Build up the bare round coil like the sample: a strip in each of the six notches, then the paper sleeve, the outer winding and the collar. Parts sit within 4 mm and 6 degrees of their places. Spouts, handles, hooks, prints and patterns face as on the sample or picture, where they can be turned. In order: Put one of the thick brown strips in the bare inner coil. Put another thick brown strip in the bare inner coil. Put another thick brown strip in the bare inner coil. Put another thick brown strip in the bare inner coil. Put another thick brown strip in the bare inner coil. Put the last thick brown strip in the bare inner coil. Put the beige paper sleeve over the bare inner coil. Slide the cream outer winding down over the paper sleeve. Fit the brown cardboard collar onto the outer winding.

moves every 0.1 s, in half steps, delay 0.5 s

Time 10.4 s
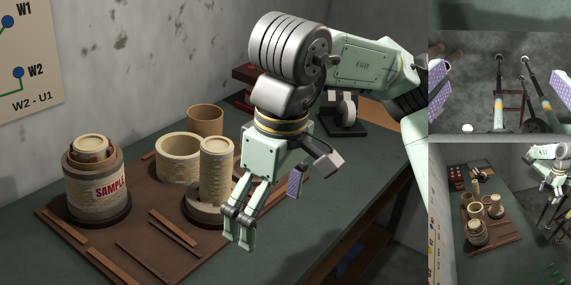C532 R520603367500600500564500577120e585577420

hold
B502500496
B508500485
B516500470
B524499455
B530498443
B535498435
B537498431
B537498430
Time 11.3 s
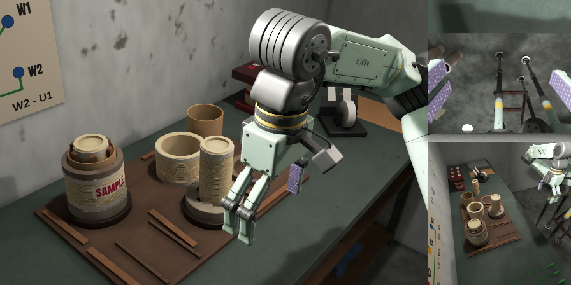C532 R521603377500600500569500572120e587576424

B535498433
B531498440
B527498448
B521499460
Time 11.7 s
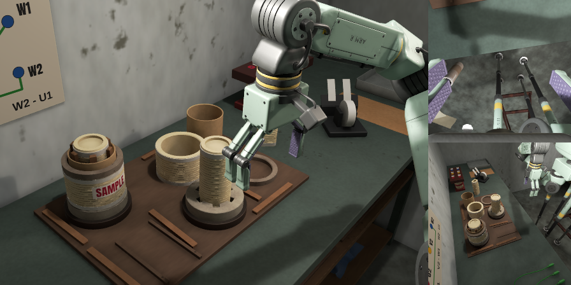C532 R526603410500600500582500557120e599577443

B513500475
hold
hold
hold
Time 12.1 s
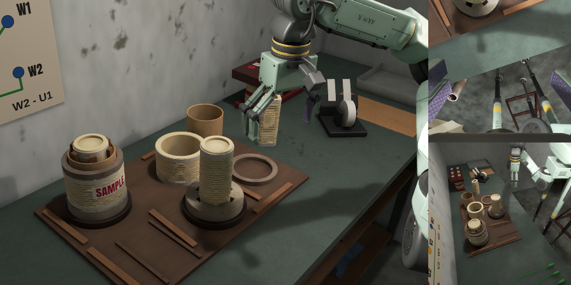C532 R535603435500600500590500544120e615577458

hold
hold
R500498500
R500490500e500490500
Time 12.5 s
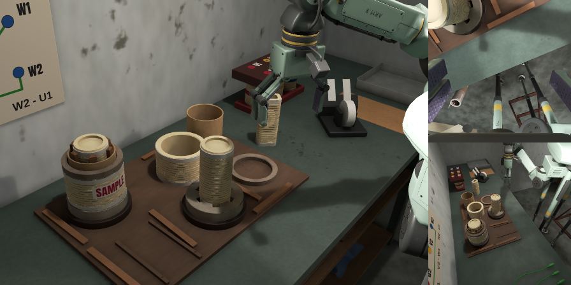C532 R538603442500600500592500540120e619577461

R500474500e500474500
R500460500e500460500
R500454500e500456500
R500456500e500458500
R500468500e502464501
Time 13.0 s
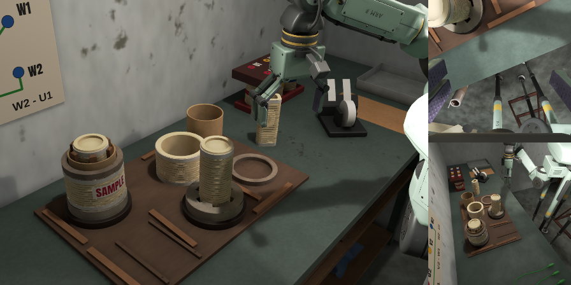C532 R538603442500600500592500540120e619576461

R500484500
hold
hold
hold
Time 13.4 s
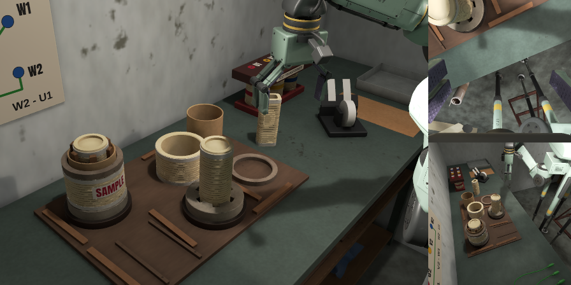C532 R538594442500600500592500540120e619567461

hold
R471504512500510500460
R440510526501520502460e450498512
R417524534501526502460e430510523
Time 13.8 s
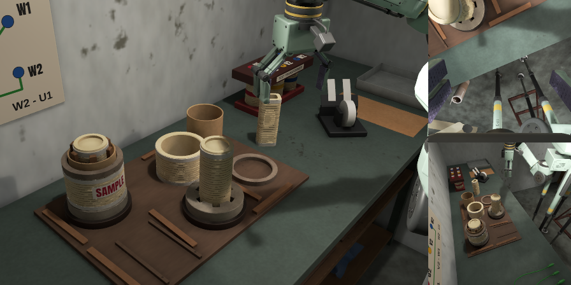C532 R538591442500600500592500540120e619564461

R408536542501528502460e424514523
R405544545501528502460e419528526
R405548545503526503460e420530522
R409550548503526503460e428522512
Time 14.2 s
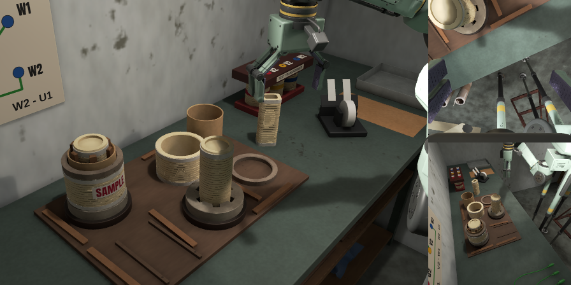C532 R532591444500600500594500533117e614564462

R412548551501528502460
R411550553501528502460
R411554553501526502460
R411556553501528502468
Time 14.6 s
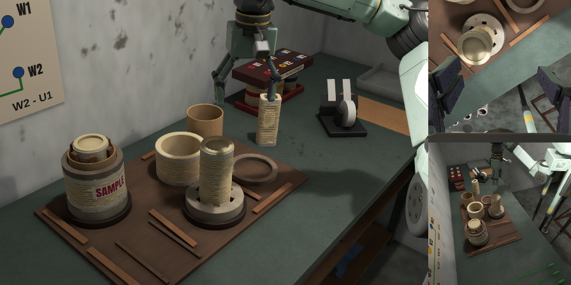C532 R509602455499600501599501511080e597569467

R412556551501528502500
R412558549501526504500
R412562549501526502500
R415566548501526502500
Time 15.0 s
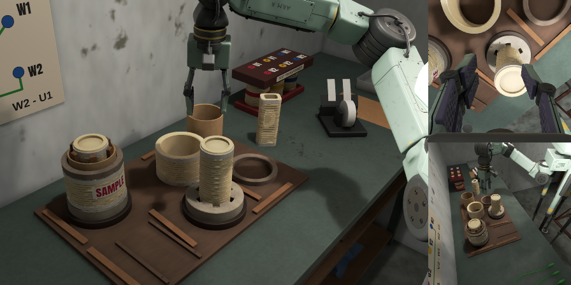C532 R493611464499600502600501493048e581573467

R415568546501526502500
R423570548499528502500
R430576552500530500500
R452586557500532500500
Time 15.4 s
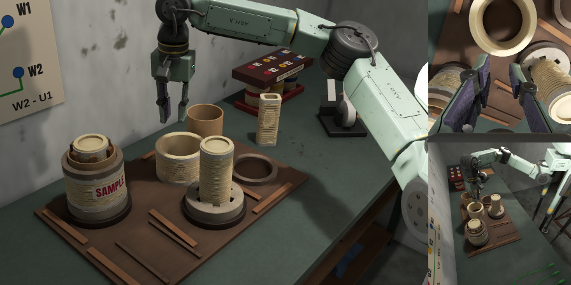C532 R474623475499600501596502474025e563580465

R475594555500532500500
R497590545500528500500
R506580529500520500500
R508548515500510500500
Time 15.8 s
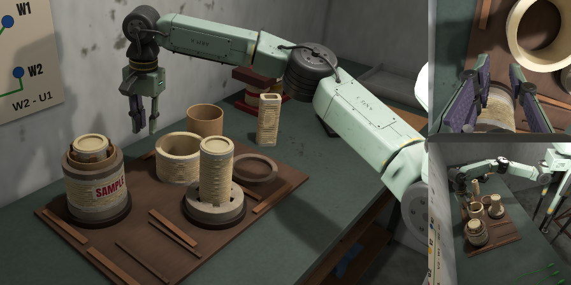C532 R458638485499600501589501454025e544590458

hold
hold
hold
R498518499
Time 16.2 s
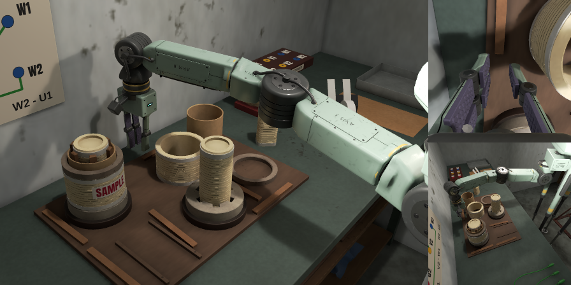C532 R456656494500600500578500438025e537601455

R498534499502502501500
R498534499
R500518500500500500500
R500506500
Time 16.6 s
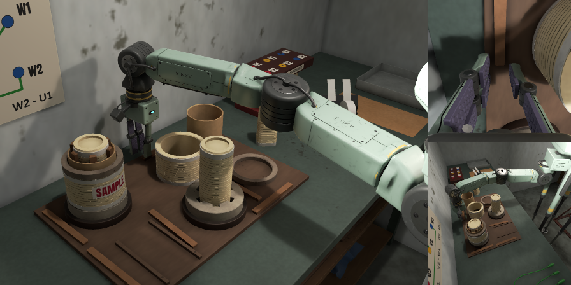C532 R456658495500600500577500437025e537602455

R500506500
hold
R500506500500500500488
hold
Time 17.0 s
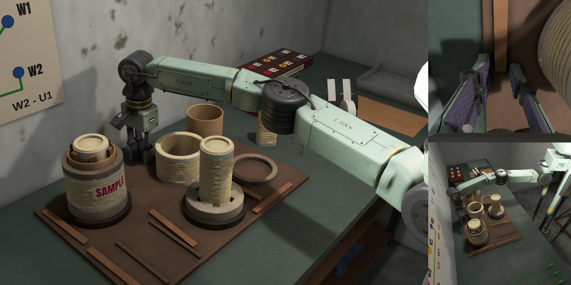C532 R456664495500600500577500436025e538605456

hold
hold
R498500501
R488474498503504503497
R476442491504510507500
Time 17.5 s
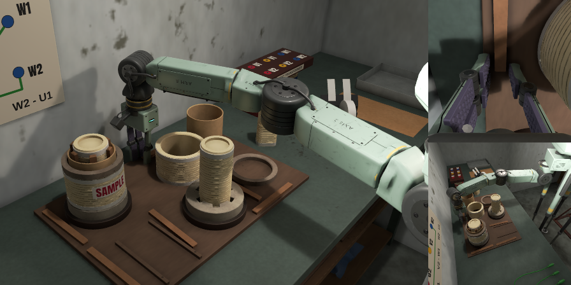C532 R456664495500600500577500436023e538605456

R458418481505518512496
R447414476506524516509
R453418476504528520500
R469420478504530522500e528448512
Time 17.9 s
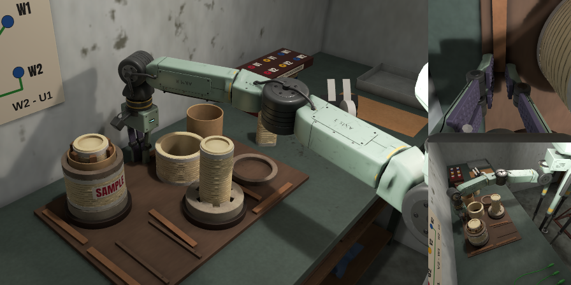C532 R455662495499600501576501435014e538604456

R492426485502532521500
R510432486500532521500
R525438485496532520500
R533444479494532519500
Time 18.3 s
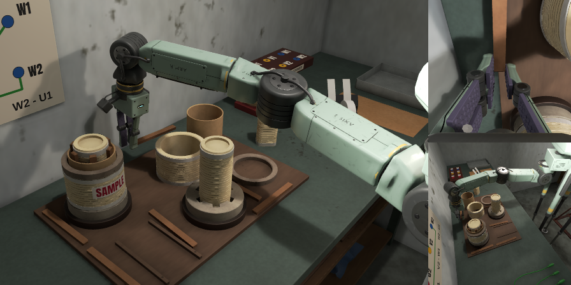C532 R446647491490599505566510426013e535596452

R535452467492532519500
R532458457492534519500e566484530
R525468451491532516500e550506528
R518478447491532516500e537510522
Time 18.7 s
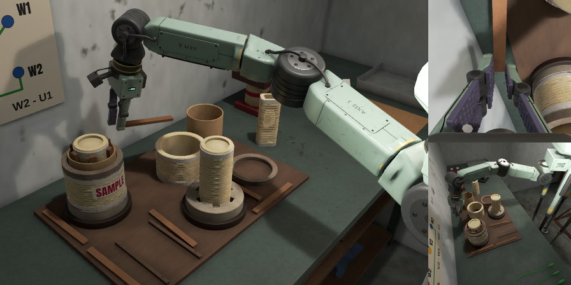C532 R447630486475596511541521411014e549585459

R514490448492534514500e531508515
R513502456490534514500e523516515
R514516469488534513500e525520516
R516530482488534513500e527516514
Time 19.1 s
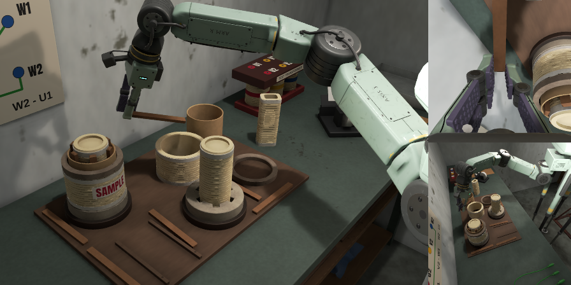C532 R453621479466593513518521404014e564580465

R519538493490534512500e527516514
R523546501488534511500e533514514
R533546501488532511500e542512514
R544534499489528507500e544510513
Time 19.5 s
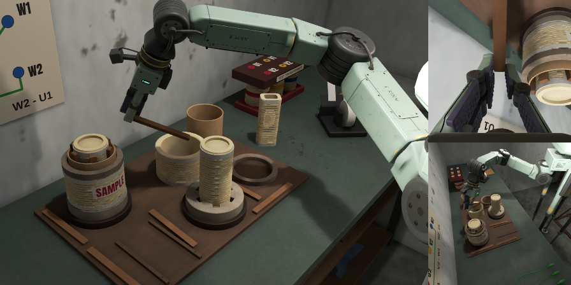C532 R456620469459590517492514401014e570583469

R542488492490518497500
R535444487491506487500
R534420483488500476500
R540422478484500468500e463480485
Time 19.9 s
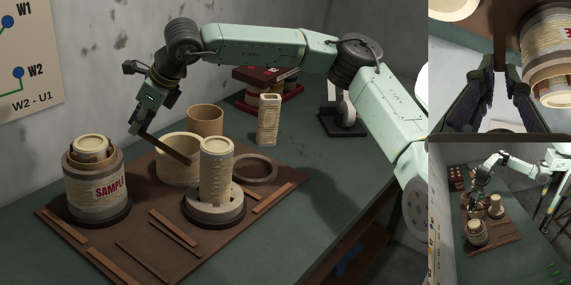C532 R461628468456587520466505406014e577586472

R547432476484500464500e458488485
R554448474482500461500
R559474470484500464500
R559502470484500464500
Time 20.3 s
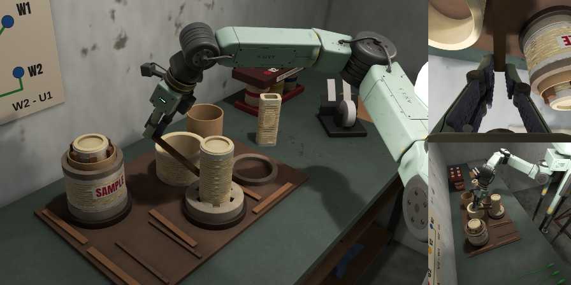C532 R469623466461590519456500410014e580581471

R554530474484500468500e497496497
R544546478487500473500e504502501
R526532489e503506503
R509512497497500495500
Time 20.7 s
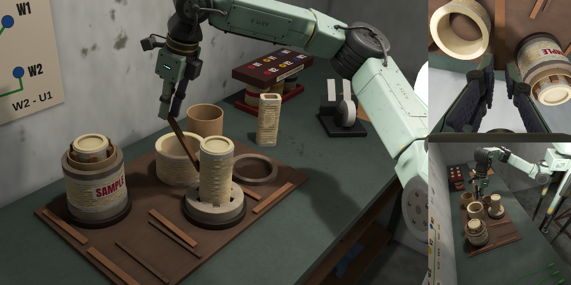C532 R480610460485599507456500410014e574577468

R500500500
hold
hold
hold
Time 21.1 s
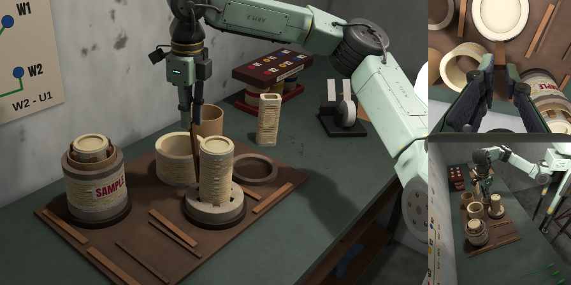C532 R491617455506600498456501410014e574577468

R499504502498498499500
R501510504498498501500
R500518506496498501500
R500524506496500501500
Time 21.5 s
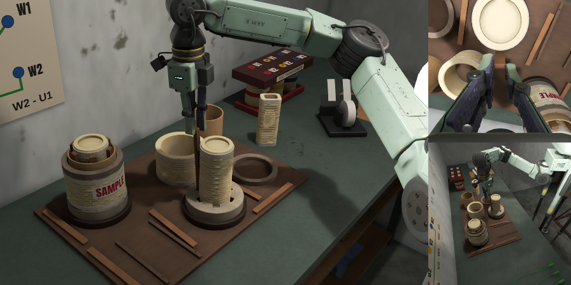C532 R491617455507600497456500410014e574577468

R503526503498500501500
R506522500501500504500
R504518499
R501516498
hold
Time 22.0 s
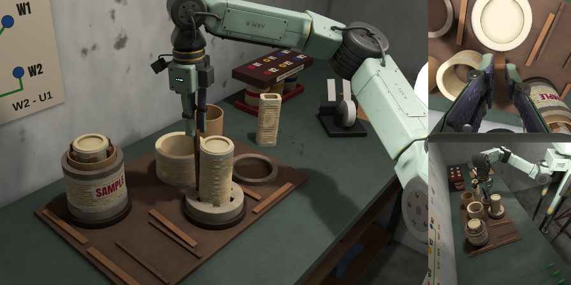C532 R491619456506600495457498410014e574580469

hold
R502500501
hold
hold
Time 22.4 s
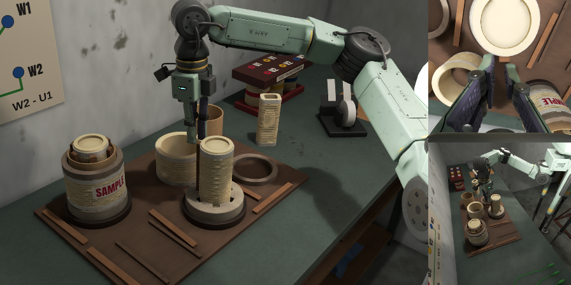C532 R492624456504600495457497410013e577582470

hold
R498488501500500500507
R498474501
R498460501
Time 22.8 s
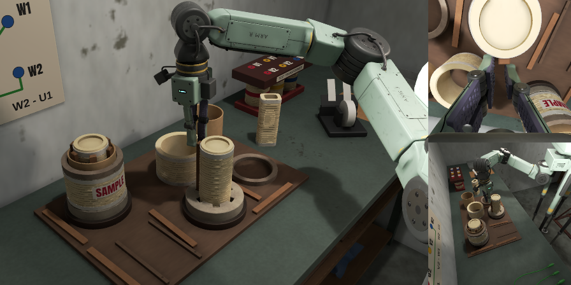C532 R492625456504600495457497410013e577582471

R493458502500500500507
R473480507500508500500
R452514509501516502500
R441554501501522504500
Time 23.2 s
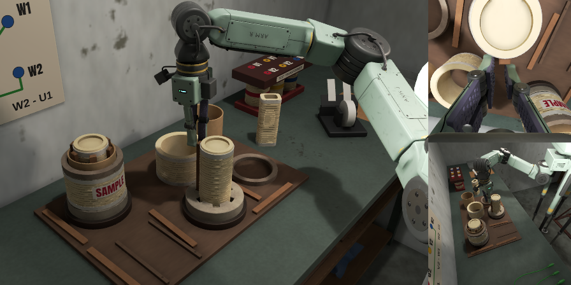C532 R491623456504600495457497410015e576581470

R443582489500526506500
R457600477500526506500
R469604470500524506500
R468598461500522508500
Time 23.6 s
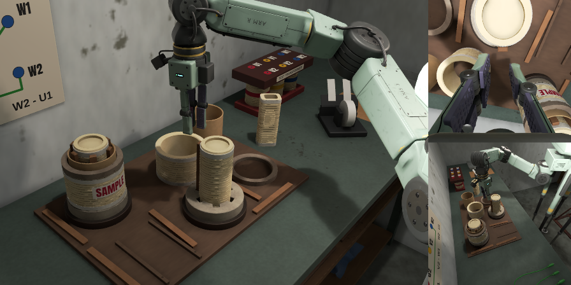C532 R488617457504600494453497412025e571579468

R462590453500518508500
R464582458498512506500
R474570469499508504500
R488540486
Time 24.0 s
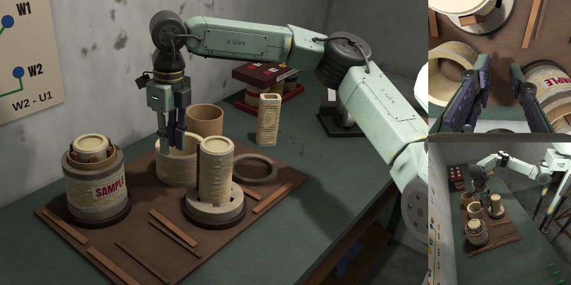C532 R477635454499600494438495421025e566587469

hold
R500500500
hold
R500502500
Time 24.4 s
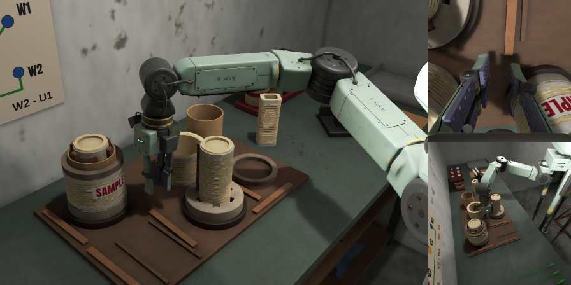C532 R469656445494600494429492430025e561595469

R499512502
R501522502
R500528500500504500500
R500526500500508500500
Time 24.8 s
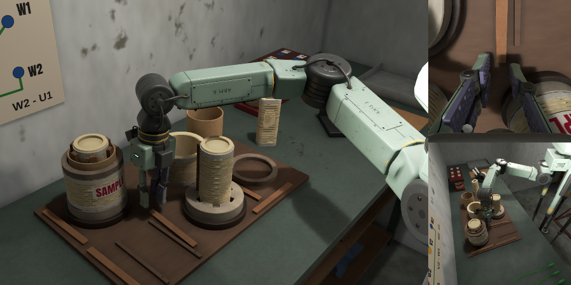C532 R468658444494600494429491430025e560596469

R500516500500506500500
R500504500500504500500
hold
R500502500500500500488
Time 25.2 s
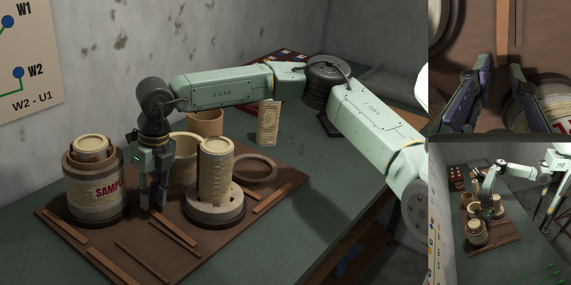C532 R468662444494600494428491431025e560598469

hold
hold
hold
R499494502
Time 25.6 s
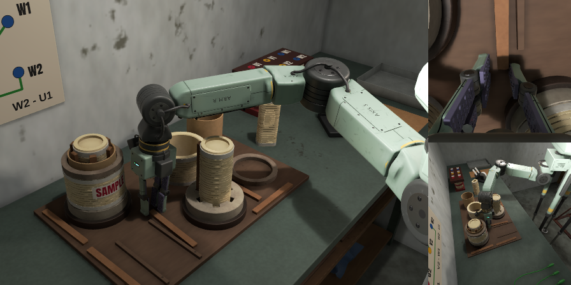C532 R468663444494600494426492433025e560598469

R503468509501506502500
R508436521505510504500
R515414540509516505500
R518412558509518505500
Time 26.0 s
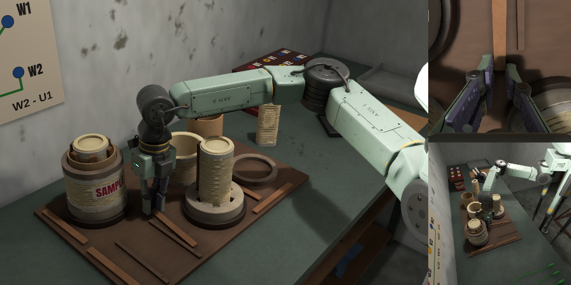C532 R468664444494600494426492433014e560598469

R516414574511522505500
R509422582513522506500e524464497
R501426588513524504500
R498434591513524504500
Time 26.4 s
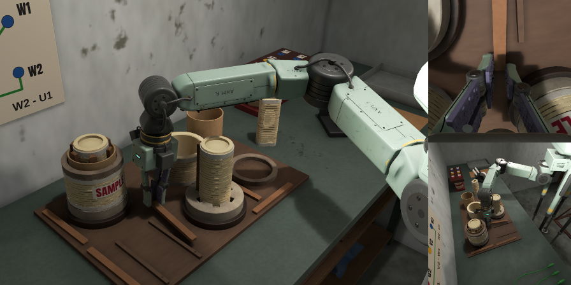C532 R470655447492600497423492437014e564592469

R500434592515524505500e499490496
R509436595518524503500e501494498
R528440590520526504500
R549442579522526502500e535478502
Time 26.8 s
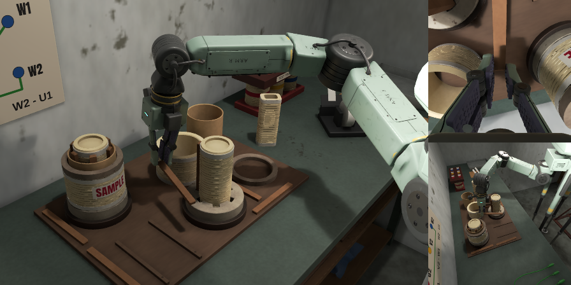C532 R472637464488599508414493449014e570583469

R575456564522526502500e559490511
R591484544520524502500e580490513
R591526525521520500500e584494513
R576562504520518497500e569506512
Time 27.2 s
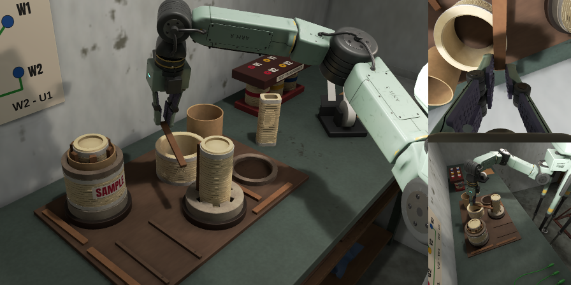C532 R474623484487597521406495465014e571579468

R552580480517516499500
R534566462513512498500
R516508459501506498500
R507450462488502498500
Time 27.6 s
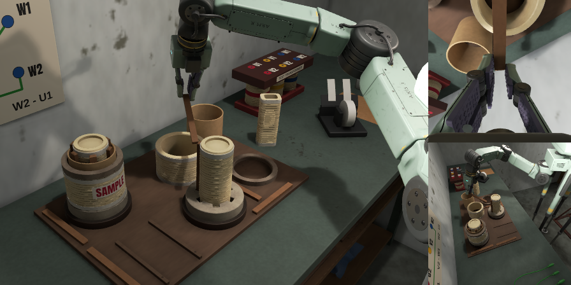C532 R492617496491591540401498484014e587577470

R503422461474500496500
R502420452464500495500
R503432447459500496500
R503446440459500496500
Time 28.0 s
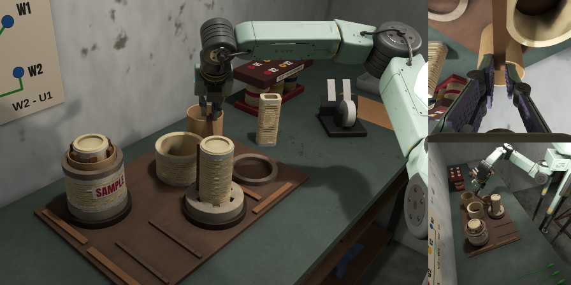C532 R501630491496587549400500492014e593578471

R505474435461500497500
R504502432461500497500
R505532441466500496500e499524510
R504544451471500498500
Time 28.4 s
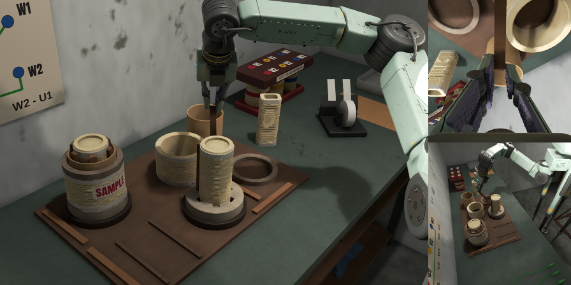C532 R501614482498595530400500493014e591574469

R502530473484500499500
R501512490
hold
hold
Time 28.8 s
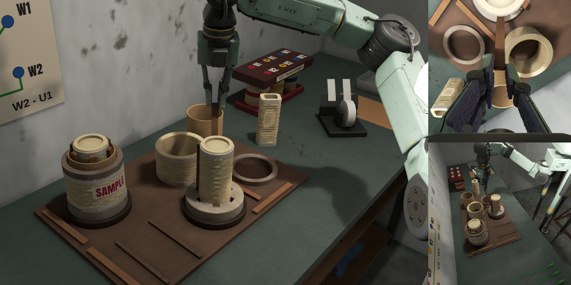C532 R503612467500600500400500492014e589577470

R501508502
R504516501499500502500
R506522502499500504500
R508524502499500504500
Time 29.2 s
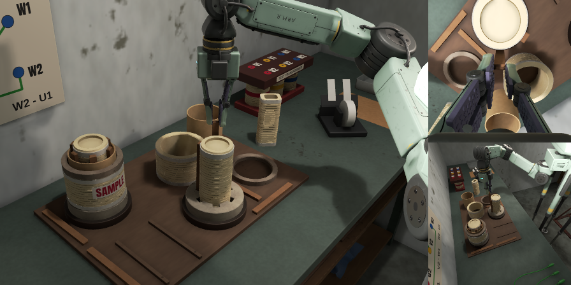C532 R503616463501600493400500492014e589579471

R504524499501500502500
R501522496504500501500
R501518496
R501516498
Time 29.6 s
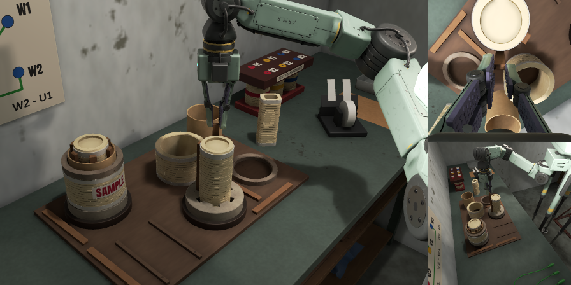C532 R503618463500600493400499492014e591581472

R500510500
hold
hold
R500508500500500500506
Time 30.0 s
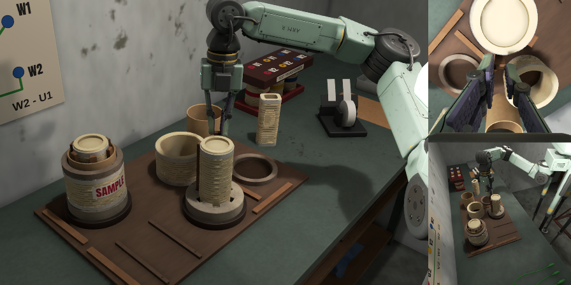C532 R504623463498600494400498492014e593583473

hold
hold
hold
R499496504
R496494513
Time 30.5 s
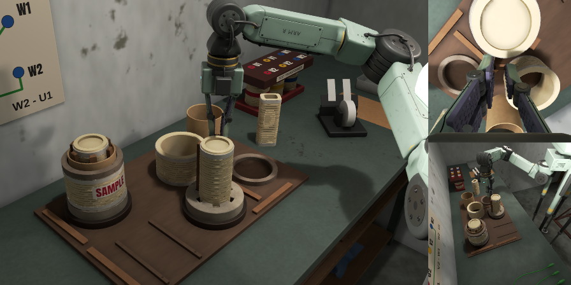C532 R504624463498600494400497493014e593583473

R501496517504500499500
R512498510509500497500
R516500494510500495500
R509500484
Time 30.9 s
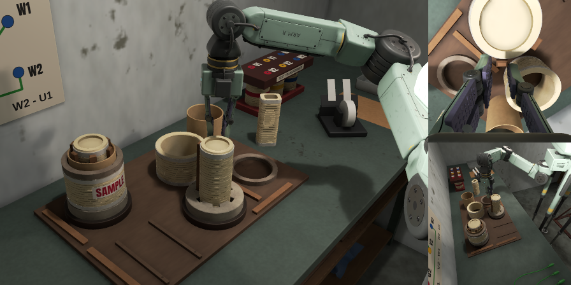C532 R504625463498600494400497492020e594583473

R501494484
R498482493
R499470502
R500458506
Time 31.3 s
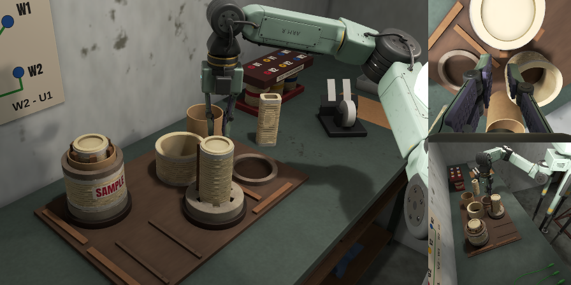C532 R506624465499600498400499492020e594581473

R510466509500506500505
R528492510502516501500
R550520515502524501500
R566544518500528500500e571522507
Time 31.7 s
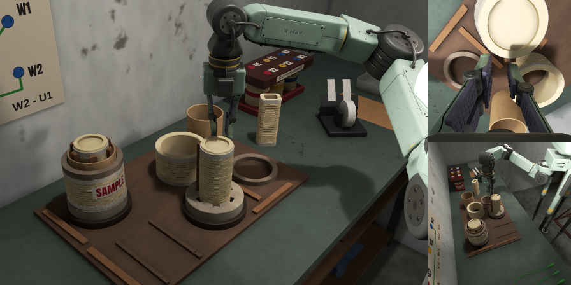C532 R506620463500600500400500492020e594579472

R572560517498532499500
R573566513500534500500
R574564510500534500500
R572564509500534500500
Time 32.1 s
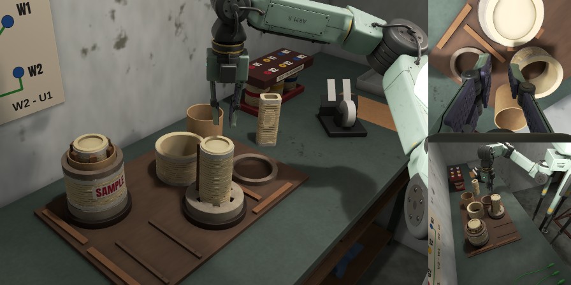C532 R510617465500600500400500500025e600577471

R568564510500536500500
R568562510498536499500
R569560512499534498500
R567558514499534498500e565528480
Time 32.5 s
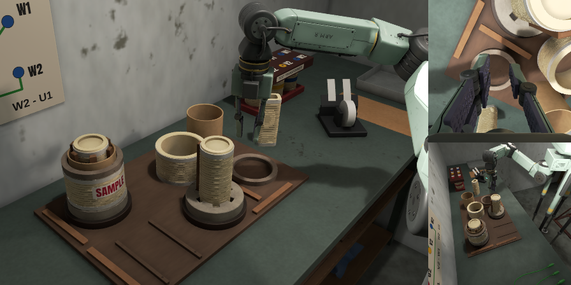C532 R526630468500600501403500524025e617583471

R559560513500532500500
R539562510500524500500
R522548504500514500500
R508524502
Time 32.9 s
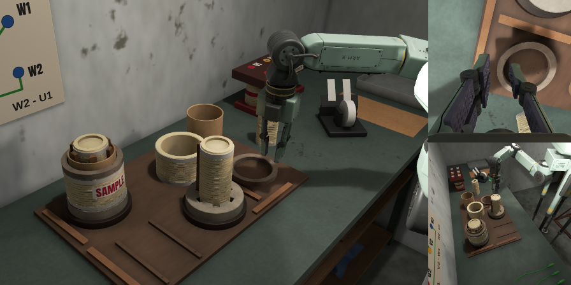C532 R543645470500600500414500551025e633588467

hold
hold
R500516500
R500532500501500498500
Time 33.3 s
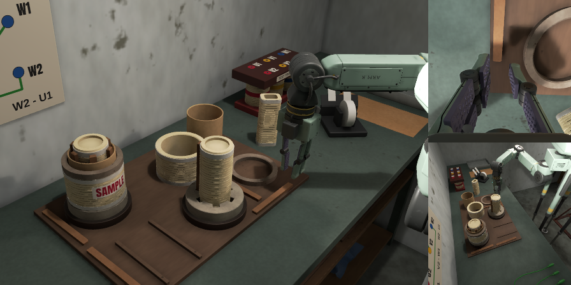C532 R551657472500600500424500566025e642594464

R501532498
R500518500
hold
R500502500
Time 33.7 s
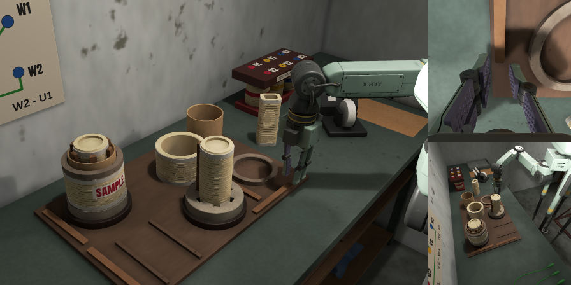C532 R552659473500600500425500566025e642594464

R500502500500500500488
hold
hold
hold
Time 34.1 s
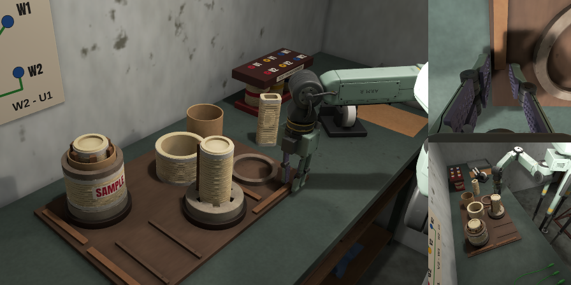C532 R552664472501600500425500566025e641596465

R502496499
R515472498504502495497
R528446498510502488500
R528432498516504480496
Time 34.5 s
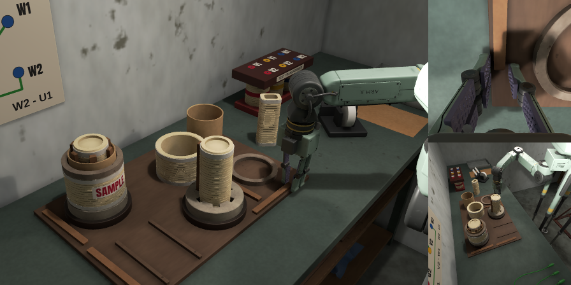C532 R552664473500600500425500566014e642596465

R517428499520508475509
R488420498521512473500e430422504
R458414500522512475500e405426511
R448420501521516477500e394452520
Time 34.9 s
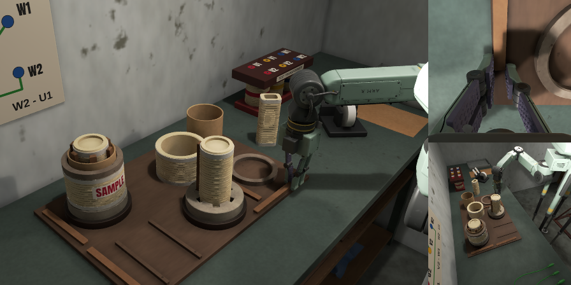C532 R555658472505600503426501567013e642591463

R449438504521518477500e394468519
R443464504521520479500e388472512
R437478500517518484500
R448462493507510498500
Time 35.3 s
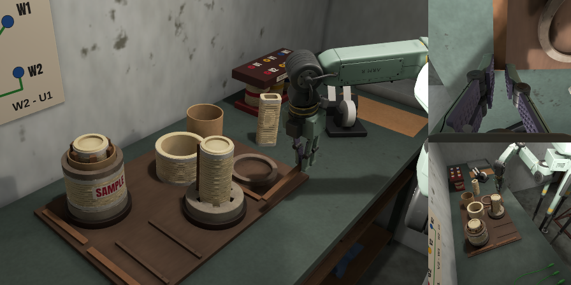C532 R553641472523596518431503573013e629574463

R465436485497504511500
R469420478487500523500
R464424475481500530500
R454434472478500531500
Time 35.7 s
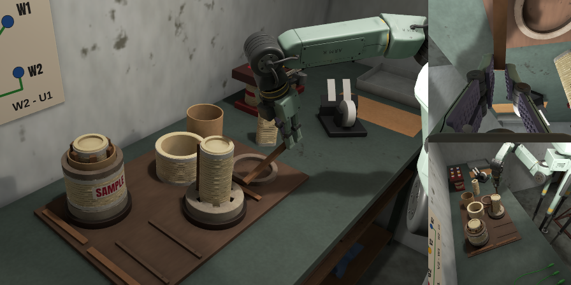C532 R543632472539588526442502581014e606568466

R450450466476500532500
R444476463475500534500e505530518
R444504464478500533500e503540524
R450532466481500528500e505546526
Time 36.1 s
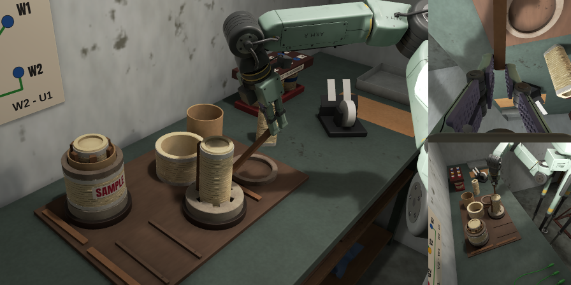C532 R534618469531593521444500583014e606564463

R459546471485500523500
R476534482490500514500
hold
R500500500
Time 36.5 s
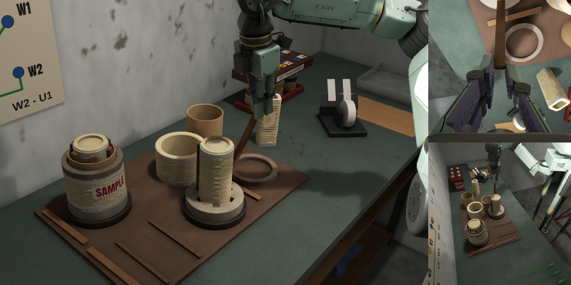C532 R523609461508600505444500583014e606569466

hold
hold
R502506499502498501500
R505512497503498503500
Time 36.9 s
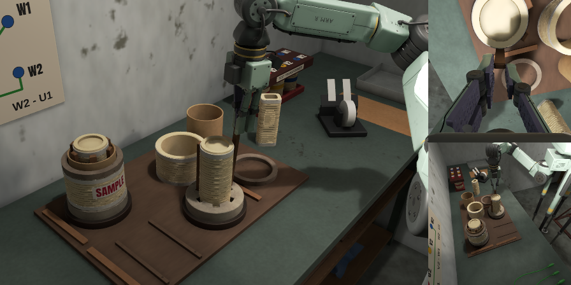C532 R516616457495600496444501583014e607575469

R506518495503500505500
R506522495
R501524496502500501500
R497522497502500499500
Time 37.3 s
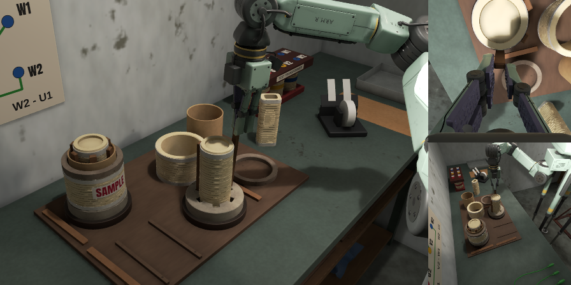C532 R516617456494600496443500582014e607575469

R497520497503500497500
R498516499
hold
R500504500
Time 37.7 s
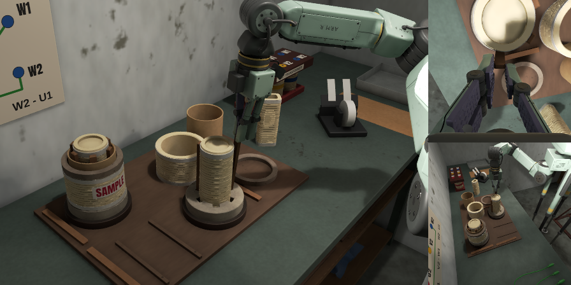C532 R517621456492600498444498583014e610576470

hold
hold
R500504500500500500510
R500504500500500500506
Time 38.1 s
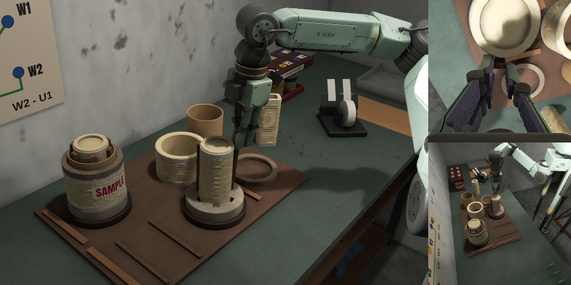C532 R516624455494600499444497583014e609577470

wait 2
R503498503
R510496509
R513494506499500496500
R512496493501500490500
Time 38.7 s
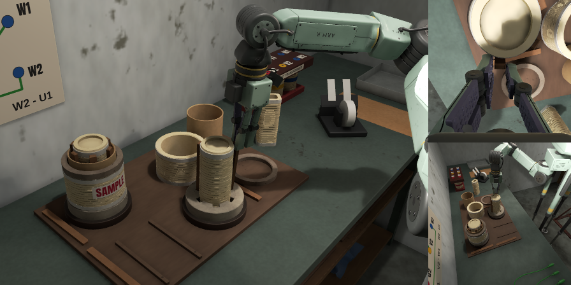C532 R516625455494600499444497583020e609577470

R503500484502500488500
R490500484
R486494490
R495482496
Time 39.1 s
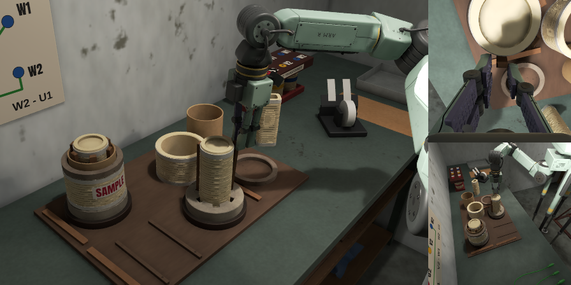C532 R518624456494600499444497583020e610577470

R504470501
R505460504
R496458501502494501505
R482466490502484501500e473494498
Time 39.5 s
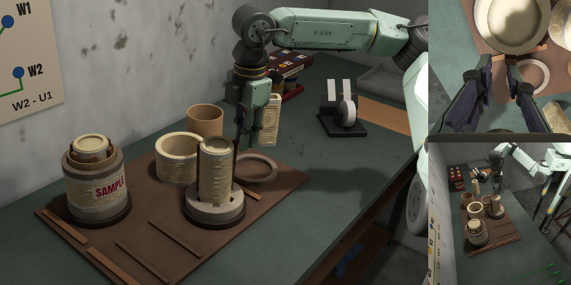C532 R517624454500600500444500583020e605574469

R464476481502474499500
R446486471501468498500
R436492464502464499500
R434498464502464499500
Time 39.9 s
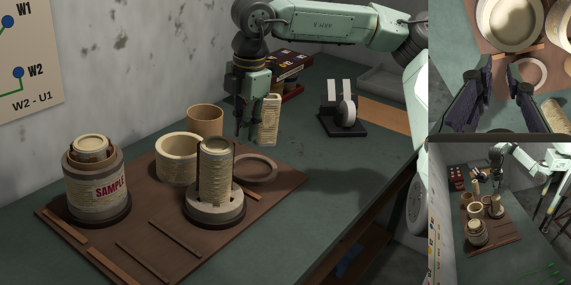C532 R518617454500600500443500582020e605571467

R434502464500464500500
R438508465500464500500e426514495
R441512466502464501500
R441516466502462501500
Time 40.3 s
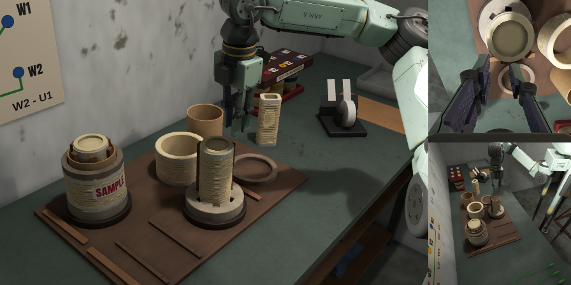C532 R509612449501600501428500569025e592570467

R441518466500462500500
R443522466500464500500
R445526467500464500500
R444526464500464500500
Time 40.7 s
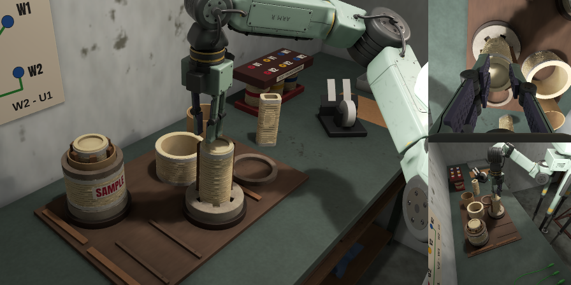C532 R493613440501600502410500544025e576572466

R444526464500464500500
R441528461500464500500
R439532459500464500500
R441532459499464502500
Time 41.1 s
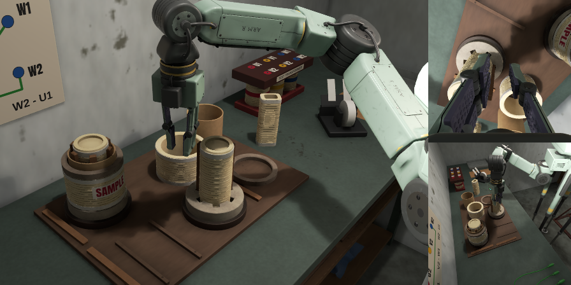C532 R482617434502600503402501521025e562575463

R442534462498464501500
R442536464498462499500
R443542468500462500500
R445544473499464502500
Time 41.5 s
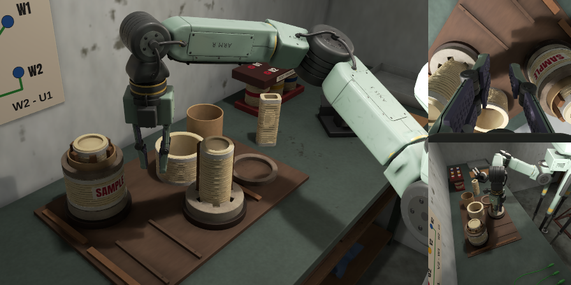C532 R468624424502600503401502490025e549580457

R450548479498464501500
R455552484498464501500
R458560487499464502500
R461566492499464502500
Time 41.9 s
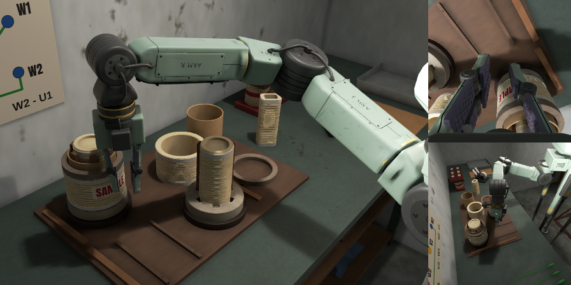C532 R455632417502600502407503463025e537586449

R470570497498466501500
R479568502498472501500
R487554502499480502500
R496526501
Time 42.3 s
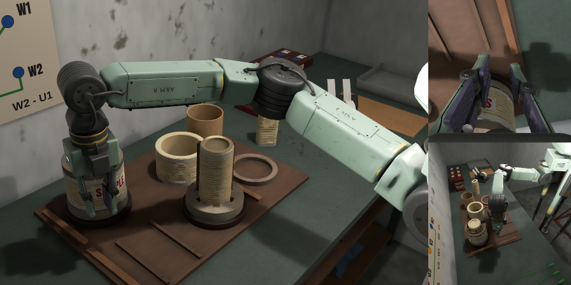C532 R446642413501600501419502442025e528593444

hold
hold
hold
hold
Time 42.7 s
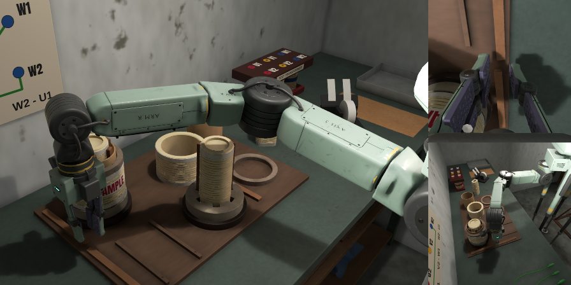C532 R440656413501600500434501424025e525601441

Re503474497
Re503450490
Re504444487
Re503450484
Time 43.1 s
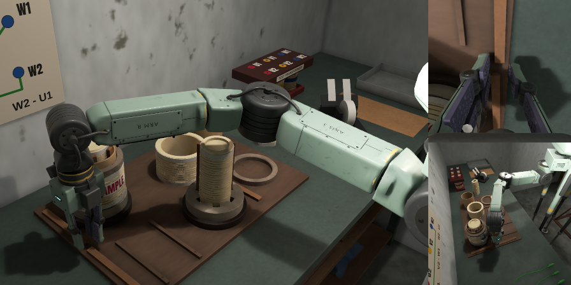C532 R440658413500600500436500423025e525601442

Re504450480
Re502458480
hold
hold
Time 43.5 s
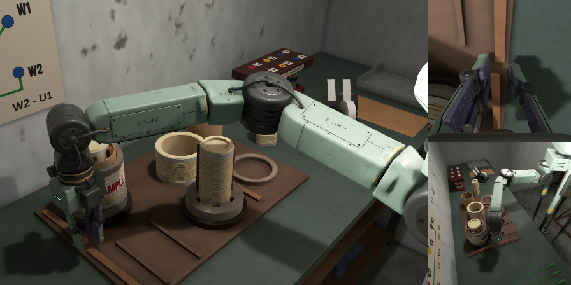C532 R440658413500600501436501423025e526593440

hold
R498518499
R498534499
R500532500
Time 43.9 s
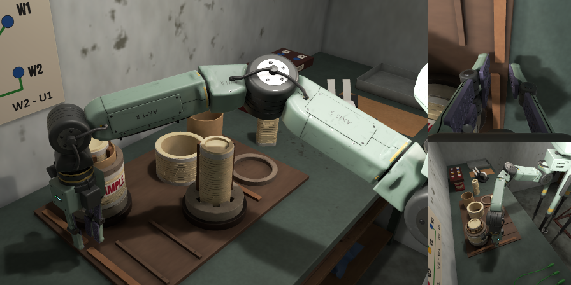C532 R440658413500600500436500423025e526585437

R502520501
R500508500
hold
R500502500499500502488
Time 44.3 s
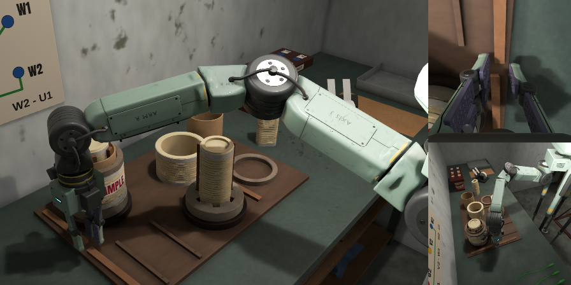C532 R440661413500600500436500423025e526587437

hold
hold
R498502499
hold
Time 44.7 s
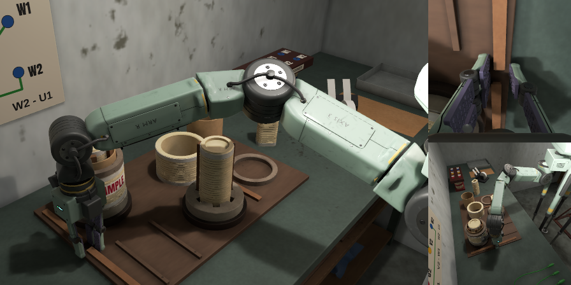C532 R440664413500600500436500423025e525588437

R500502500500500500497
R501486502499494502500
R505460504501486504496
R513446506502476509509
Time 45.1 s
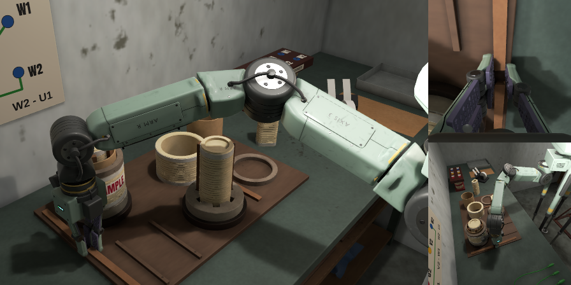C532 R440664413500600500436500423014e526588438

R521452508501468511500e537478536
R526464512501464511500e541500550
R528470512501464511500e545508553
R530472511500464513500e546500547
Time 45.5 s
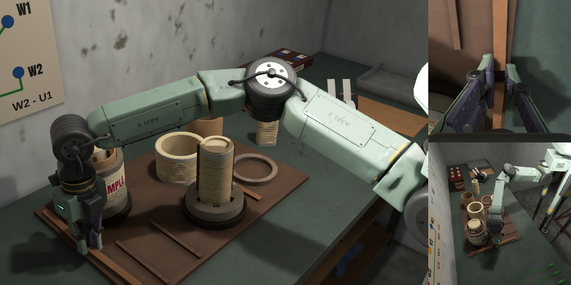C532 R441659413497600500442499419013e527586439

R530470511500464513500e549496544
R532468512500464513500e549510546
R532468512498464514500e551518546
R531470514498466514500e553510541
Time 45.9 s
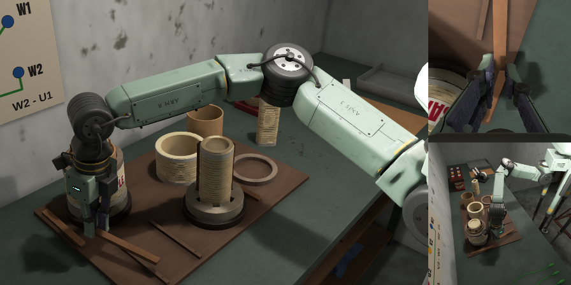C532 R445652415489599500462496408014e536583448

R531466514500464515500e554504537
R532466512500464515500
R532468512498464514500
R528470510498466514500
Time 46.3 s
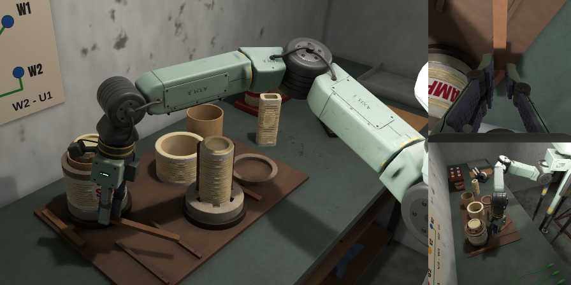C532 R452645418479598496489493401014e547585458

R522474509497466516500
R519480508499466516500
R517486505499466516500
R521490506499468516500
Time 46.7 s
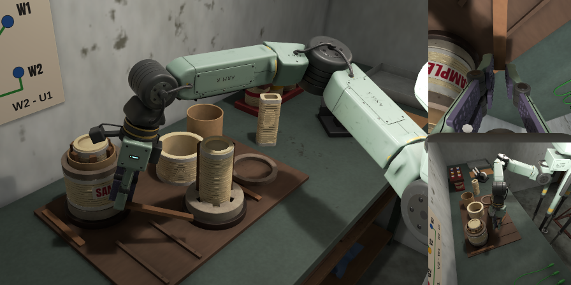C532 R459637420470595489516493402014e559586466

R529494515497470516500
R532478518500476508500
R530448519505488497500
R530428519511498484500
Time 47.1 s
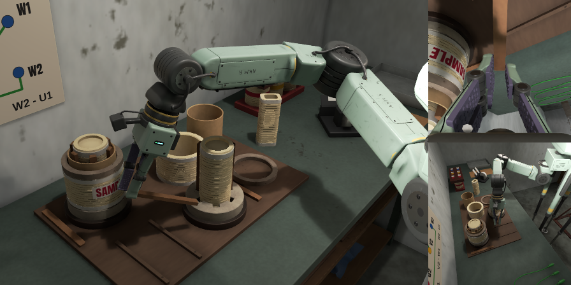C532 R464633422463590479542496409014e568591471

R535420523516500474500
R540426527522500467500
R547440531523500465500e470442468
R552462534522500467500e475472480
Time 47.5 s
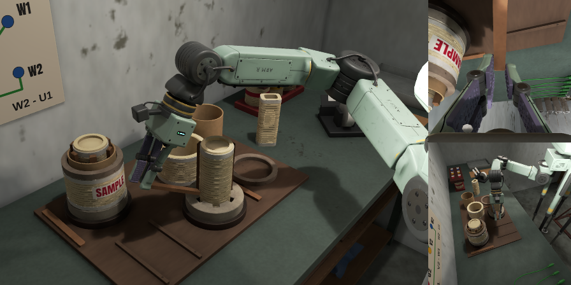C532 R470627426461588474556500417014e576593474

R555488539522500467500
R552518536522500469500
R547540531519500472500
R533540522512500481500
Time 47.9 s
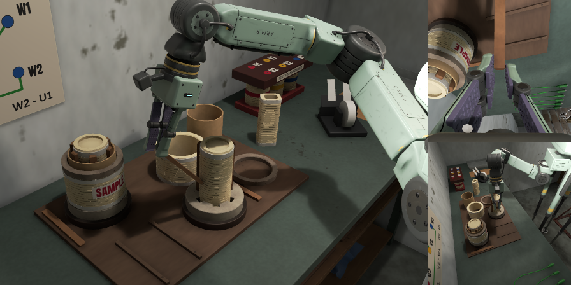C532 R480610432483598488556500417014e572579468

R516522511
hold
hold
R498500499
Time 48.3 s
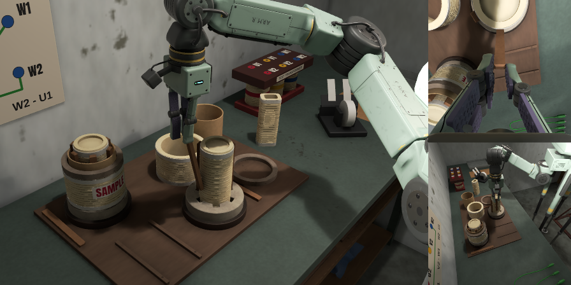C532 R491615439504600503556500417014e571575466

hold
hold
R498500499
hold
hold
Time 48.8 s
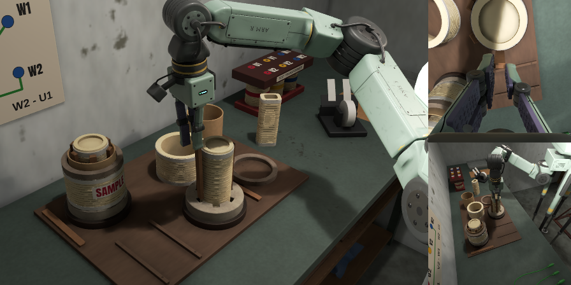C532 R492616440506600504556499417014e571575466

hold
R499506504
R496512505
R494520507498502499500
R494524505497502497500
R499524504496500499500
R503522503
R505520504499500504500
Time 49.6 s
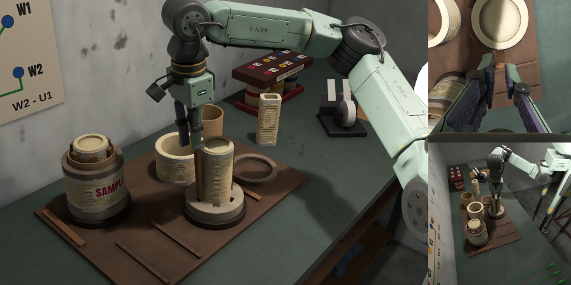C532 R491617441506600503556499417014e571576466

R501516502
hold
R500504500
hold
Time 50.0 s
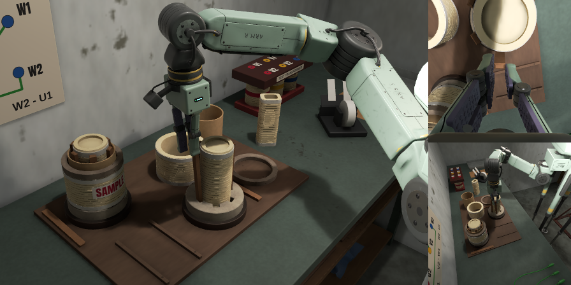C532 R491623441507600501556497417014e571579468

hold
R500504500498500499510
R500504500498500499506
hold
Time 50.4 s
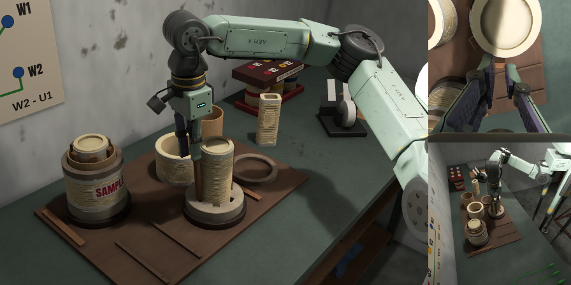C532 R491624442505600501556498417014e572580468

hold
R497498497
R490496491
R487496494501500502500
R488498507502500509500
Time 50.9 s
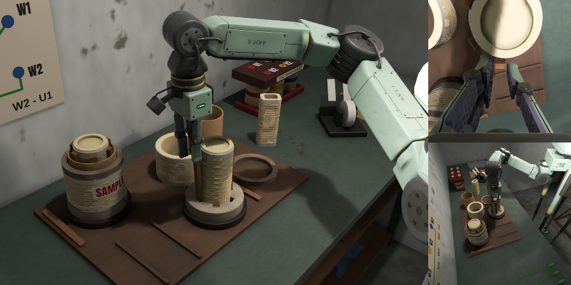C532 R491625442506600500556497417020e572580469

R497500516499500510500
R512500516
R514492510499500502500
R504482501
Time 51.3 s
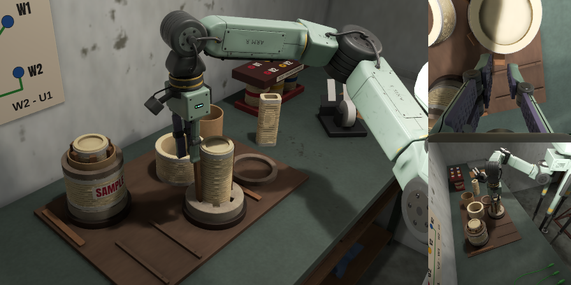C532 R489624441505600500556498417020e571580468

R497470497
R495460496
R491462495500494500505
R486480492500482500500
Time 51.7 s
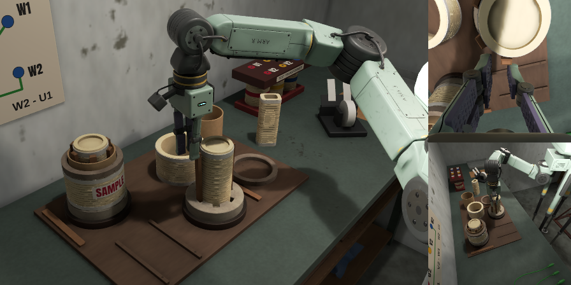C532 R491623444500600500556500417020e575581469

R476502489500472500500
R465518483500466500500
R459528477500462500500
R458532473500462500500
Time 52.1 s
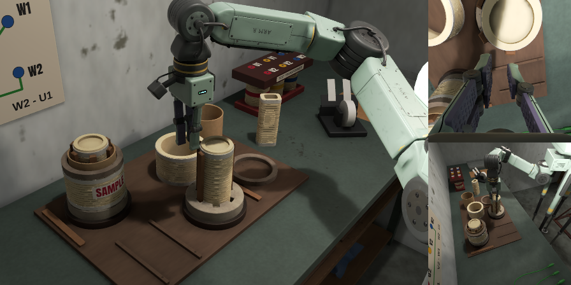C532 R489615443500600500559500419022e573577468

R459534471499460502500
R458532473499462502500
R459530471500462500500
R457530468500462500500
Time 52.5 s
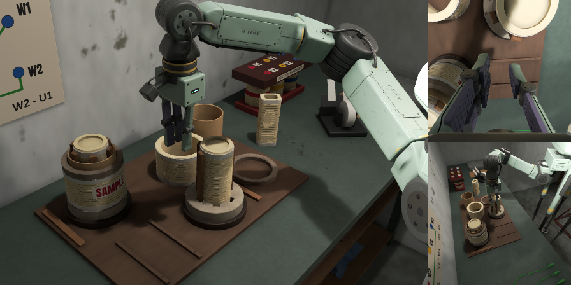C532 R481620439500600500578500437025e566580466

R459530469499462502500
R460530472499460502500
R460530472499460502500
R460530473499462502500
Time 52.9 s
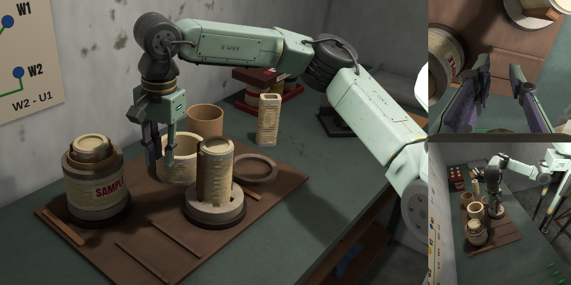C532 R473626432501600500592499462025e556585464

R461530476500462500500
R460530480500462500500
R460530480499462502500
R460532482499462502500
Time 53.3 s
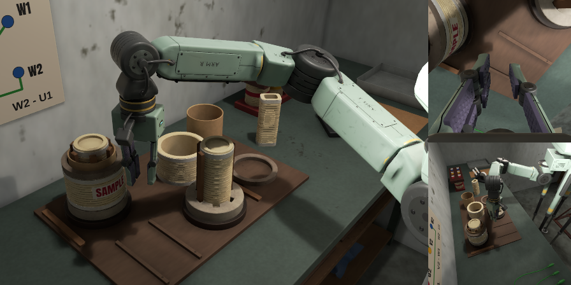C532 R465632427500600499599500487025e547590460

R459530484501462502500
R459530484501462502500
R458530485500462500500
R458528485500462500500
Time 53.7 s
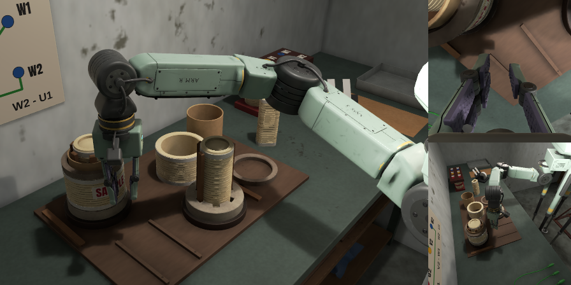C532 R456639422501600499599500515025e539594455

R458532487501460502500
R460536488501462502500
R466540490501464502500
R475546493501468502500
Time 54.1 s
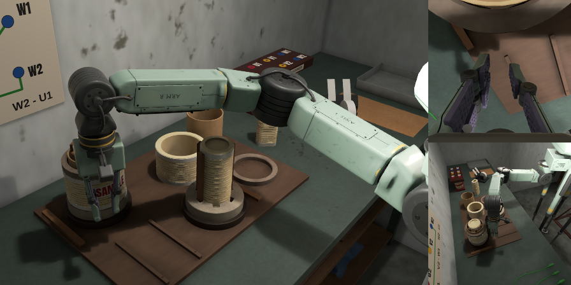C532 R446646418501600499589500546025e531598448

R485540495500478500500
R494518498500490500500
R498502499
hold
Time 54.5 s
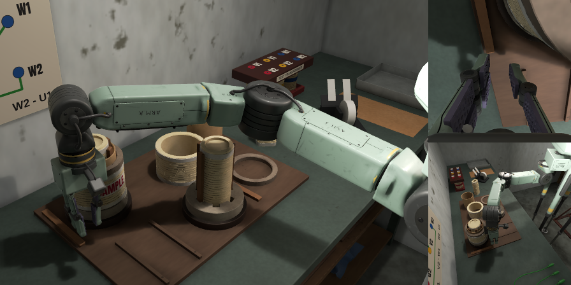C532 R438654415500600500572500569025e525602442

hold
hold
hold
R502500501
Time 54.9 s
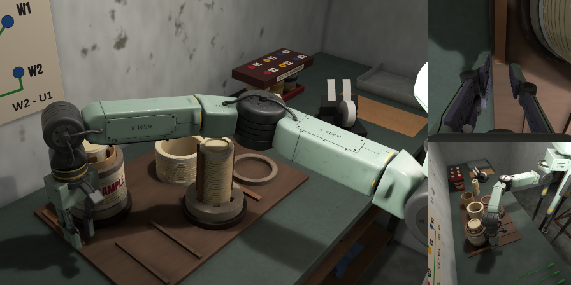C532 R437658415500600500567500574025e523605440

hold
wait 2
R498516499
R498532499
R498530499
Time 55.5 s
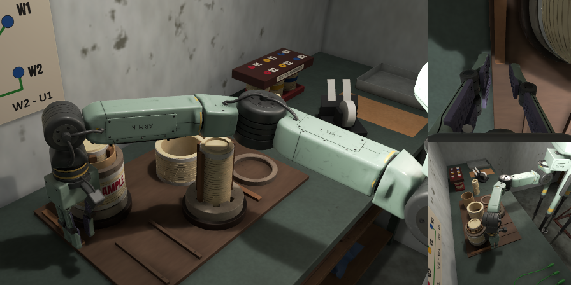C532 R437658415500600500567500574025e524604440

R500518500
hold
hold
R499502502500500500488
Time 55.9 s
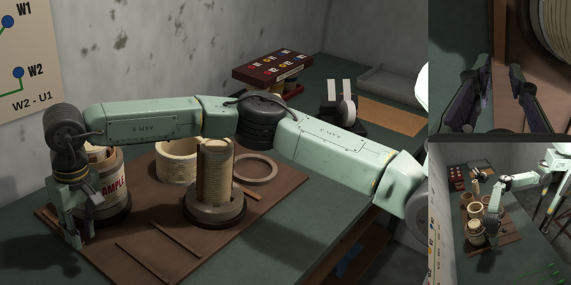C532 R437662415500600500567500574025e523606440

hold
hold
hold
R501496496500502500500
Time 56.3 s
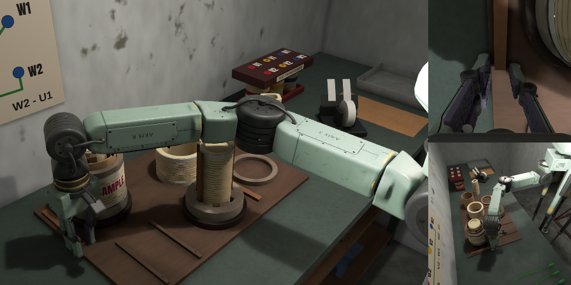C532 R437664415500600500567500574025e523607441

R507472483496504499500
R515446465490508497500
R534438441487512496500
R551446426483516493500
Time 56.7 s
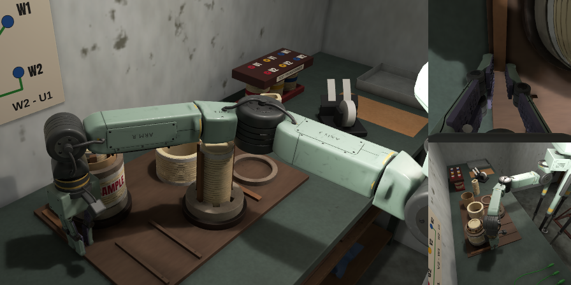C532 R437664415500600500567500574014e523607441

R571454431481518492500
R585454446480522490500
R595454470480524490500
R602454489478524489500
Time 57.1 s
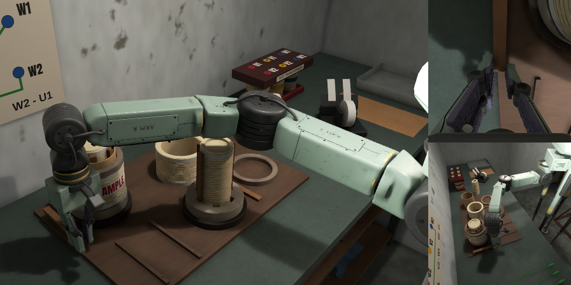C532 R440655408501600494571503570014e524604441

R603454506479526487500e570514565
R604454514481528486500
R603460518481528486500
R607464519481530486500
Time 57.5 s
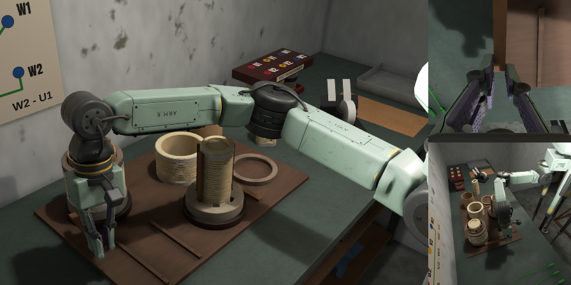C532 R460644396505598478583508555014e533603451

R609474518483532487500
R608484516483534487500
R593494526485532487500
R573494536489528488500
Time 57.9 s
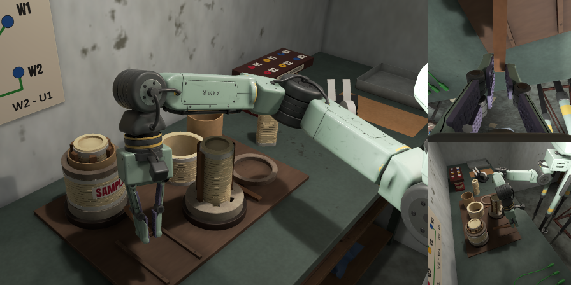C532 R480635398507594466592508538014e549605465

R540468539498518493500
R512436537511506497500
R497422539525500499500
R495420546535500502500e500386479
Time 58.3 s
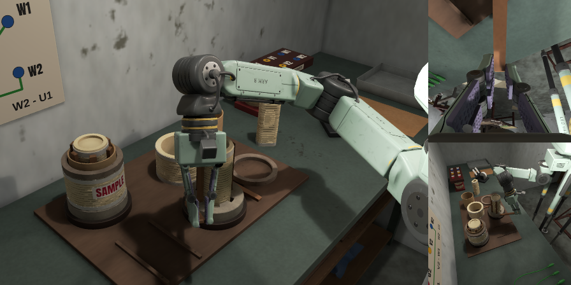C532 R502632402504589454599503515014e571609475

R497434553539500503500e514380473
R496446561541500502500e514400473
R495474567539500501500e510438480
R494504569537500503500e512464487
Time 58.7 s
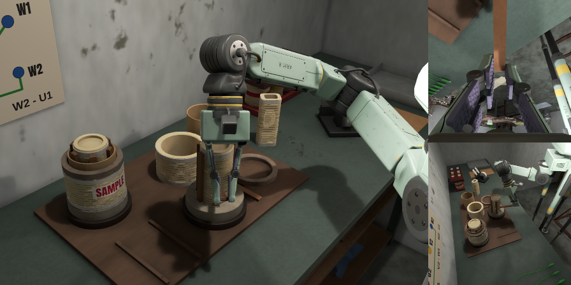C532 R506620411503592460600500507014e578600475

R496530561535500502500
R498544549527500502500
R498532527514500502500
R499512510506500502500
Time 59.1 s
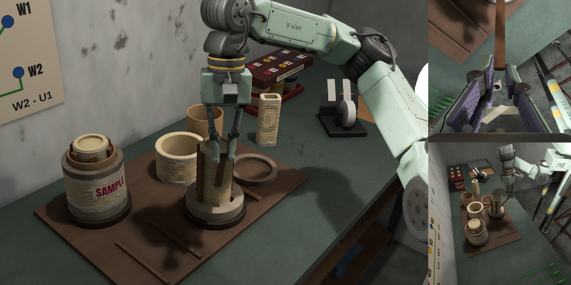C532 R506609423501599487600500507014e580580470

hold
hold
R496506499501500498500
R494514498501498496500
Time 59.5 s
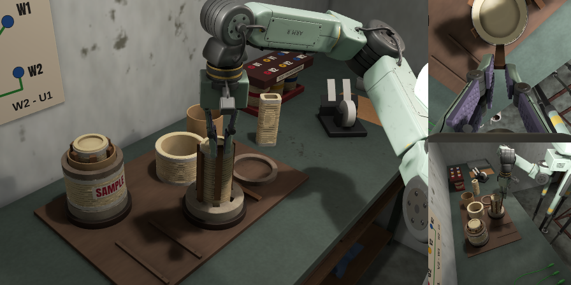C532 R505616434499600506600500507014e583578470

R493522496503498497500
R493524496503500497500
R496524501499500498500
R499522504496500499500
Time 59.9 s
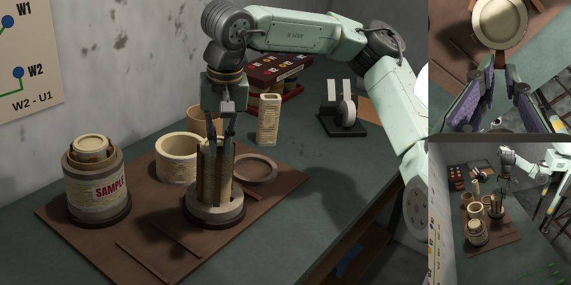C532 R504617434500600507600499507014e582578470

R501520504
R499516502498500499500
R499508502
R500504500
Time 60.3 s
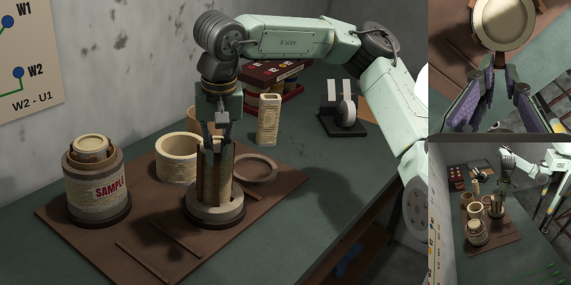C532 R503621433502600508600497508014e580579470

hold
hold
R500502500500500500506
hold
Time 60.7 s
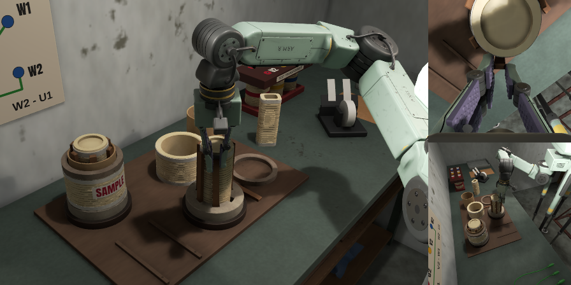C532 R503624434503600506600497507014e580581471

hold
hold
R502498494
R504494487
R500494485496500501500
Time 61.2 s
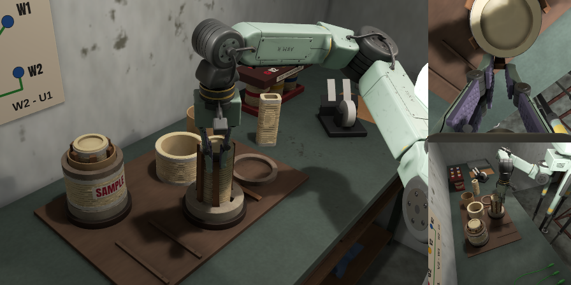C532 R503625434503600506600497507019e580582471

R488496492491500503500
R484500506488500505500
R490502518
R499494518
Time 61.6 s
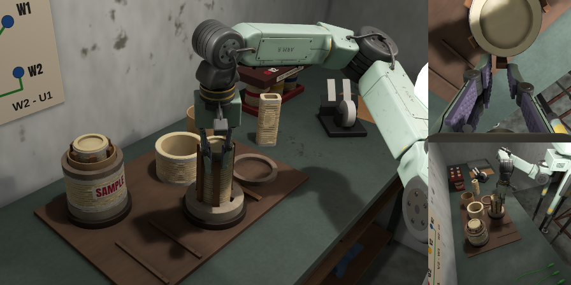C532 R504624433502600506600497507020e580581471

R500482506
R499470496
R500460492
R515460492500494500505
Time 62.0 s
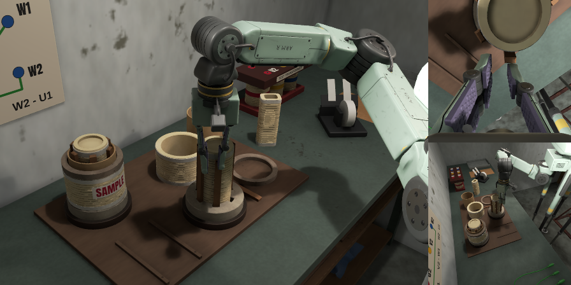C532 R501624434500600500600500507020e580584472

R536472490501484502500
R561494493501476504500
R578518496500468506500e581518516
R581542508501464504500e596522514
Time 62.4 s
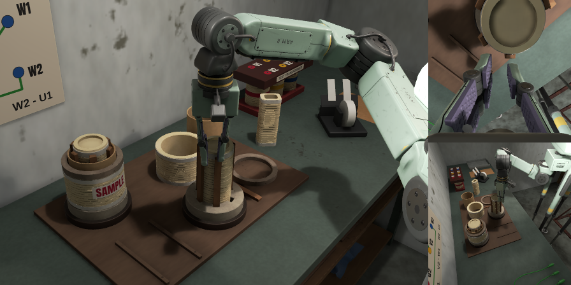C532 R501618434500600500600500507020e580581471

R575560522501464502500e600524509
R566570538500466500500e594534505
R562572546500468500500e589544502
R556574550501470498500e585534494
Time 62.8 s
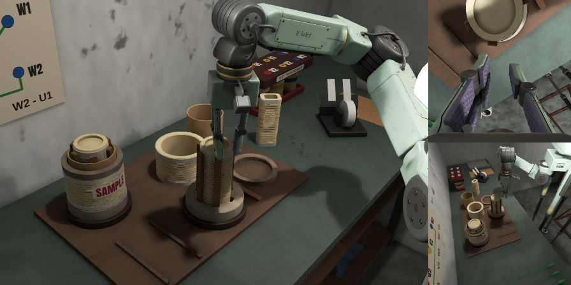C532 R513616432497600501597503524025e591582473

R551574553501470496500e578534492
R533576556501468496500e553546497
R506578558501468496500e519554506
R487576550502470494500
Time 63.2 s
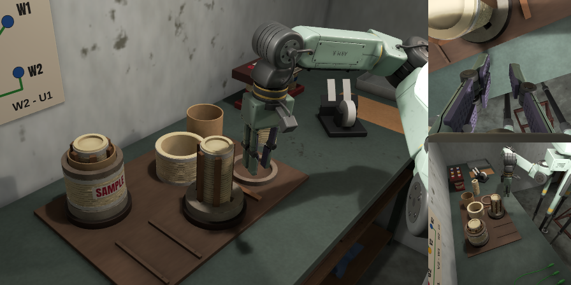C532 R528630439495600500588504548025e612590474

R480570534502476494500
R482552518503486497500
R490526505502494499500
R498504501
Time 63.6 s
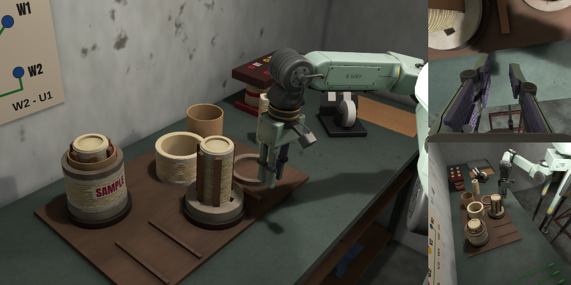C532 R535647451497600500574502567025e623600474

hold
hold
R498516499
R498532499500502500500
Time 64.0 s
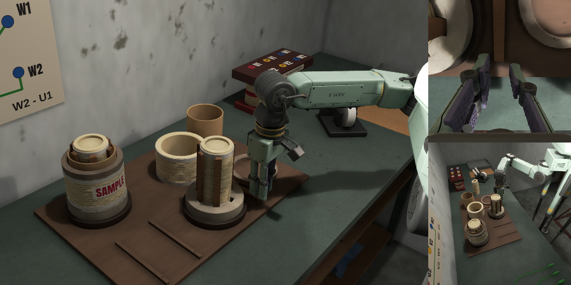C532 R532658456500600500565500576025e620605475

R498530499
R500518500
R500508500
hold
R500500500500500500488
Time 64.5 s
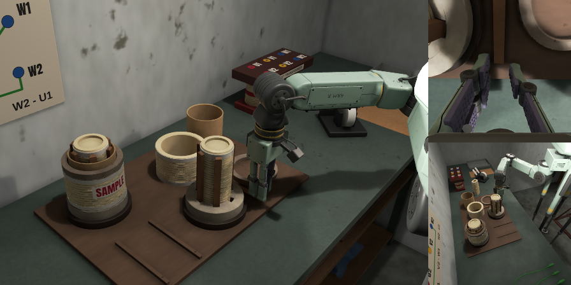C532 R531660456500600500566500576025e619607475

hold
hold
hold
R500496500
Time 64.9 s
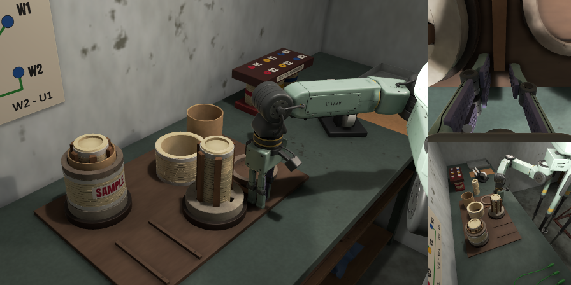C532 R531664456500600500566500575025e619608475

R506470495499498498497
R515442492495496494500
R532424483495494490496
R549422475493492488509e522426482
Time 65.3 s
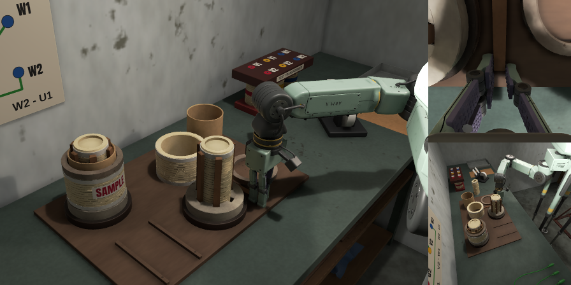C532 R531664456500600500566500575014e619608475

R562422468489490480500e521416477
R563430464485488475500e516414474
R556438460481484473500e501428477
R541448454481484473500
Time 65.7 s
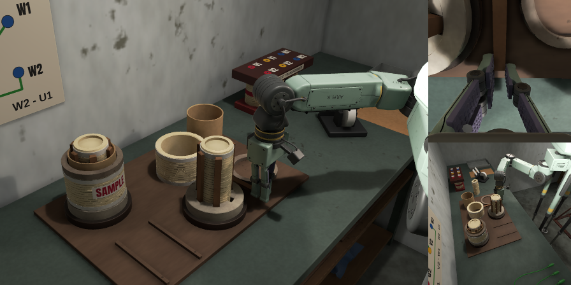C532 R534656455503600498565499576013e620602475

R520462439481486471500
R496472428481486471500
R467486436483486474500
R447490453485488481500e397490511
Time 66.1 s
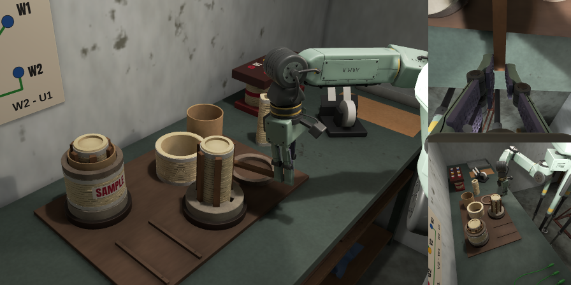C532 R546640448517598491558497582014e624585469

R449466481493494496500e434480497
R461436503503498511500e479482494
R466420517512500524500e504482493
R460424522516500532500e510476488
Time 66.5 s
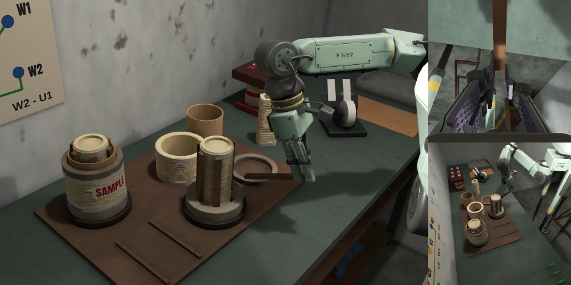C532 R547632433540590481546498589014e609580471

R451434525517502534500e512474487
R446446528516500536500e509480490
R441474530518500537500
R438502532518500537500
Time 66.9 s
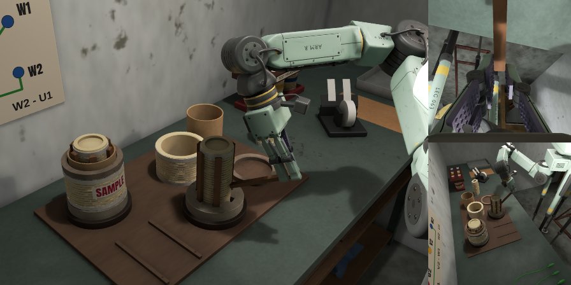C532 R539622431539590481544500590014e601576470

R444530527516500532500
R454544522512500524500
R476532512506500514500
R493512504
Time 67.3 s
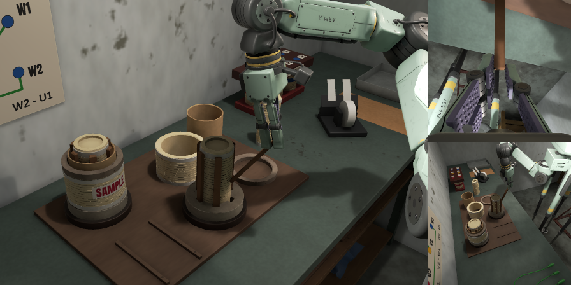C532 R528609437515599492544500590014e602572469

R500500500501500502500
hold
R500502500
R501506498
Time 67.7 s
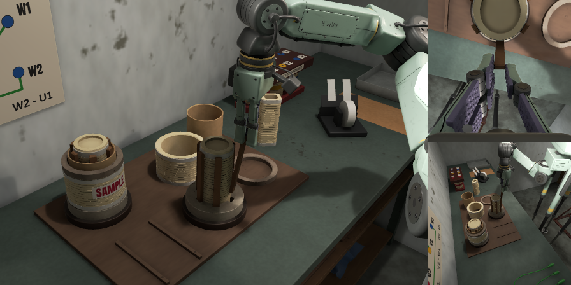C532 R517616442495600502544500590014e603577471

R499512496502500501500
R500518494504500499500
R500524494504500499500
R497524497502500499500
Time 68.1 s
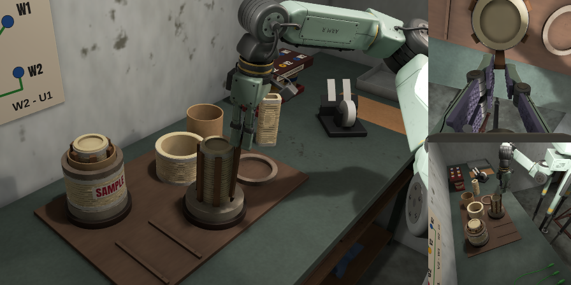C532 R517616442494600503544500590014e603577471

R496522501499500496500
R496520501
R498516501
R500508500
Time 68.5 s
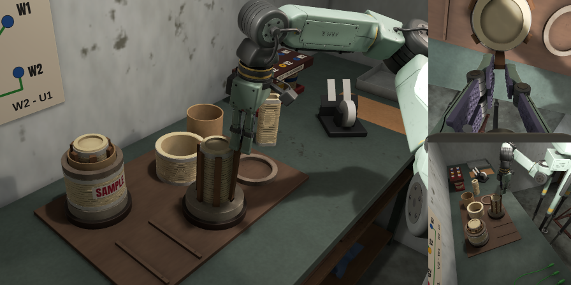C532 R517619441494600505544498590014e603577471

R500504500
hold
hold
R500504500500500500510
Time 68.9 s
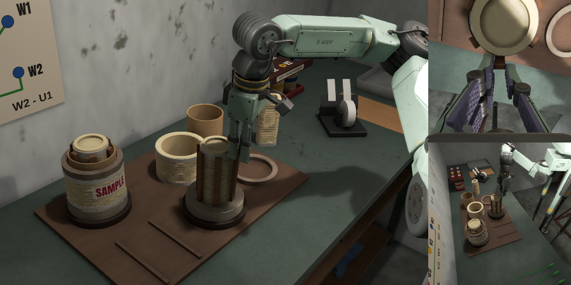C532 R516624441496600505544497590014e601578471

R500504500500500500506
hold
hold
R504498499
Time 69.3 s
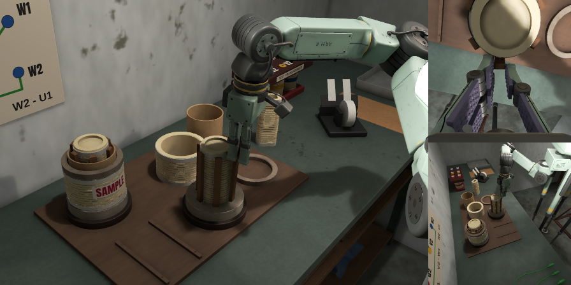C532 R516624441496600505544497590014e601578471

R513496498
R512496493497500497500
R500498485492500493500
R487500488490500493500
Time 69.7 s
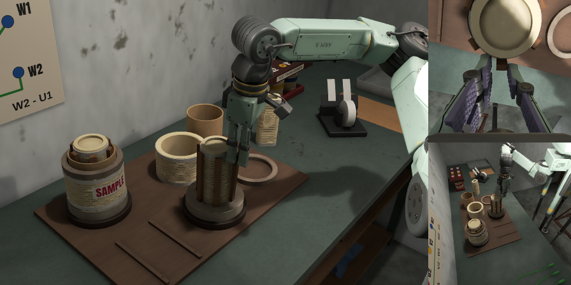C532 R516624441496600505544497590020e601579472

R479500500
R485494508e485492495
R494482505
R502470499
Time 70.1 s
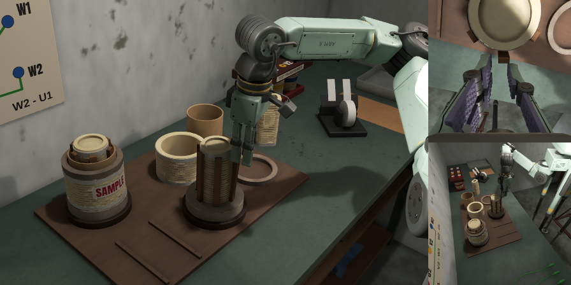C532 R517624439499600501544499590020e601579472

R506460495
R503458511500502500540
R493466538500506500540
R482480566500508500540
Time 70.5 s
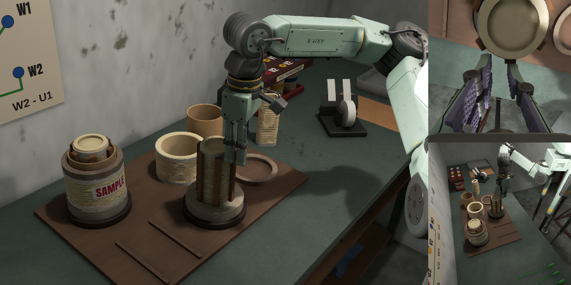C532 R515622440500600500544500590020e598578471

R474496586501508498540
R471506596501510498540
R472510602500510500540e486510504
R472514602502510501540
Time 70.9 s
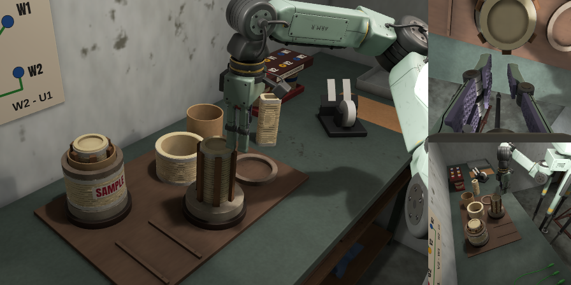C532 R515614443499600500545500589026e598575470

R472518600502510501540
R471526598502510501540
R471532598502510501535
R473534596502508501500
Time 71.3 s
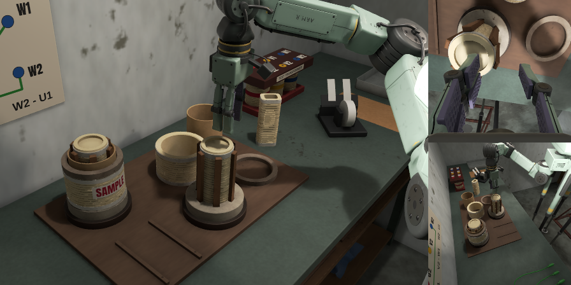C532 R509614462500600499552501586060e595577471

R475536597502508501500
R478538596504508501500
R480538596504508501500
R482542587502508501500
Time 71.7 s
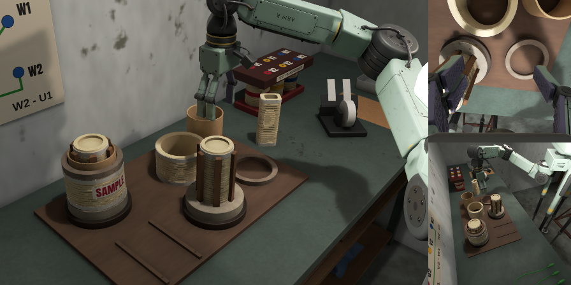C532 R502620486501600499558501581099e589581472

R487550565502508501500
R490542539
R497522518504502501500
hold
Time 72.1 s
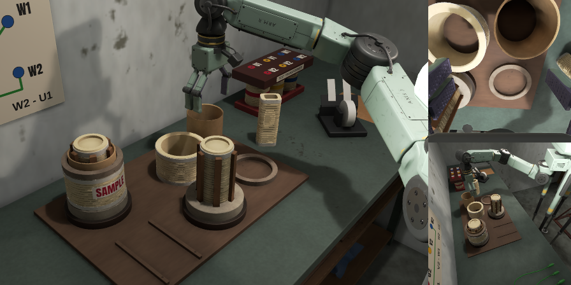C532 R498627504501600499563500578112e580587473

hold
hold
R498528499
R498554499
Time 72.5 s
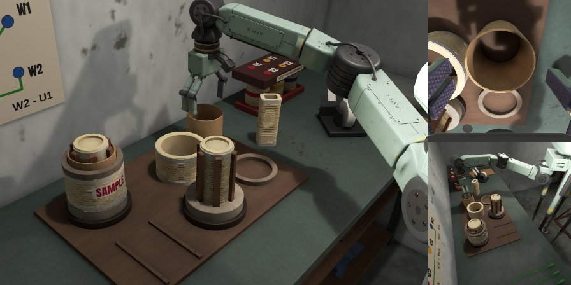C532 R497634514500600499566500576112e575591473

R498552499
R500530500
R500512500
hold
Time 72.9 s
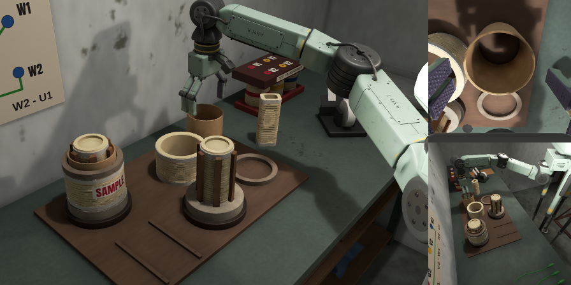C532 R496636514500600500566500575112e576592473

hold
R500500500499500502483
hold
hold
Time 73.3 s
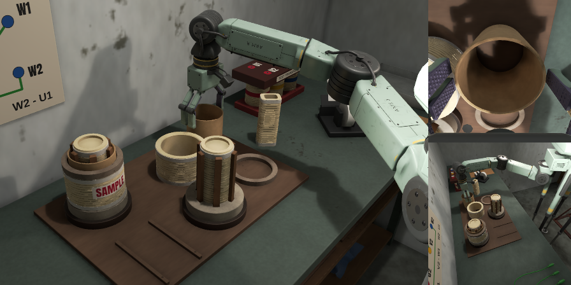C532 R496644514500600500566500575112e577596474

hold
hold
hold
R502484499
R511454499
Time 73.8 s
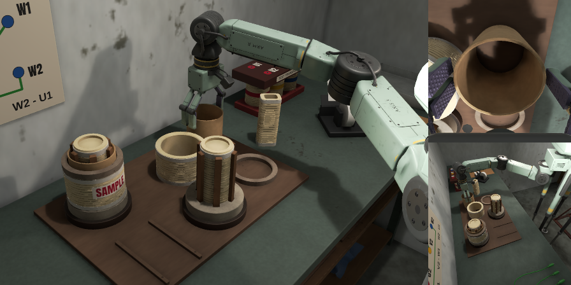C532 R496644514499600500566500575103e577596475

R525426495
R541412487
R547412470
R538418451
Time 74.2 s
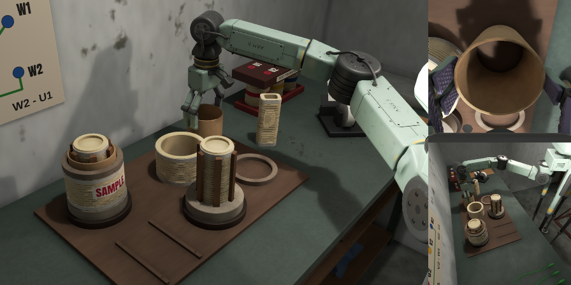C532 R496644514499600500566500575097e577595474

R522424433
R508430423
R502430417
R500430416
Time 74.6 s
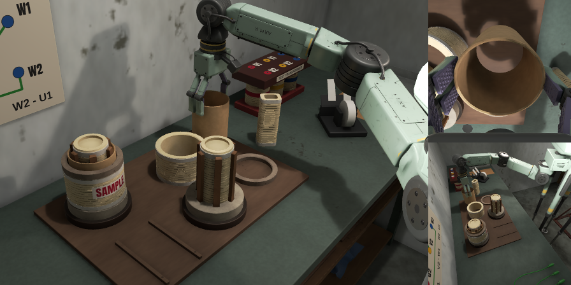C532 R503628512499600500566500575096e584587474

R504432418
R506436416
R504444411e506460479
R498456403
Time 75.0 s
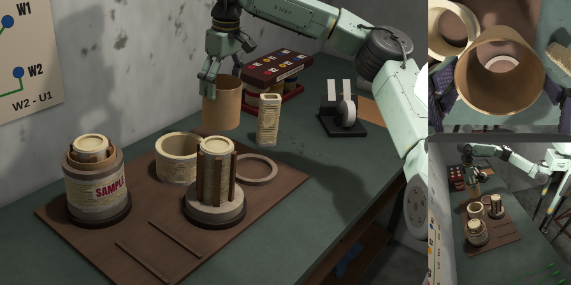C532 R507612497499600501566500575096e590578471

R491472397
R485490395
R481510404
R481526423
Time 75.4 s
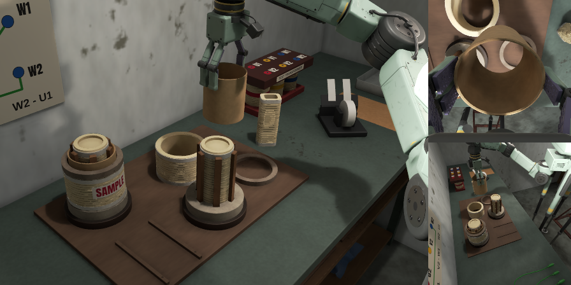C532 R508597477499600501566500575096e592570467

R488526448e482512505
R495514475
hold
hold
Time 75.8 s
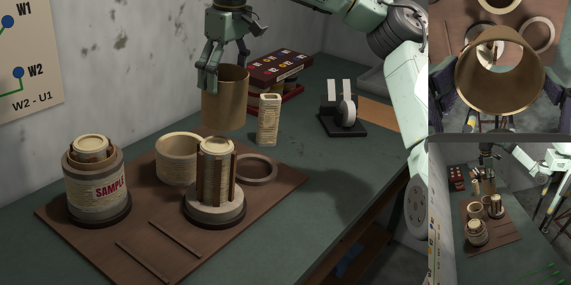C532 R505594455499600501566500575096e590565464

R499512502
R499528502
R499538502
R500544500
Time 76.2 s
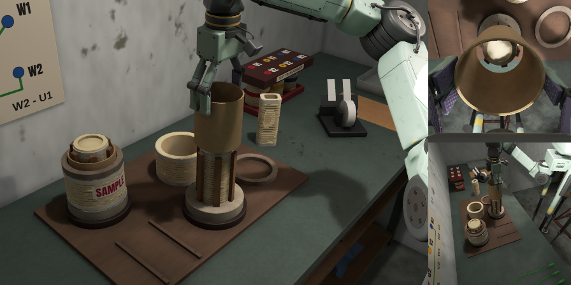C532 R504598448499600500566500575096e588567465

R500560500
R500578500
R500588500
R500588500
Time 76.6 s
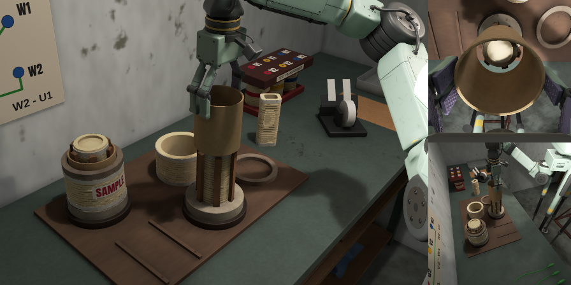C532 R504603449499600500566500575096e588569466

R500572500
R500560500
R500540500
R500522500
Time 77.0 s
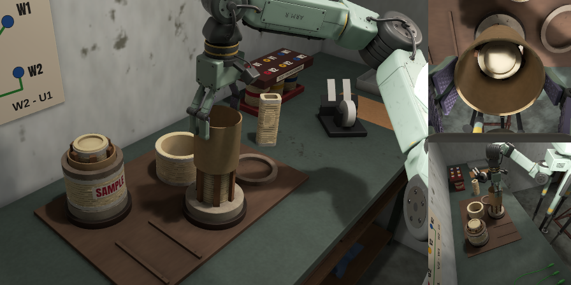C532 R503616449499600500566500575096e590576470

R500510500
hold
hold
R500500500500498500513
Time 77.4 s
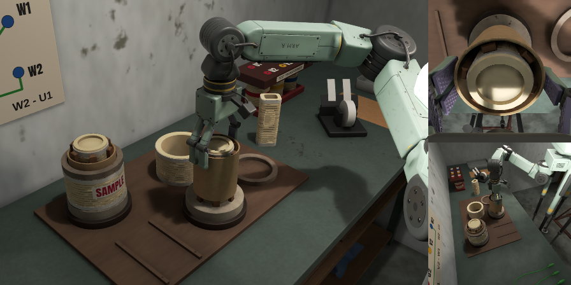C532 R503632449499600500566500575096e590582473

hold
R500500500500500500500
hold
hold
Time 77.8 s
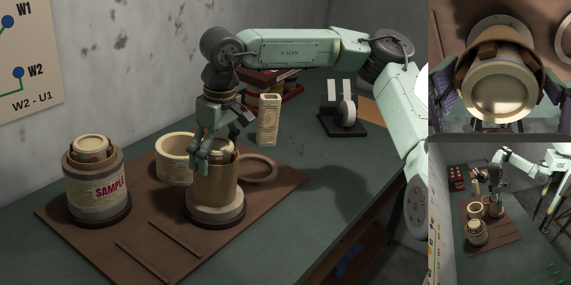C532 R503634449499600500566500576096e590583473

hold
R500490500
R500470500
R500450500e501472490
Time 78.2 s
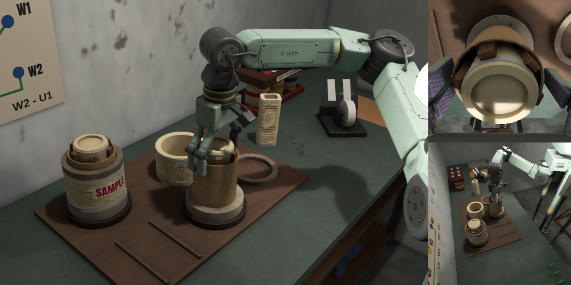C532 R503634449499600500565500576110e590583473

R500436500
R494438505500500500460
R481452515500500500460
R464474531500500500460
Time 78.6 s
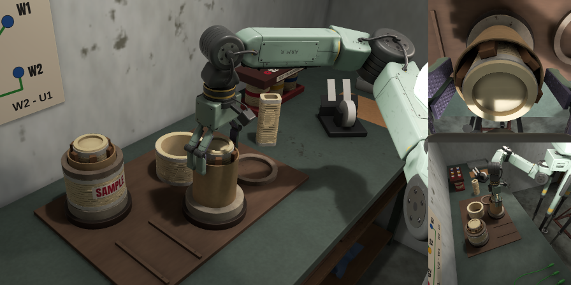C532 R503631449499600500565501576110e590582472

R447492545501500498460
R439510551501500498460
R439528551500500500460
R442544547500500500460
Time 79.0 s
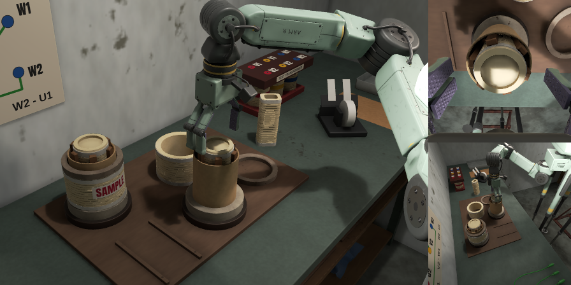C532 R502618450499600500565501576105e588576470

R443550544502500501460
R444552542502500501466
R446552542
R454552536
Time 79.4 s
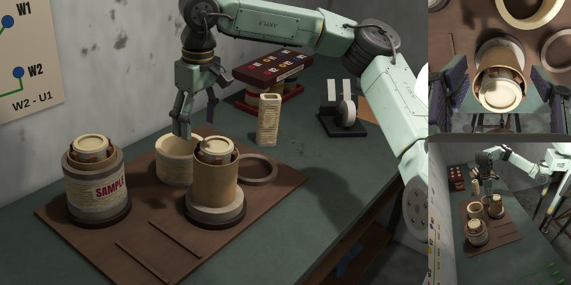C532 R490620460500600499565500576071e577579469

R467552526
R483540514
R494522507
hold
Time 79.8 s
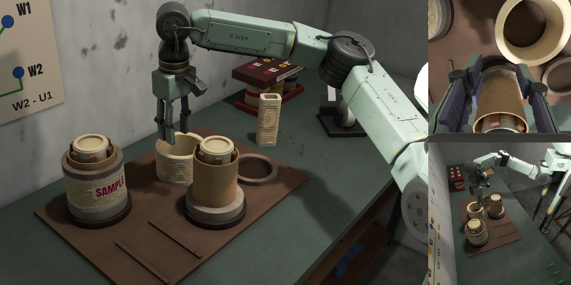C532 R478630470501600499565500576035e566585468

hold
R501526498
R500554500
R500568500
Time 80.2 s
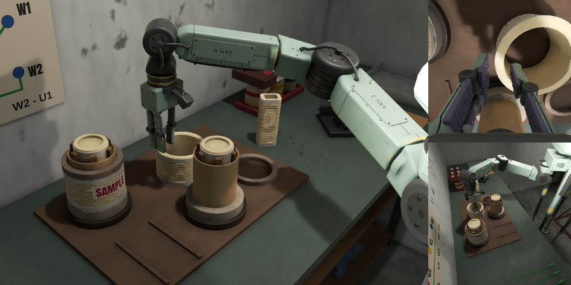C532 R473639473501600500565500576028e562590468

R500566500
R500548500499500502500
R500532500
R500514500
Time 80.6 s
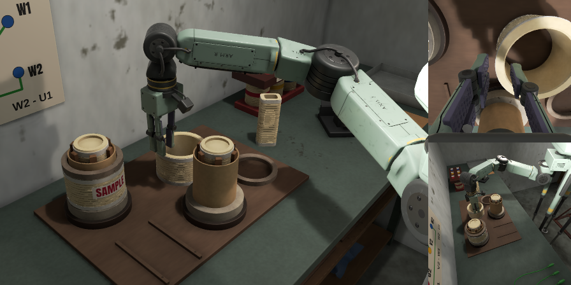C532 R473644473500600500565500576028e563592469

hold
hold
R500498500500500500472
hold
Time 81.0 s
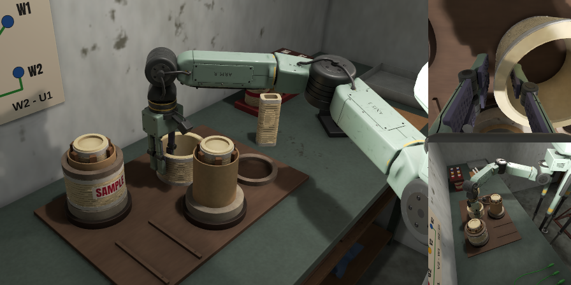C532 R473655473500600500565500576028e563598471

R500500500
hold
hold
hold
hold
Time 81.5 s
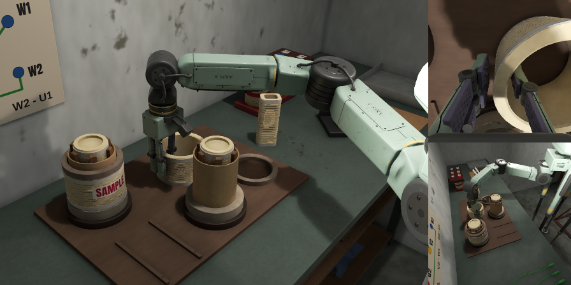C532 R473655473500600500565501576025e563598471

hold
hold
hold
R500488500
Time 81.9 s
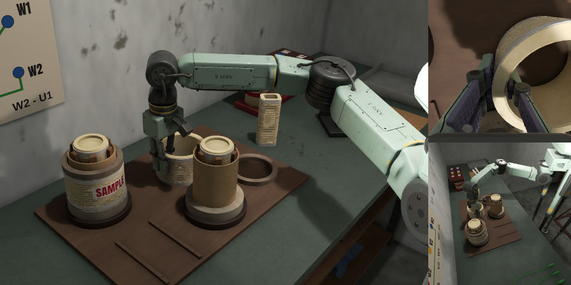C532 R473655473500600500565500576014e564598471

R500464500499498502500
R503428503498496501500
R507394504498494501500
R511374503497494503500
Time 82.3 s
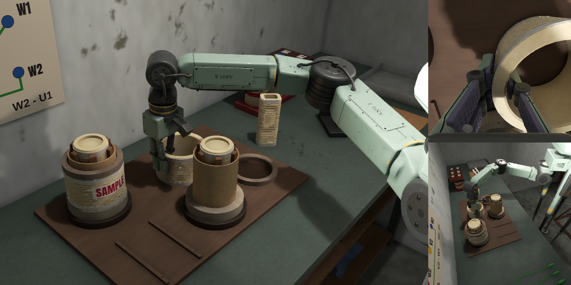C532 R473655473500600500566500575014e564598471

R516376501494492505500
R525380495493490504500
R532388484493490504500
R540394472494490505500
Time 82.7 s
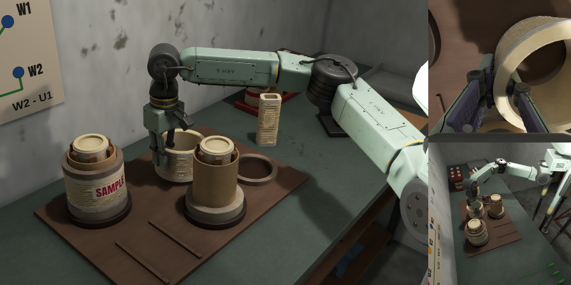C532 R474643474497600496563505577014e565593470

R547404460492490506500
R555416443492488506500e548468500
R557432429492488506500e554472501
R557446415491488503500e551482503
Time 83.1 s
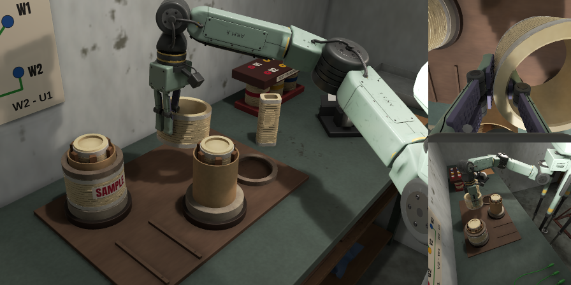C532 R477622473493599489559513580014e569584469

R557460408491488503500e546492505
R548478416493488504500e540500506
R534496435495490503500e532506505
R520502460498494501500
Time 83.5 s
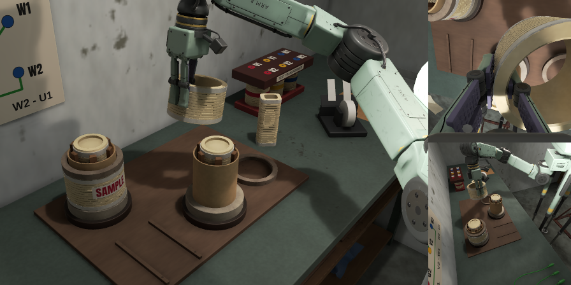C532 R488603463489598481551522583014e579578469

R510500482
R503496497501500498500
R500496500
hold
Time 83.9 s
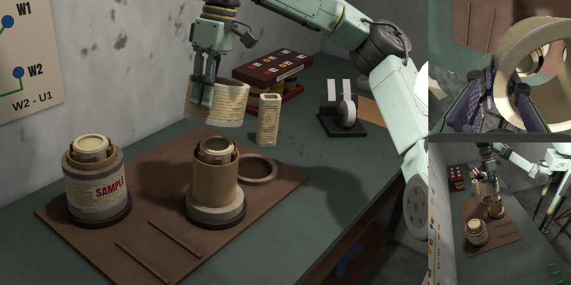C532 R499597445486595473543531585014e589579471

R500494500505500497500
R500498500
R499520498507500498500
R499544496509500497500
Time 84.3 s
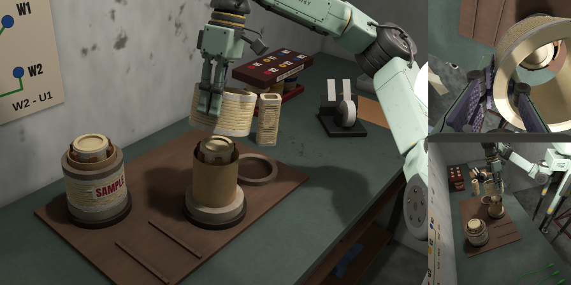C532 R500598441486594471541533585014e590580472

R500556494509500497500
R498554493507500496500
R498544493507500496500
R500530494507500496500
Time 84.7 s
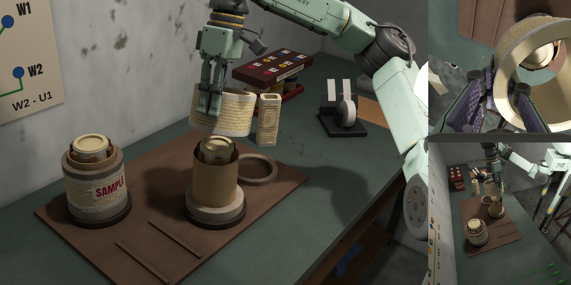C532 R500599441486595472542531585014e589580472

R501518496
R501510498
R500504500
hold
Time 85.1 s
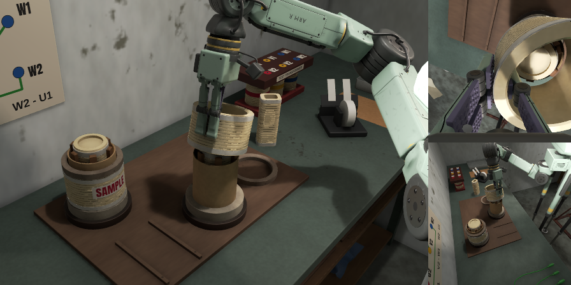C532 R499612440488596475542527586014e590585474

hold
R500504500499500502510
R500498500499500502513
hold
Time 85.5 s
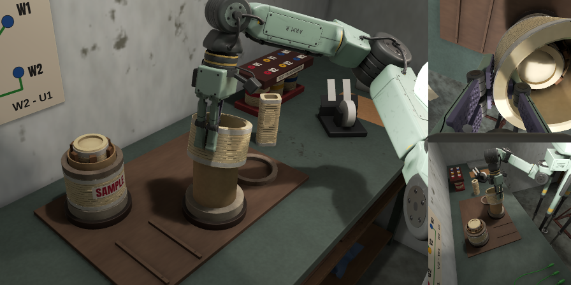C532 R499616439489597477542525587014e589585474

hold
hold
R500496500e503490497
R503480505
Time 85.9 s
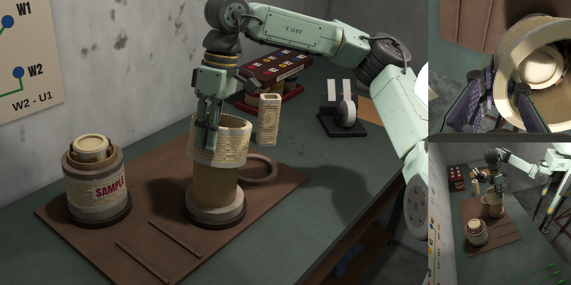C532 R499616439488597477542526587018e590586474

R505460510
R508442515
R509432519
R510442522
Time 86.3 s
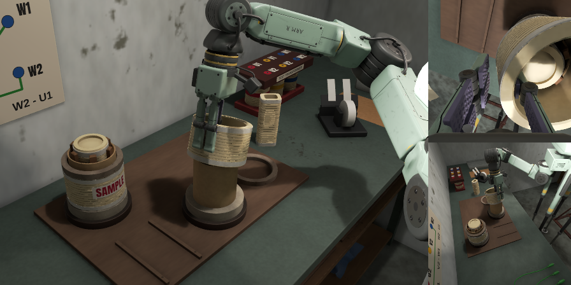C532 R499616439488597477542526587027e590585474

R512462529
R526496554
R539522580500500500481
R545532595496500501500e552534514
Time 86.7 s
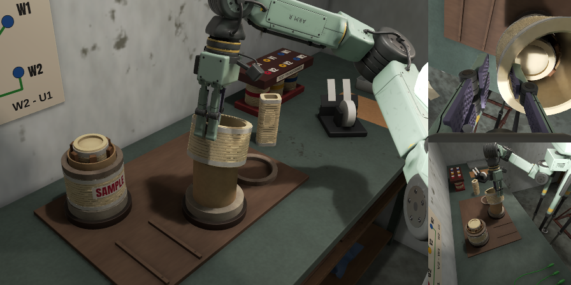C532 R501604442488597477542526587027e590580472

R547534595493500504500
R544534590488500507500
R541540587483500507500
R533556570479500508500
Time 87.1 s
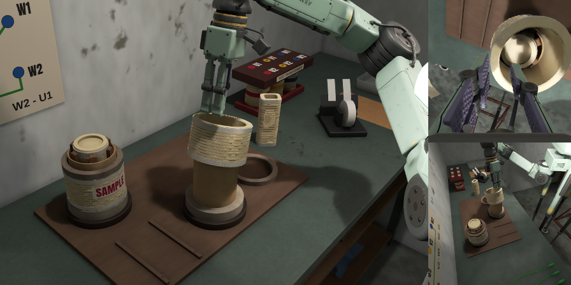C532 R505601451488597477542526587027e595582473

R524574547476500510500
R503586505478500512500
R487598473478500512500
R478596456478500510500
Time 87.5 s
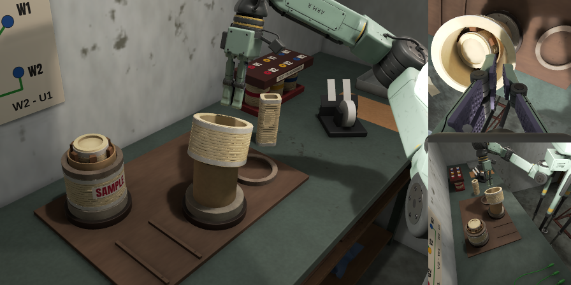C532 R514608471484594470541534585006e605592476

R478590454481500509500e514578496
R478564454488500505500e507548496
R480536456
R486508471
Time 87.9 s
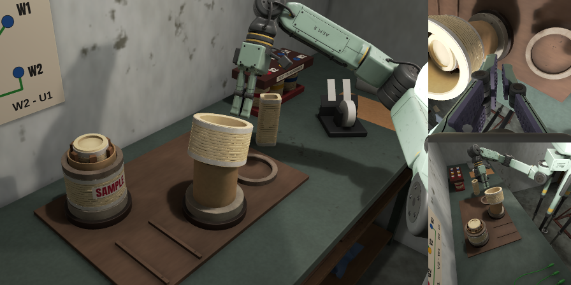C532 R517625477477586454537552577006e610611478

R493486488
R499470498
R499466498
R499474498
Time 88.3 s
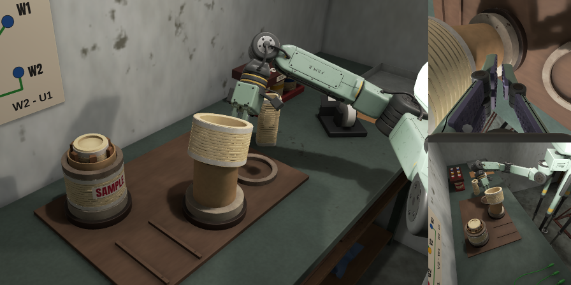C532 R513642467473578444534562571006e611623477

R501490498
R501516498
R501530498499500502500
R500524500
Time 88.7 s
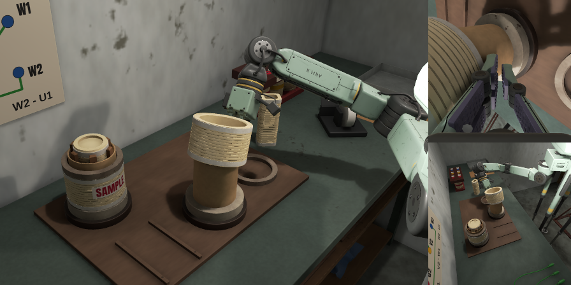C532 R511638465473579445535561571005e610620477

hold
hold
hold
hold
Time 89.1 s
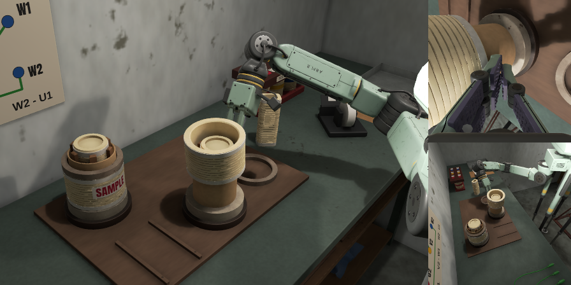C532 R512640465473579445535561571004e611622477

hold
hold
hold
hold
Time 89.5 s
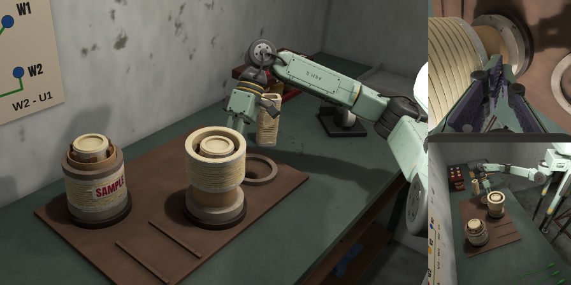C532 R512643465473579445535561571004e611623477

R500506494
R502520494
R502534494
R499538496
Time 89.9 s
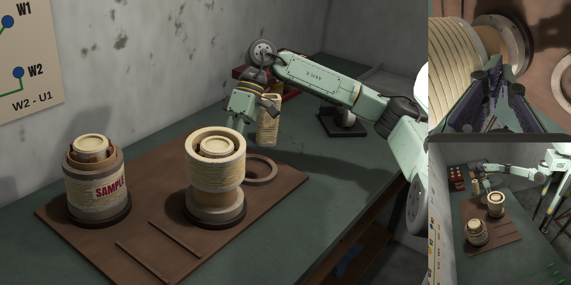C532 R512643465473579445535561571004e611623477

R501534498
R501524502
R505516506
R505510510
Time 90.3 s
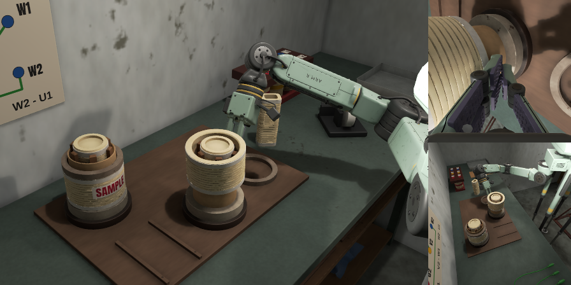C532 R512646465473579445535561571004e612626476

R507508512
R508512515
R505508510
hold
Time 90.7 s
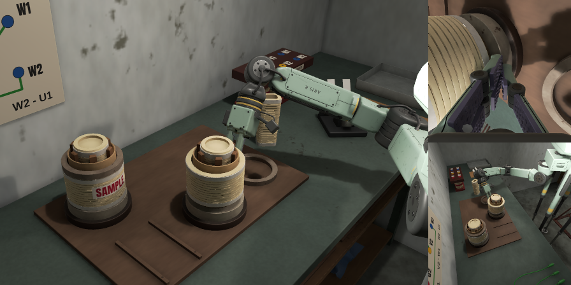C532 R512654466473579445535561571004e613630476

hold
hold
R505484512505500497500
R510470522510500495540
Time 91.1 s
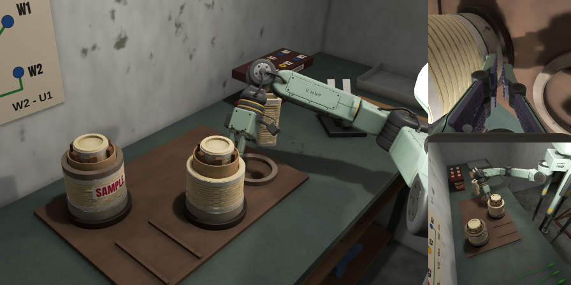C532 R514656468473579444534562571006e614631475

R513470520510500495540
R513482512508498494540
R519494514511498491540
R526504516516498488540
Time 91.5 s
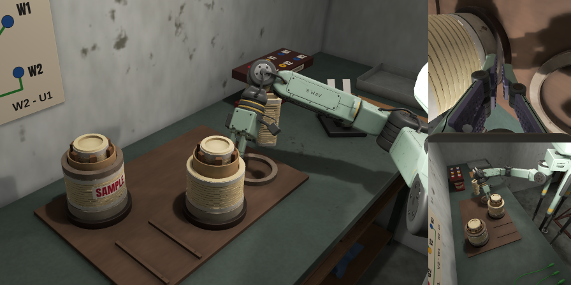C532 R514656469473579445534562571006e614630476

R531508515518498489540
R531508514518498489540e517468499
R532504512517498486540e515468498
R531502509517498486540e513474498
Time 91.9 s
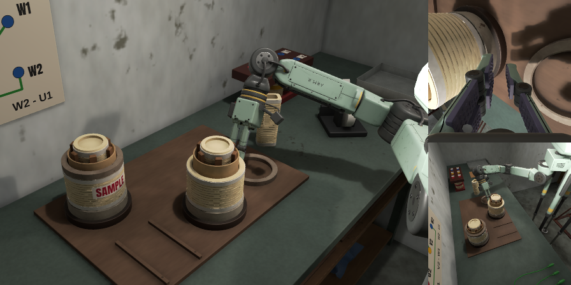C532 R517651473478585452537553576029e614623476

R531502507518498489540e513474498
R531506509518500489540
R530508511517500486538
R530512511517498486500
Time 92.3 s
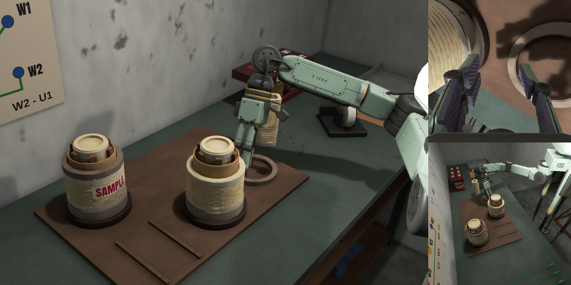C532 R523652476485591462540541582060e617617476

R530512511518498489500
R527510508518500489500
R522510504517500486500
R518514503516500488500
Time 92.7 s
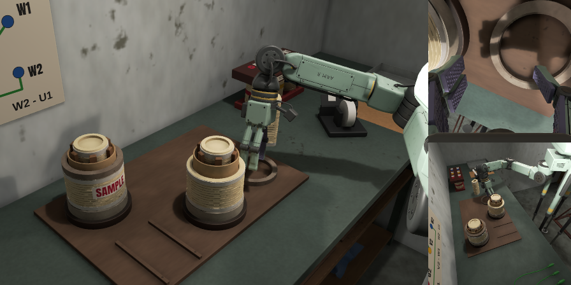C532 R531653478495597475542524587100e620612475

R512520502513500491500
R508524500508500494500
R502518499
hold
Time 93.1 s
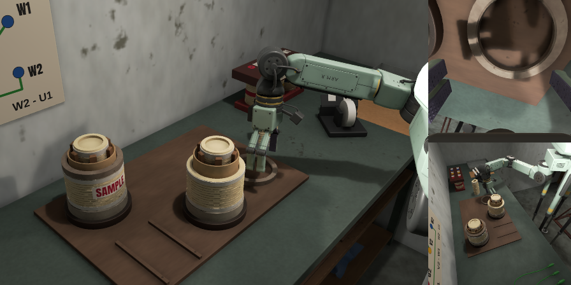C532 R537656480505599488543509590120e622608475

hold
hold
R499522502
R499540504
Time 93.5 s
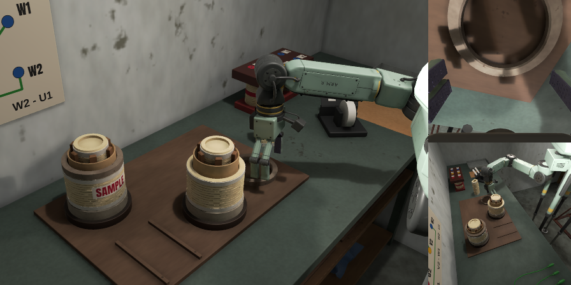C532 R538660480509599495543501590120e622608475

R496538505
R492522506
R493508504
R493502504
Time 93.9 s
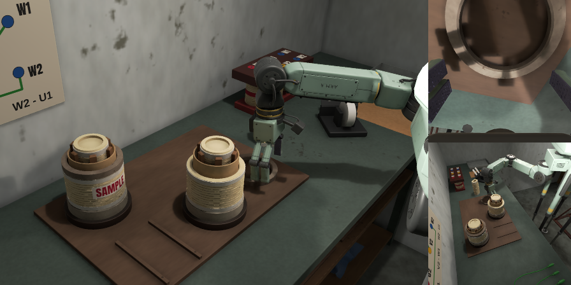C532 R538662480509599495544501590120e622609475

hold
hold
hold
R500500500500500500497
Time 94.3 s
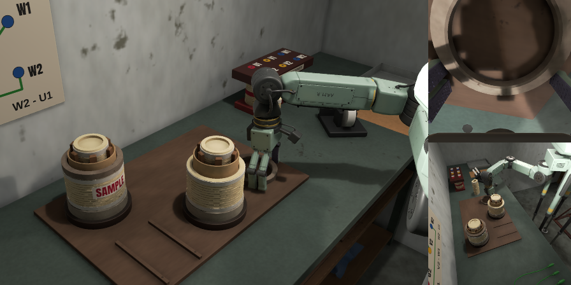C532 R537667481509599495543501590120e621611475

hold
R500490500
R500472500
R500468500
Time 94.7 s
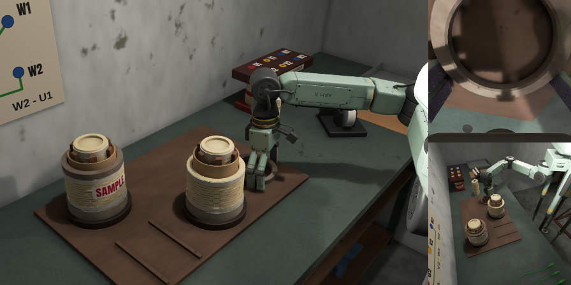C532 R537667481509599495543501590120e621611475

R500482500
hold
hold
R503470497e505476497
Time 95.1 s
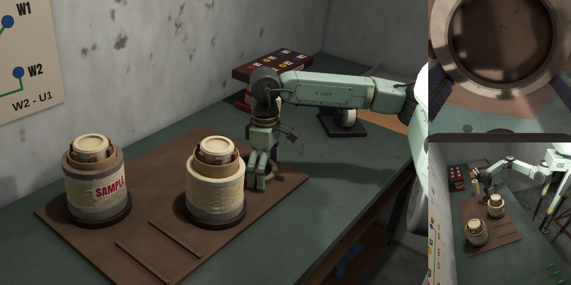C532 R537664482509599495544501590119e621610475

R506440493e509438492
R508416488e510428488
R508408481
R503404476500500500500
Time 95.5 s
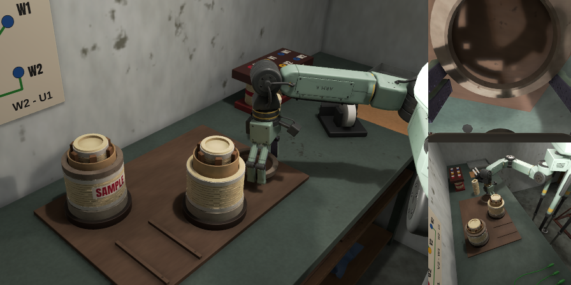C532 R537663482509599495544501590119e620609475

R497406470
R487408461
R478416456
R469422449
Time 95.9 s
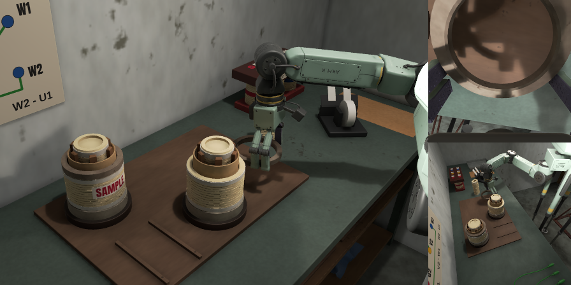C532 R538644478509599495543500590119e622596473

R463432443
R450454435
R439478432e437466496
R433500430e429480500
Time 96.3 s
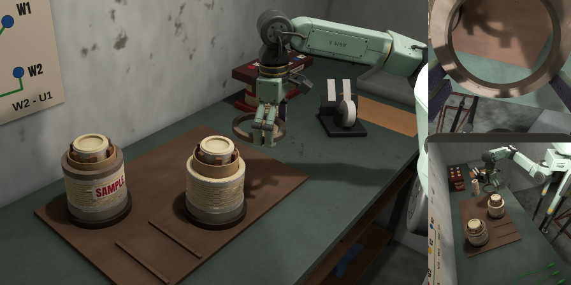C532 R536627471509599495543500590119e618586471

R433510432e425500505
R442520441
R455526455
R478518477
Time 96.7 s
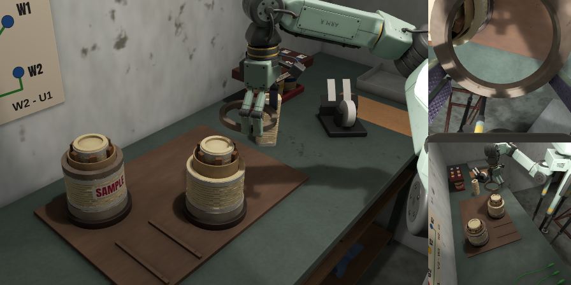C532 R525616457510599495544500590119e606577470

hold
hold
hold
R498518499
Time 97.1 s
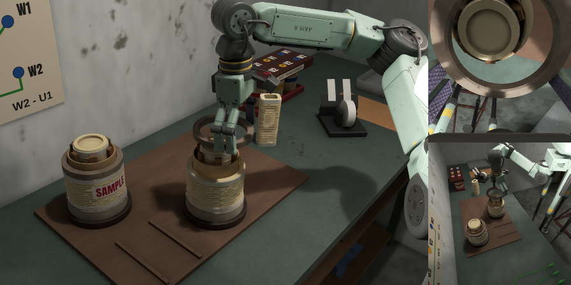C532 R512621444510599495543500590119e592577471

R498536499499500502500
R500544500
R500540500
R502540501
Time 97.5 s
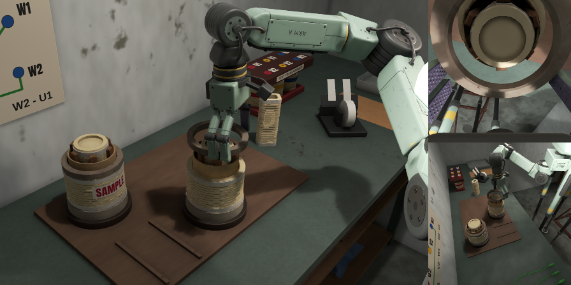C532 R512621444509599495544500590119e592578471

R501538502
R499530502
R500518500
R500508500
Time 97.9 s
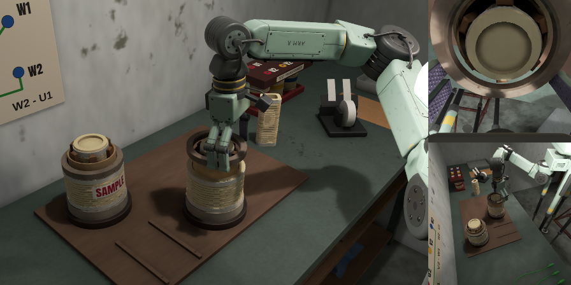C532 R512629443509599495544501590119e592582473

hold
R500500500
hold
hold
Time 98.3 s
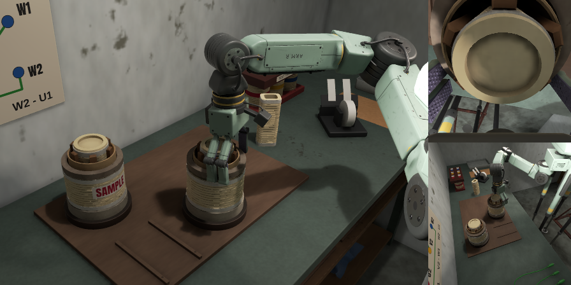C532 R512636444509599495544501590119e592585474

R504488499
R507472496
R510440495
R510412495
R512400495e504450480
R510400495e501448477
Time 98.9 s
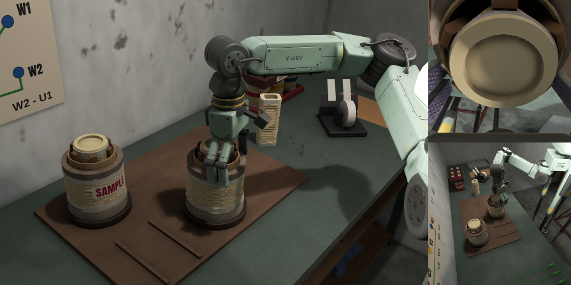C532 R512636444509599495544501590119e593585474

R503420497
R501442498
R500470500
hold
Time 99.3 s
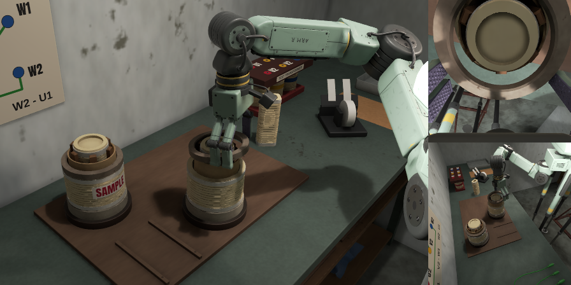C532 R514619443509599495543501590118e594577471

hold
hold
hold
R495530503506500508500
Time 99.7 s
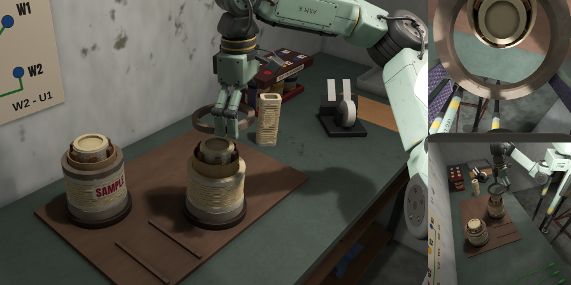C532 R515606442508600495544501590118e593571468

R490562505510500516500
R490574505511500518500
R491566503511500518500
R493540502507500512500
hold
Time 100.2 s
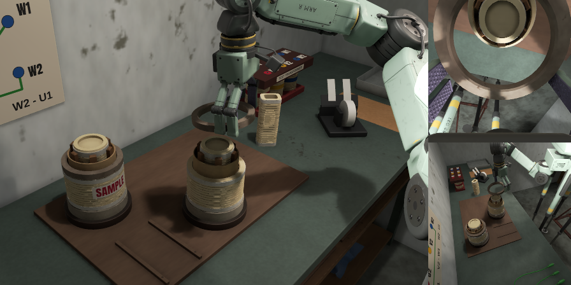C532 R514607442508600495544501590118e594573469

hold
hold
R500516500
R500532500
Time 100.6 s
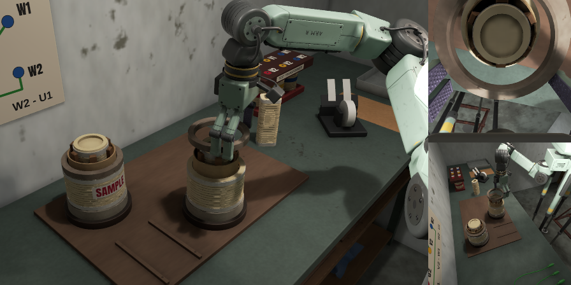C532 R512622443496600503544499590118e598579472

R500540500501500498500
R500538500e501508502
R500538500
R500538500
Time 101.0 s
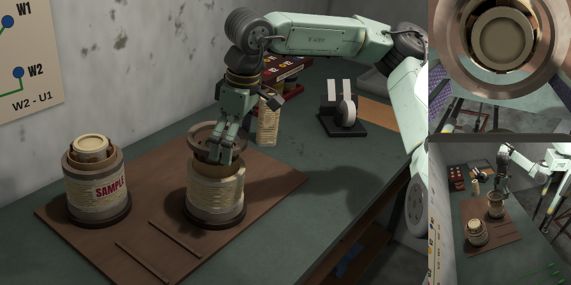C532 R512622443495600504544499590118e599579472

R500530500
R500520500
R500508500
hold
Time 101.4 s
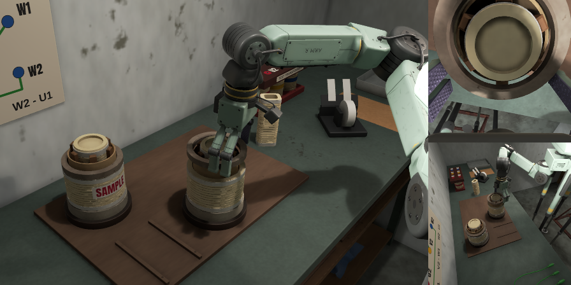C532 R512632444496600504544498590118e599582473

hold
R500500500502500501494
hold
R500500500500500500500
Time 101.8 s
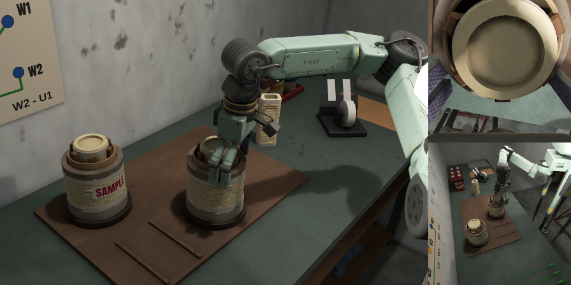C532 R512637444496600504544498590118e599584474

hold
hold
hold
R500500500500500500510
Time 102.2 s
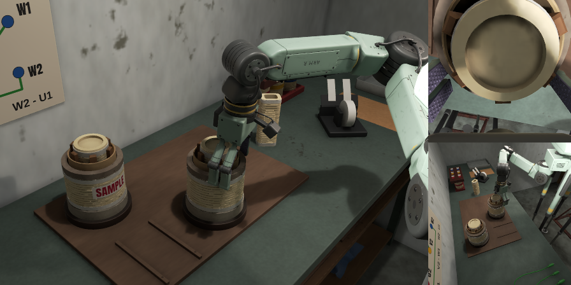C532 R512637444495600504544498590118e599584474

hold
hold
hold
hold
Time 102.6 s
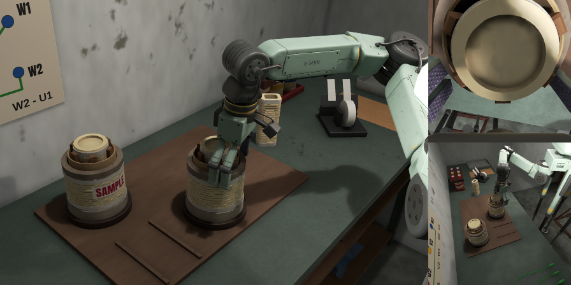C532 R512637444495600504544499590117e599584474

hold
R505492497
R512480495
R514448494
R514418494
R512400493
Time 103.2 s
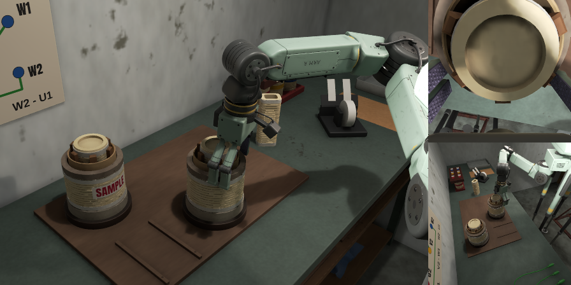C532 R512637444495600504544499590120e599584474

R510400495
R507418496
R505436497
R502466499
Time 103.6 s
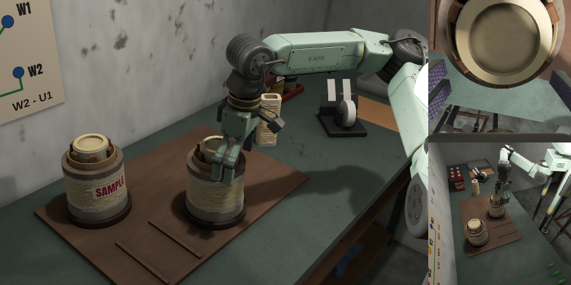C532 R514629442495600504544499590120e601580472

hold
hold
hold
hold
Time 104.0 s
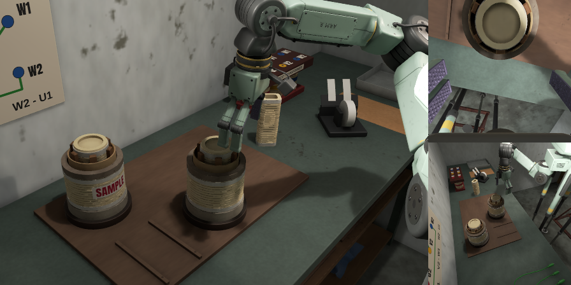C532 R516609441495600504544499590120e601573469

hold
hold
hold
hold
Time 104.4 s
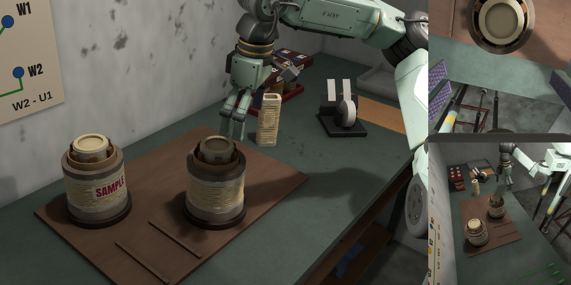C532 R517607441495600504544499590120e601572468

hold
hold
hold
hold
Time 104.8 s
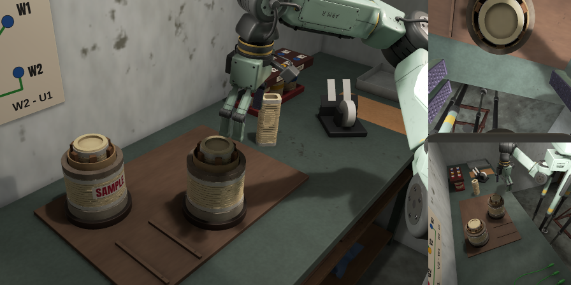C532 R517607441495600504544499590120e601572468

hold
hold
hold
hold
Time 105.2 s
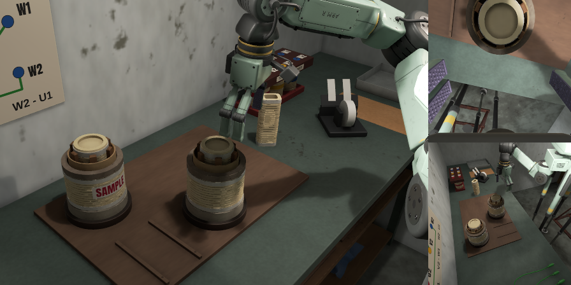C532 R517607441495600504544499590120e601572468

done
